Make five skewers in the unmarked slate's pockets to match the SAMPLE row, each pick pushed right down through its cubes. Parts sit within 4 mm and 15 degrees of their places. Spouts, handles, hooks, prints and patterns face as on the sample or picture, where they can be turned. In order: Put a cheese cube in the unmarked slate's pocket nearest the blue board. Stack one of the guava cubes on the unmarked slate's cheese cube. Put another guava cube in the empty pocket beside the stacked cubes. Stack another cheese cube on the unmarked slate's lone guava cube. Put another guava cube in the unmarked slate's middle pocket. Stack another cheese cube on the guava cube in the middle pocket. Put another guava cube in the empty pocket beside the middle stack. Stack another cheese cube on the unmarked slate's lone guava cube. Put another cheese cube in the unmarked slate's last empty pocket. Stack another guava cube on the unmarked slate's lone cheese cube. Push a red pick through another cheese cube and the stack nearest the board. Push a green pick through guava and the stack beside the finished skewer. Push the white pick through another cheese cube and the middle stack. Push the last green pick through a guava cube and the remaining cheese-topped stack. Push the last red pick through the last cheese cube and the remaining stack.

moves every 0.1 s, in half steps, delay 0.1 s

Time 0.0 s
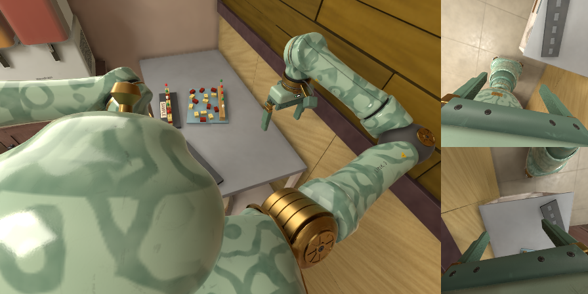C550 R553615371500600499410500456110e604585326 L465616326500600499590500544110e401553292

hold
B500501498
B502504494
R499498498 B504507488
L497500499 B505511482
B507515477
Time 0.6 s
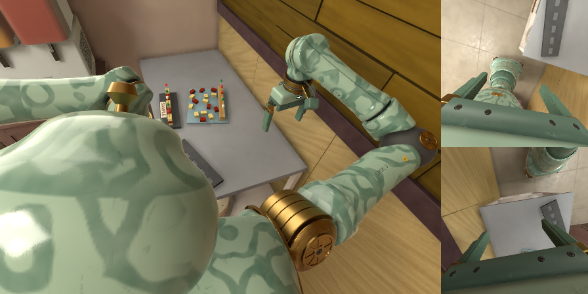C550 R554615369500600499409500459110e604585322 L465616327500600499591501541110e400553295

B509519471
B511522465
B513525459
R500500500 B515529454
B516532449
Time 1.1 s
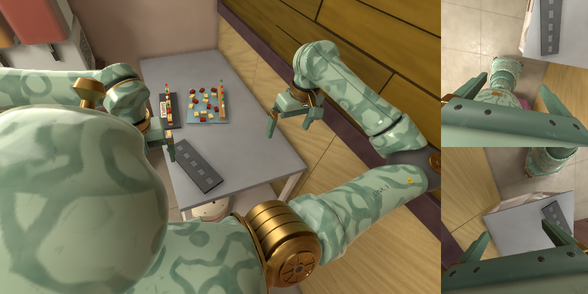C550 R557615360500600499405500470110e601585310 L463616330500600499595501530110e395553304

B518534445
B520537440
B521540436
B522542432
B524543429
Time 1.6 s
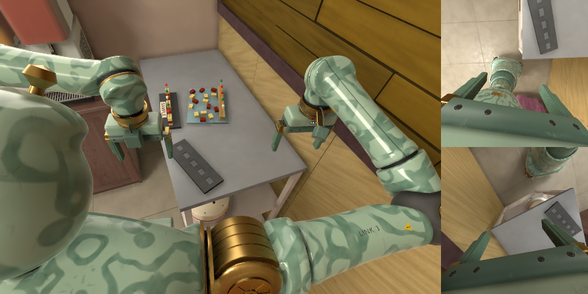C550 R559615343500600499400499495110e588585282 L460616337499600499600501505110e388553331

B525545425
B526547423
B527549420
B527550419
B528551417
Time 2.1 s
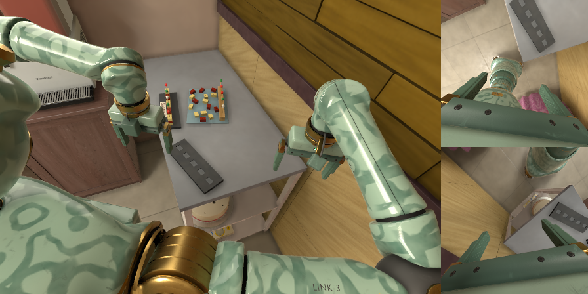C550 R556615323499600499403499524110e566585255 L460616345499600499597501476110e389553361

B529552415
B529552414
B529552415
B529552415
B529552415
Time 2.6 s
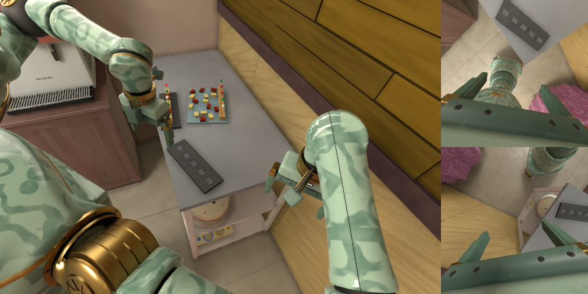C550 R546615302499600500416499554110e534585235 L462616355499600500584501446110e400553392

B528552416
B528551417
B527549419
B527548421
B526547424
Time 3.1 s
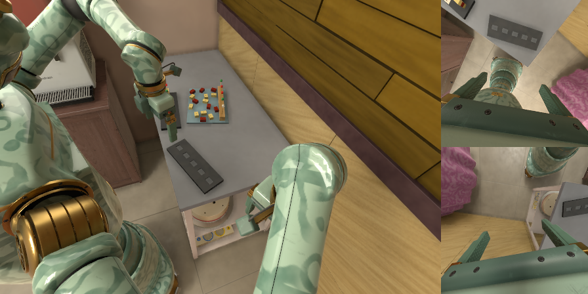C550 R532615288499600500434500575110e506585227 L466616362499600500566500425110e415553412

B524545426
B523543430
B522541434
B521538438
B519536442
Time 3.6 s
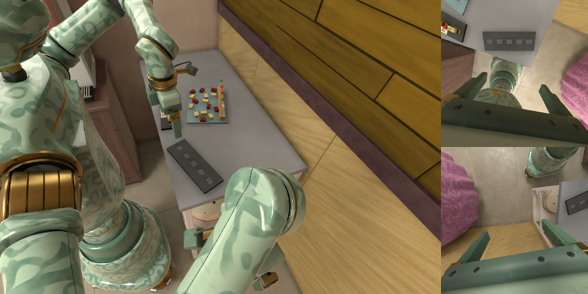C550 R516615279499600500456500590110e474585227 L472616367499600500544501410110e437553430

B517533446
B515530451
L499498498 B514527456
B512524462
B510521467
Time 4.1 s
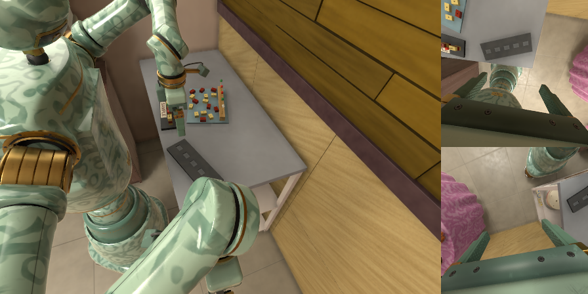C550 R504615275499600500474500597110e452585232 L477616370499600500526500403110e455553438

B508517473
B507514478
B505510484
B503506490
hold
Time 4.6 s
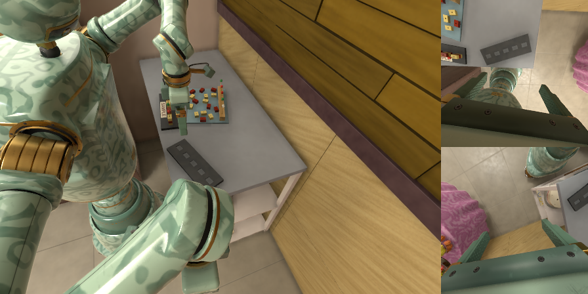C550 R498615274499600500482500598110e441585237 L480616371499600500517500402110e465553441

hold
hold
hold
hold
hold
L503498507498498501500
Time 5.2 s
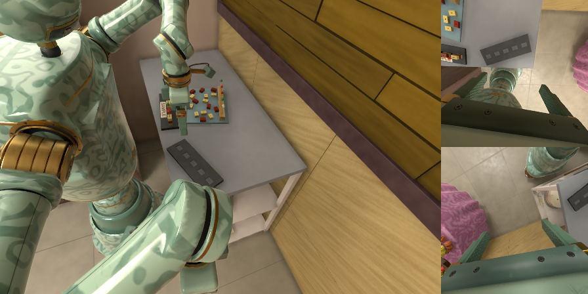C550 R498615273499600500483500598110e441585237 L480616371499600500517500402110e465553441

L511498519496492500500
L520500533492488502500e503522545
L528502546489482501500e506538559
L533508562487476502500e500546575
L537514578487472502500e489548589
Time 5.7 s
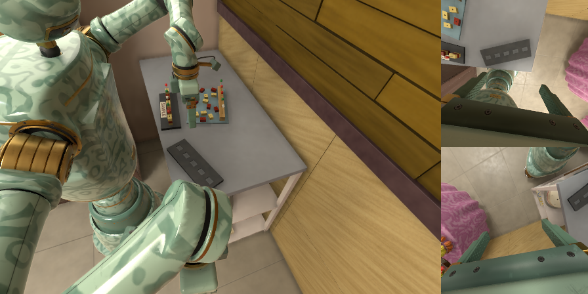C550 R498615273499600500482499598110e440585237 L486617381499600492531493405110e465560455

L538520595487466502500e480556598
L536528609488462503500e472570604
L531538622491458504500e456574605
L522550636493454503500e440574603
L507558642497450504500e425574599
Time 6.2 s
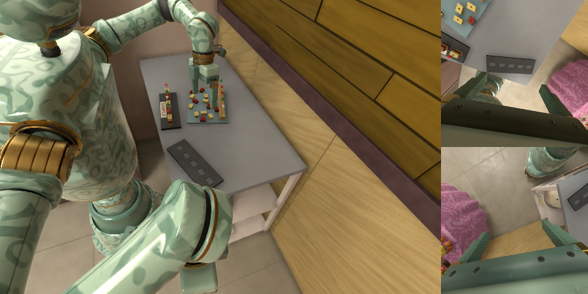C550 R498615273499600500482499598110e440585237 L495626411501598482563485424110e455578483

L494562647500448504500e412566590
L480562649504448505500e402556579
L465562647507450506500e396548567
L453558639510454506500e397538553
L443552628512458507500e400526541
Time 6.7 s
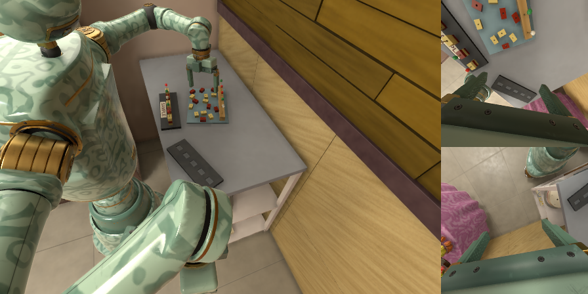C550 R498615274499600500483499598110e440585237 L488643451504599486591491460110e428593503

L438542613514460507500e406514531
L441532596514466507500e421508520
L448526578512474507500
L458518557512480506500
L471510538508486503500
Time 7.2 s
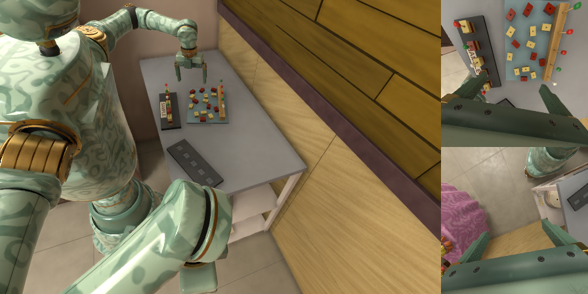C550 R498615274499600500483499598110e440585237 L473652475501600498599499488110e407595508

L485504520
L494500505
hold
hold
hold
hold
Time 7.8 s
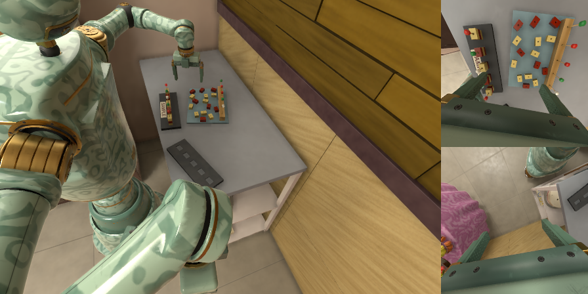C550 R498615273499600500483500598110e440585237 L471652478500600500600500491110e405595509

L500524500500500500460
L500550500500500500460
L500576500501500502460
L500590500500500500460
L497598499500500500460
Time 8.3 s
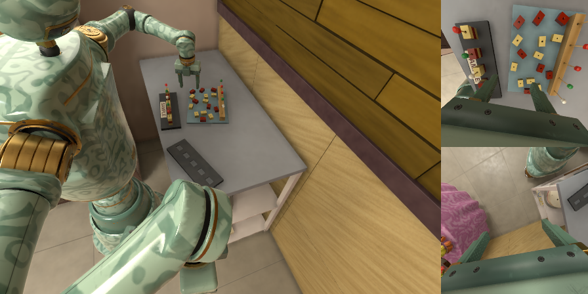C550 R498615273499600500483500598110e440585237 L471665478499600500600501490052e406597508

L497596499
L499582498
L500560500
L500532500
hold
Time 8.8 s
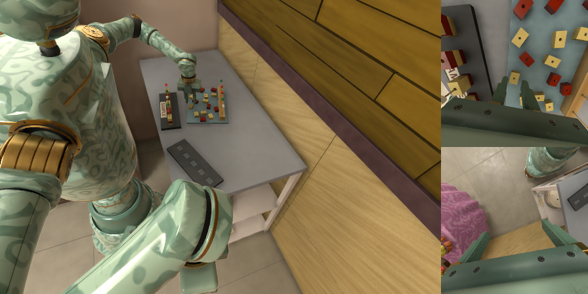C550 R498615274499600500483500598110e440585237 L471687477499600500600501490028e410605507

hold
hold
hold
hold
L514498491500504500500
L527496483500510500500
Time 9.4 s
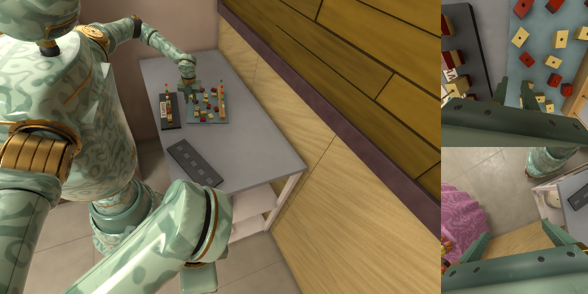C550 R498615273499600500483500598110e440585237 L471687477499600500600501490028e410605507

L534498479500510500500
L532502483500508500500
L517504490
hold
hold
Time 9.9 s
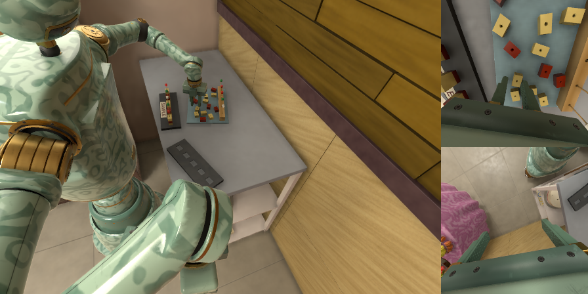C550 R498615273499600500482500598110e440585237 L478687473499600500599501484028e417608505

hold
hold
L505498497499502498500
L508498494499504498500
hold
L502500499
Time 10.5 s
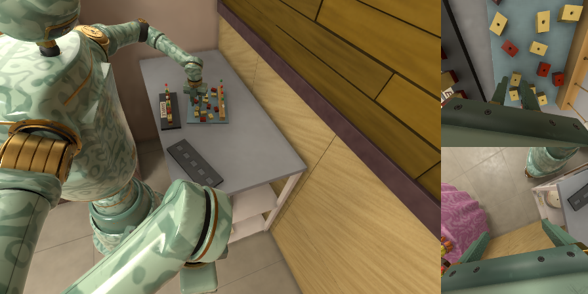C550 R498615273499600500483500598110e440585237 L479687473500600500598500482028e418608505

hold
hold
hold
L500516500
L500530500500500500494
L500528500
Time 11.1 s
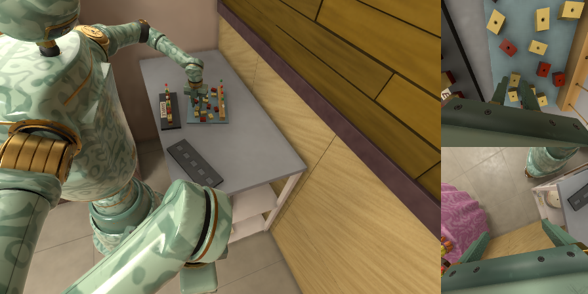C550 R498615273499600500483500598110e440585237 L479690473500600500598500482022e419609504

L500516500
L500508500
hold
hold
hold
L498498501502500499497
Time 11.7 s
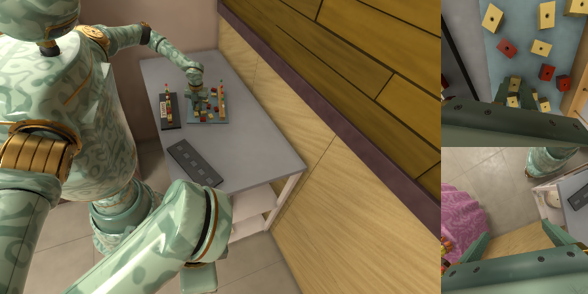C550 R498615273499600500483500598110e440585237 L479693473500600500598500482022e419611504

hold
L500498500500500500500
hold
L498486496
L496466491
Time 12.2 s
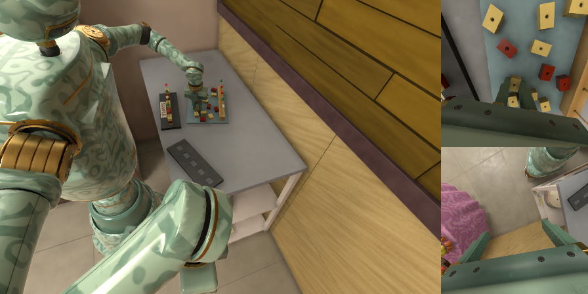C550 R498615273499600500483500598110e440585237 L479693473500600500598500482020e419610504

L493456470500490500500
L485460441500476500500
L481472418500468500500
L480486410500466500500
L476496407498464501500
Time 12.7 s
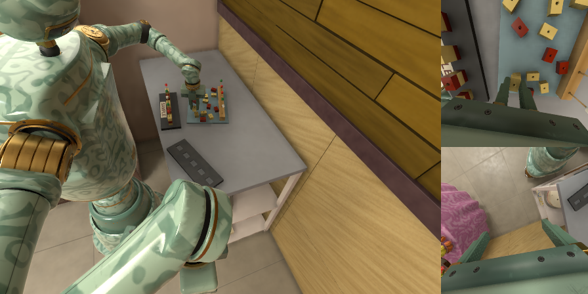C550 R498615273499600500483500598110e440585237 L477683461500600500600500496020e421609503

L476500407498464501500
L478500406498464501500
L478500406498464501500
L476500407500464500500
L476500407500464500500
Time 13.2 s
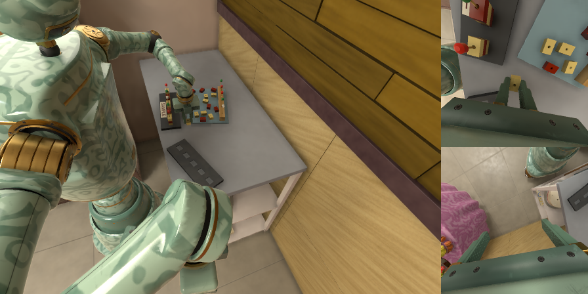C550 R498615273499600500483500598110e440585237 L471683436500600500595500530020e432618496

L478502406498464501500e559530448
L478506406498466501500e568514442
L481510418498470501500e560506445
L484516439497476499500e542506454
L489518463499484498500e526506470
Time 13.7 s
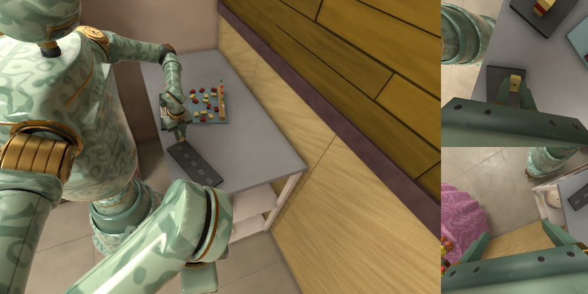C550 R498615273499600500483500598110e441585237 L465684411500600500581500558020e448624482

L495514485e513500485
Le503496496
L501502502498500501500
hold
hold
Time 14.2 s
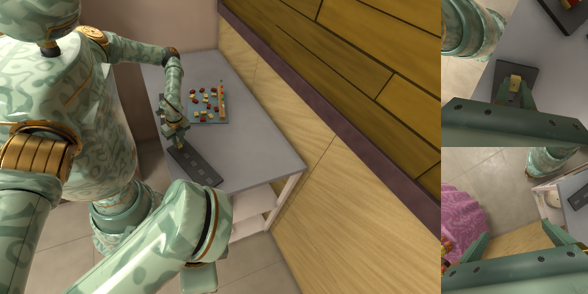C550 R498615273499600500483500598110e440585237 L464688406500600500577500564020e451624478

hold
hold
L498510501502500499500e507494497
L498522501e511492495
L500522500e505498496
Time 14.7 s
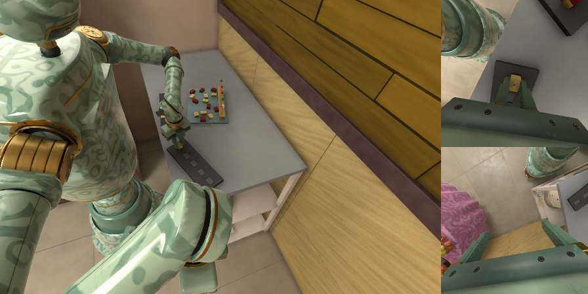C550 R498615273499600500483500598110e441585237 L464690406500600501577499564020e453623477

L500516500
L500508500
hold
hold
L498492501
L498484501
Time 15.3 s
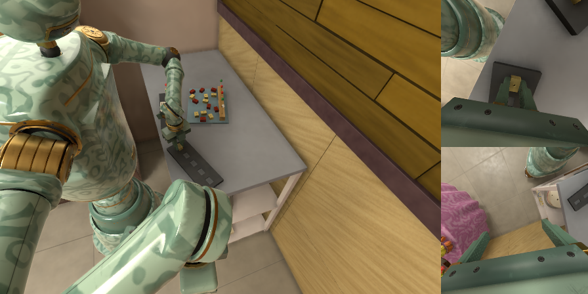C550 R498615273499600500482500598110e440585237 L464692406500600501577499564020e452624477

L500486500
hold
hold
hold
hold
L500502500499500498500
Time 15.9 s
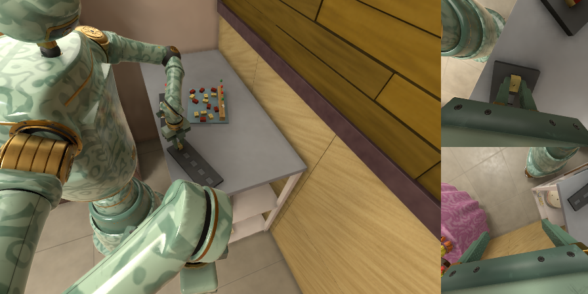C550 R498615273499600500483500598110e440585237 L464690406500600501577499564020e453623477

L500504500498500496500
L500508500
L500512500
hold
L498502501
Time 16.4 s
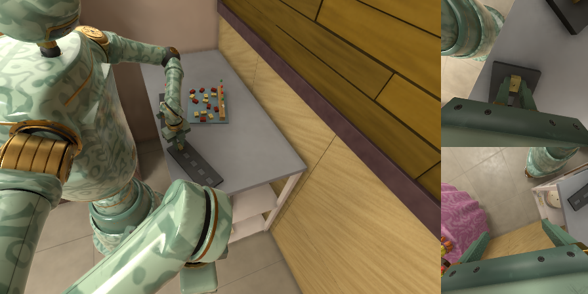C550 R498615273499600500483500598110e440585237 L464692406502600500577499564020e452624477

L498500501
hold
L500500500497500499508
hold
L498500501500500500500
hold
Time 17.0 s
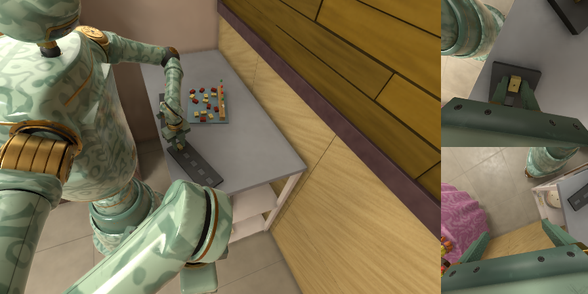C550 R498615273499600500483500598110e440585237 L464692407502600499577499564028e451624478

L500496500
L503476507500498500500
L508458516500494500500
L516458534500484500500
L526470550500472500500
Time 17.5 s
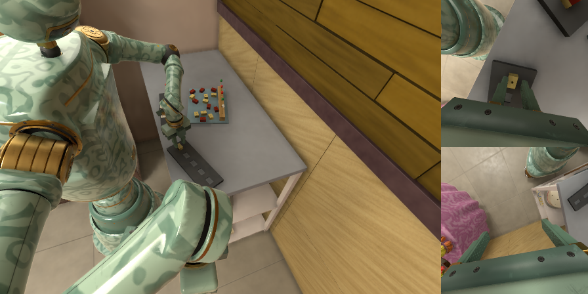C550 R498615273499600500483500598110e440585237 L465686409502600499575499567028e450620482

L530482559501464502500
L532490562501462502500
L532496562500464500500
L530500563500464500500
L531500565500464500500
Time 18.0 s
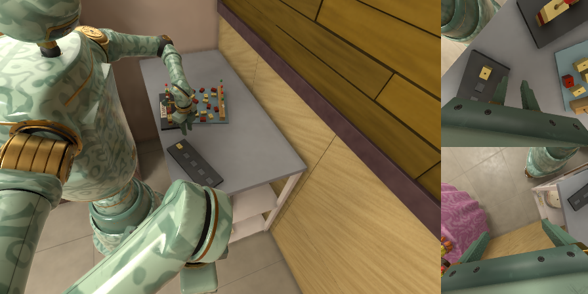C550 R498615273499600500483500598110e440585237 L473683423501600500552500586028e443617490

L533500564500464500500
L532500562500464500500
L532500562500464500500
L533502564501464502500
L532506562501464502500
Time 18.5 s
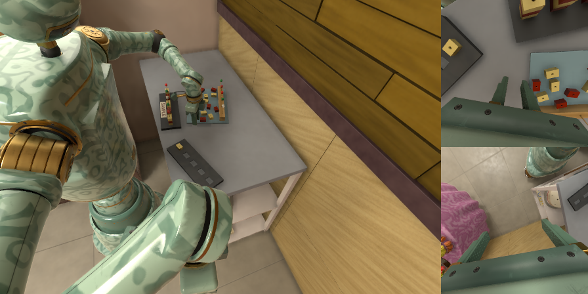C550 R498615273499600500483500598110e440585237 L482683443501600500517500599028e434615496

L525514552500470500500
L520520542499476498500
L511514524500486500500
hold
hold
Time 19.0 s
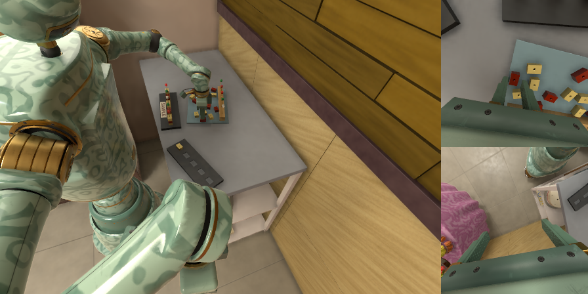C550 R498615274499600500483500598110e440585237 L488687453500600500495500600028e432615497

hold
hold
L499516498
L501530497500500500494
L499528498
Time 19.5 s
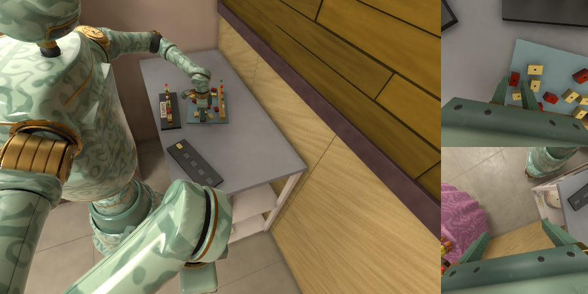C550 R498615273499600500483500598110e440585237 L488689453500600500495500600028e432616497

L499516498
L500506500
L500502500
hold
hold
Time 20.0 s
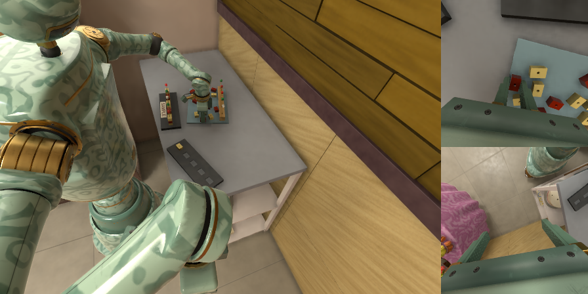C550 R498615273499600500483500598110e440585237 L488693453500600500495500600022e433618496

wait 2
L498498501502500499497
L498498501502500499496
hold
L500498500
L497488493
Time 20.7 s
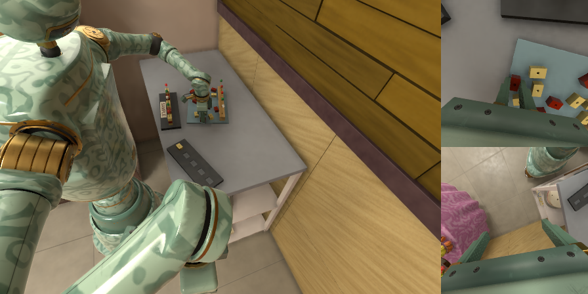C550 R498615273499600500483500598110e440585237 L488692453500600501495499600019e433618496

L490472483500502500500
L483468468500510500500
L475474452500524500500
L469482444500534500500
L468488442500536500500
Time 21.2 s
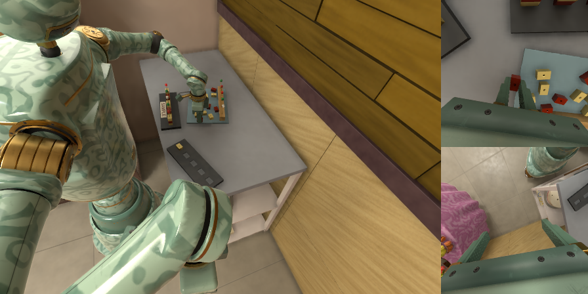C550 R498615273499600500483500598110e440585237 L484686445501600501507499600019e434616496

L469492439499536503500
L468492438498536501500
L468494438500536500500
L467494440500536500500
L469494439500536500500
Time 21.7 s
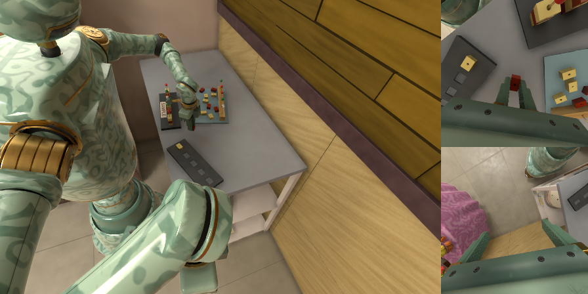C550 R498615273499600500483500598110e441585237 L475684428500600500540499591019e440617492

L467494440501536502500
L469496439501536502500
L469498439500536500500
L471504443498534501500
L473512453498528501500
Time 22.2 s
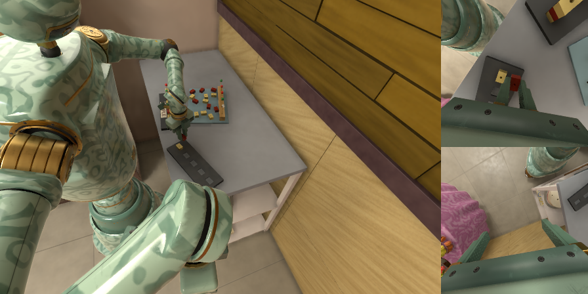C550 R498615273499600500483500598110e441585237 L466684410500600501571499571019e452619481

L483516468500520500500
L491512486
L498506496
hold
hold
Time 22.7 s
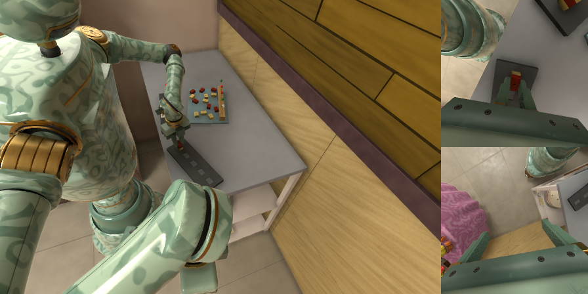C550 R498615273499600500483500598110e441585237 L464686406500600500577500564019e454621477

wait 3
L501504502
L501508502497500499500
L498508501
L498506501499500498509
L500504500500500500500
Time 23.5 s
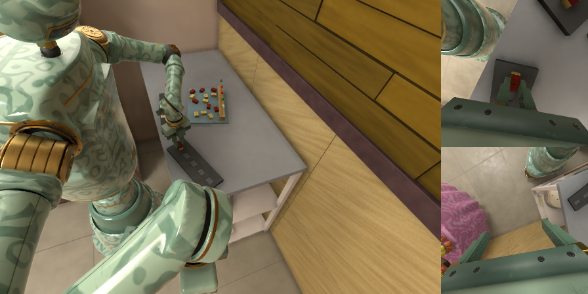C550 R498615273499600500483500598110e440585237 L464688406501600499577500564019e453622478

hold
hold
L498496501
L499476507
L500458520
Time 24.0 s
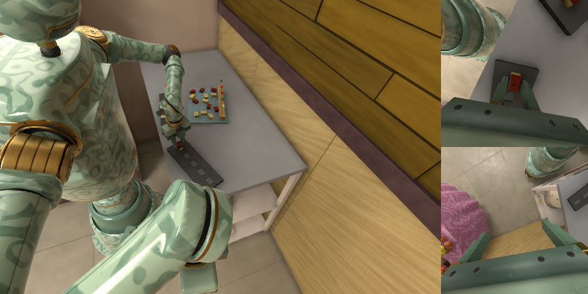C550 R498615273499600500483500598110e440585237 L464688406501600499577500564028e453622478

L506460550500498500500
L511470579500494500500
L512484596500492500500
L514496600500492500500
L515504601503492501500
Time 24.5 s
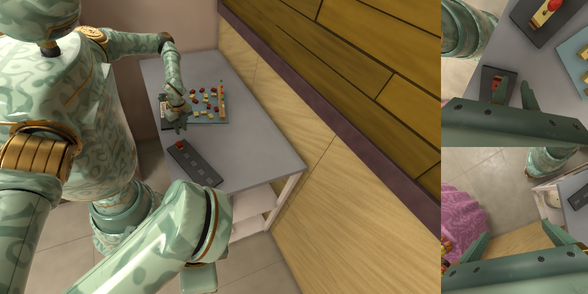C550 R498615274499600500482500598110e440585237 L467680425501600499574500567028e439612494

L515506601503492501500
L513504602500492500500
L513504602500492500500
L515504601502492499500
L514506600502492499500
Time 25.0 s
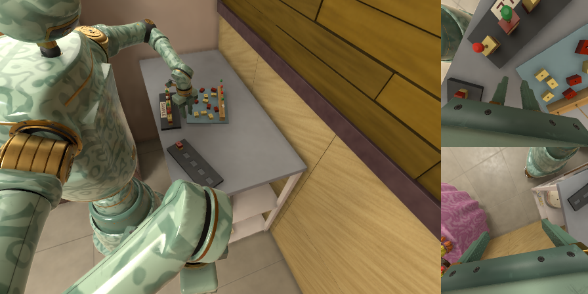C550 R498615274499600500483500598110e440585237 L470681452500600499569500573028e421606504

L514506600501492502500
L515504601501492502500
L514506600502492499500
L511510594502492499500
L509518575502494499500
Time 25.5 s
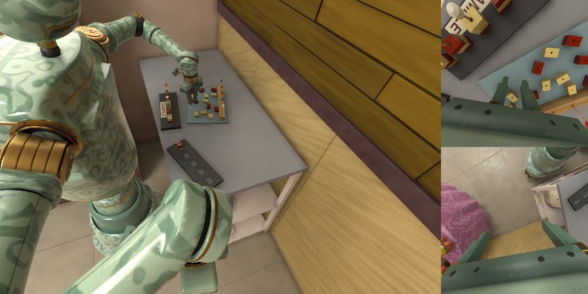C550 R498615273499600500483500598110e440585237 L474683480500600500563500578028e411602507

L509522551500494500500
L503514525
L501504506
hold
hold
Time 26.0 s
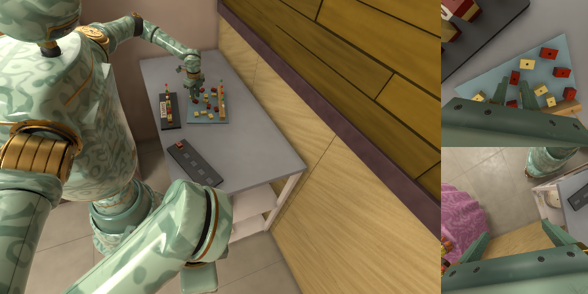C550 R498615273499600500483500598110e440585237 L476687489500600500560500580028e411603507

hold
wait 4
L499516498
L497532499502500499494
L498530501
L498516501
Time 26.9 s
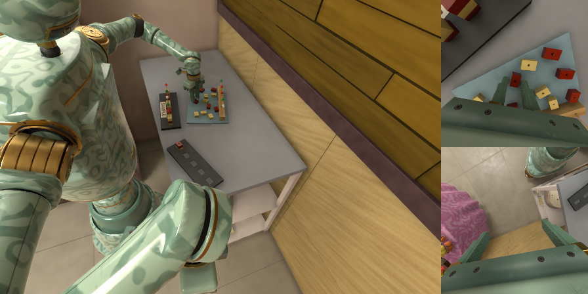C550 R498615273499600500482500598110e440585237 L476691489500600501560499580022e412605507

L500510500
hold
hold
hold
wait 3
L500498500500500500497
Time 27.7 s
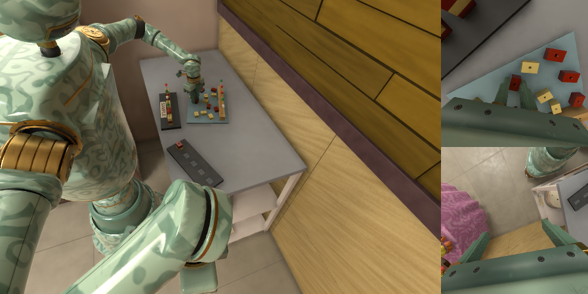C550 R498615273499600500483500598110e440585237 L475693489500600501560499580022e412605506

hold
hold
hold
L499494498
L498480487
L497468470500502500500
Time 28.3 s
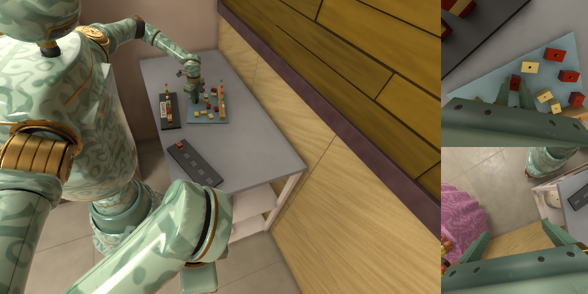C550 R498615274499600500483500598110e440585237 L475692488500600501560500580019e412605507

L497468442500504500500
L496474416500506500500
L498482402500506500500e534502493
L498488397500506500500
L496492398498508501500
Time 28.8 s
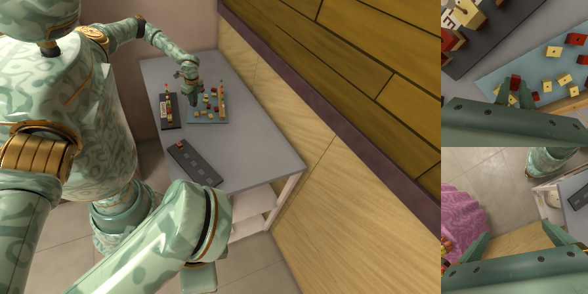C550 R498615273499600500483500598110e441585237 L475685469500600501564499577019e419605505

L494492399498508501500
L496492398500506500500
L496490398500506500500
L495490396498508501500
L495490396498508501500
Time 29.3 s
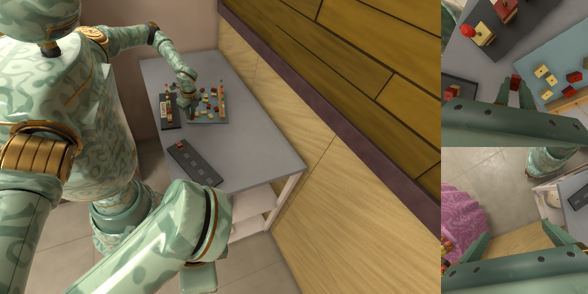C550 R498615273499600500483500598110e441585237 L474683444500600501568499573019e431609499

L496492398500506500500
L496492398500506500500
L496492398498508501500
L496494398498508501500
L498506402500506500500
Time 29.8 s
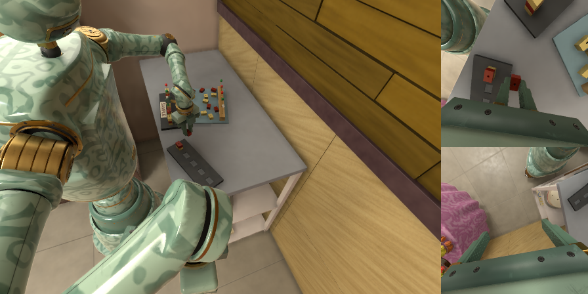C550 R498615273499600500483500598110e441585237 L473680413500600500574500568019e455616479

L497520409500506500500
L495536438497506499500
L499544470497504499500
L500532491
L500514500
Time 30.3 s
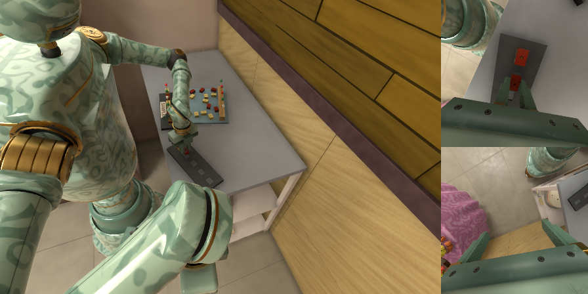C550 R498615273499600500482500598110e441585237 L473688396500600500577500564019e461622467

L498504501
hold
hold
hold
hold
L500504500
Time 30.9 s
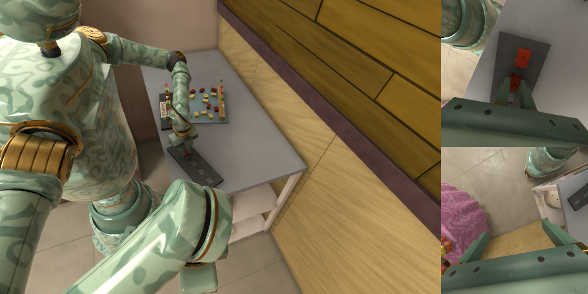C550 R498615273499600500483500598110e441585237 L473689396500600500577500564019e460623467

L503508501501500497500
L501512502
L500512500499500498500
L500508500
hold
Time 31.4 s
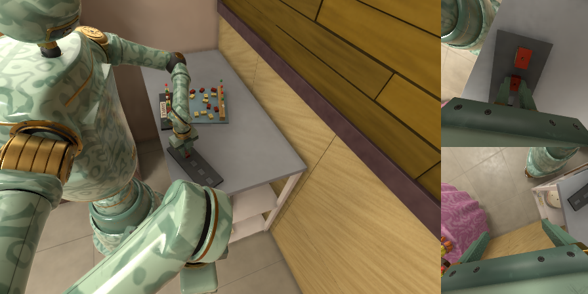C550 R498615273499600500483500598110e441585237 L473692396501600500577499564019e460624467

hold
L498500501500500500509
hold
hold
L500500500
L501488502
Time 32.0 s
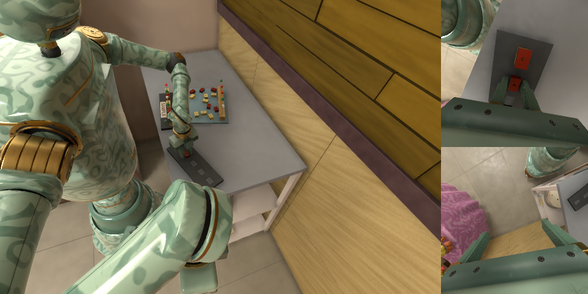C550 R498615273499600500483500598110e441585237 L473692396501600500577499564028e460624467

L500466504
L508452523500504500500
L519450551500508500500
L527462571500512500500
L533480584501512502500
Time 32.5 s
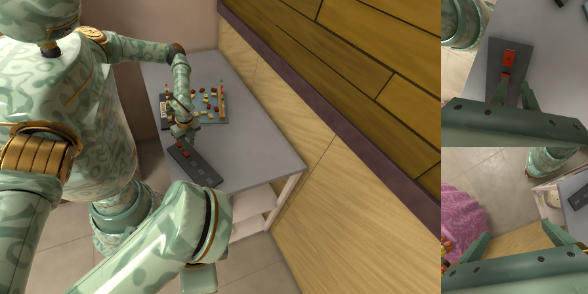C550 R498615273499600500482499598110e441585237 L476682403502600500579499561028e459618472

L534496590501512502500
L536502591502514499500
L535504594502514499500
L535502594500512500500
L535504592501512502500
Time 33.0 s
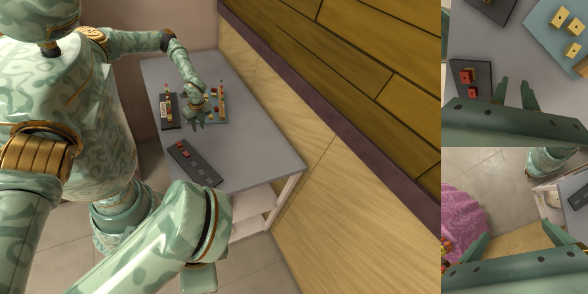C550 R498615273499600500483499598110e441585237 L486682431501600500587500550028e447609490

L536504591503512501500
L536506589502512499500
L535508588500512500500
L528514578500510500500
L520520557502508499500
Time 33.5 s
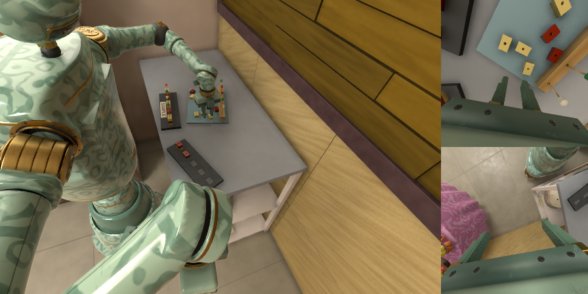C550 R498615274499600500483500598110e441585237 L496684454500600500592500540028e440606495

L512518534502506499500
L506508513
L501502502
hold
hold
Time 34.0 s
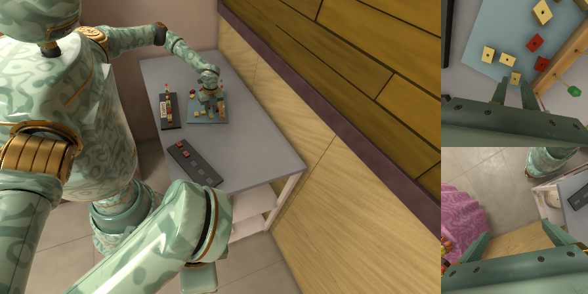C550 R498615273499600500483500598110e441585237 L497687459500600500593500538028e440607495

hold
L501516502
L501530502500498500494
L499528503
L500518500
hold
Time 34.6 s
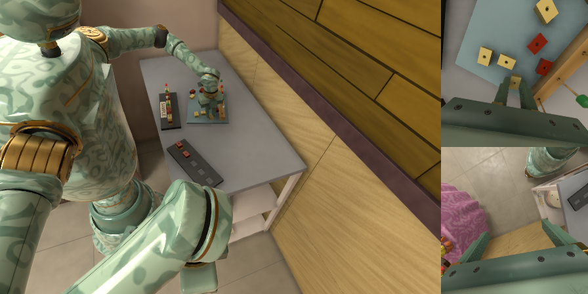C550 R498615273499600500482500598110e441585237 L497692459500600500592500538022e440610494

hold
hold
L498500501500500500497
L498500501500500500496
L500498500
hold
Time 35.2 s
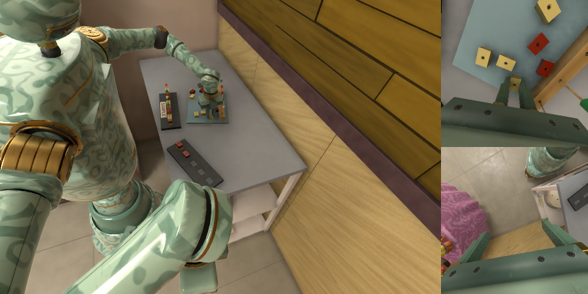C550 R498615273499600500483500598110e441585237 L497693459500600500592500538019e440610494

L497486495
L492466484
L483458459500496500500
L471464430500490500500
L463476407500488500500
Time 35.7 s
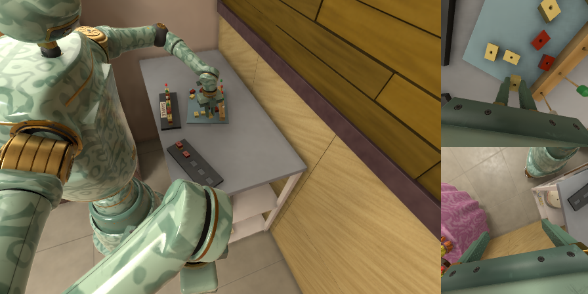C550 R498615274499600500483500598110e441585237 L495686453500600500591499540019e441607494

L459486400500486500500
L459494400498486501500
L458496398498486501500
L458496398500486500500
L458496398500486500500
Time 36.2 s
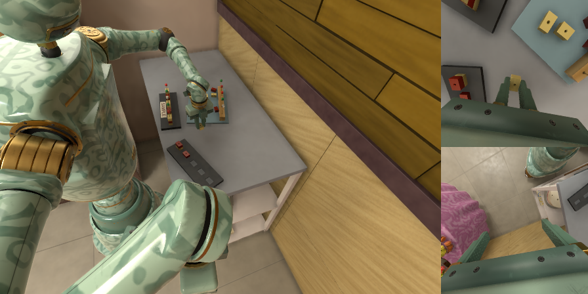C550 R498615274499600500483500598110e441585237 L484683425500600500585499552019e451611485

L458498398498486501500
L459498400498486501500
L465504412498486501500
L475516432500490500500
L482520458500494500500
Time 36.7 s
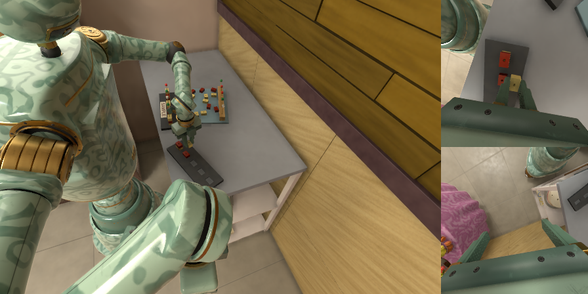C550 R498615273499600500483500598110e441585237 L474684400500600500578500563019e461619469

L492512484
L496506497
hold
hold
hold
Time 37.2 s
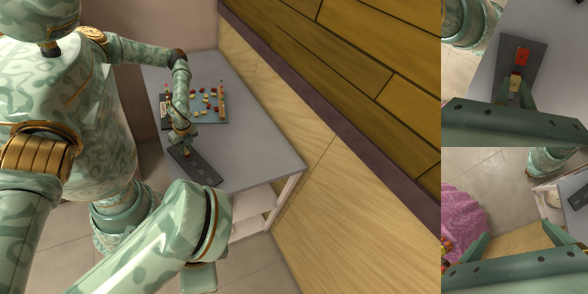C550 R498615273499600500483500598110e441585237 L473686396500600500577500564019e461620467

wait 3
L501504502
L501508502
L501510502
L500508500499500498508
hold
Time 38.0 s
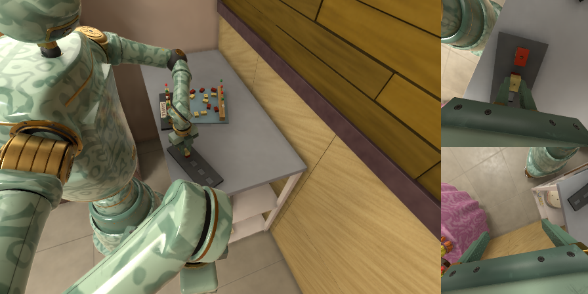C550 R498615273499600500483500598110e441585237 L473688396500600500577500564019e461621467

hold
hold
L501496502
L501476506
L502454514500504500500
L510448544500514500500
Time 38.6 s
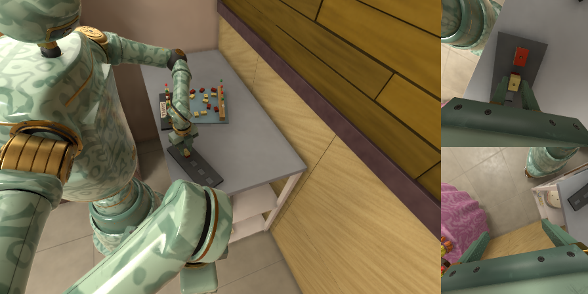C550 R498615273499600500483500598110e441585237 L473686397501600500577499564027e461620468

L518458576501522502500
L523478595501528502500
L525496601502530499500
L526506603502528499500
L526508603500528500500
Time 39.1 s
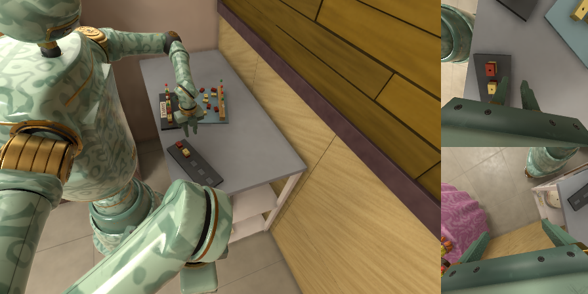C550 R498615274499600500482500598110e441585237 L479678419501600500590499544027e450608487

L526508603501530502500
L527508604503530501500
L526508603502528499500
L526508603500528500500
L526508603500530500500
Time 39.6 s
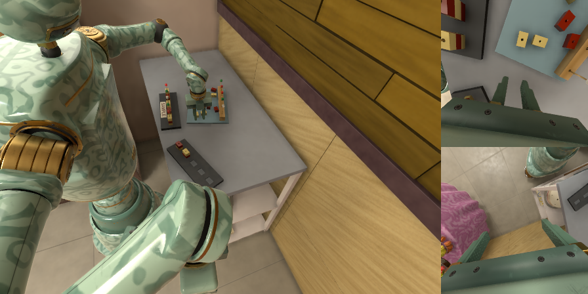C550 R498615273499600500483499598110e441585237 L486681444500600500598500521027e439603496

L526508603502530499500
L525510601502530499500
L524512597502528499500
L519518577502522499500
L514524553500516500500
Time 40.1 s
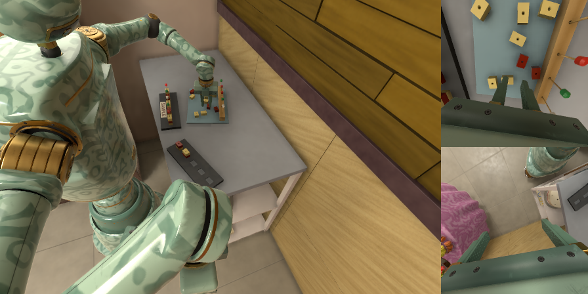C550 R498615273499600500483500598110e441585237 L492683472500600500600500494027e431601501

L507516525
hold
L499500498502500499500
hold
hold
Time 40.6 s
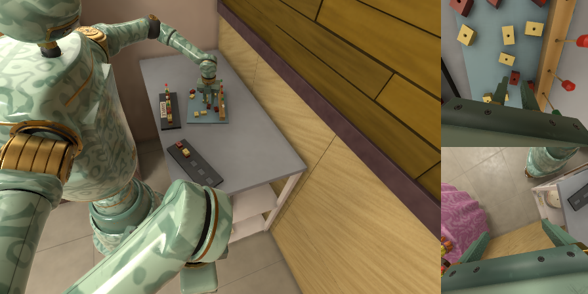C550 R498615273499600500483500598110e441585237 L494687479500600500599500487027e431602501

hold
L500516500
L498530501500502500495
L498528501
L500518500500500500500
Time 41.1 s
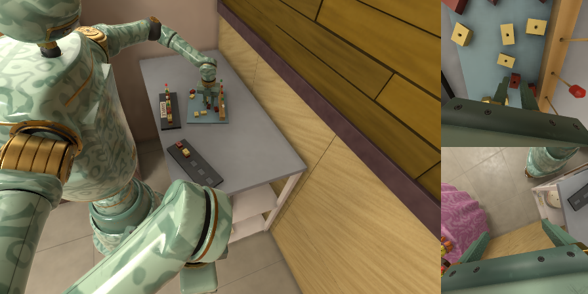C550 R498615273499600500483500598110e441585237 L494691479500600500599500486022e432604500

hold
hold
hold
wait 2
L498500501500500500497
L498500501500500500496
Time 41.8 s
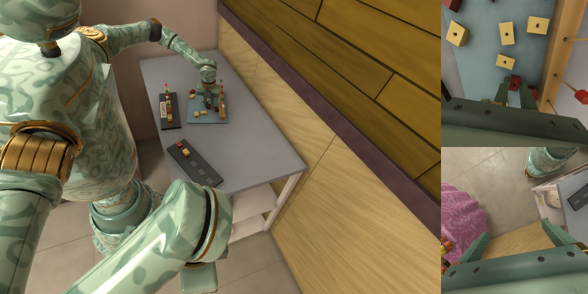C550 R498615273499600500483500598110e441585237 L494693479500600500599500487022e433605500

L500498500
hold
L498488492
L495472480500498500500
L493464457500492500500
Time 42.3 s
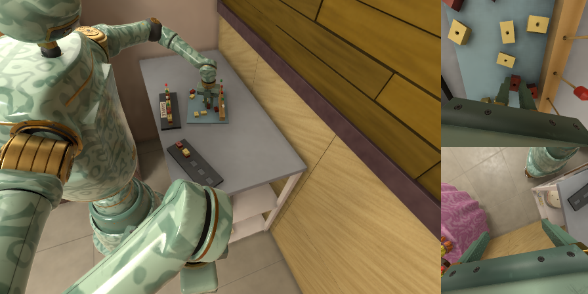C550 R498615274499600500483500598110e441585237 L494691478500600500599500487019e432604500

L489470425500484500500
L487478407500478500500
L485486399500474500500
L484490397498474501500
L484492397498474501500
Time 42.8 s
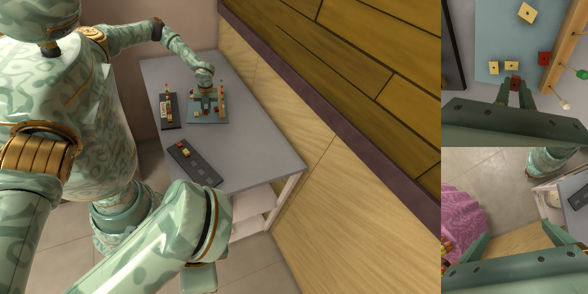C550 R498615273499600500483500598110e441585237 L491685456500600500600500505019e436603498

L484490397500474500500
L484490397500474500500
L485492399498474501500
L484492397498474501500
L484490397500476500500
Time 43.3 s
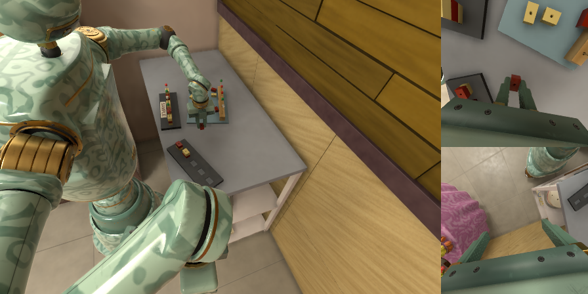C550 R498615273499600500483500598110e441585237 L487682428500600500596500529019e448607489

L483490398500476500500
L485492399497474499500
L485492399497474499500
L485500399498474501500
L485512403500474500500
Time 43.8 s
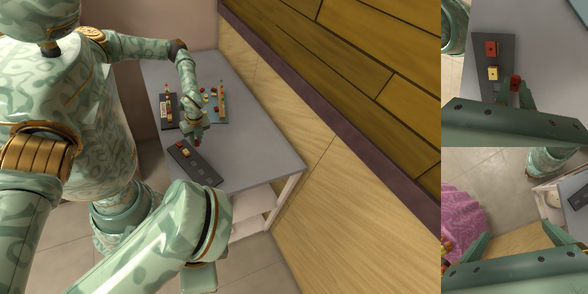C550 R498615273499600500483500598110e441585237 L483681397500600500585500553019e464614467

L487528422500478500500
L494542454500484500500
L498540481497490499500
L498522496497496499500
L498508501
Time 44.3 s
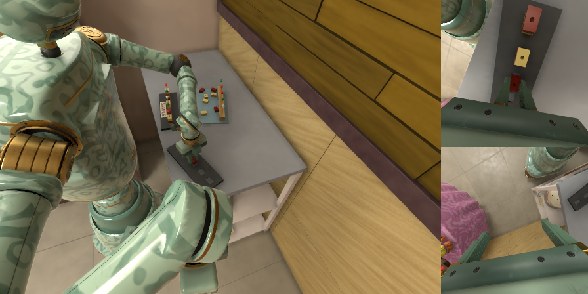C550 R498615273499600500482500598110e441585237 L481689386500600500577500564019e466621456

hold
L500500500
hold
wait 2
L500504500502500499500
L503510501501500497500
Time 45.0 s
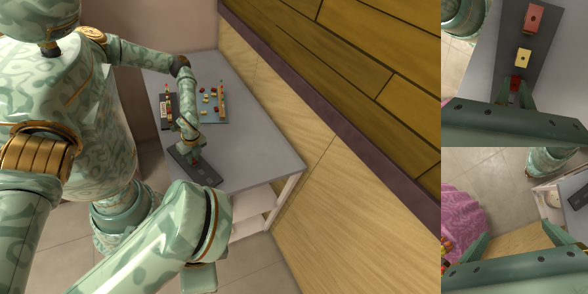C550 R498615273499600500483500598110e441585237 L481690386500600500577500564019e466622455

L501514502
L500514500
L500508500
hold
hold
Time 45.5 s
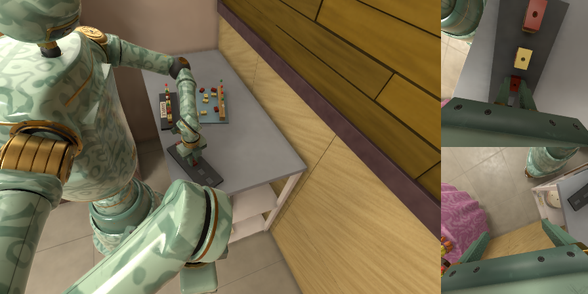C550 R498615273499600500483500598110e441585237 L482692386501600500577499564019e465623455

L498500501500500500509
hold
hold
hold
L499486503
L500462509500498500500
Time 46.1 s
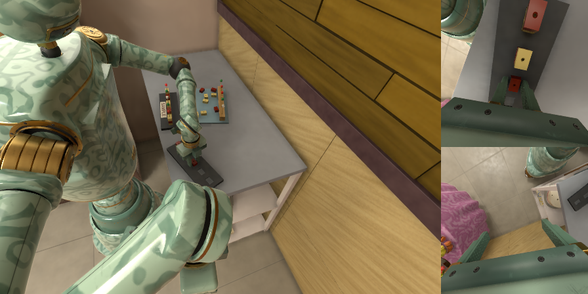C550 R498615273499600500483500598110e441585237 L482692386501600500577499564028e466623456

L502448528500488500500
L505450557500474500500
L506464583500466500500
L508484596500464500500
L507498599500462500500e449502575
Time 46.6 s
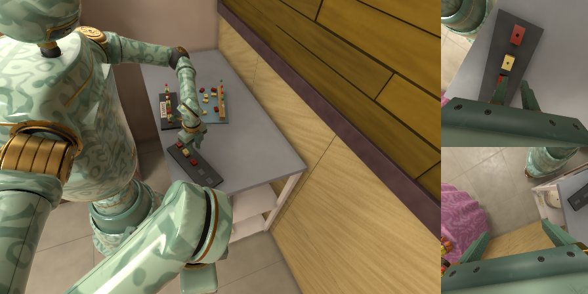C550 R498615273499600500482499598110e441585237 L483681397501600500566499575028e463617467

L506502597501462502500
L507502599500462500500
L508504598500462500500
L507504599500464500500
L507504599500464500500
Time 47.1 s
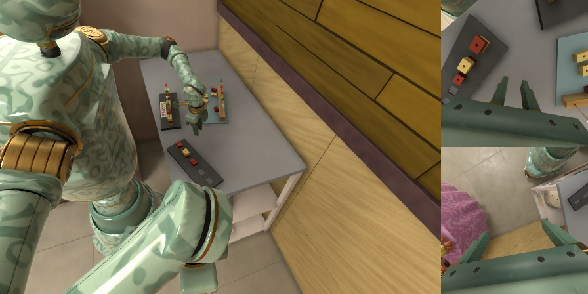C550 R498615273499600500483499598110e440585237 L485682424501600500535500594028e448616486

L507504599500462500500
L508502598500462500500
L508504596501464502500
L508506596500464500500
L507512585500466500500
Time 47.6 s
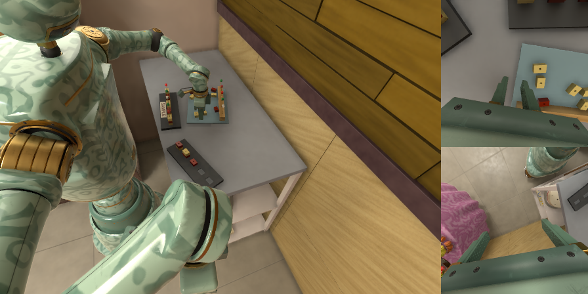C550 R498615273499600500483499598110e440585237 L487683450500600500500500600028e433614497

L505520566500474500500
L503520543500484500500
hold
L500500504502498499500
hold
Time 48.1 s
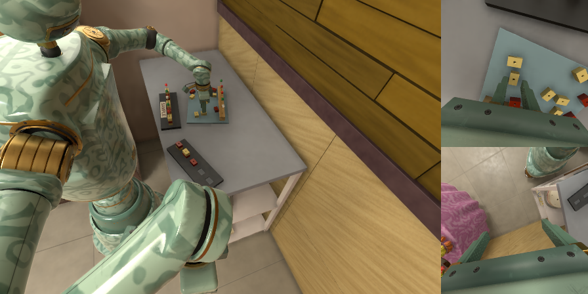C550 R498615274499600500483500598110e440585237 L488687466500600499480500598028e427613500

L499500498
hold
hold
hold
L501516497
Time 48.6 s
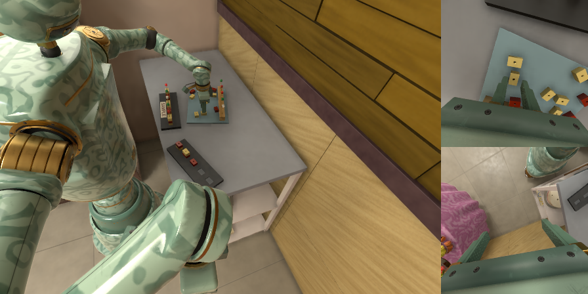C550 R498615273499600500482500598110e441585237 L488687466500600500480500598028e427613500

L500530496500500500494
L500528496
L500518500
hold
hold
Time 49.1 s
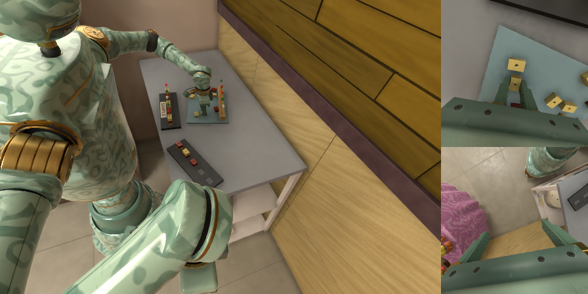C550 R498615273499600500483500598110e441585237 L488693465500600500480500598022e428616499

hold
L500500500500500500497
L500500500500500500496
L500498500
hold
L498488492500502500500
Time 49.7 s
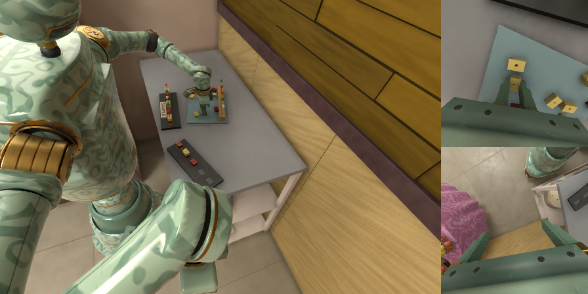C550 R498615273499600500483500598110e441585237 L488693465500600500480500598019e428616499

L496472478
L495464456500512500500
L494470430500526500500
L491478411500534500500
L493484406500536500500
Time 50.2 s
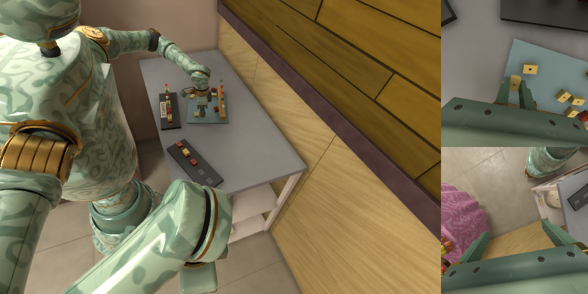C550 R498615273499600500483500598110e441585237 L487685451500600500497500600019e433615497

L491490405500538500500
L491490405500538500500
L491490405498536501500
L493490406500536500500
L491492405501538502500
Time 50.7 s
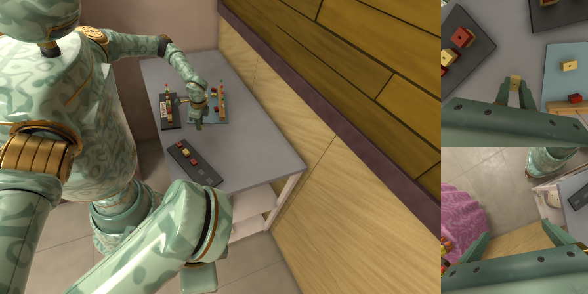C550 R498615273499600500483500598110e441585237 L485683425500600500531500595019e447617486

L491490405500538500500
L491490405498536501500
L491490407498536501500
L491492407500538500500
L491498407500538500500
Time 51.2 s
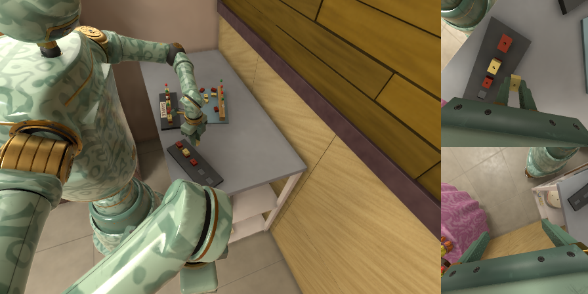C550 R498615273499600500483500598110e441585237 L483681399500600501562500578019e462617468

L492512418500532500500
L492528442500526500500
L496530469498518501500
L499518489
L499506498
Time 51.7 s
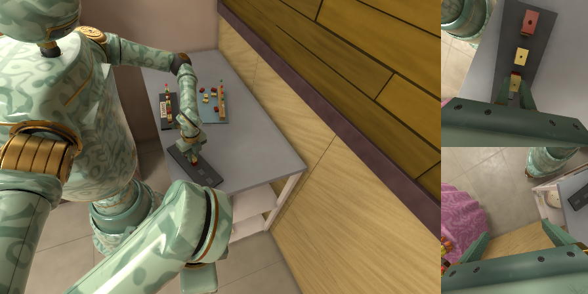C550 R498615273499600500482500598110e441585237 L482686386499600501577500564019e467620456

hold
L500500500
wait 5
L498498501
hold
L498500501
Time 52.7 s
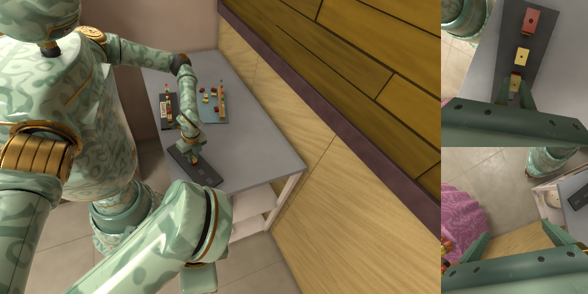C550 R498615273499600500483500598110e440585237 L481686386499600500577500564019e467620456

hold
hold
L501504502499500498500
L501510502498500496500
L498510501
L498508501499500498508
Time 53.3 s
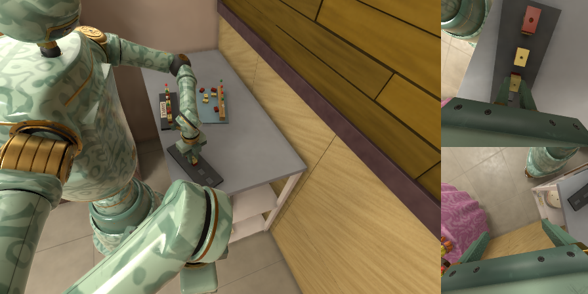C550 R498615273499600500483500598110e441585237 L481688386501600499577500564019e466621456

L500504500
hold
hold
L498494501
L498474505500502500500
L497452517500504500500
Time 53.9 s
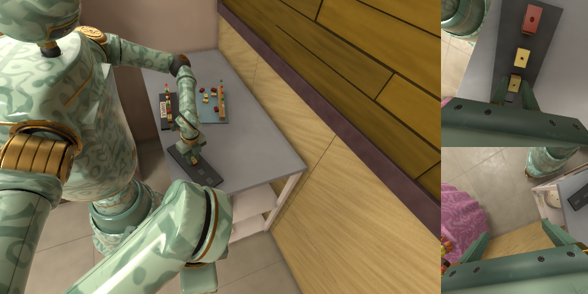C550 R498615273499600500483500598110e441585237 L481688386501600499577499564027e466620457

L494448549500514500500
L492458581500526500500
L491478602503532501500
L489494609503532501500
L489502609501532502500
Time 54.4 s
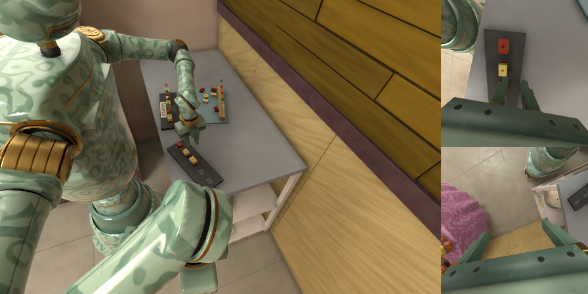C550 R498615274499600500482499598110e440585237 L480678405501600499588499547027e459610477

L489504609501532502500
L488506610502532499500
L488506610502532499500
L489506609503532501500
L492504610503532501500
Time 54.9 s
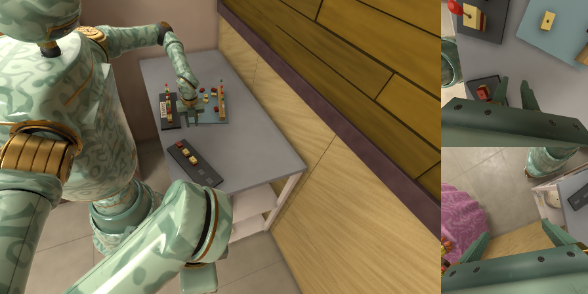C550 R498615273499600500483499598110e440585237 L477679434501600499598499519027e439603497

L490506611503532501500
L489506609500532500500
L489506609500532500500
L489506609503532501500
L489504609503532501500
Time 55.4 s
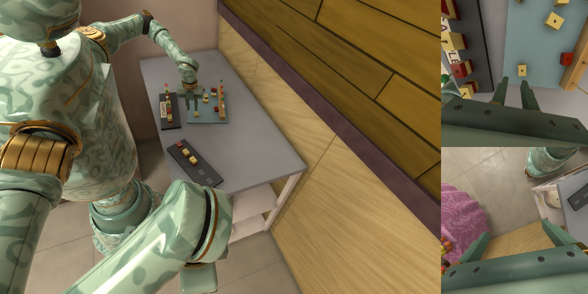C550 R498615273499600500483499598110e440585237 L474681461500600499600499492027e422599505

L489504609502532499500
L489506609502532499500
L489506609503534501500
L491508608503534501500
L491510604502530499500
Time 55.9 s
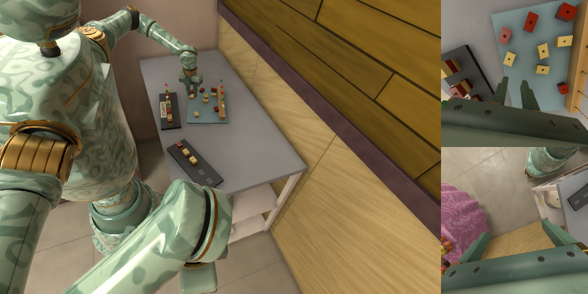C550 R498615273499600500483500598110e440585237 L472682491500600500593500462027e408597508

L491518584502524499500
L494524558502518499500
L498516529501510502500
L500504509501504502500
hold
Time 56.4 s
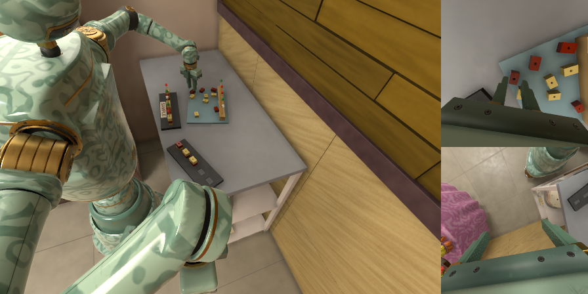C550 R498615274499600500483500598110e440585237 L470687511500600500583500445027e406597508

hold
hold
hold
L500516500
L498530501499498498495
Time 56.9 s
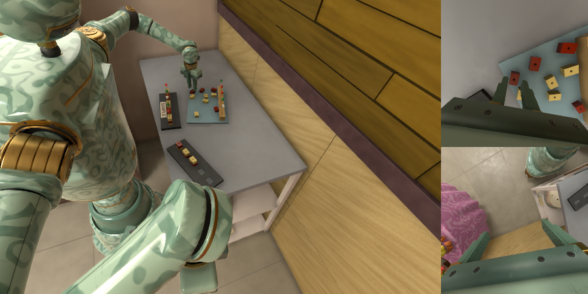C550 R498615273499600500482500598110e441585237 L470688511500600500583500445027e406598508

L498526501
L498516501
hold
hold
L500500500
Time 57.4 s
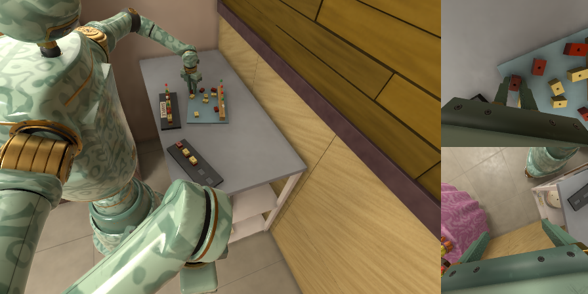C550 R498615273499600500483500598110e441585237 L470692511500600500584499445022e407599508

hold
L500500500500500500497
L500498500500500500496
hold
hold
L499494498
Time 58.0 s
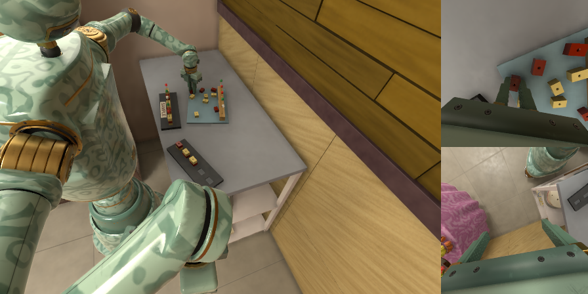C550 R498615273499600500483500598110e441585237 L470692511500600500584499445019e408599508

L500476487
L502460472500496500500
L508460441500486500500
L511470411501476502500
L516482393500472500500
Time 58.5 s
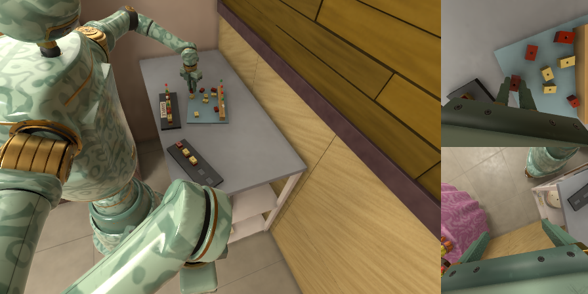C550 R498615274499600500483500598110e441585237 L471685501500600500587500451019e406597508

L517490390500470500500e539498495
L515494391498470501500
L515494391498472501500
L514496389498472501500
L516496389499470498500
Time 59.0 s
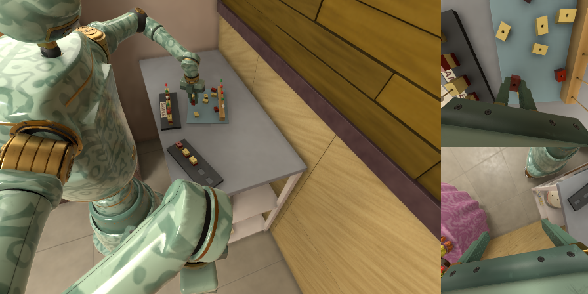C550 R498615273499600500483500598110e441585237 L476683469500600500598500479019e420599505

L515496391499470498500
L515494391498470501500
L514494389498470501500
L517494390497470499500
L517496390497472499500
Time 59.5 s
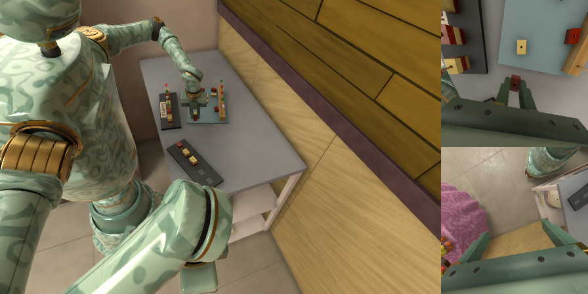C550 R498615273499600500483500598110e441585237 L481681439500600500600500507019e440604495

L515496391500472500500
L515494391500470500500
L515494391497470499500
L515494391497470499500
L515496391500472500500
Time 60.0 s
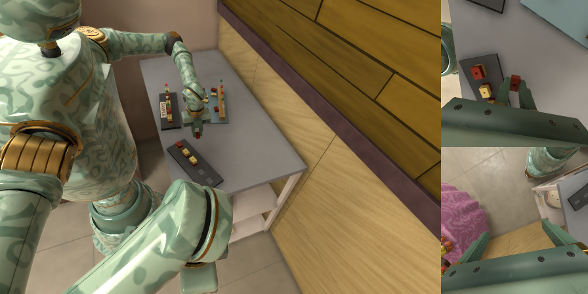C550 R498615273499600500483500598110e441585237 L485680412500600500595500532019e456609480

L517496390500472500500
L515498391497472499500
L514508394497472499500
L514520403499472498500
L510538431499478498500
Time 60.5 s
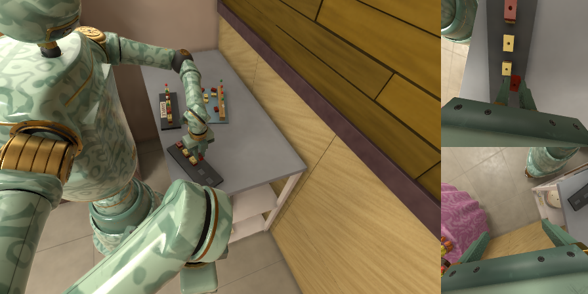C550 R498615273499600500483500598110e441585237 L489682380500600501582500558019e470616449

L505548464499484498500
L504536489
L500516500
L500504500498500501500
hold
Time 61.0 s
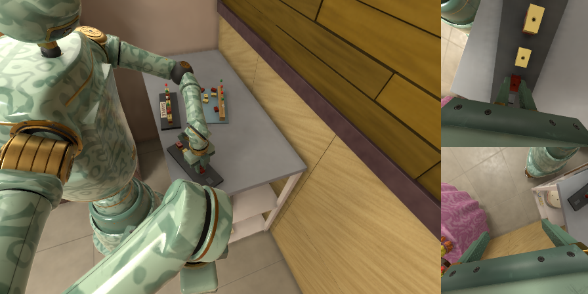C550 R498615273499600500482500598110e441585237 L490689375500600500577500564019e469621444

hold
hold
hold
L499504503
L502508504
L502512504
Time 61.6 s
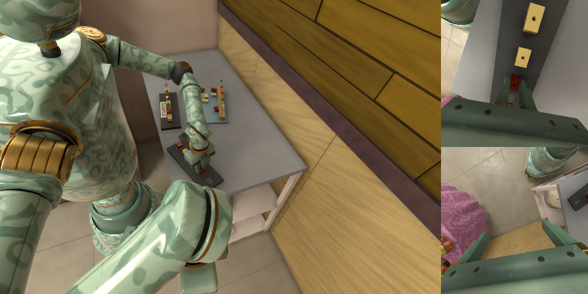C550 R498615273499600500483500598110e441585237 L490690375500600500577500564019e469622444

L501512502
L500508500
hold
hold
L497500499502500499509
hold
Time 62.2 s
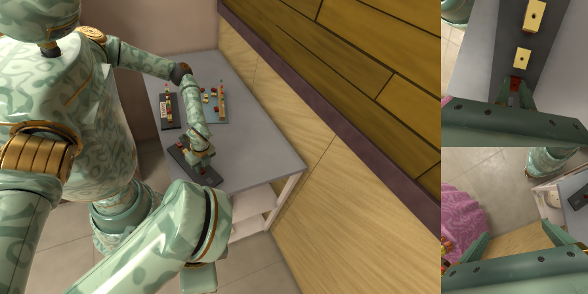C550 R498615273499600500483500598110e441585237 L490692376500600500577500564019e469623444

L500500500
hold
L499486503
L497462508500502500500
L494448529500506500500
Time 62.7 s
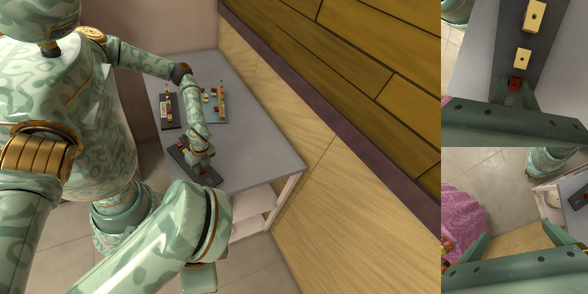C550 R498615273499600500483500598110e441585237 L490691376500600501577499564028e469622444

L490450564500510500500
L487464590500514500500
L485484604500516500500
L484498607501516502500
L485502609501516502500e450488592
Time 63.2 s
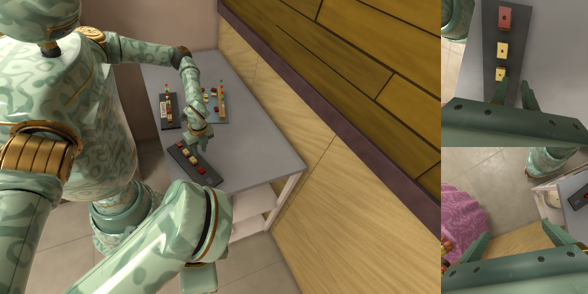C550 R498615273499600500482499598110e441585237 L488681394501600500583499556028e466614462

L485502609501516502500
L484504607500516500500
L484504607502514499500
L484504607503514501500
L487502608501516502500
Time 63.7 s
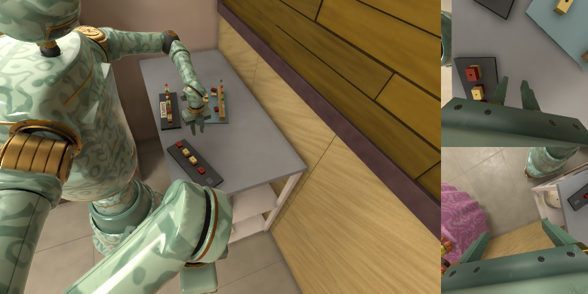C550 R498615273499600500482499598110e440585237 L484682426501600500591499542028e447608489

L487504608500516500500
L486506606502516499500
L485506604502514499500
L486512593500512500500
L489520570501510502500
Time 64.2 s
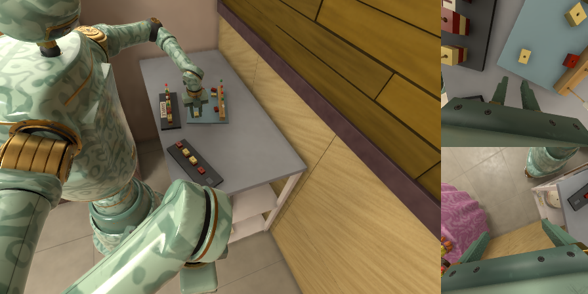C550 R498615273499600500483499598110e440585237 L480683452501600500596499529028e431604500

L494520543503506501500
L500510518502502499500
hold
hold
hold
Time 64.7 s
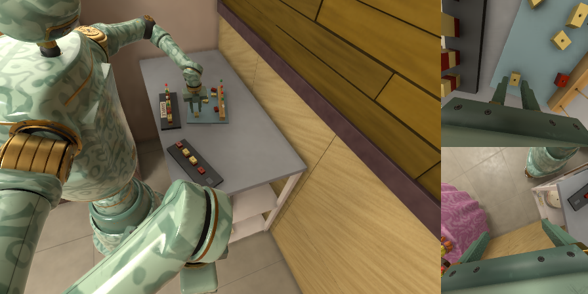C550 R498615273499600500483500598110e440585237 L479687462501600500597499524028e425604503

hold
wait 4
L502516499
L502532499498500501494
L500528500
L500516500
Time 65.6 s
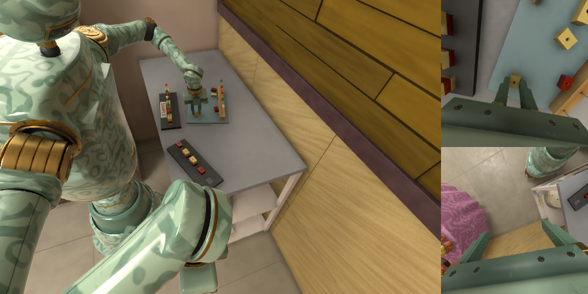C550 R498615273499600500483500598110e440585237 L479692462500600500597500524022e426606502

hold
L497502499
hold
L500500500
L500500500500500500497
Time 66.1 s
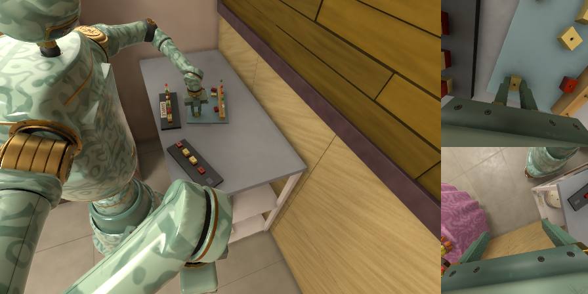C550 R498615273499600500483500598110e440585237 L479693462500600500597500524022e427606502

hold
hold
L500498500500500500497
L499494498
L500480487500500500490
L503466468500498500490
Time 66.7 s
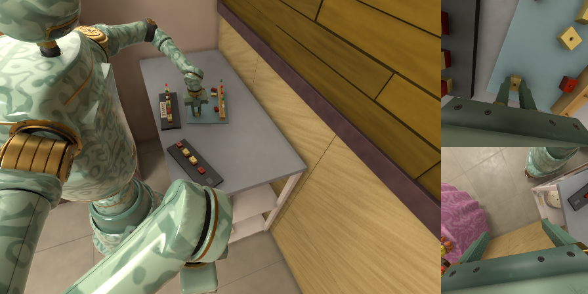C550 R498615273499600500483500598110e440585237 L479692462500600500597500524019e427606502

L509466438500492500500
L512474413500488500500
L512482399500486500500
L508490428500490500500
L502496471
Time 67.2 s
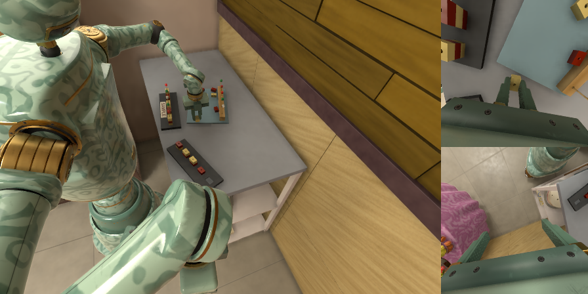C550 R498615273499600500483500598110e440585237 L482685441500600500594500533018e439607495

hold
hold
L500500500
hold
hold
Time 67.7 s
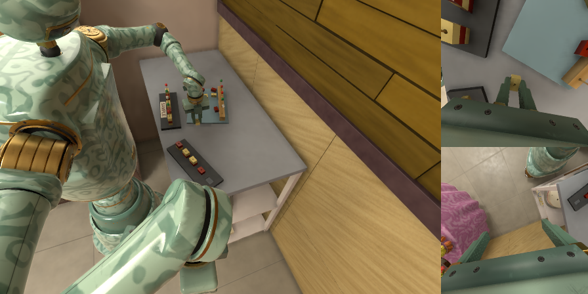C550 R498615273499600500482500598110e440585237 L482685440500600500594500534018e440607495

hold
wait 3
L502496477500496500500
L505494449500492500500
L508492423500488500500
L512490408500486500500
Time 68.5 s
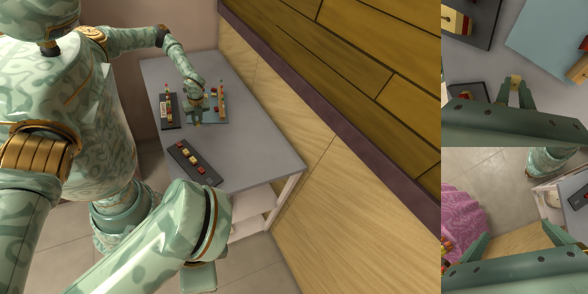C550 R498615274499600500483500598110e440585237 L483684435500600500593500536018e443608492

L513488401500486500500
L514488398499484498500
L511490397499484498500
L511490397499484498500
L514488398497484499500
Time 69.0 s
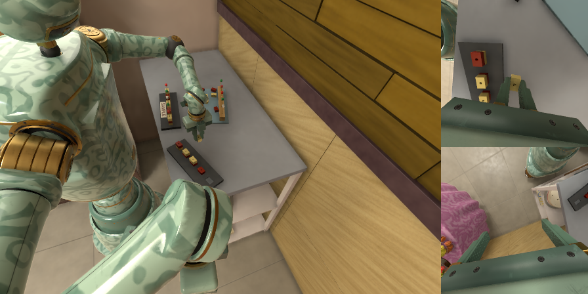C550 R498615273499600500483500598110e440585237 L486681406500600501586499550018e462613470

L514490398498484501500
L512496399500486500500
L510504405499486498500
L509518430499488498500
L506530457499492498500
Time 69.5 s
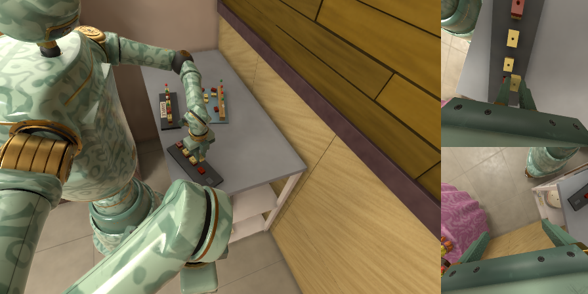C550 R498615273499600500483500598110e440585237 L490681379500600501578499562018e470616447

L503526483
L500512496
L498504501
hold
hold
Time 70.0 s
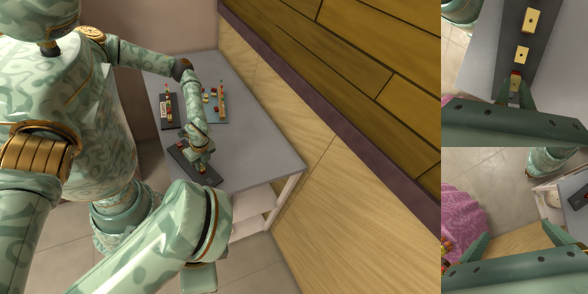C550 R498615273499600500482500598110e440585237 L491685375501600500577499564018e470619444

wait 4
L499500503
hold
hold
hold
L498508501
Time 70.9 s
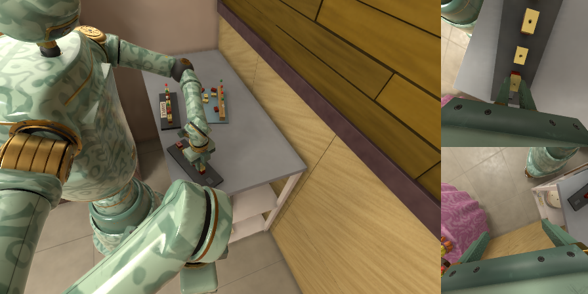C550 R498615273499600500483500598110e440585237 L491685376501600500577499564018e470619444

L499514503
L499514503
L501508502497500499510
L500504500498500501509
L500502500500500500500
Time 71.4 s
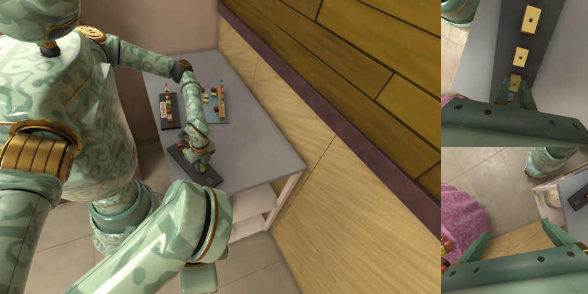C550 R498615273499600500483500598110e440585237 L491688376501600500577500564028e469621445

hold
L498494501
L498474510
L498456523e502480528
L500458555500506500500e495476555
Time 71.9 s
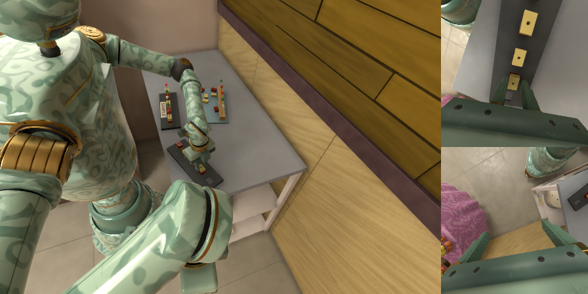C550 R498615273499600500483500598110e440585237 L491685377501600500577499564027e470619446

L499470587500510500500e483476581
L498484605500512500500
L498496609501514502500
L498502609501514502500
L498502609502512499500
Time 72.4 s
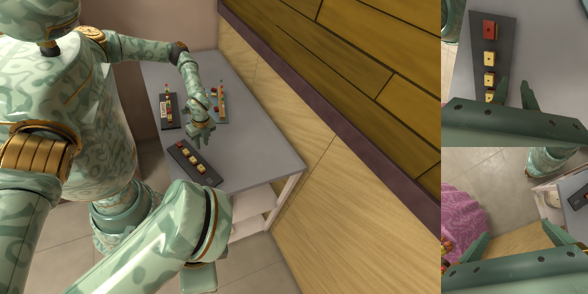C550 R498615273499600500483499598110e440585237 L490680405501600499584500555027e461612471

L498504609503512501500
L498504607501512502500
L498504607500512500500
L498502609500512500500
L498502609503512501500
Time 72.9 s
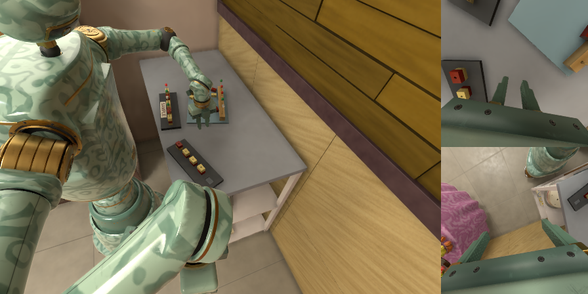C550 R498615273499600500483499598110e440585237 L490681432501600499589500546027e449608487

L500504608503512501500
L498504607500514500500
L498502609500514500500
L498502609502512499500
L500504608503512501500
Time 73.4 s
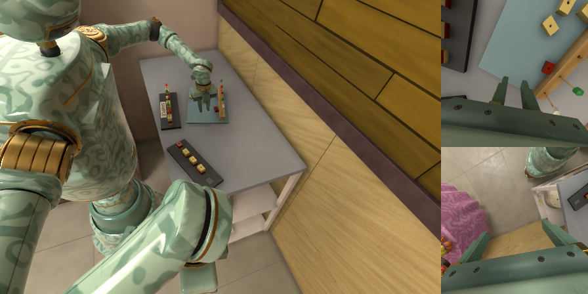C550 R498615273499600500483499598110e440585237 L490682461501600499594500534027e433604499

L500504608501512502500
L498502607500512500500
L498504607502512499500
L498508603502512499500
L499518582500510500500
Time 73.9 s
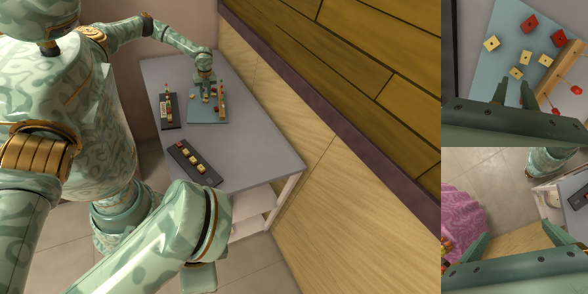C550 R498615273499600500483500598110e440585237 L489684493500600500597500523027e422601504

L500522557500508500500
L500514529
L499504507
hold
hold
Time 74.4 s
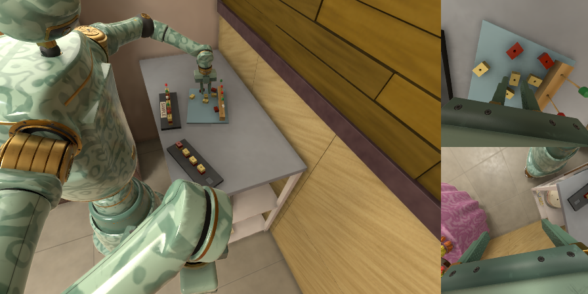C550 R498615273499600500483500598110e440585237 L489687501500600499598500519027e422603504

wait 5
L502500499
hold
L499498498
hold
L500508500
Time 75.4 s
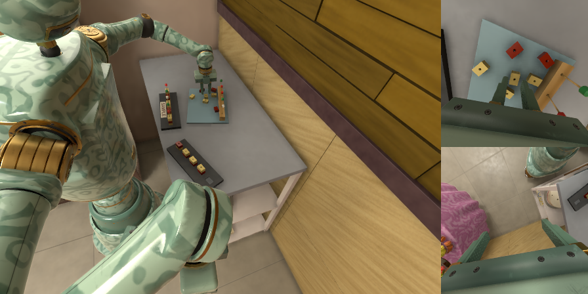C550 R498615273499600500483500598110e440585237 L489687501500600500598500519027e423603504

L500526500
L500532500500500500494
L500524500
L500512500
hold
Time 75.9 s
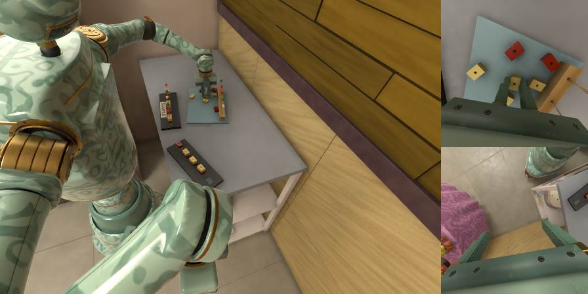C550 R498615274499600500483500598110e440585237 L489692501500600500598500519021e424605503

hold
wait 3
L499498498500500500497
L499498498500500500496
hold
L500498500
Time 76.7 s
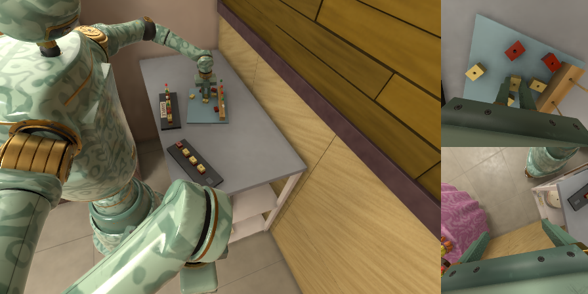C550 R498615273499600500483500598110e440585237 L489693500500600500598500519019e424605503

L500486496
L500466482500498500500
L502458457500496500500
L504464423500492500500
L506476400501490502500
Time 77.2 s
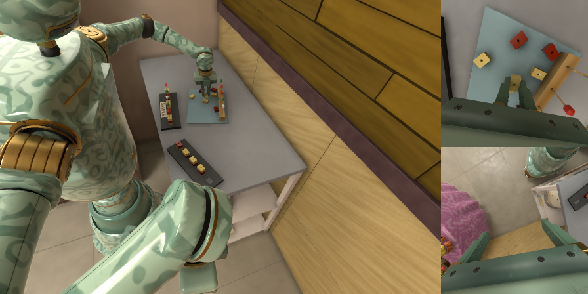C550 R498615274499600500483500598110e440585237 L490686494500600500598500522019e423603504

L509486392500490500500
L508494390500488500500
L506496391500488500500
L505494389498490501500
L505494389498490501500
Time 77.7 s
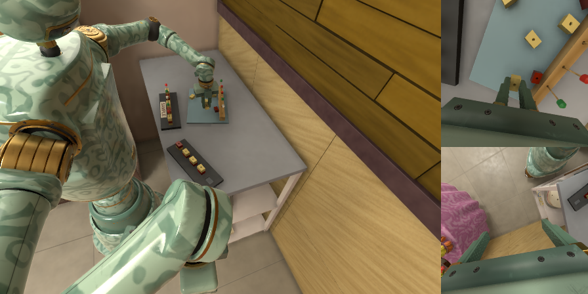C550 R498615273499600500483500598110e440585237 L492683461500600500595500532019e434605499

L506494391500488500500
L508494390500488500500
L508494390498488501500
L506494391497488499500
L506496391499490498500
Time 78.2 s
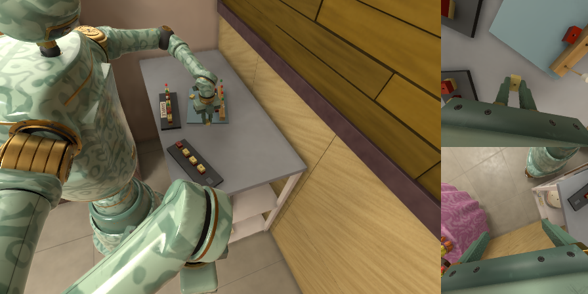C550 R498615273499600500483500598110e440585237 L494682435499600500591500542019e447608489

L506496391500490500500
L506494391500488500500
L506494391500488500500
L506494391498490501500
L508494390497490499500
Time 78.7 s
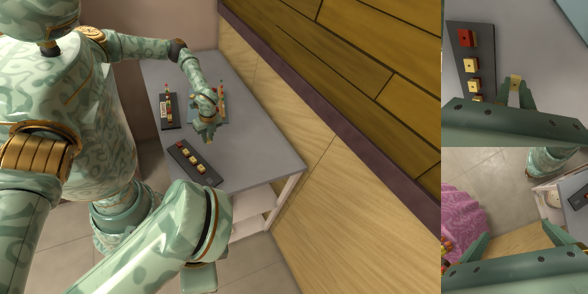C550 R498615273499600500483500598110e440585237 L496680402499600500585500552019e465613466

L508494390499488498500
L506494391500488500500
L506502391500488500500
L506516395499490498500
L505530416497492499500
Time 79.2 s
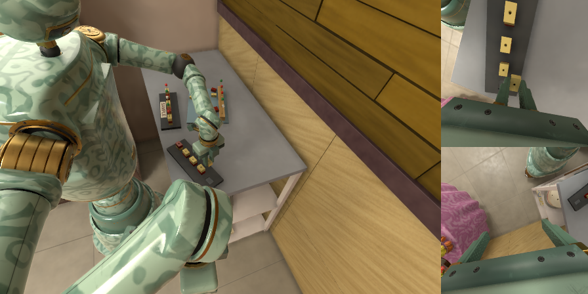C550 R498615273499600500483500598110e440585237 L498681372500600501579500561019e472615439

L503544450497492499500
L501542479
L502526495
L502510499
L500502500500500500500
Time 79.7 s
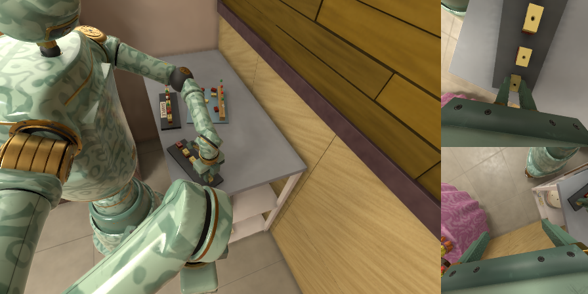C550 R498615273499600500482500598110e440585237 L499689365500600500577500564019e471620430

L499500503
hold
hold
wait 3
L500504500499500498500
L502510499498500496500
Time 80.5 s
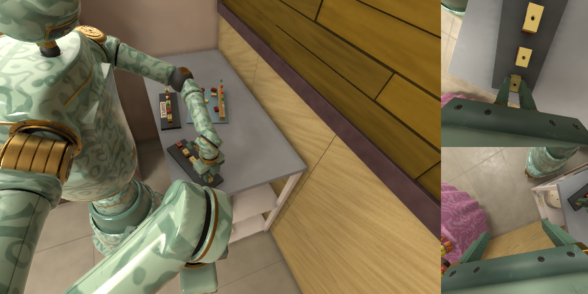C550 R498615273499600500483500598110e440585237 L499689365500600500577500564019e471620431

L502512499
L500512500
hold
L500502500
hold
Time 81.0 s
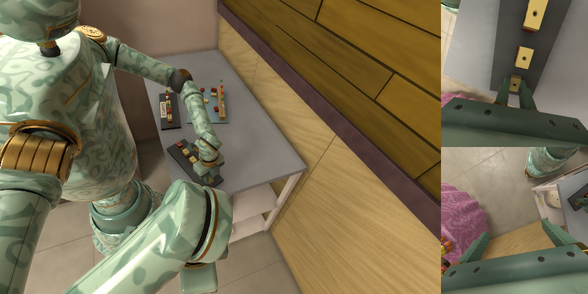C550 R498615273499600500483500598110e440585237 L499692365501600499577500564019e470622430

hold
hold
hold
L498500501500500500508
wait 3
L499486503
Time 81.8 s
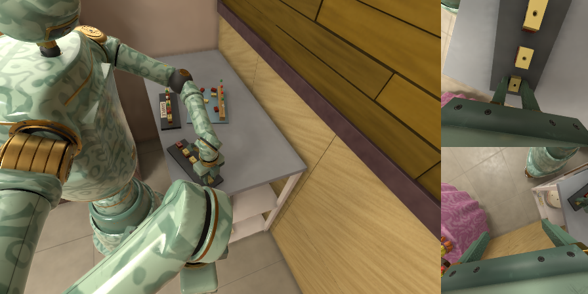C550 R498615273499600500483500598110e440585237 L499692365501600499577500564027e470622430

L497460508500502500500
L497446530500508500500
L491448566500516500500
L490464595500522500500
L489482607502524499500e484484603
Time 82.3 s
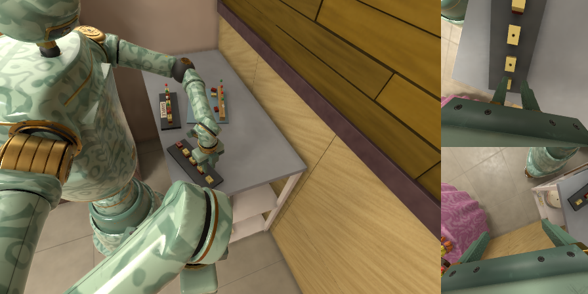C550 R498615273499600500483499598110e440585237 L498682375501600499582499557027e472616440

L488496612503524501500
L487502612501526502500
L488502614501526502500
L488502614503524501500
L488502612502524499500
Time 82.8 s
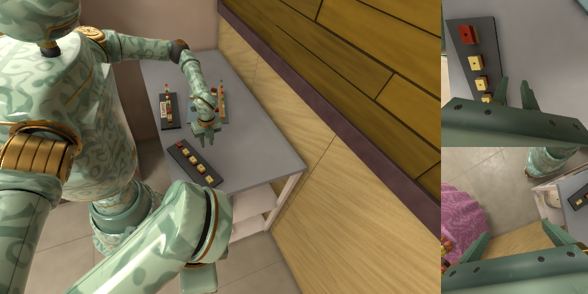C550 R498615273499600500483499598110e440585237 L495681408501600499594499535027e462610472

L488504610500524500500
L488502610501524502500
L487502612503524501500
L487502612503524501500
L488502610500524500500
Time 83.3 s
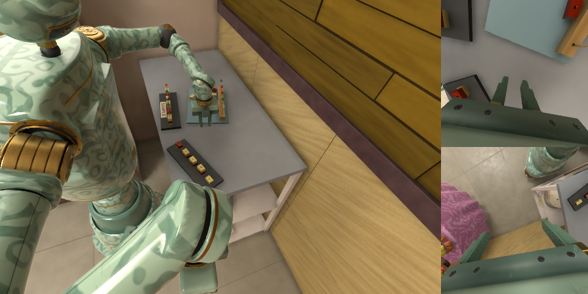C550 R498615273499600500483499598110e440585237 L492682435501600500599499515027e449606488

L488502610500524500500
L488502610503524501500
L488502610503526501500
L488500612502526499500
L488500612500524500500
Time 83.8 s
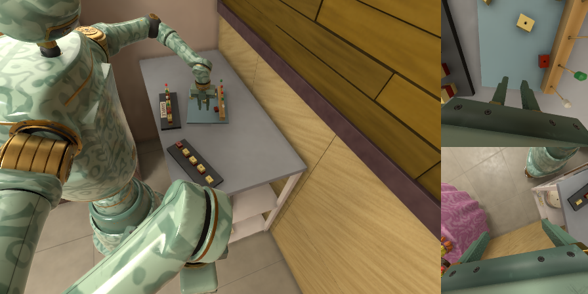C550 R498615273499600500483499598110e440585237 L488683465500600499600499491027e432601500

L488502610501524502500
L488502610503524501500
L488502610502524499500
L488504610502524499500
L488506610502526499500
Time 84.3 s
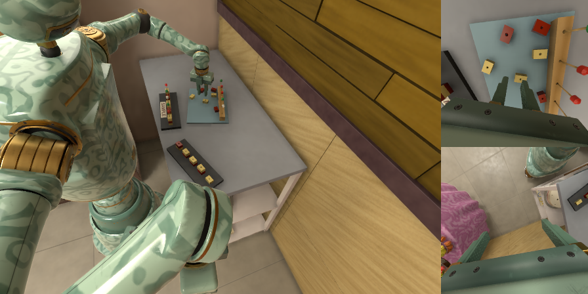C550 R498615273499600500483500598110e440585237 L485683495500600499595499469027e420599506

L490510595502522499500
L494518571501516502500
L496518544501510502500
L500510518502506499500
hold
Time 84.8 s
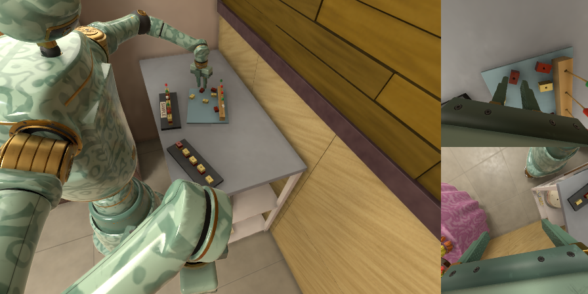C550 R498615274499600500483500598110e440585237 L483687515500600500589500455027e418600506

hold
hold
hold
L498516501
L496530502500498500495
L498526501
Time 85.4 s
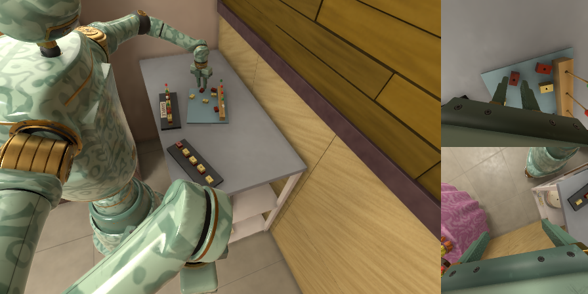C550 R498615273499600500482500598110e440585237 L483688515500600500589500455027e419600506

L500516500500500500500
hold
hold
hold
L498500501500500500497
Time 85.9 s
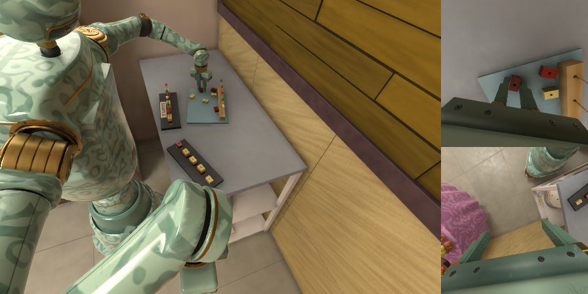C550 R498615273499600500483500598110e440585237 L483692515500600500589500455022e420602505

L500500500500500500496
hold
L499498498
L500488491
L501472478500498500500
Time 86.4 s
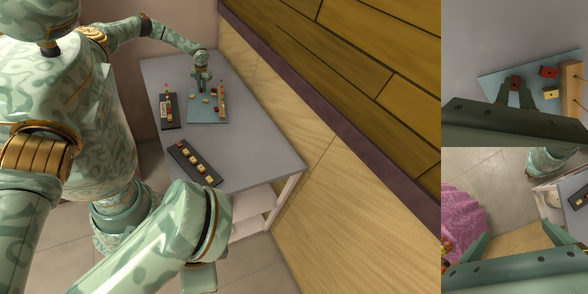C550 R498615274499600500483500598110e440585237 L483692515500600500589500455019e420602505

L503466450500492500500
L508470419500484500500
L510480400500478500500
L511490393498476501500
L511494391498476501500e531500490
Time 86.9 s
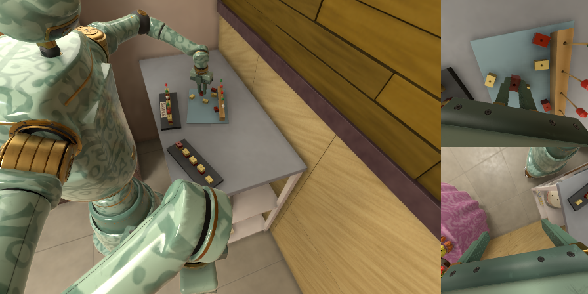C550 R498615273499600500483500598110e440585237 L485685493500600500595500469019e420600505

L512494388500476500500e538502487
L512494388500476500500e543504484
L511494391498474501500
L511494393498474501500
L511494391498476501500
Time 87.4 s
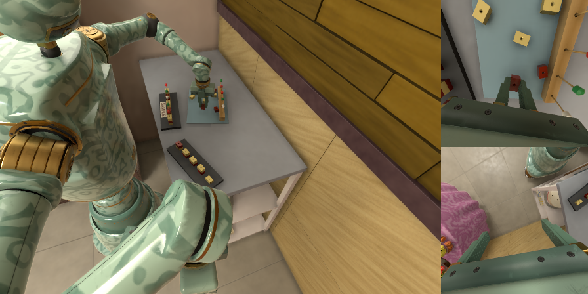C550 R498615273499600500483500598110e441585237 L489684463500600500600500492019e432601500

L510494389499476498500
L512494390499476498500
L511494391498476501500
L511492391498476501500
L511494391500474500500
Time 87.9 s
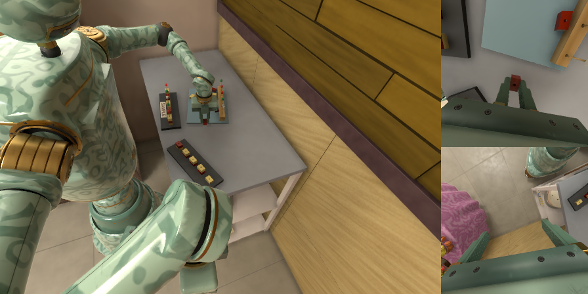C550 R498615273499600500483500598110e441585237 L492683436500600500599500512019e446605491

L511494391500474500500
L512494390497476499500
L511494391497476499500
L511494391500476500500
L511494391500476500500
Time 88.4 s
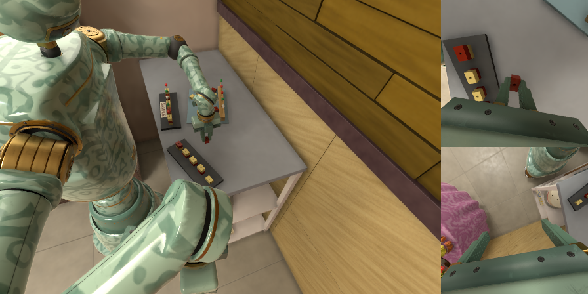C550 R498615274499600500483500598110e441585237 L495681403500600501593500537019e465611467

L511494391499476498500
L511492391499476498500
L511496393497476499500
L511504393498476501500
L510516409500480500500
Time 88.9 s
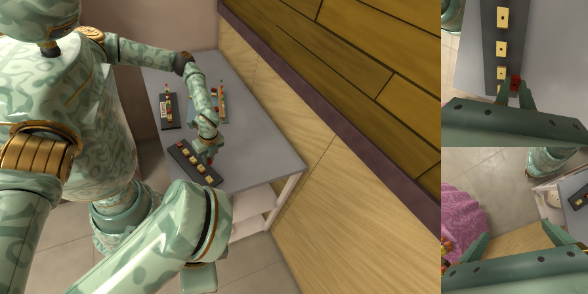C550 R498615273499600500483500598110e441585237 L498680377499600500583500556019e472613446

L506530438499484498500
L503530468499490498500
L502520490
L502508499
hold
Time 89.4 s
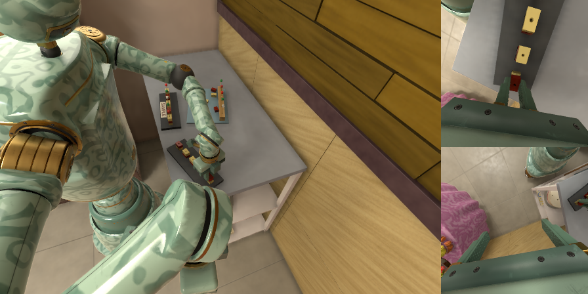C550 R498615273499600500482500598110e441585237 L499686365499600501577500564019e472617430

hold
L499500503
hold
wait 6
L499504503499500498500
L499508503
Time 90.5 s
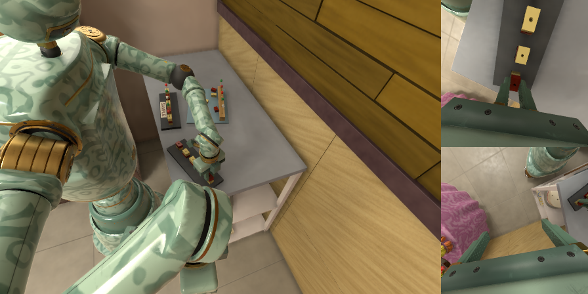C550 R498615273499600500483500598110e441585237 L499686365500600500577500564019e472618431

L498508501
L498506501502500499507
hold
L498496501
L499476507
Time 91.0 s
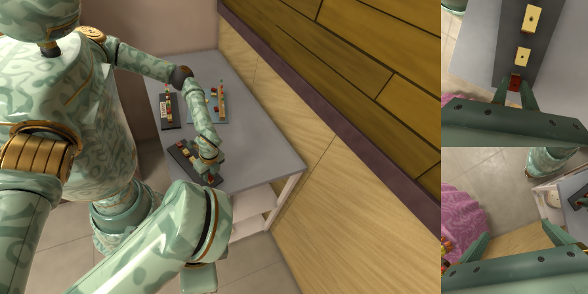C550 R498615273499600500483500598110e441585237 L499688365501600501577499564026e472619431

L501456522500502500500
L504450551500510500500e504474556
L507456581500516500500
L511468599500518500500
L510482606501520502500
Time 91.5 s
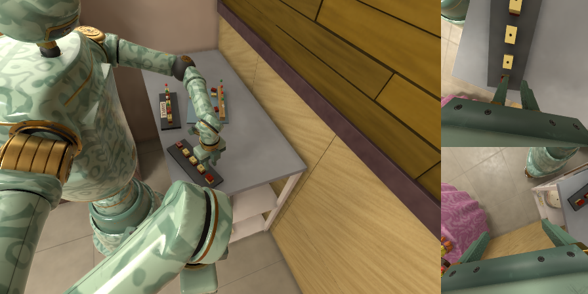C550 R498615273499600500482499598110e440585237 L500678378501600500582499557026e472611447

L509488608501520502500
L508488607500520500500
L510488606500520500500
L511488608501520502500
L511488608501520502500
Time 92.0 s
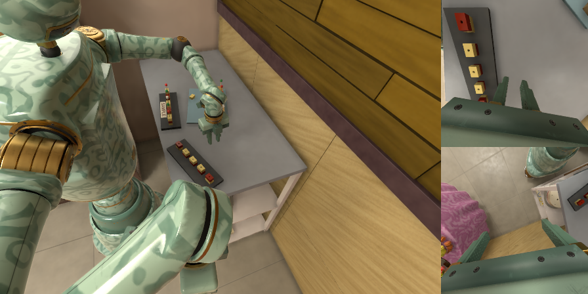C550 R498615273499600500483499598110e440585237 L503674407501600500591499541026e464605470

L510488606500518500500
L508488607502518499500
L508490607503520501500
L510488606501520502500
L509488604500520500500
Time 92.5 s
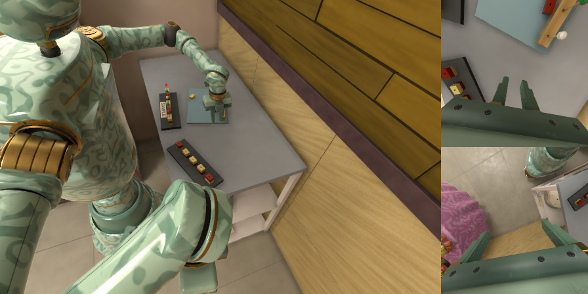C550 R498615273499600500483499598110e440585237 L506671436500600500597500523026e453599486

L510488606502520499500
L508488607502520499500
L508488607500518500500
L510488606500518500500
L510492606501520502500
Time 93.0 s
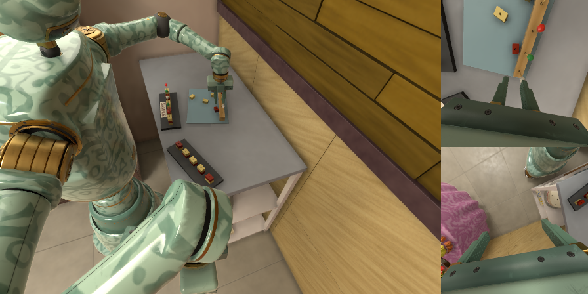C550 R498615273499600500483500598110e440585237 L509668465501600499600500506026e443596495

L510496601503520501500
L509504580502516499500
L505514557502510499500
L501512530500506500500
hold
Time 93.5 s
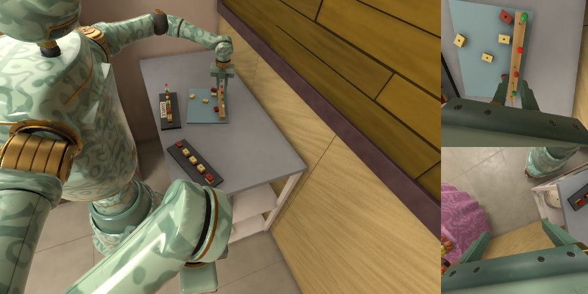C550 R498615274499600500483500598110e440585237 L511670487500600500600500492026e441596496

hold
hold
hold
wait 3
L501500497
hold
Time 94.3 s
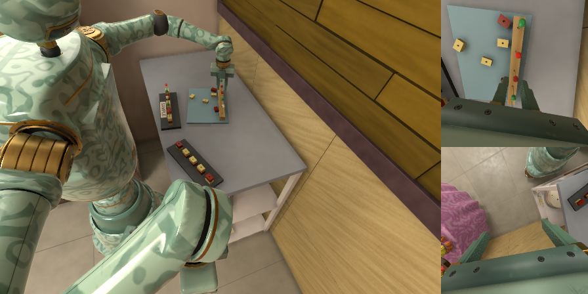C550 R498615273499600500483500598110e440585237 L511670487500600500600500491026e441596496

hold
hold
L498514501
L497530499
L497532499
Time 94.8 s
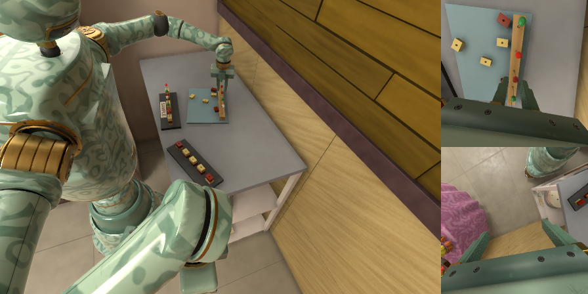C550 R498615273499600500483500598110e440585237 L511673487500600500600500491026e442598495

L500522500
L500514500
L500508500
hold
hold
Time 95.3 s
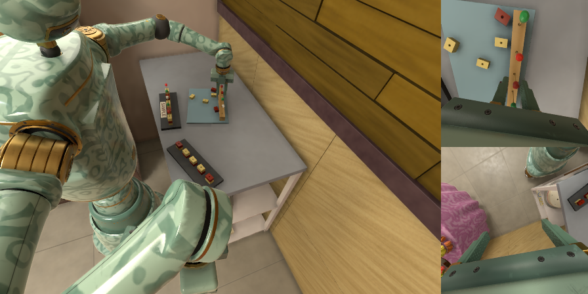C550 R498615273499600500483500598110e440585237 L511677487500600500600500491026e442599495

L499500498502500499484
hold
L498498501500500500500
L499498503500500500497
hold
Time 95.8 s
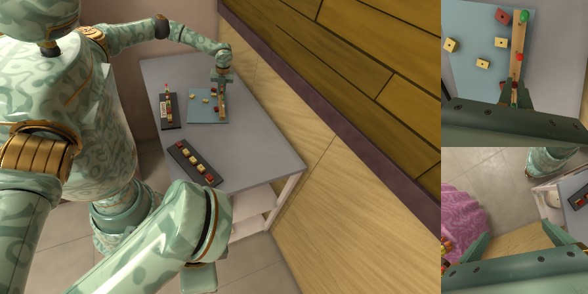C550 R498615273499600500483500598110e440585237 L511677487500600500600500491012e442599495

L500500500
L499494498
L499470498
L496446500
L478448504500504500500
L455464508500508500494
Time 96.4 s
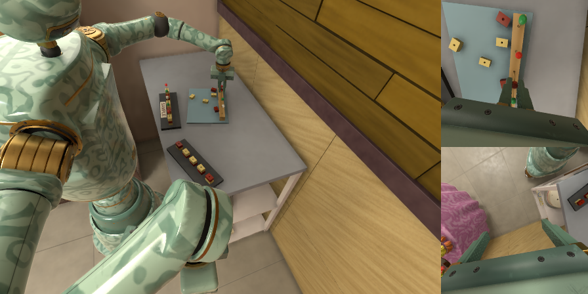C550 R498615273499600500483500598110e440585237 L511671487500600500600500491012e441596496

L428480512500512500494
L409490514500516500494
L419504512498516501500
L442514508499512503500
L469516504501508502500
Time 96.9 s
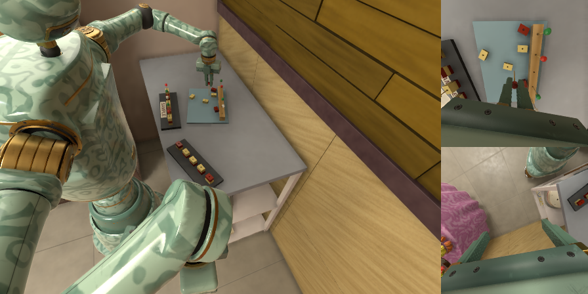C550 R498615274499600500483500598110e440585237 L491667490501600500598499478011e421593505

L490510502
hold
hold
hold
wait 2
L501510497497500499500
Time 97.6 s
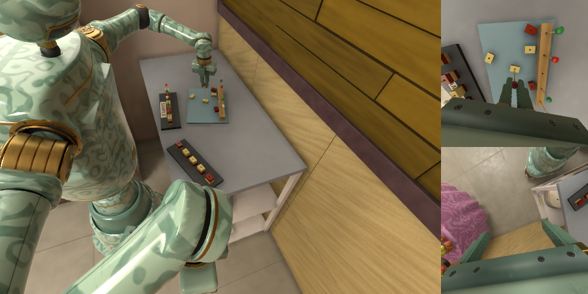C550 R498615273499600500482500598110e440585237 L489669490500600500597500476011e420594506

L501520497495500498500
L501520497
L500514500
L499514498
L500518500
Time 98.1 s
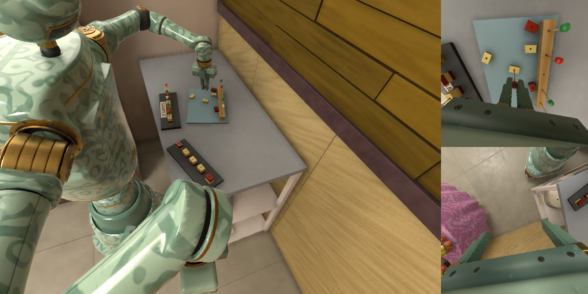C550 R498615273499600500483500598110e440585237 L489673490501600498597499476011e421596505

L500520500
L498520501
L498518501
L498516501
hold
hold
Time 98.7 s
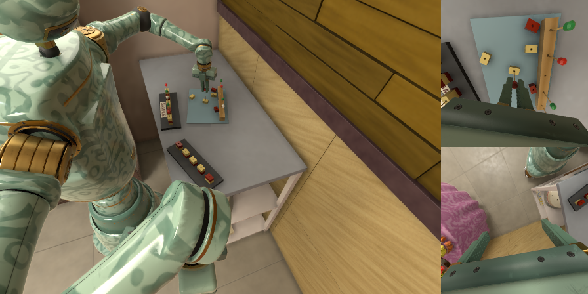C550 R498615273499600500482499598110e440585237 L489675490501600498597498476011e422597505

L498522501
L498530501
L499532503
L497530504
hold
hold
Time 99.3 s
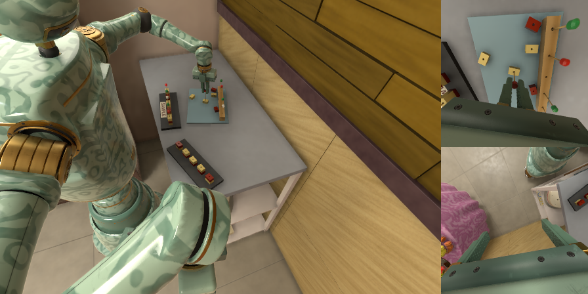C550 R497615273499600500483499598110e440585237 L490678489501600498597498476011e422597505

hold
R503506512501504502460 L499512503
R503514521504510503460 L498502501
R504520527506514504460 L497488499
R502524528509516505460 L497472493
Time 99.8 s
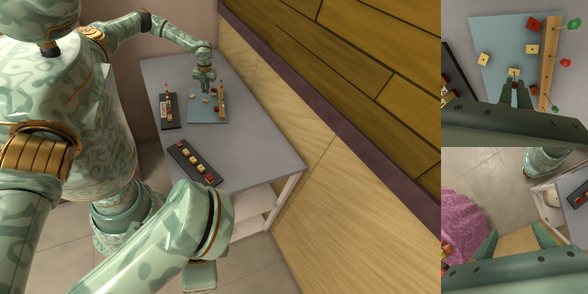C550 R498618276498600502487498599055e441585237 L489678489501600498597499476011e422597505

R502530532512520506460 L497464479
R505536539513524505500 L495466467500502500500
R510544549514528507500e514502502 L496470453500506500500
R511548557516532506500e520506504 L493474443498506501500
R513552560518534505500e518506505 L493480435500506500500
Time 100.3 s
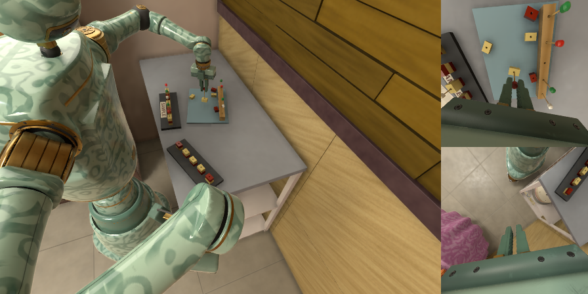C550 R500629289493599515513486598008e445584238 L488669479501600498596498473011e422595505

R514554562520534504500e515504504 L493482433500506500500
R514554562519532502500e518506505 L492484431498506501500
R515552564521532501500e516506506 L493484433498506501500
R513552565522532501500 L493484433500506500500
R512550563523532502500 L492484431500506500500
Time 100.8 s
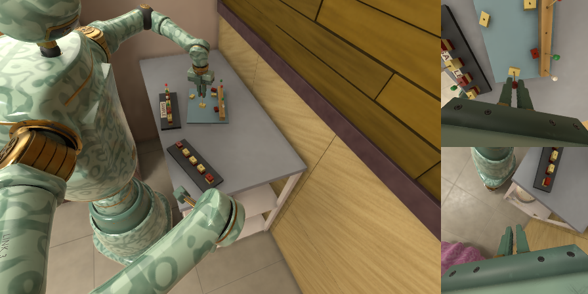C550 R504644306497594534543471585008e450585240 L487664461501600498595498468011e428593503

R508548565525532501500 L492484431500506500500
R507546565525530501500 L494486432500508500500
R503542563527528501500 L493486433498508501500
R499540563527528501500 L493484433498506501500
R494534562528528502500 L493484433500506500500
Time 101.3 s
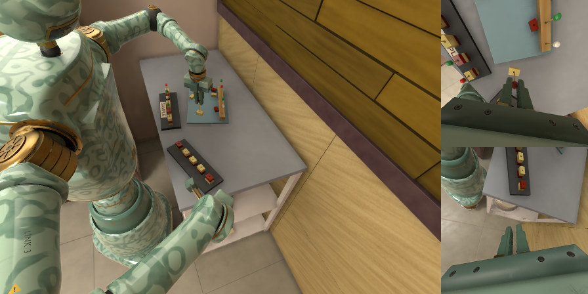C550 R506656323507584553565455562008e455588242 L485660442501600498592498462011e438593498

R491528560530526503500 L492484431500506500500
R487524557530524503500 L492484431498506501500
R484520554530524503500 L492484431498506501500
R480514551533522504500e501530502 L493486433500506500500
R478512548534522506500e497534499 L493486433500506500500
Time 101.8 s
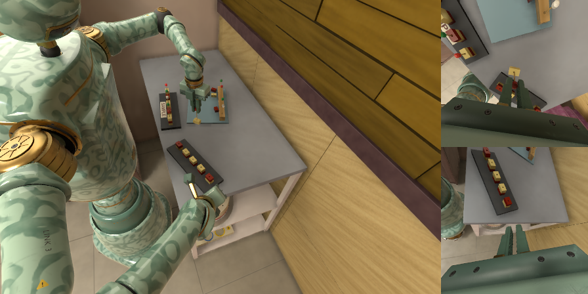C550 R503663337517570570577446535008e457592244 L483656425501600498590499457011e447592491

R476510542532522507500e498532501 L493484433500506500500
R475506541530520508500e499534503 L493484433500508500500
R476502533528516507500e488540497 L493486443
R478500524523512507500e475548494 L494488454498504501500
R480500518520512506500e470554492 L496490458498504501500
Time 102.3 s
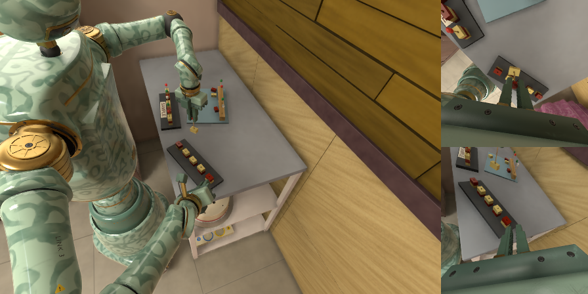C550 R497665347526550583584447506008e456601244 L482652408500600498588499452011e459590479

R482502517519512507500e464556495 L496490458499504498500
R481502516519512508500e459558497 L495490456499504498500
R479502517521512508500e455558499 L495490456500504500500
R476502516524514509500 L494488450500504500500
R474502515527516511500 L492486442500506500500
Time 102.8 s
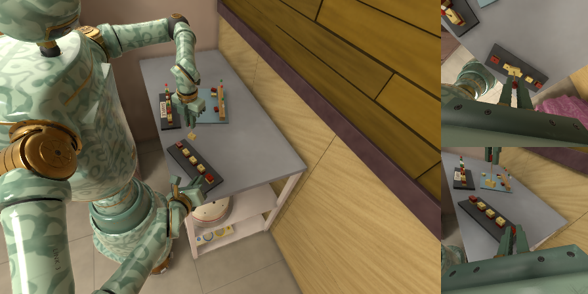C550 R491665352532536588588454487008e447616243 L481650397500600498586499449011e465590470

R473504513528518513500 L492484435498506501500
R472504511530518512500 L493484433498506501500
R472504507531518514500 L493484433500506500500
R474504501529518515500 L493484433499506498500
R476506500529518515500 L493484433499506498500
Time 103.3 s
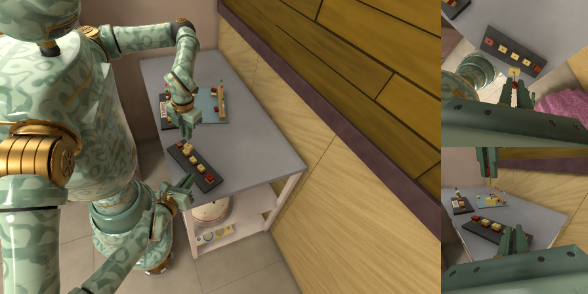C550 R484666355544516588588473462008e429632245 L479646379500600498583499444011e472587454

R478506499527516514500e463520511 L493484433500508500500
R481504498523514511500e473514508 L493486433498508501500
R483504497520512510500e477510507 L494486432498506501500
R485504496518510509500e478508506 L494490436500506500500
R487504495516508510500e482506504 L493496443
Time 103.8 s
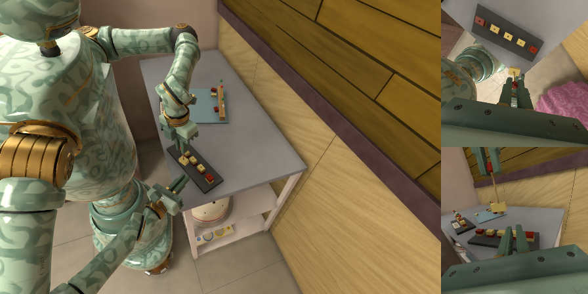C550 R479667354555502583583495445008e417638249 L477642359500600498579499439011e476584432

R491504495510506506500 L494502454499504498500
R496502500504502503500 L496506464497504499500
L498508477
L499508489
L499504498
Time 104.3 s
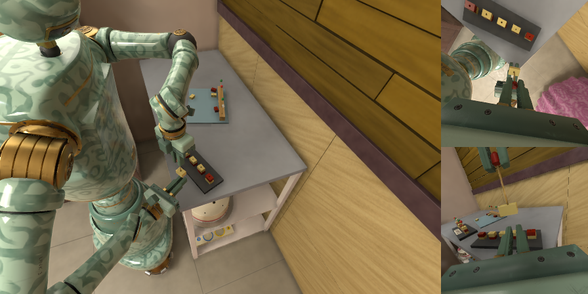C550 R478668353557500582582500443008e416639249 L476643350500600497578498437011e476585424

hold
hold
hold
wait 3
L497520499
L497540499
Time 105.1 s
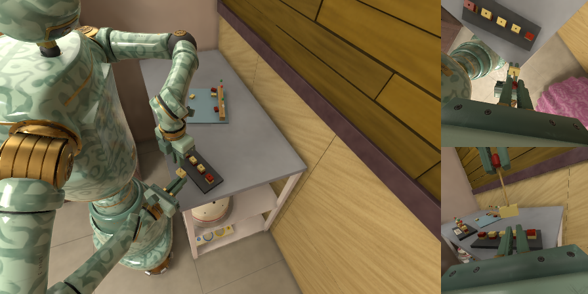C550 R478668353557500582582500443008e416639249 L476644350500600497578498437011e476586424

L499540498
L500530500e501526502
L498526501
R500492500 L500532500
L501540502
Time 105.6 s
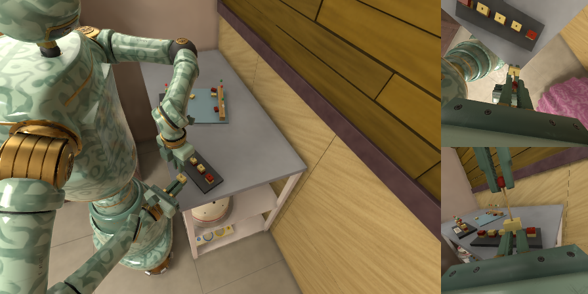C550 R478670353557502582582500443008e416639249 L476652350500600497577498437011e476591424

L499542503
L499538503
L499532503
hold
L500520500
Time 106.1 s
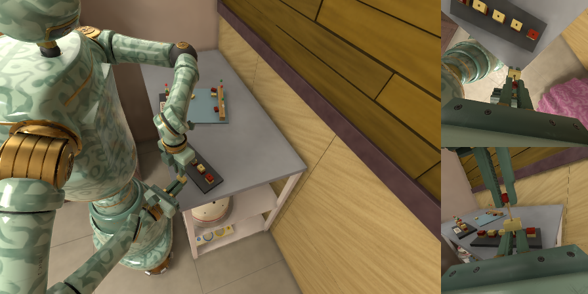C550 R478669353557502582582500443008e416639249 L476657350500600497577498437011e476594424

hold
hold
L499520503
R499490503 L499524503
L499524503
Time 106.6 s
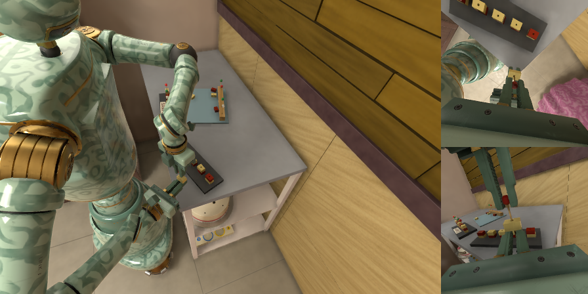C550 R478669353557502582582500443008e416639249 L476658350500600497577498437011e476595424

L499522503
hold
hold
hold
L500504500
L504492503
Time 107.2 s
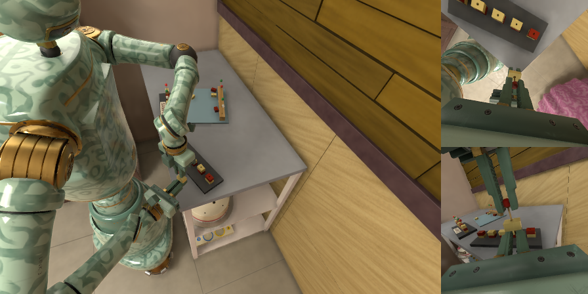C550 R478668353557501582582500443008e416639249 L476658350500600497577498437011e476595424

L515490522
L525492544
L514496558
L492500559500504500500
L480504569502508499500e496504566
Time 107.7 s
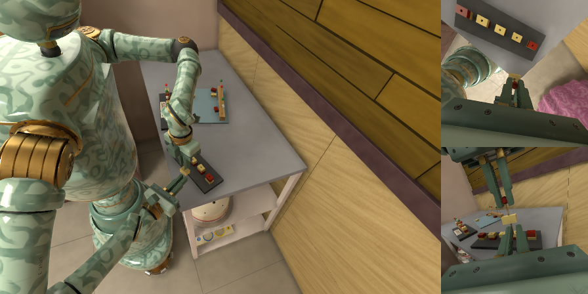C550 R478667353557500582582500443008e416639249 L479656359500600497577498437011e476593431

L473506583502510499500
L471506593500510500500
L470506596501510502500
L468506597503510501500
L469508594503510501500
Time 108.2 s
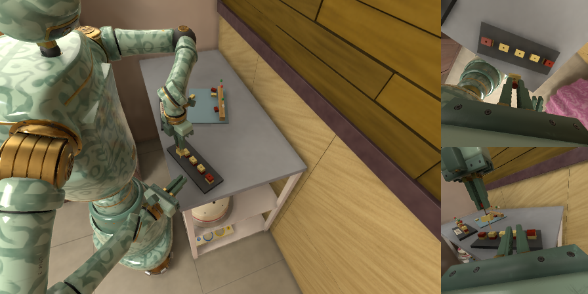C550 R478668353557500582582500443008e416639249 L471658382500600497571498430011e473593454

L471510593503510501500
L471514589503510501500
L478518570503508501500
L485522547503506501500
L493518523
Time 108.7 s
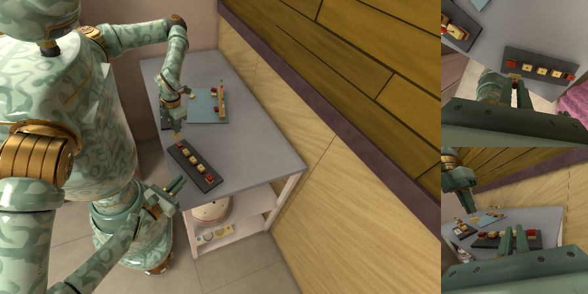C550 R478668353557500582582500443008e416639249 L464662404500600498565499424011e462592476

L497510508
hold
hold
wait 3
L501500502506502493500
L503498501512504488500
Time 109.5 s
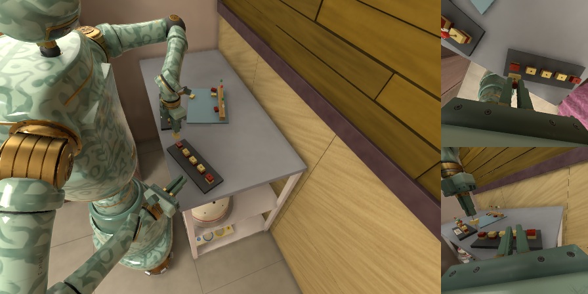C550 R478668353557500582582500443008e416639249 L464664406499600498564499423011e460593478

L500496500512504488500
L500496500510502489500
L498500501
L498504501504500498500
hold
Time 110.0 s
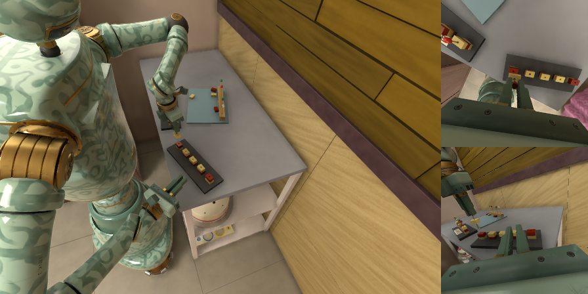C550 R478668353557500582582500443008e416639249 L464664406509599507562500422011e464590472

hold
hold
hold
hold
L502510499
L503518501e499520503
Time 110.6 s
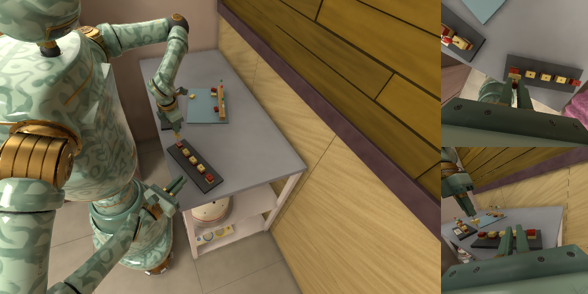C550 R478668353557500582582500443008e416639249 L464665406509599508562501422011e464591472

L501518502
L501512502
L500512500
L497514499
L498520501
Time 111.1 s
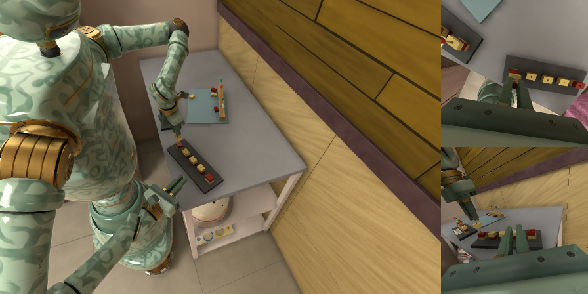C550 R478668353557500582582500443008e416639249 L464670406509599508562501422011e464594472

L500526500
L500528500
L500526500
L500520500
L500514500
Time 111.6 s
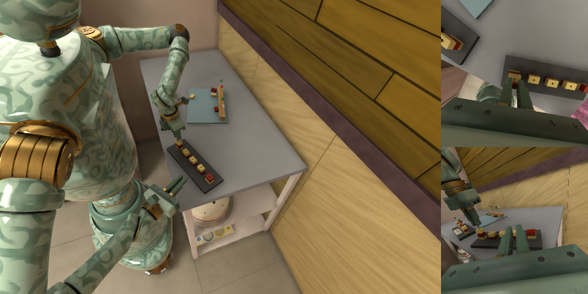C550 R478668353557500582582500443008e416639249 L464676407509599508562501422011e465599471

hold
hold
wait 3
L500502500
L500500500498500501515
hold
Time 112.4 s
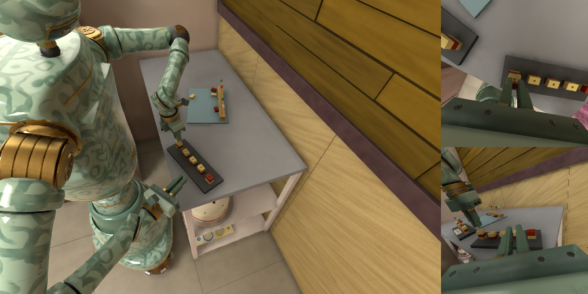C550 R478668353557500582582500443008e416639249 L464677406509599508562501422011e465599471

hold
L498500501
L498496501
L501474502
L506450508500502500500
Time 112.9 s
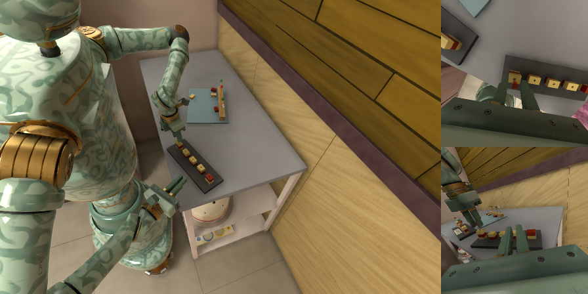C550 R478668353557500582582500443008e416639249 L465675407509599507562500422026e464598472

L518438529500506500500
L533438551499508503500
L548458568497508504500
L557484579497508504500
L560498585500510504500
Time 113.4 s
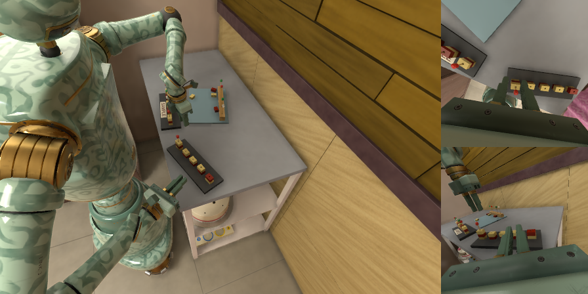C550 R478668353557500582582500443008e416639249 L473663419508600505557500418026e456588483

L561504586500510504500
L562504586499510503500
L561506586499510503500
L561504586499508503500
L560504585499508503500
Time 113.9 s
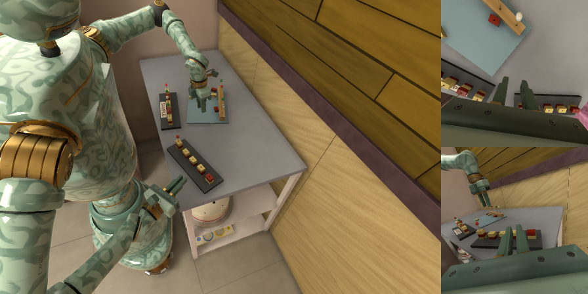C550 R478668353557500582582500443008e416639249 L490664442504600503550500413026e444586494

L562506584499510503500
L562506584499510503500
L562508584499510503500
L557510579498510501500
L545518563498508501500
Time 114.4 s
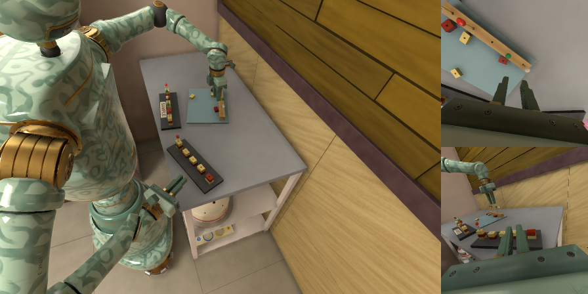C550 R478668353557500582582500443008e416639249 L508667467501600500541499409026e444588494

L531522543
L517516521
hold
hold
hold
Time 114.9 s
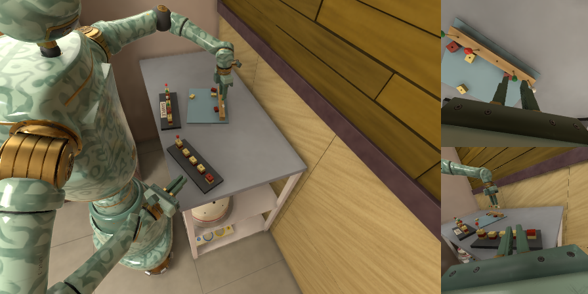C550 R478668353557500582582500443008e416639249 L512670473500600499540499408026e446590493

hold
L499514503501502502500
L500528504
L499530503
L500522500
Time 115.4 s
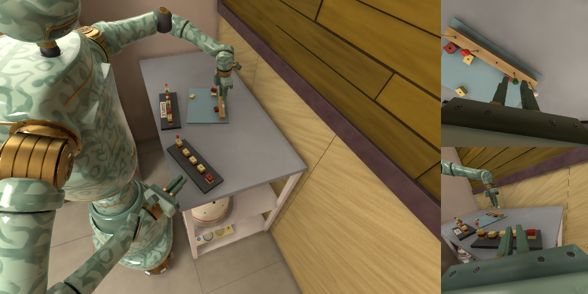C550 R478668353557500582582500443008e416639249 L512675474500600500539500408026e447592492

L500514500
L500508500
L500504500
hold
hold
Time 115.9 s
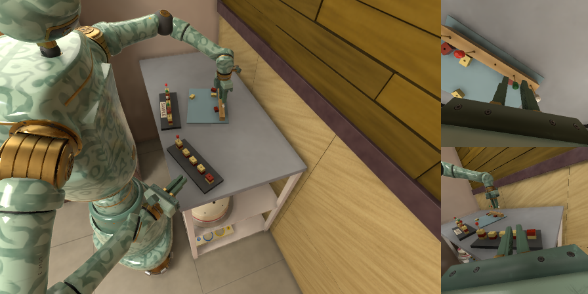C550 R478668353557500582582500443008e416639249 L512677474500600500539500408026e447594491

L498498501500500500483
hold
hold
hold
L499494498
L499470498500500500497
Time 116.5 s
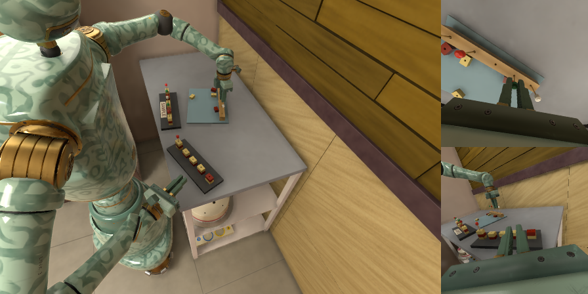C550 R478668353557500582582500443008e416639249 L512677474500600500539500408012e447594491

L496446500
L485450501500504500500
L473470499500510500494
L464492499500514500494
L464504499500516500494
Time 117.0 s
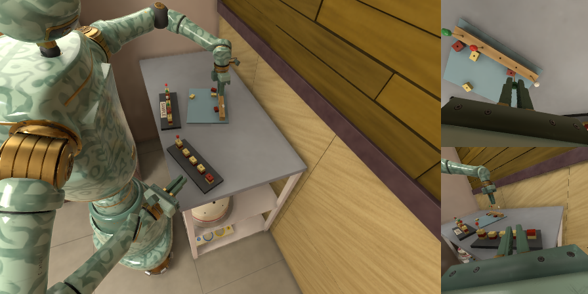C550 R478668353557500582582500443008e416639249 L507667474500600500533500406011e442588495

L478508499500510500500
L491508500
hold
hold
hold
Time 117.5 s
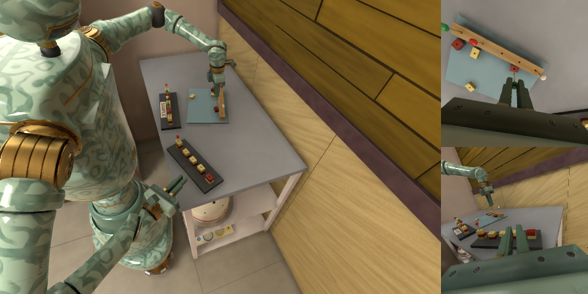C550 R478668353557500582582500443008e416639249 L504669474500600500529500404011e440589497

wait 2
L503508501499500498500
L503516501500500496500
L503518501
L500514500
L500514500
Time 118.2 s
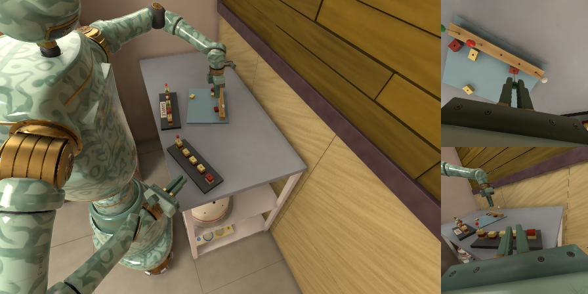C550 R478668353557500582582500443008e416639249 L505672474502600500529499404011e440590497

L498518501
L498520501
L499522498
hold
L498514501
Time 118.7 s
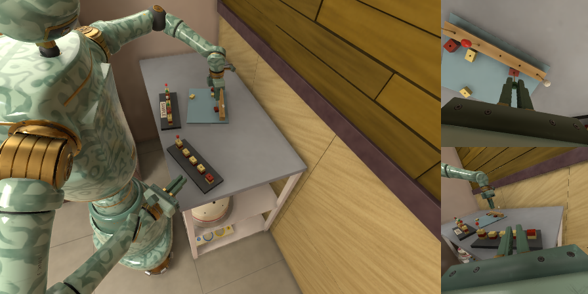C550 R478668353557500582582500443008e416639249 L505675474502600500529499404011e441592496

hold
hold
L498522501
L498530501
L498530501
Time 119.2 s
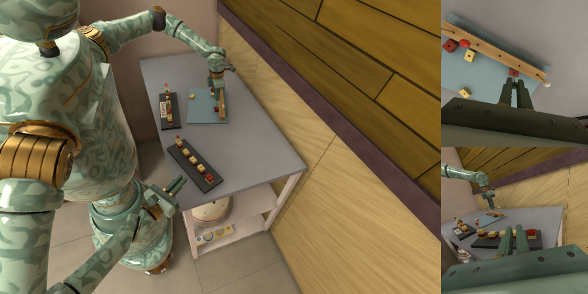C550 R478668353557500582582500443008e416639249 L505676474502600500529499404011e441592496

L498526501
hold
L496522502
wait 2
L496512502
L496500502
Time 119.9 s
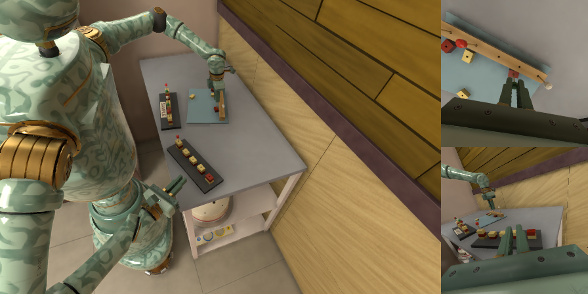C550 R478668353557500582582500443008e416639249 L505677474503600500529500404011e441593496

L496480495
L493456486
L487448453500498500500
L481456423500494500500
L478466406500494500500
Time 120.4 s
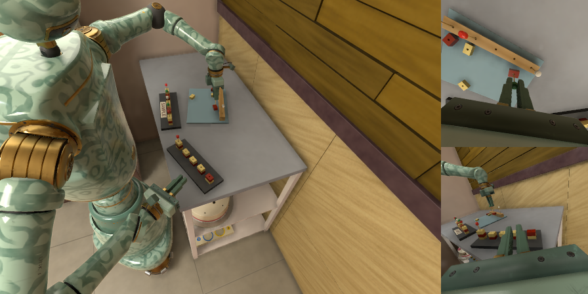C550 R478668353557500582582500443008e416639249 L503669467503600500530499405011e440589497

L475472401500494500500
L475476399498494501500
L475476399498494501500
L475476399498494501500
L475476401500494500500
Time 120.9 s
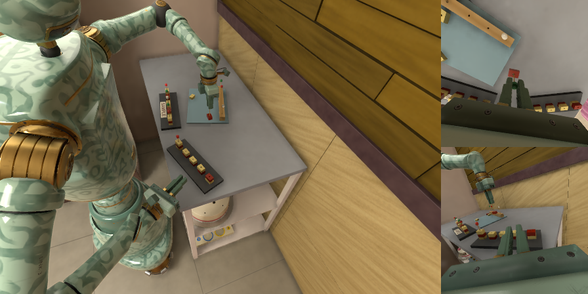C550 R478668353557500582582500443008e416639249 L496661437502600500536499407011e449585490

L475474401500494500500
L475474401498492501500
L475476399498492501500
L475478399498494501500
L475476401498494501500
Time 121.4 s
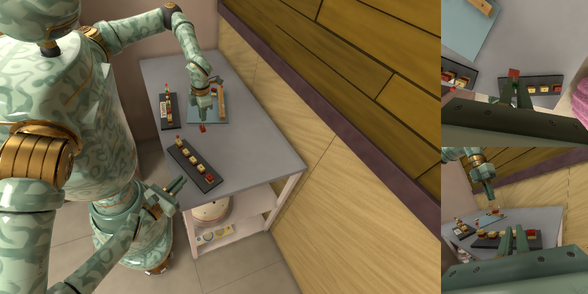C550 R478668353557500582582500443008e416639249 L490655410502600501543500409011e461583475

L475476401498494501500
L475476401500494500500
L475476401500494500500
L475474401498494501500
L475474401498494501500
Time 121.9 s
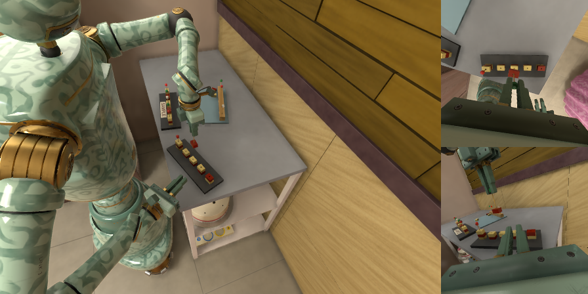C550 R478668353557500582582500443008e416639249 L484649386502600501547500412011e470581458

L475476401497494499500
L475478401499494498500
L475482401500494500500
L475488405498494501500
L482508429
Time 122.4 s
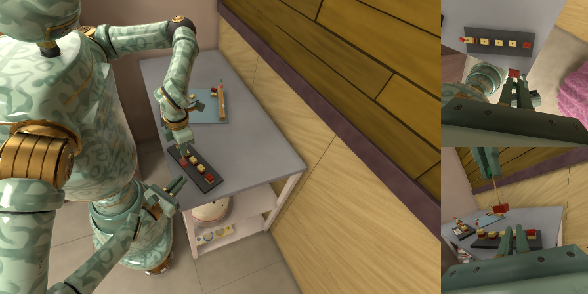C550 R478668353557500582582500443008e416639249 L477643359502600501553500415011e475578433

L489526454497496499500
L495524480
L498512496
L500504500
hold
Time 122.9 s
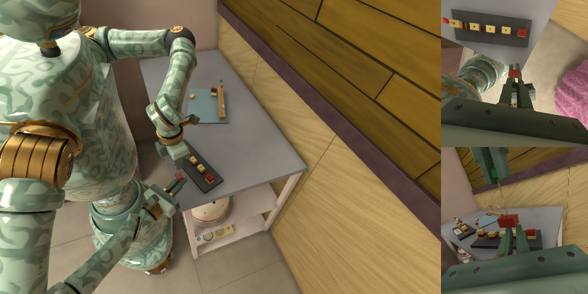C550 R478668353557500582582500443008e416639249 L475647350502600500555499416011e475581422

hold
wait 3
L504504503
L506508504
L506506504
L504504503
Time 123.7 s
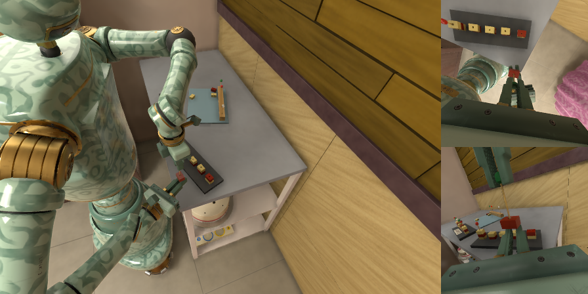C550 R478668353557500582582500443008e416639249 L476648350502600500555499416011e475582422

L500512500
L498520501
L498526501
L500532500
L500538500e502530495
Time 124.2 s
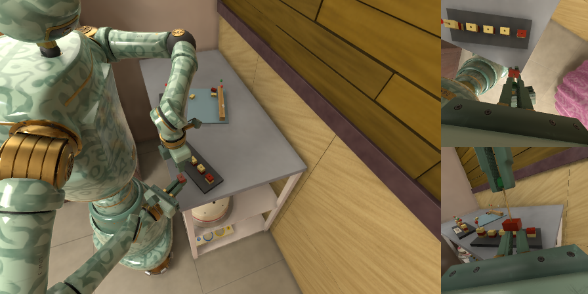C550 R478669353557502582582500443008e416639249 L476652350502600500555499416011e475584422

L498540501
L499536503
L499528503
L499522503
hold
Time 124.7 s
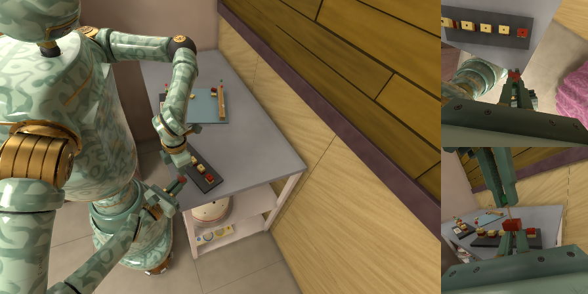C550 R478669353557502582582500443008e416639249 L476657350502600500555499416011e476588422

hold
hold
L498516501
L500518500
L500518500
hold
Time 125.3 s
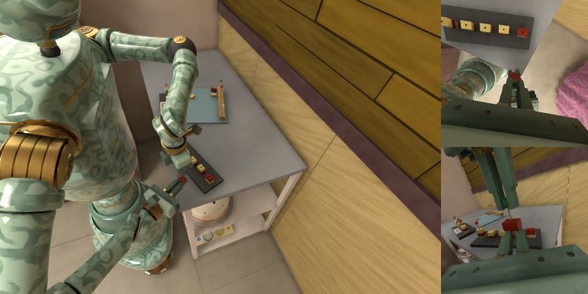C550 R478669353557501582582500443008e416639249 L476658350502600500555499416011e476589422

L499514503
hold
hold
hold
L498498501
L498486501
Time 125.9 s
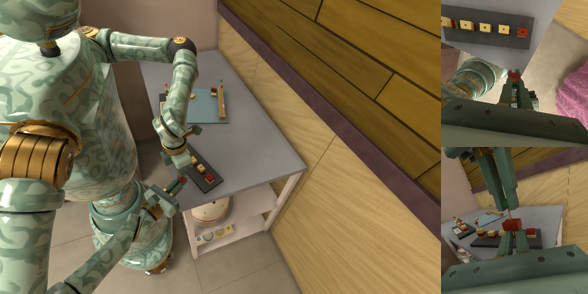C550 R478669353557501582582500443008e416639249 L476658350502600500555499416011e476588422

L500484504
L504484509
L516488524
L522492538
L513498547
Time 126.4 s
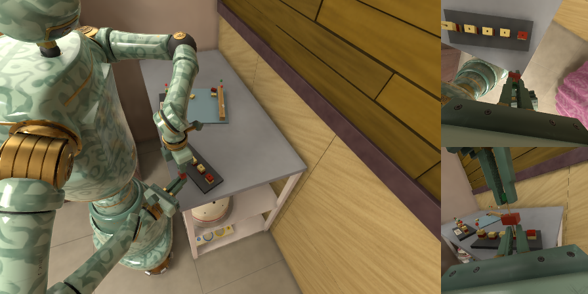C550 R478668353557500582582500443008e416639249 L478655353502600500554499416011e476586425

L497504555500496500500
L489510570500494500500
L485512585501494502500
L484512594503492501500e488508587
L483514596502492499500
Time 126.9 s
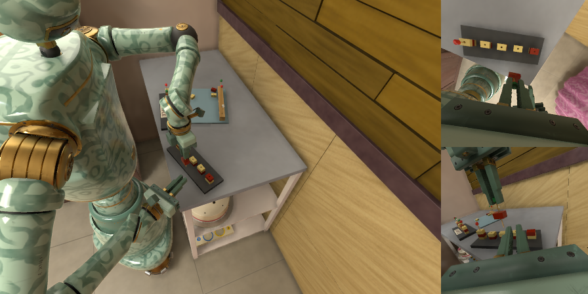C550 R478668353557500582582500443008e416639249 L477656373502600500558499418011e474586446

L483518594502492499500
L485520589503492501500
L489524570503494501500
L491526546
L496520524500498500500
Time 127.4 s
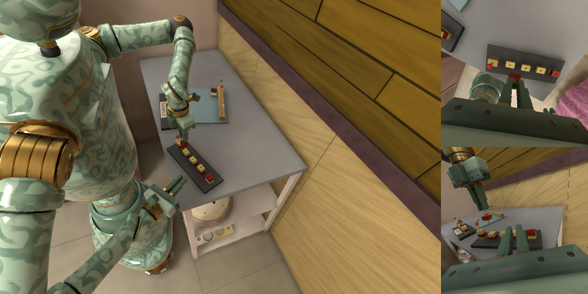C550 R478668353557500582582500443008e416639249 L473662395502600501563499422011e468589465

L499510507500498500500
L500504500
hold
hold
hold
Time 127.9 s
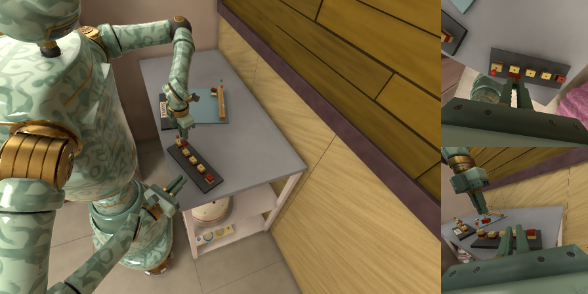C550 R478668353557500582582500443008e416639249 L473664397502600501564500423011e468590466

hold
L500508500501500497500
L502518499501502497500
L500518500
L500512500499500498500
L500512500
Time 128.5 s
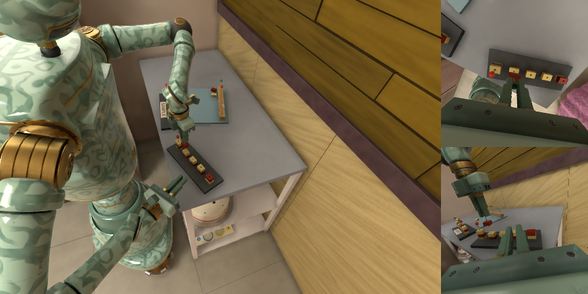C550 R478668353557500582582500443008e416639249 L473668397503600501563499422011e468591465

L498514501
L499520498
L499526498
L500528500
L498528501
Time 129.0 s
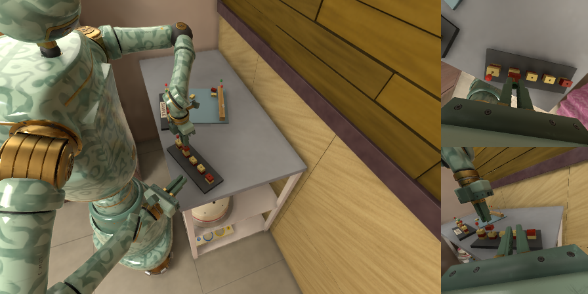C550 R478668353557500582582500443008e416639249 L473673396504600501563499423011e468594465

L500522500
L500514500
hold
hold
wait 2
L498502501
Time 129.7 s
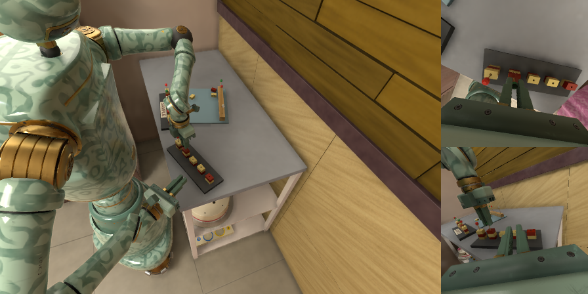C550 R478668353557500582582500443008e416639249 L473677396504600501563498423011e468597464

L498500501
L498500501500500500515
hold
hold
L500498500
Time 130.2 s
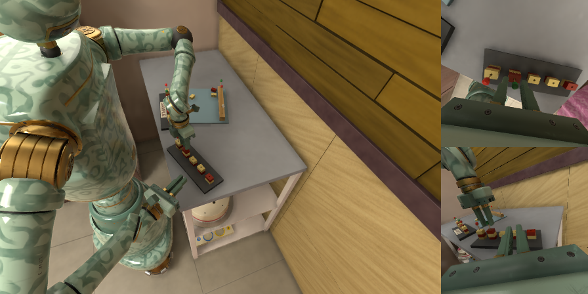C550 R478668353557500582582500443008e416639249 L473677396504600501563498423026e468597464

L501494502
L503474505
L506454513500496500500
L520450533501482502500
L532456554499470503500
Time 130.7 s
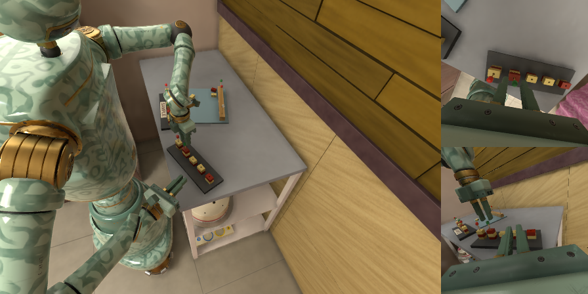C550 R478668353557500582582500443008e416639249 L475669400504600502568499426026e467592468

L541470569498464501500
L547486575498464501500
L550496578498464501500
L548500579500464500500
L548502579500464500500
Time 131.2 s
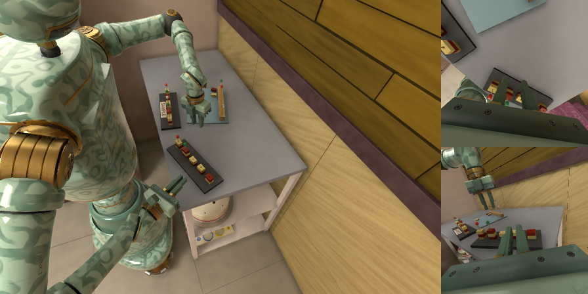C550 R478668353557500582582500443008e416639249 L488665420502600501588499453026e456590483

L547500577500464500500
L547500577498464501500
L547500577498464501500
L547502577500464500500
L548502579500464500500
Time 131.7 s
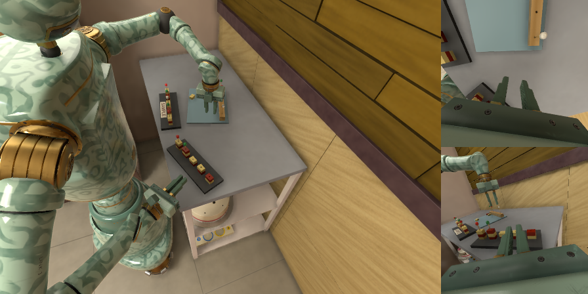C550 R478668353557500582582500443008e416639249 L501666441501600500599499486026e450591489

L549502576500464500500
L546506574500464500500
L537516560500470500500
L528520544500480500500
L515514522500490500500
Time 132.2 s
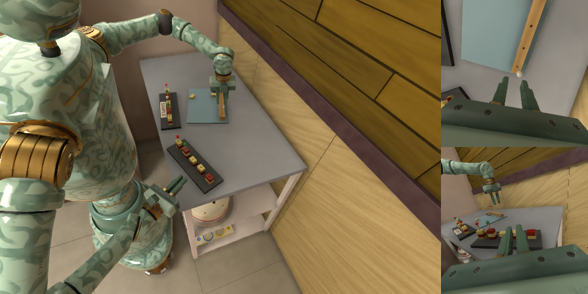C550 R478668353557500582582500443008e416639249 L512669459500600500599500515026e449593490

hold
hold
L498498501
hold
hold
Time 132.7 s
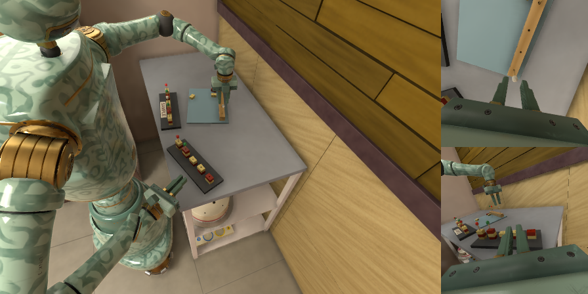C550 R478668353557500582582500443008e416639249 L513670460500600500599500516026e449594490

hold
L497514499
L496530500
L497532499
L499524498
L500514500
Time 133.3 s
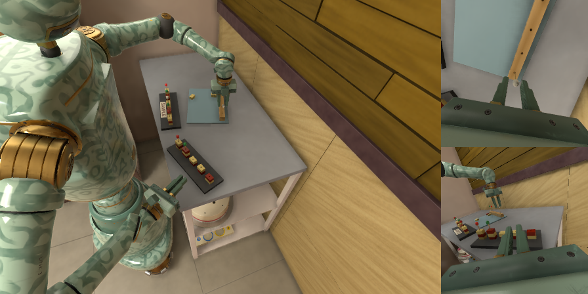C550 R478668353557500582582500443008e416639249 L512675460500600500599500516026e449596489

L498510501
hold
L500500500
L500498500500500500483
hold
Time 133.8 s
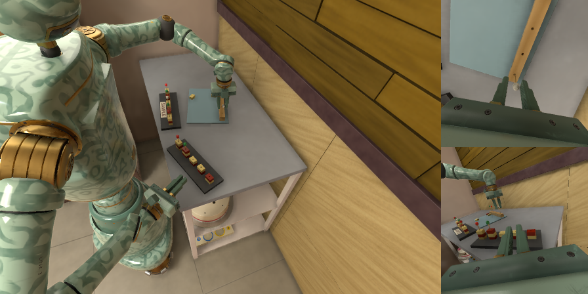C550 R478668353557500582582500443008e416639249 L512677460500600500599500516026e450598489

hold
hold
L500494500
L499470498500500500497
L496446502500498500500
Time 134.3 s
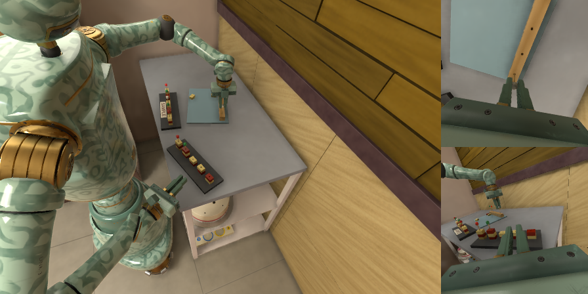C550 R478668353557500582582500443008e416639249 L512674460500600500599500516012e449596489

L483450515500492500500
L466468531500484500494
L451484545500474500494
L443492553500466500494
L441494557500462500500
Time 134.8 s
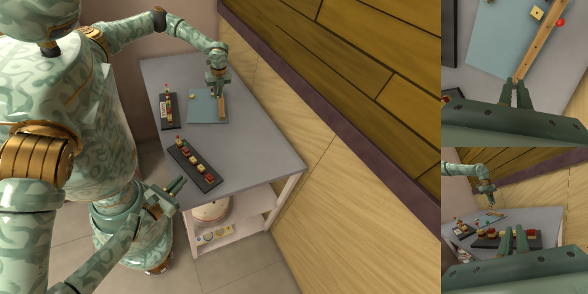C550 R478668353557500582582500443008e416639249 L504667468500600500595499531011e442592496

L439496558498462501500
L438496560498462501500
L438496560501462502500
L439496558501462502500
L438498556500462500500
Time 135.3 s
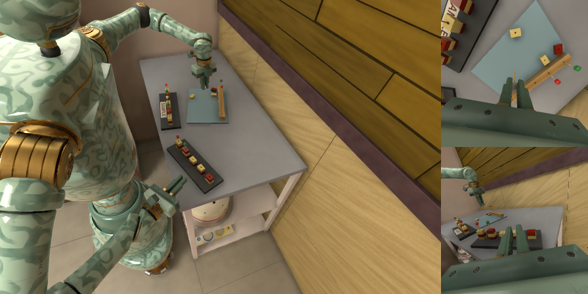C550 R478668353557500582582500443008e416639249 L486665485500600500576500565011e418593506

L439498558500462500500
L441502557501462502500
L450512548499468503500
L460518537500476500500
L479516521500486500500
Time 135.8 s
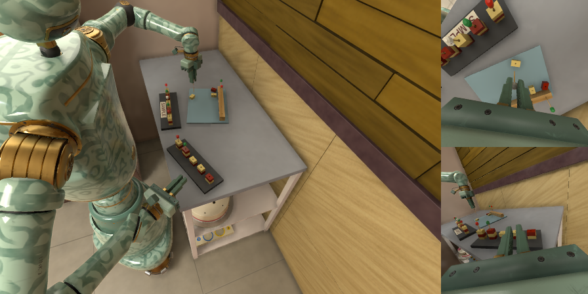C550 R478668353557500582582500443008e416639249 L472667498500600500552500585011e402594509

L493510508
L500504500
hold
hold
hold
hold
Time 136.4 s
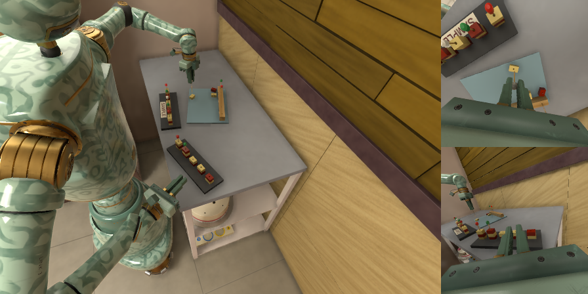C550 R478668353557500582582500443008e416639249 L471669499500600500550500587011e401594509

L499508498498498496500
L496516497497498493500
L495518498497498495500
L497514499
L500516500
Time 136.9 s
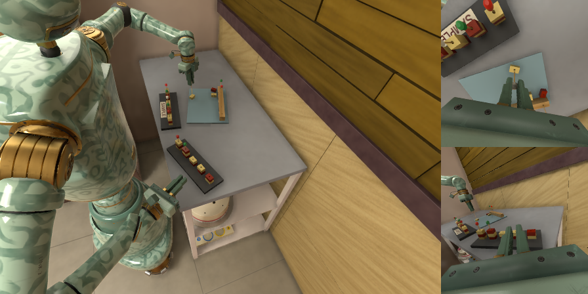C550 R478668353557500582582500443008e416639249 L470672499503600498549500587011e400594509

L500518500
L500520500
L500522500
L500528500
L498530501
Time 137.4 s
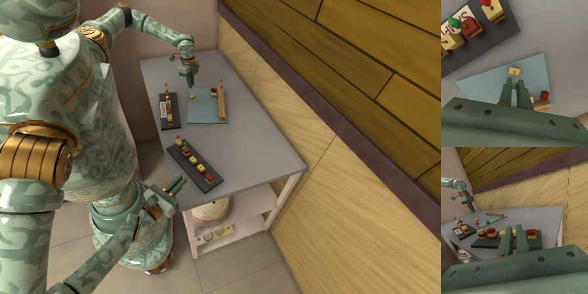C550 R478668353557500582582500443008e416639249 L470675499504600499549499587011e401595509

L496530502
L496530502
hold
hold
hold
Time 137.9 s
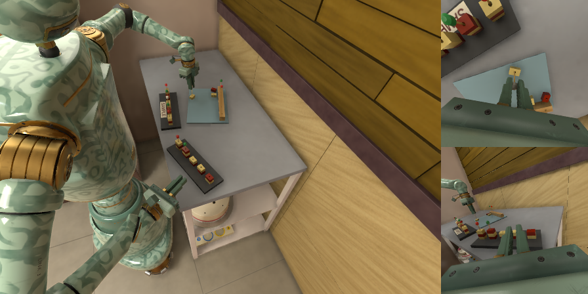C550 R478668353557500582582500443008e416639249 L471678499504600498549499587011e401596509

L496510502
L496500502
L496476497
L498452486501498502500
L501444451500490500500
L501452418500484500500
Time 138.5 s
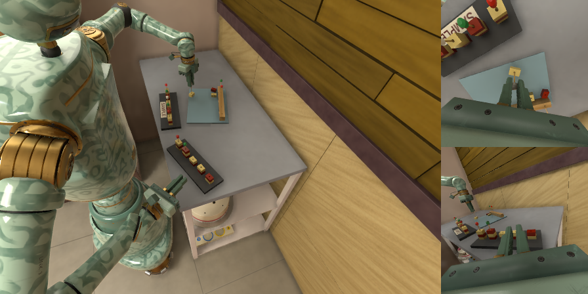C550 R478668353557500582582500443008e416639249 L470670494504600498546500589011e400594509

L503466399500480500500
L504476392498480501500
L503480390498480501500e555494494
L503480390498480501500e566494489
L503482390498480501500e575494485
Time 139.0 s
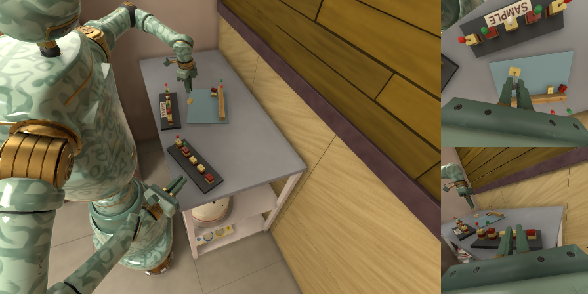C550 R478668353557500582582500443008e416638249 L472662465504600500529499596011e412593508

L503482390498480501500
L503482390499480498500
L503482390499480498500
L503482390498480501500
L503480390498480501500
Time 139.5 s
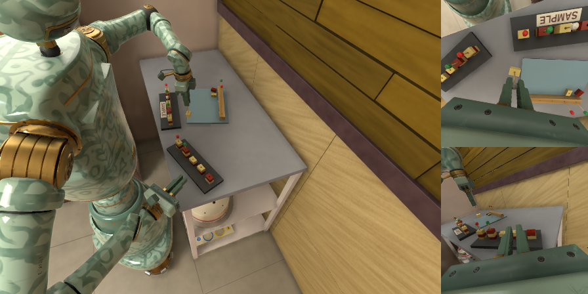C550 R478668353557500582582500443008e416639249 L473657435504600500510499599011e436593499

L504480392498480501500
L504482392498480501500
L503482390497480499500
L503480390497480499500
L503480390498480501500
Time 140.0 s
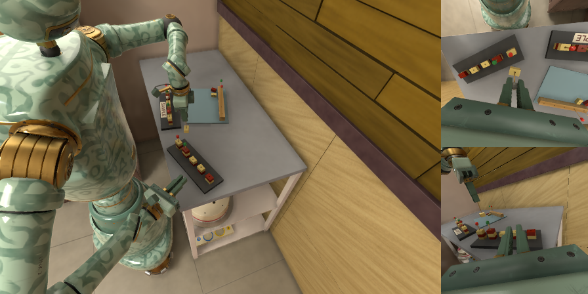C550 R478668353557500582582500443008e416639249 L474652406504600501491500600011e461595477

L502482391500480500500
L502482391499480498500
L504480392497482499500
L504480392498482501500
L504482392498480501500
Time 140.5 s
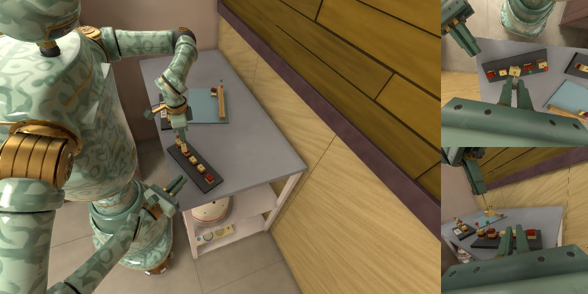C550 R478668353557500582582500443008e416639249 L475648379503600502475499597011e473595454

L503482390497480499500
L504486396499482498500
L504498414499486498500
L504510438497490499500
L503514470497494499500
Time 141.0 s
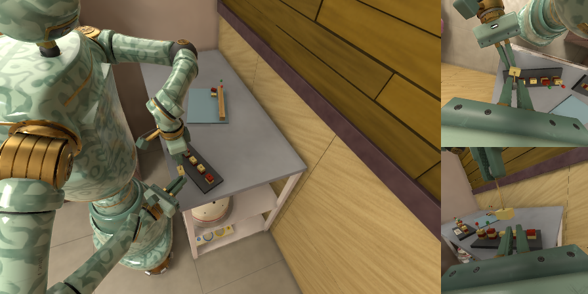C550 R478668353557500582582500443008e416639249 L476646351503600502459499591011e476594423

L504510494
L501504502
hold
hold
hold
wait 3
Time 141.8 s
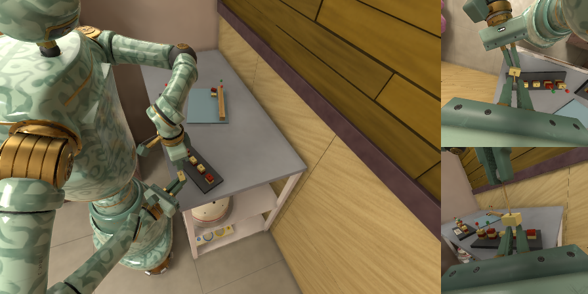C550 R478668353557500582582500443008e416639249 L476647350504600502458500591011e476595422

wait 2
L499506503
L497512504
L499518503
L500522500
L500526500
L500532500
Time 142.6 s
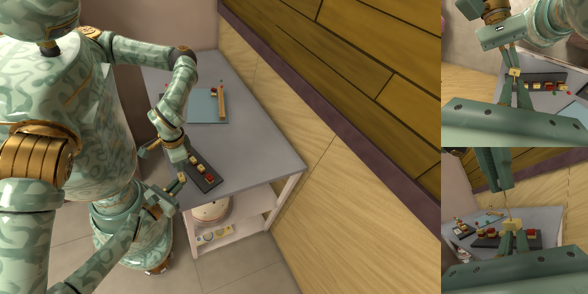C550 R478669353557501582582500443008e416639249 L476650350503600501458500591011e476597422

L501538502
L499542503
L499538503
L498532501
L498526501
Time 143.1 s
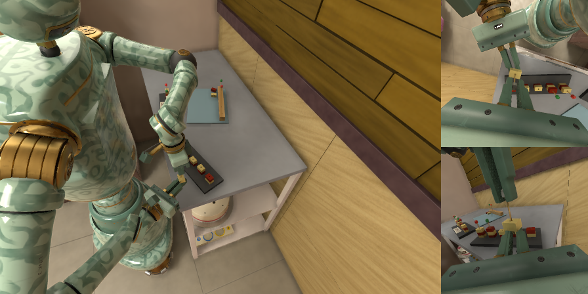C550 R478669353557502582582500443008e416639249 L476656350504600501458500591011e475600422

hold
hold
hold
L498522501
L498526501
L498526501
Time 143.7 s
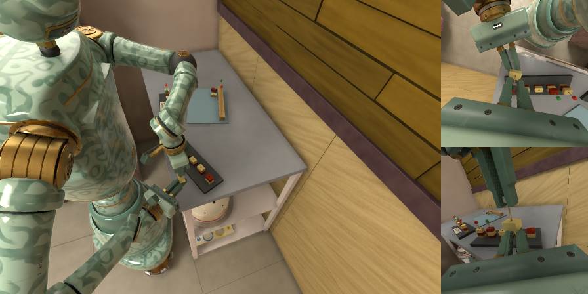C550 R478669353557502582582500443008e416639249 L476658350504600501458500591011e475601422

L499522503
hold
L499518503
hold
hold
L499500503
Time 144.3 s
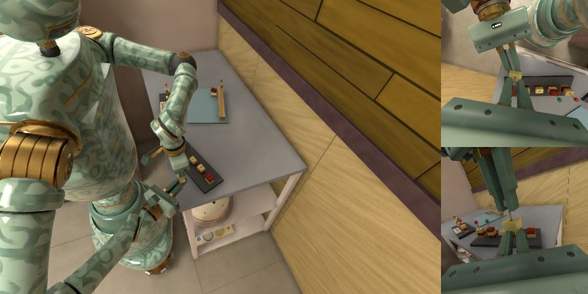C550 R478669353557502582582500443008e416639249 L476659350504600501458500591011e475602422

L501486502
L503482505
L505484511
L515488522
L521492534
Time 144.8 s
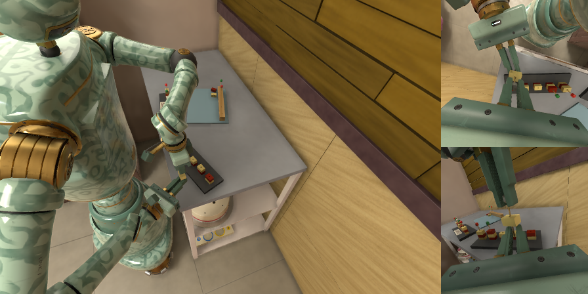C550 R478668353557500582582500443008e416639249 L478655353504600502458500591011e476599425

L517498545500494500500
L509506556500488500500
L505514571502484499500
L505518586502480499500
L506520592501478502500
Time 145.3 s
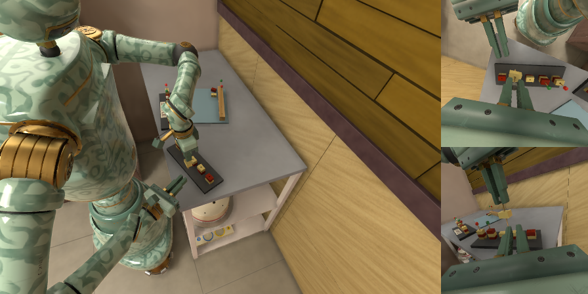C550 R478668353557500582582500443008e416639249 L481657370504600502448500585011e475601442

L505524590501478502500
L505528571500482500500e480526565
L502528547500488500500
L501520522503494501500
L501510506
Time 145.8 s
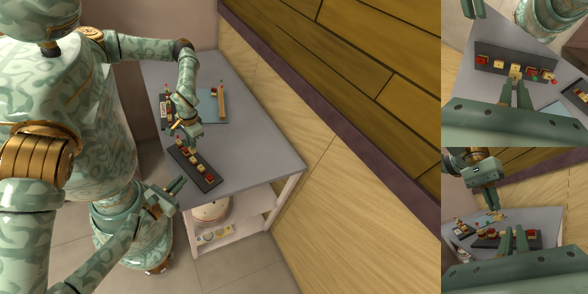C550 R478668353557500582582500443008e416639249 L482664386503600503436500577011e470606457

hold
hold
hold
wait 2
L497508499502498495500
L496514497504498489500
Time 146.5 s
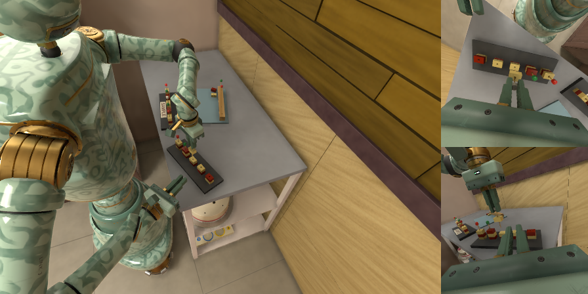C550 R478668353557500582582500443008e416639249 L482665386503600503436499577011e470606456

L496512497502498490500
L497508499502500495500
L498508501501500497500
L500508500
L500512500
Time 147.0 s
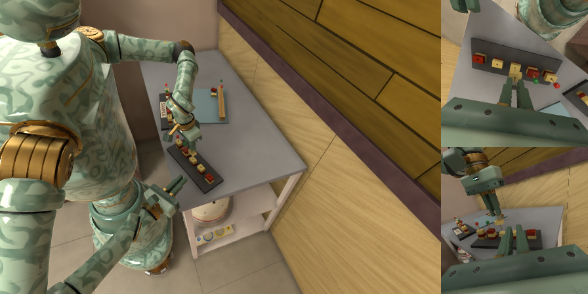C550 R478668353557500582582500443008e416639249 L481668386509599505436502576011e471607455

L500512500
L500508500
hold
hold
hold
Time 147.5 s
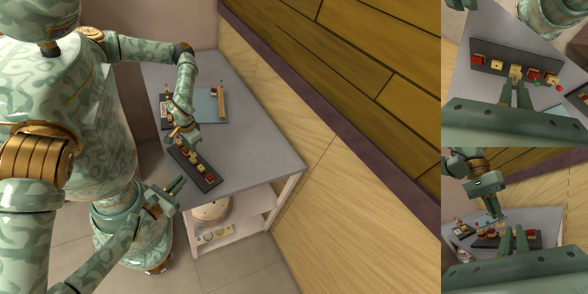C550 R478668353557500582582500443008e416639249 L482670386509599505435502576011e470609455

L498512501
L498524501
L500528500
L500526500
L500522500
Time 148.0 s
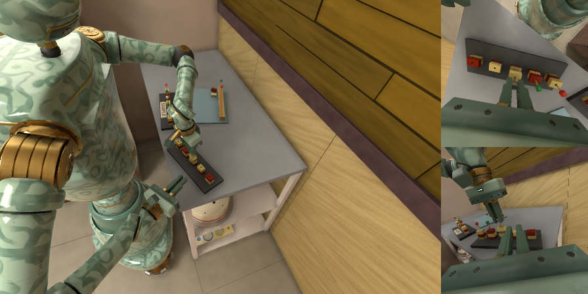C550 R478668353557500582582500443008e416639249 L482675386509599505435502576011e470611455

L500514500
L500506500
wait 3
L500502500
L500500500
L500500500500500500515
hold
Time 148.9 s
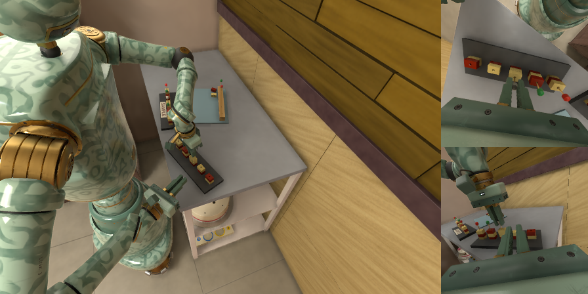C550 R478668353557500582582500443008e416639249 L482677386509599506436502576011e469613455

hold
hold
L498494501
L499472503500502500500
L501448511500506500500
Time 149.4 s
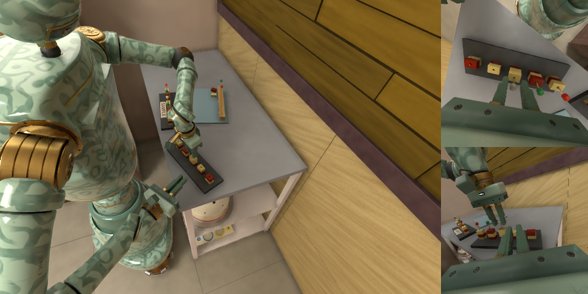C550 R478668353557500582582500443008e416639249 L482675386509599505436502577026e470612455

L506436532501518502500
L511438557501532502500
L517460578501538502500
L520480590503538501500
L520494594504538503500
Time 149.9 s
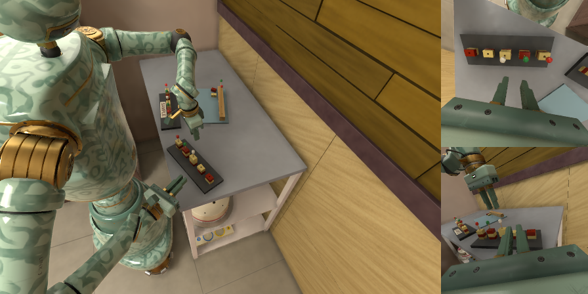C550 R478668353557500582582500443008e416639249 L485663402509600504459500591026e464600471

L520500594502538504500
L520504594501538502500
L521502596503538501500
L521502596504538503500
L522502594502538504500
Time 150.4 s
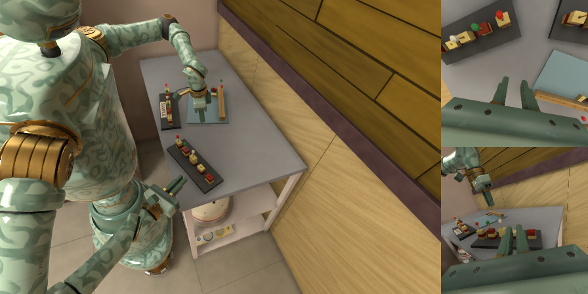C550 R478668353557500582582500443008e416639249 L490663426508600502490499600026e453596486

L523502595501538502500
L521502596503538501500
L521504596503538501500
L520502594503538501500
L520502594503538501500
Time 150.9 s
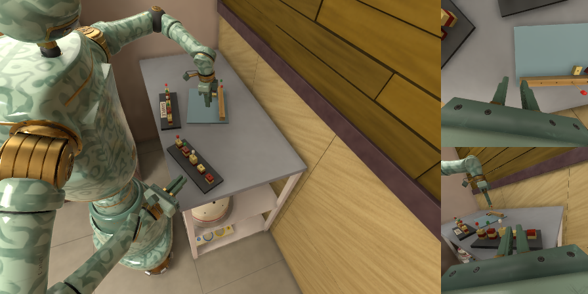C550 R478668353557500582582500443008e416639249 L496664452506600500526499597026e440593497

L520502594502540504500
L521502596502540504500
L521504596503538501500
L520502594503538501500
L520502594503538501500
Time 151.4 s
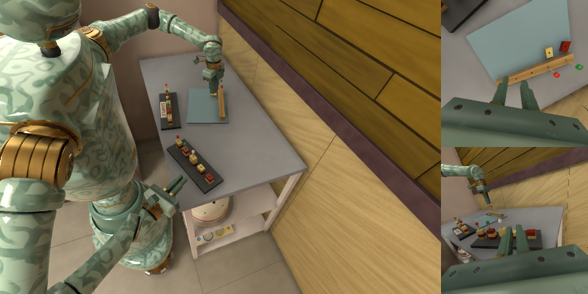C550 R478668353557500582582500443008e416639249 L502665481503600499561499579026e433592501

L521502596503540501500
L521504596501540502500
L522506594501538502500
L520508590504536503500
L515516575504532503500
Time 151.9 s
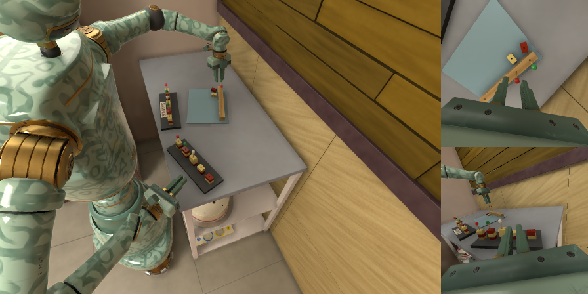C550 R478668353557500582582500443008e416639249 L508666504501600499583500556026e436592499

L512522554503524501500
L507516528502514499500
L503506507
L500500500
hold
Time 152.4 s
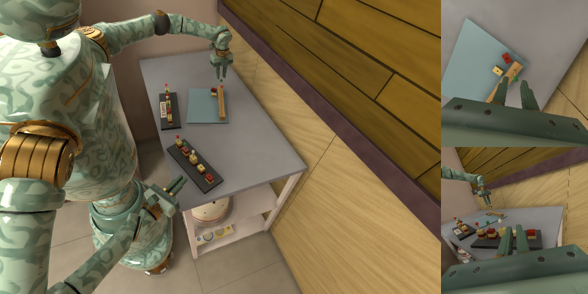C550 R478668353557500582582500443008e416639249 L510670514500600500590500543026e442595495

hold
hold
L498514501
L498530501
L500530500
L499522498
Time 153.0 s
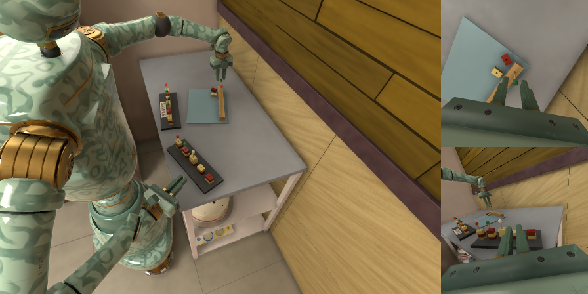C550 R478668353557500582582500443008e416639249 L510675514500600500590500543026e443598495

L500514500
L500508500
L500504500
hold
hold
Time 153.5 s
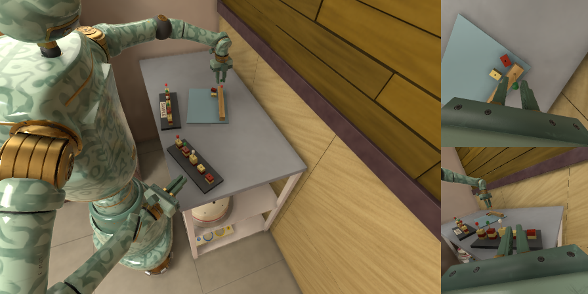C550 R478668353557500582582500443008e416639249 L510677514500600500590500543026e443599494

L497498499500500500483
hold
hold
hold
L500494500
L500470500500500500497
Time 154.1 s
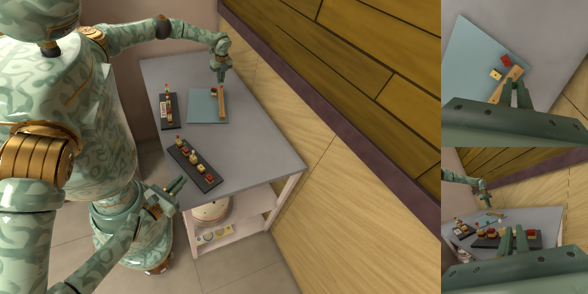C550 R478668353557500582582500443008e416639249 L510676514500600500590500543012e443599494

L498446501
L492450502500508500500
L487470502500516500494
L486488504500526500494
L488494503500534500494
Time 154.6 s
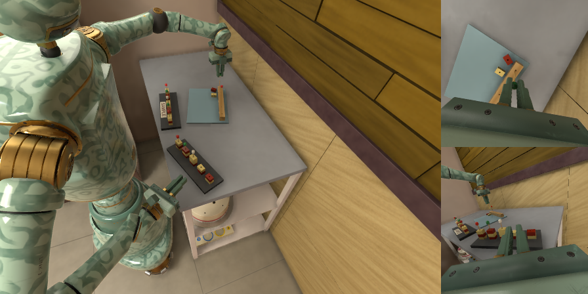C550 R478668353557500582582500443008e416639249 L508667515500600500595500532011e439594497

L486498504500536500500
L486498502500536500500
L486498504500536500500
L488498503502534499500
L488500503502534499500
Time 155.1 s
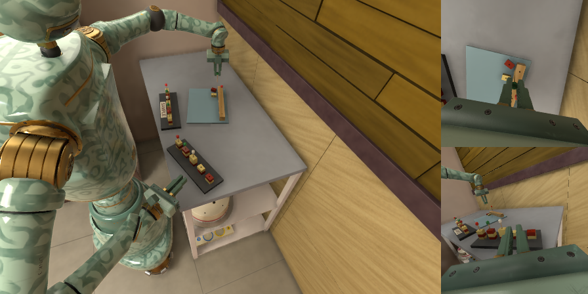C550 R478668353557500582582500443008e416639249 L504667516500600500600500499011e436593499

L486500502500536500500
L486500504500536500500
L488500503501536502500
L488504503501532502500
L487508502500526500500
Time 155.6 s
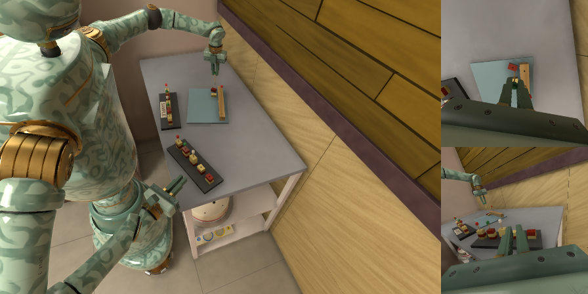C550 R478668353557500582582500443008e416639249 L501667517500600500595500469011e433592501

L490508502500516500500
L496506502
L500504500
hold
hold
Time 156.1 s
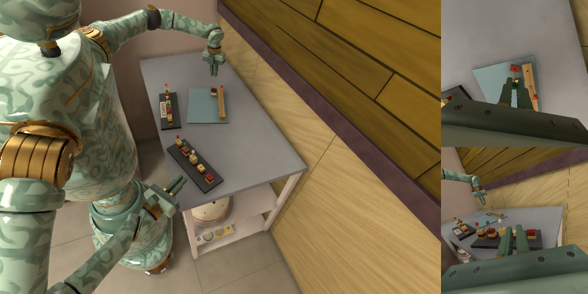C550 R478668353557500582582500443008e416639249 L500669517500600500592500460011e432593501

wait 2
L501508502495500503500
L501516502491500504500
L503516501493500503500
L500514500
L498514501
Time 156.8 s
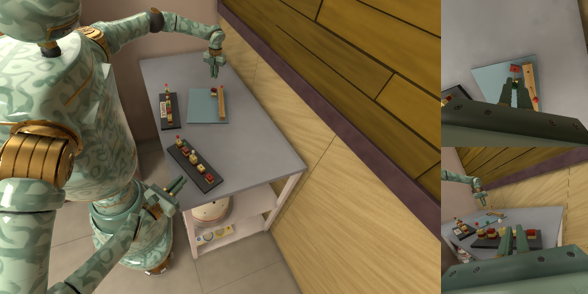C550 R478668353557500582582500443008e416639249 L500672517497600495592501460011e435595499

L498518501
L500520500
L500522500
L500526500
L500530500
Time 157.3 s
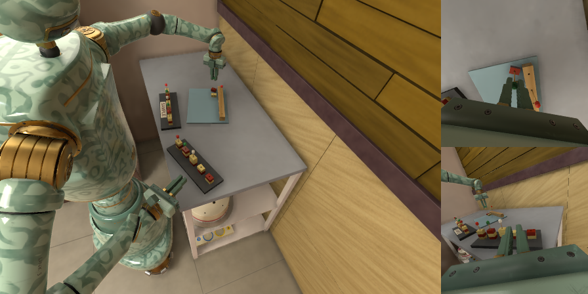C550 R478668353557500582582500443008e416639249 L500676517498600496592500460011e436597499

L498530501
L498526501
L498522501
hold
hold
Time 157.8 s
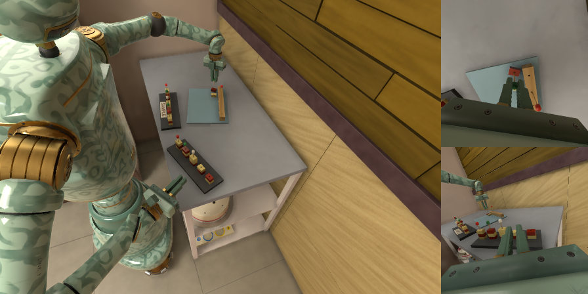C550 R478668353557500582582500443008e416639249 L501677517498600496592500460011e437598498

L496512502
L496500500
L495478494
L495456480e485468509
L491452449500504500500
L487462416500506500500
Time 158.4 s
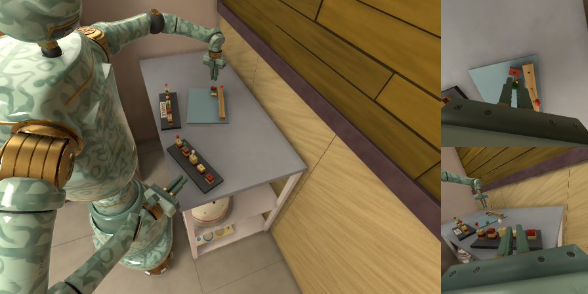C550 R478668353557500582582500443008e416639249 L500673516498600496592500460011e435595500

L484472399500506500500
L484478395498506501500
L485482392498508501500
L485482392498508501500
L483482393500506500500
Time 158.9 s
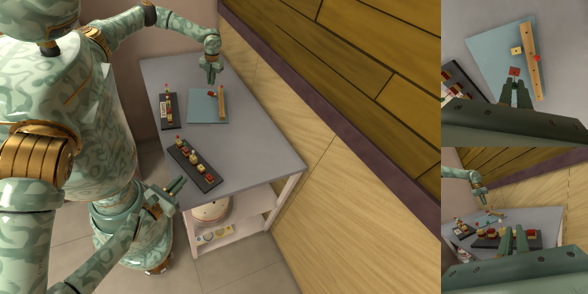C550 R478668353557500582582500443008e416639249 L496666490497600496589501454011e429590503

L483482393500506500500
L485482392498508501500
L485482392498508501500e535484481
L485482392498508501500e537488480
L485482392498506501500e542492476
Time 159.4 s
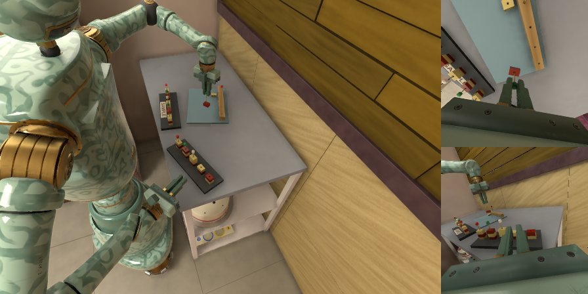C550 R478668353557500582582500443008e416639249 L492661458497600497585501448011e436586499

L483484393498506501500
L483482393500508500500
L484482395500508500500
L485482394498508501500
L485482394498506501500
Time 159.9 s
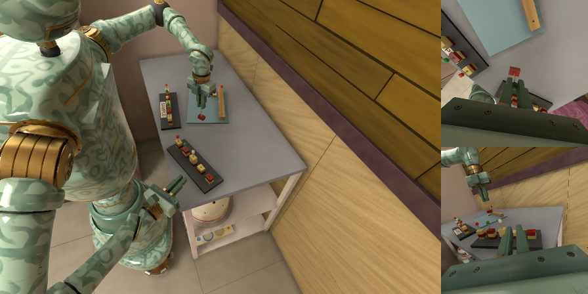C550 R478668353557500582582500443008e416639249 L488656432497600497582501443011e447585491

L484484395500506500500
L483484393499508498500
L484482395497508499500
L484482395498506501500
L485482394498506501500
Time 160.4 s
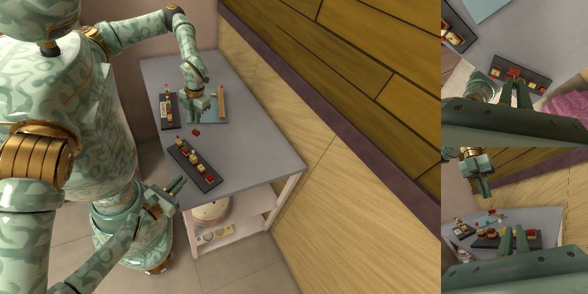C550 R478668353557500582582500443008e416639249 L483651400497600497578501437011e466583468

L485482394498508501500
L484482395498508501500
L484482395499506498500
L484482395499506498500
L484486395498508501500
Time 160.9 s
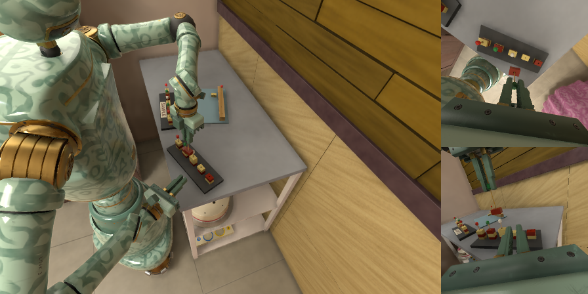C550 R478668353557500582582500443008e416639249 L479646372496600497574501432011e475581442

L486490400498508501500
L490500418
L492510442499504498500
L498512472
L501508493
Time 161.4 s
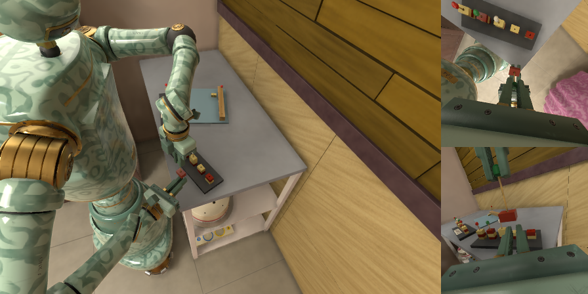C550 R478668353557500582582500443008e416639249 L476646351496600498570501429011e475581424

L501504502
hold
hold
hold
hold
L501504502
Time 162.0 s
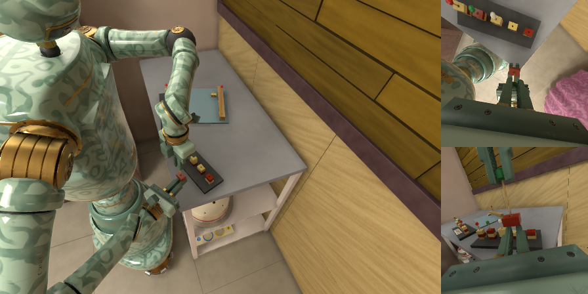C550 R478668353557500582582500443008e416639249 L476647350496600497570501429011e475582423

L501512502
L499518503
L499522503
L500526500
L501532502
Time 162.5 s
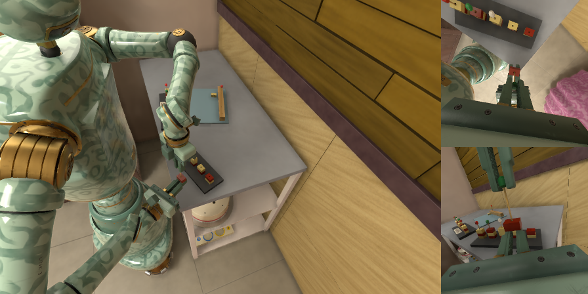C550 R478669353557502582582500443008e416639249 L476651350496600497570501429011e476584424

L501538502
L501540502
L501536502
L498530501e501526497
L498522501
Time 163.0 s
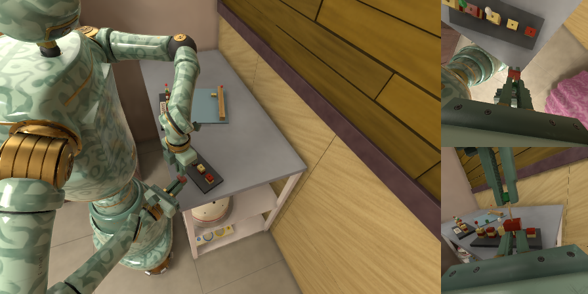C550 R478669353557502582582500443008e416639249 L477657350496600497570501429011e476588423

hold
hold
L501516502
L501520502
hold
L501516502
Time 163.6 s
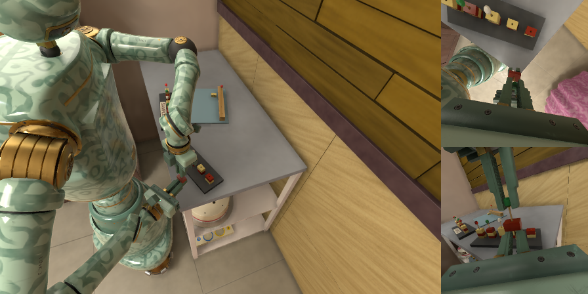C550 R478669353557501582582500443008e416639249 L477658350496600497570501428011e476590423

L500516500
hold
hold
hold
L501498502
L503486501
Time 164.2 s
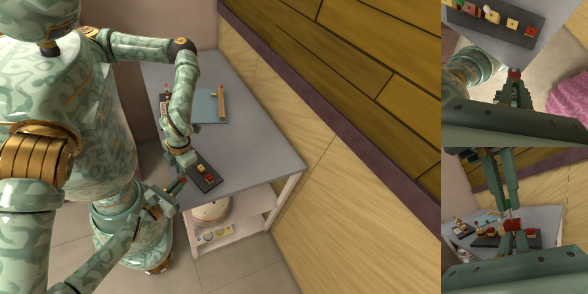C550 R478669353557501582582500443008e416639249 L477658350496600497570501428011e476589423

L504484503
L507484510
L516488524
L524492537
L527502547500502500500
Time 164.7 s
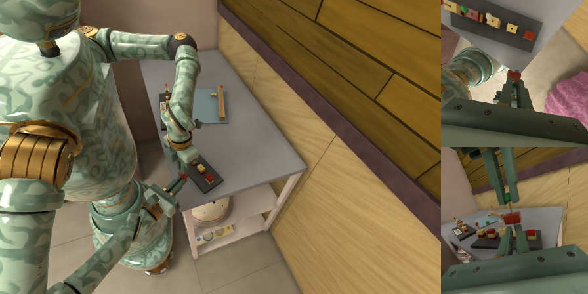C550 R478668353557500582582500443008e416639249 L479655352496600497570501429011e476587426

L528512555500504500500
L535522570500508500500
L538528580500510500500
L532532569500508500500
L523532549502506499500
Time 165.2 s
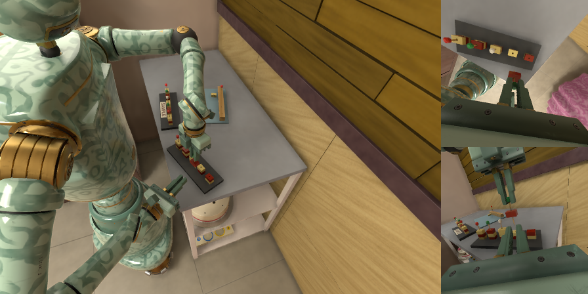C550 R478668353557500582582500443008e416639249 L488660371496600497566500425011e475589443

L512524525
L503512507
hold
hold
hold
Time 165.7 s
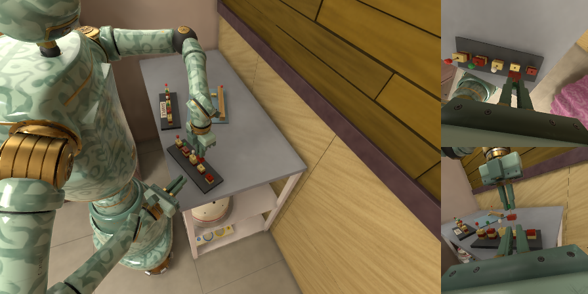C550 R478668353557500582582500443008e416639249 L491664376496600498564501423011e475590445

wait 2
L500510500497500499500
L503518501495502498500
L501516502
L501512502499500498500
L500512500
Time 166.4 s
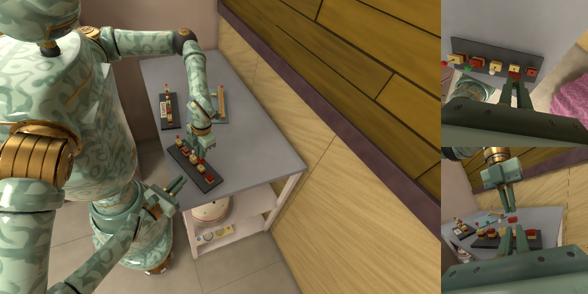C550 R478668353557500582582500443008e416639249 L491668376497600495563498423011e475593446

L499514498
L499520498
L500526500
L500528500
L500528500
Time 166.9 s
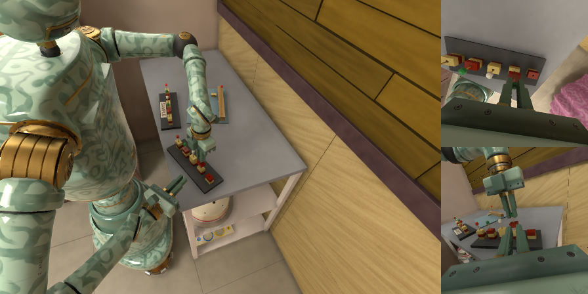C550 R478668353557500582582500443008e416639249 L491672376497600496564498423011e475595446

L500520500
L500512500
L498506501
hold
hold
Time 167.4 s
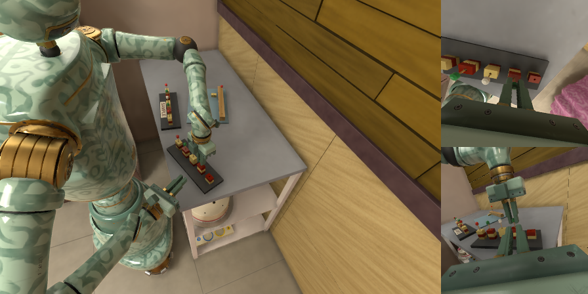C550 R478668353557500582582500443008e416639249 L491677376498600495564498423011e475598445

L500500500
L499498498
hold
L497498499
L497500499
L499500498500500500515
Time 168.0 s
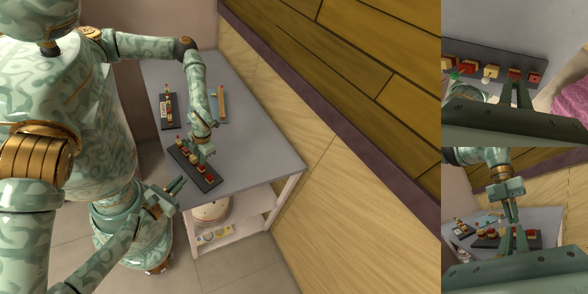C550 R478668353557500582582500443008e416639249 L491677376497600495564498423011e475598445

hold
L500500500
hold
L498496501
L499474503
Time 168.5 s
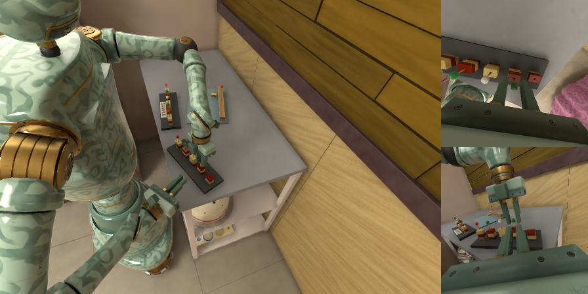C550 R478668353557500582582500443008e416639249 L491677376497600496564498423026e475598445

L500452509500498500500
L505438533500492500500
L508436560502486499500e486464560
L512456583503482501500
L515480597501482502500
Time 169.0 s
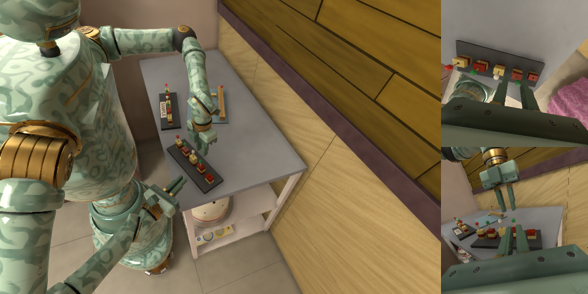C550 R478668353557500582582500443008e416639249 L492665382498600496568498426026e473591452

L517496602500482500500
L516502603502482499500
L516504603503482501500
L516504603503482501500
L516504603502482499500
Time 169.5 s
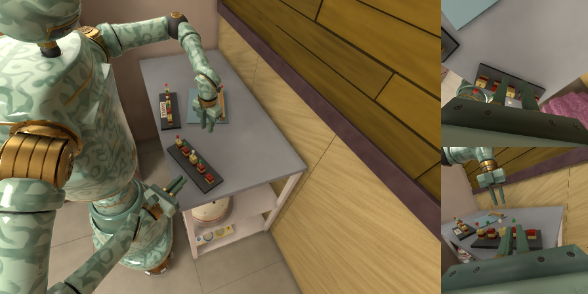C550 R478668353557500582582500443008e416639249 L497663412498600496580499441026e461588477

L517502602502482499500
L518502604503482501500
L516504605503482501500
L516504603502482499500
L515504601502482499500
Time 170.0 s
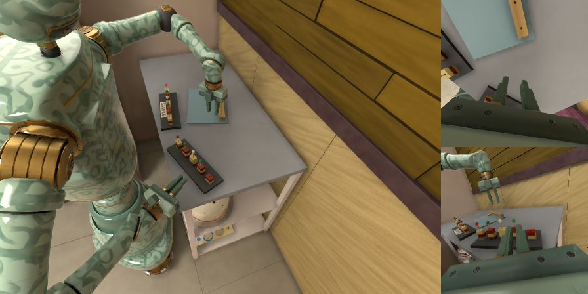C550 R478668353557500582582500443008e416639249 L501664441499600497589500455026e449588490

L516504603502482499500
L516504603502482499500
L516504603503482501500
L517504602503482501500
L517502602502482499500
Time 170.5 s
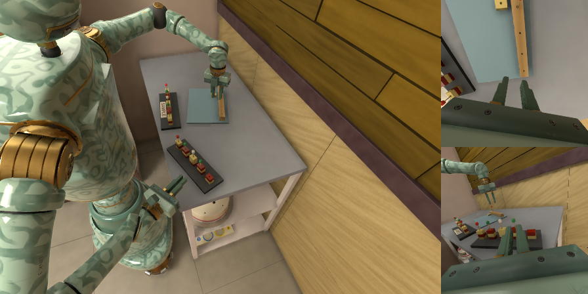C550 R478668353557500582582500443008e416639249 L506665469499600498596500471026e441589496

L516504603502482499500
L515506601502482499500
L517510596504482498500
L513516575504486498500
L509522551502490499500
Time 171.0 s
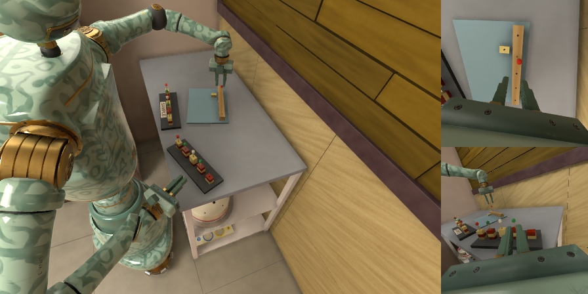C550 R478668353557500582582500443008e416639249 L510668496500600499599500487026e440592496

L505514524
L502504508
hold
hold
hold
L498514501
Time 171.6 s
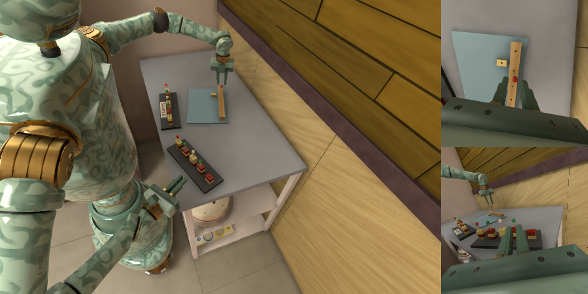C550 R478668353557500582582500443008e416639249 L511670501500600500600500490026e441593496

L496528500
L497530499
L500522500
L499514498
L499508498
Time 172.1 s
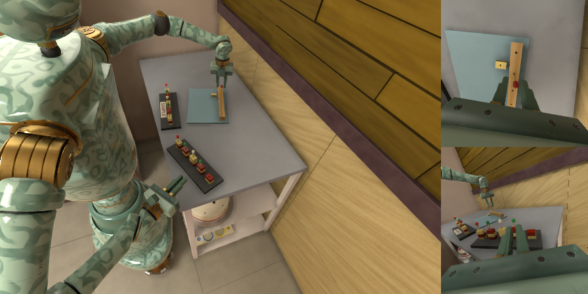C550 R478668353557500582582500443008e416639249 L510676501500600500600500490026e442597495

hold
hold
L500500500500500500483
hold
hold
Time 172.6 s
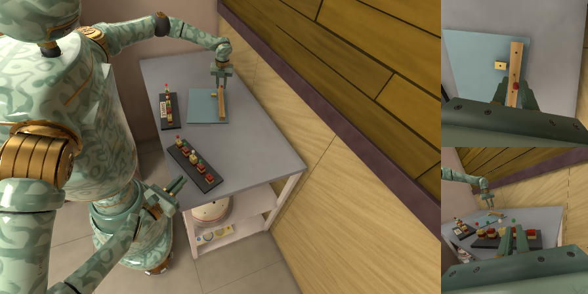C550 R478668353557500582582500443008e416639249 L510677501500600500600500490018e442597495

hold
L498494501
L497468499500500500497
L496444500
L481450507500496500500
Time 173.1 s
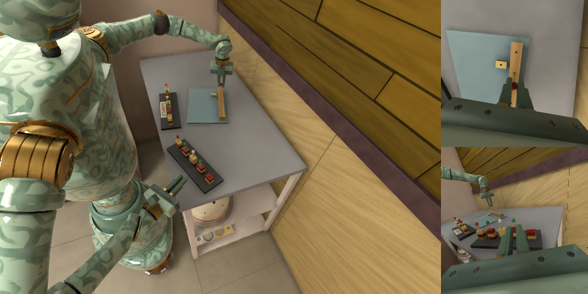C550 R478668353557500582582500443008e416639249 L510673501500600500600500490012e441596496

L465470514500492500494
L456492519500490500494
L456506519500490500494
L472508511
L491506504501496502500
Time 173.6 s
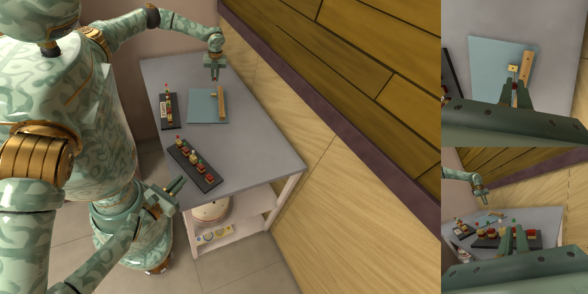C550 R478668353557500582582500443008e416639249 L501668505500600500600500498011e432592501

L500504500
L500502500500500500500
hold
hold
hold
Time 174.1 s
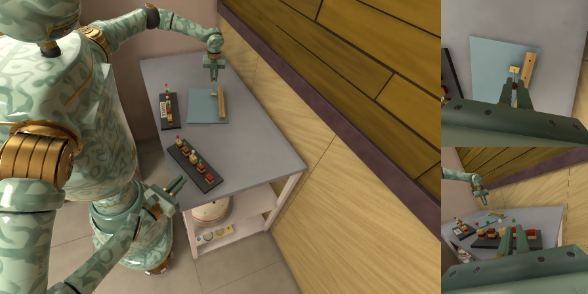C550 R478668353557500582582500443008e416639249 L500669505500600500600500498011e431592502

L500508500497500499500
L500516500495500498500
L499516498
L500514500
L500514500
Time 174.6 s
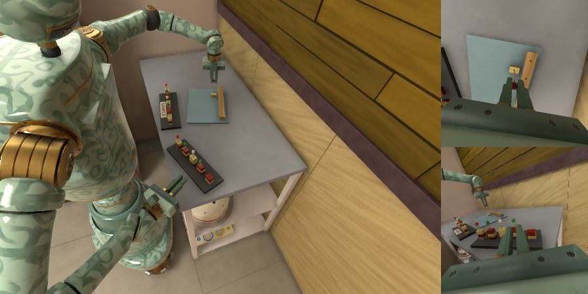C550 R478668353557500582582500443008e416639249 L500672505501600498600499498011e431594502

L499518498498500501500
L499520498
L498522501
L498528501
L498532501
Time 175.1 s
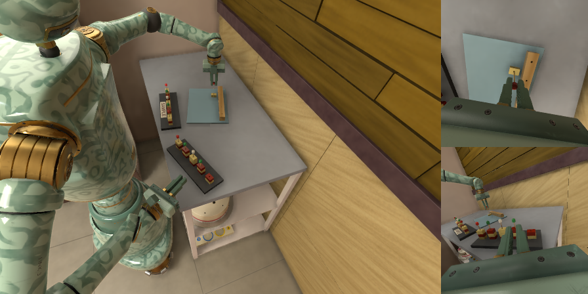C550 R478668353557500582582500443008e416639249 L501676505501600497600499499011e432596501

L498532501
L496532502
hold
hold
hold
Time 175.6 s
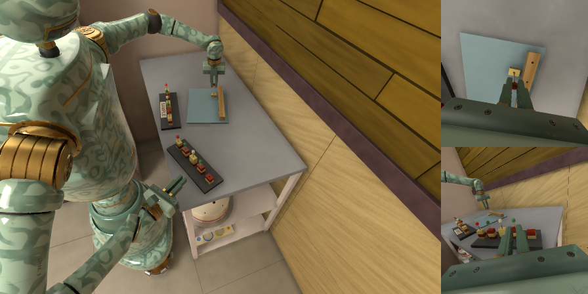C550 R478668353557500582582500443008e416639249 L501678505501600497600499498011e433597501

L497512504
L496500502
L496478497
L494456483502502499500
L491452449502508499500
L485462416500512500500
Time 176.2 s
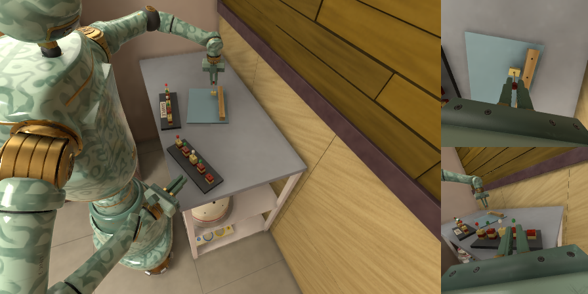C550 R478668353557500582582500443008e416639249 L499671500501600498600499496011e430593502

L484472401498514501500e496478502
L482478396499514503500
L483480393501512502500
L483480393500514500500
L483480393498514501500
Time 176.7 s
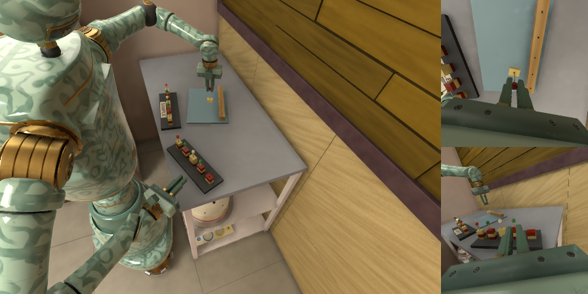C550 R478668353557500582582500443008e416639249 L496665475500600498599499485011e430589502

L481482394498514501500
L484482395498514501500
L483480393498514501500
L481482394498514501500
L484482395500514500500
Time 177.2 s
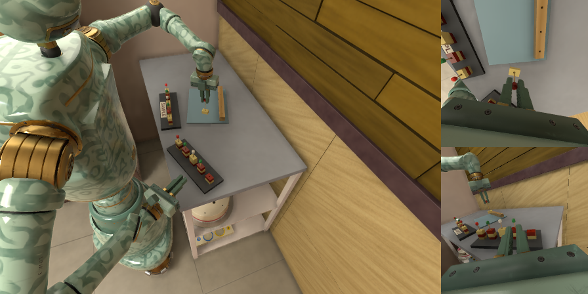C550 R478668353557500582582500443008e416639249 L491660446500600498596500472011e439587497

L484482395500514500500
L484480395498514501500
L482480396498514501500
L482482396498514501500
L482482396499514498500
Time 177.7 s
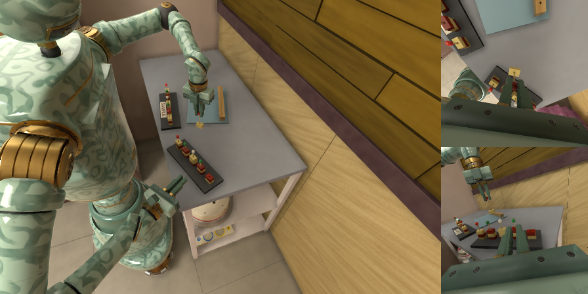C550 R478668353557500582582500443008e416639249 L486654415499600498591500458011e458585481

L482482396499514498500
L482480396498514501500
L484480395498514501500
L484482395500514500500
L484482395500512500500
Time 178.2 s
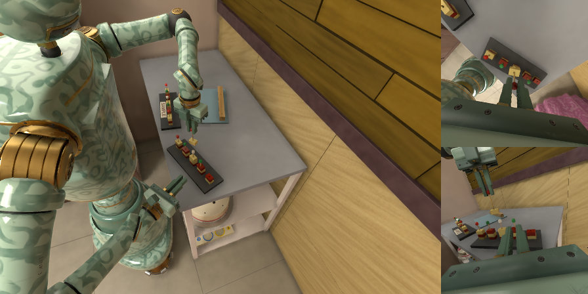C550 R478668353557500582582500443008e416639249 L482649386499600498585500447011e471582458

L482480396498514501500
L483480398497514499500
L483484398497514499500
L484488399500512500500
L486498418500510500500
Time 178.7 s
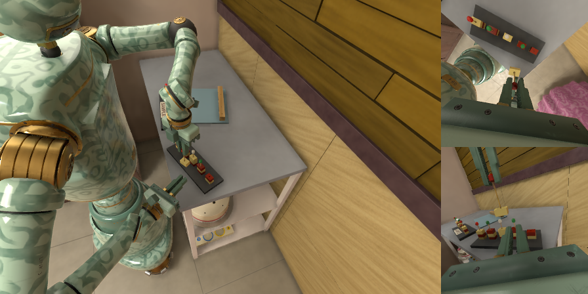C550 R478668353557500582582500443008e416639249 L478645361498600498578500437011e475580437

L491510443497508499500
L496514473
L501508493
hold
L501500502
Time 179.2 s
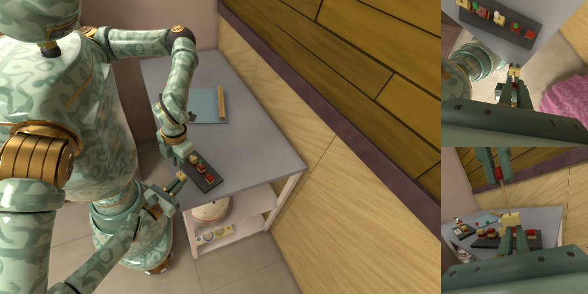C550 R478668353557500582582500443008e416639249 L476647350499600497575499434011e475582423

hold
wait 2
L498506501
L498512501
L498518501
L500522500
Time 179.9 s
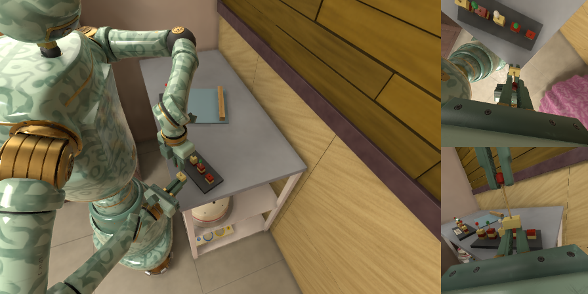C550 R478668353557500582582500443008e416639249 L476649350499600497575499434011e475582424

L500526500
L501534502
L501540502
L499542503
L499538503
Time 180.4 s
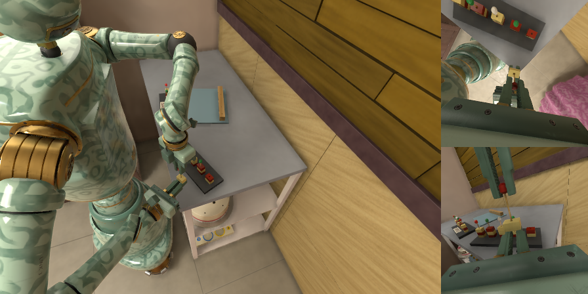C550 R478669353557502582582500443009e416639249 L476655350498600497575499434011e476586423

L499532503
L500526500
hold
hold
L499516503
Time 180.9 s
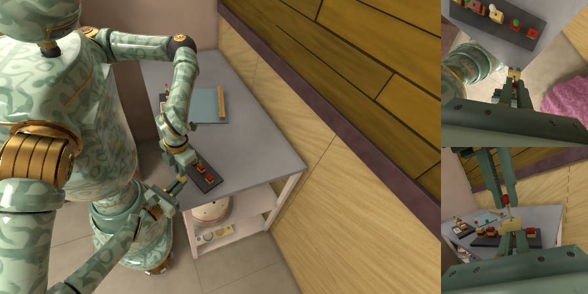C550 R478669353557502582582500443009e416639249 L476657350498600497575499434011e476587423

hold
L499520503
L498524501
L500524500
L501522502
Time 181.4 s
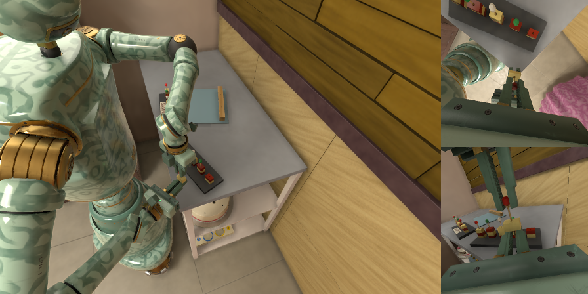C550 R478669353557502582582500443009e416639249 L476658350499600497575499434011e476588423

hold
L499518503
hold
hold
hold
L501518502
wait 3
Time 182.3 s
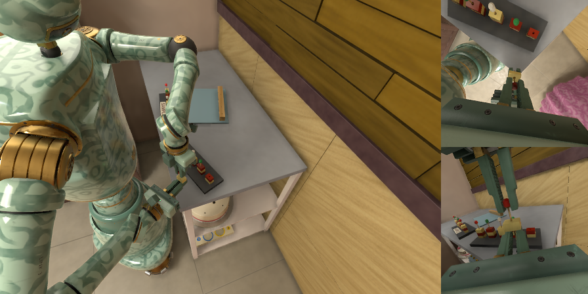C550 R478669353557502582582500443009e416639249 L476659350498600497575499434011e476588423

L498518501
hold
hold
L501518502
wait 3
L500500500
L500484500500500500500
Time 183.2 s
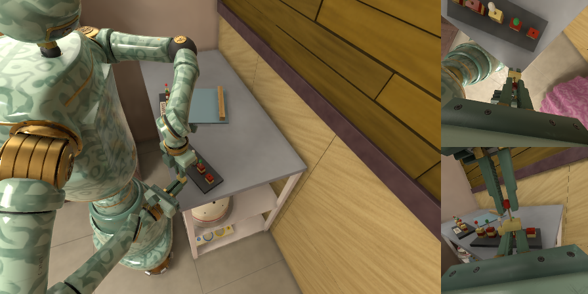C550 R478669353557502582582500443009e416639249 L476659350498600497575499434011e476588423

L502482504
L507486510
L516488525
L528492536
L539500535500504500500
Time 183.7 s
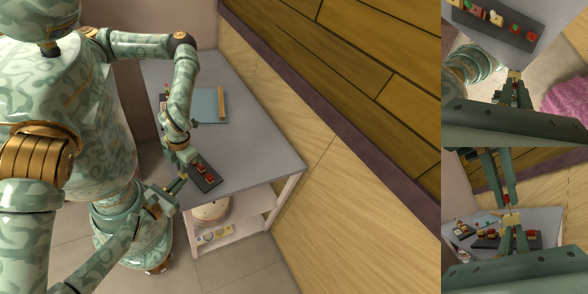C550 R478668353557500582582500443008e416639249 L479655354498600497575499434011e476586428

L549510530502510499500
L565520531502516499500
L576528535502518499500
L568532532500514500500
L549532523499510498500
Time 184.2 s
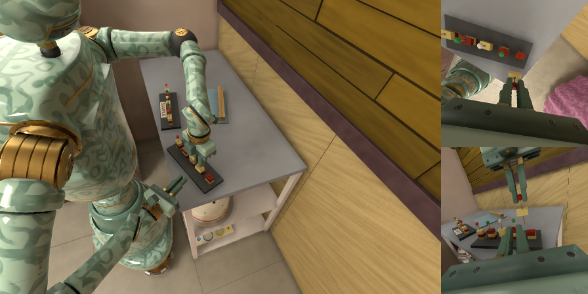C550 R478668353557500582582500443008e416639249 L495660363498600498567500425011e476588432

L523522511501506497500
L505510502
L499502498
hold
hold
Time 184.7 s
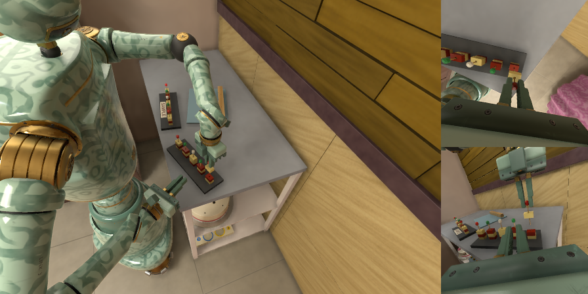C550 R478668353557500582582500443008e416639249 L500664365498600498564500423011e476590432

L500500500
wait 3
L499510503495500504500e499520512
L499520503492500506500
L499518503494502505500
L500512500
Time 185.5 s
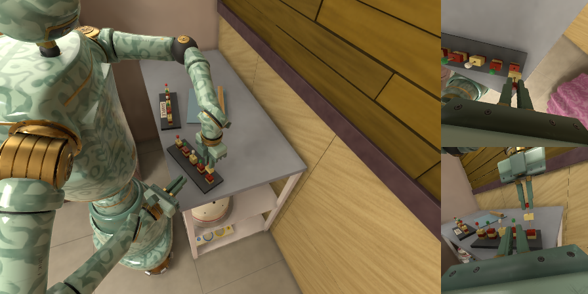C550 R478668353557500582582500443008e416639249 L500667365496600495564499423011e476593433

L500510500
L498514501
L500522500
L500528500
L500528500
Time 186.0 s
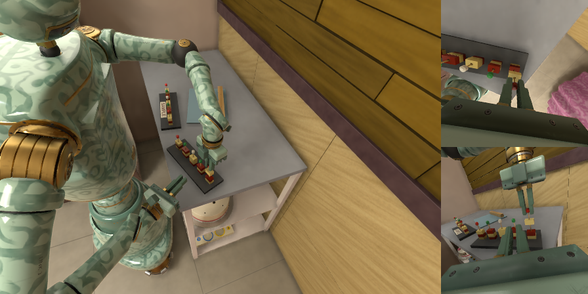C550 R478668353557500582582500443008e416639249 L500671365495600495563499423011e476596433

L500526500
L498520501
L498512501
L499506498
hold
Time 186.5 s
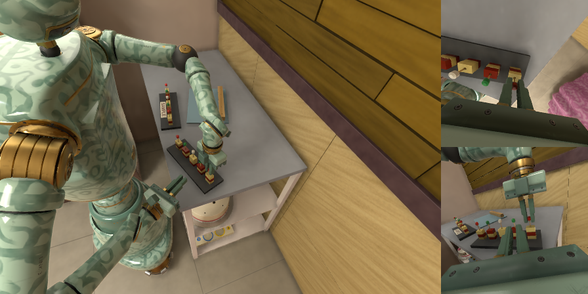C550 R478668353557500582582500443008e416639249 L500677365495600495563499423011e476600432

hold
R490488487500500500531 L499500498
R479474470 L499496498
R469466457
R465460454 L497498499
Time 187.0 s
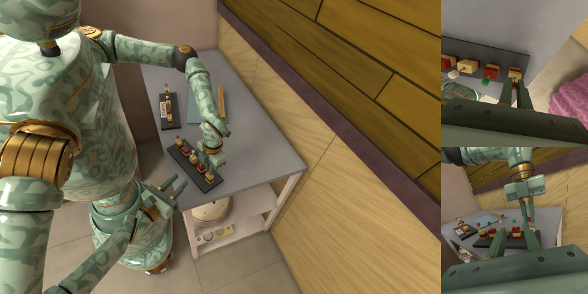C550 R476665350557501582582500443039e415634246 L500677365495600495563499423011e476600432

R470464464
R479474474502500499500 L500502500500500500519
R489486485
hold
hold
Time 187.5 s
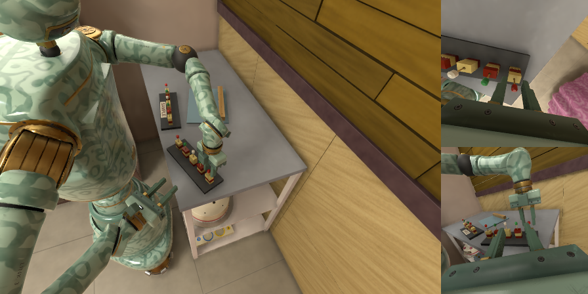C550 R469658341557501582582500443039e416619238 L500677365495600495563499423030e476600432

L498494501
L498472501
L498446501
L498424501
L497414499
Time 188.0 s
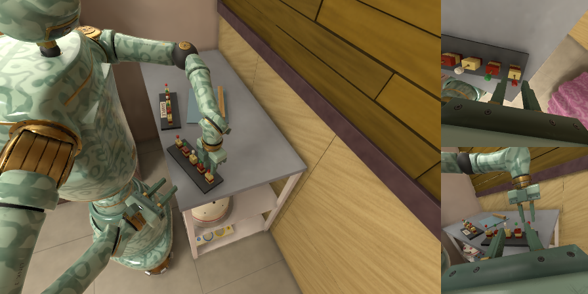C550 R469658341557500582582500443039e416619238 L500669365495600494563499423030e476593433

L498424501
L500444500
L500470500
hold
hold
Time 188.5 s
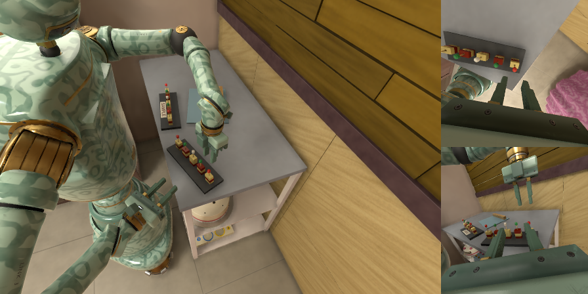C550 R469658341557500582582500443039e416619238 L500655365495600495563499423030e476585434

hold
hold
hold
hold
hold
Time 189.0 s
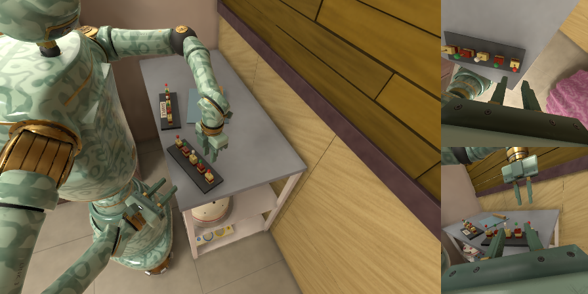C550 R469658341557500582582500443039e416619238 L500655365495600495563499423030e476585434

hold
hold
hold
hold
hold
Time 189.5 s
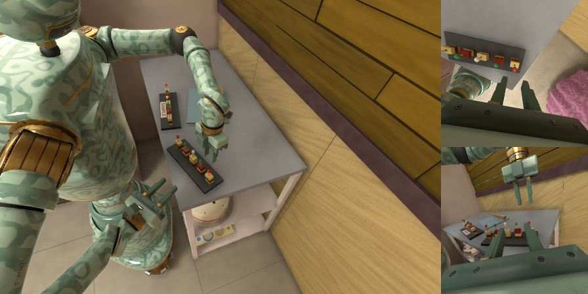C550 R469658341557500582582500443039e416619238 L500655365495600495563499423030e476585434

done
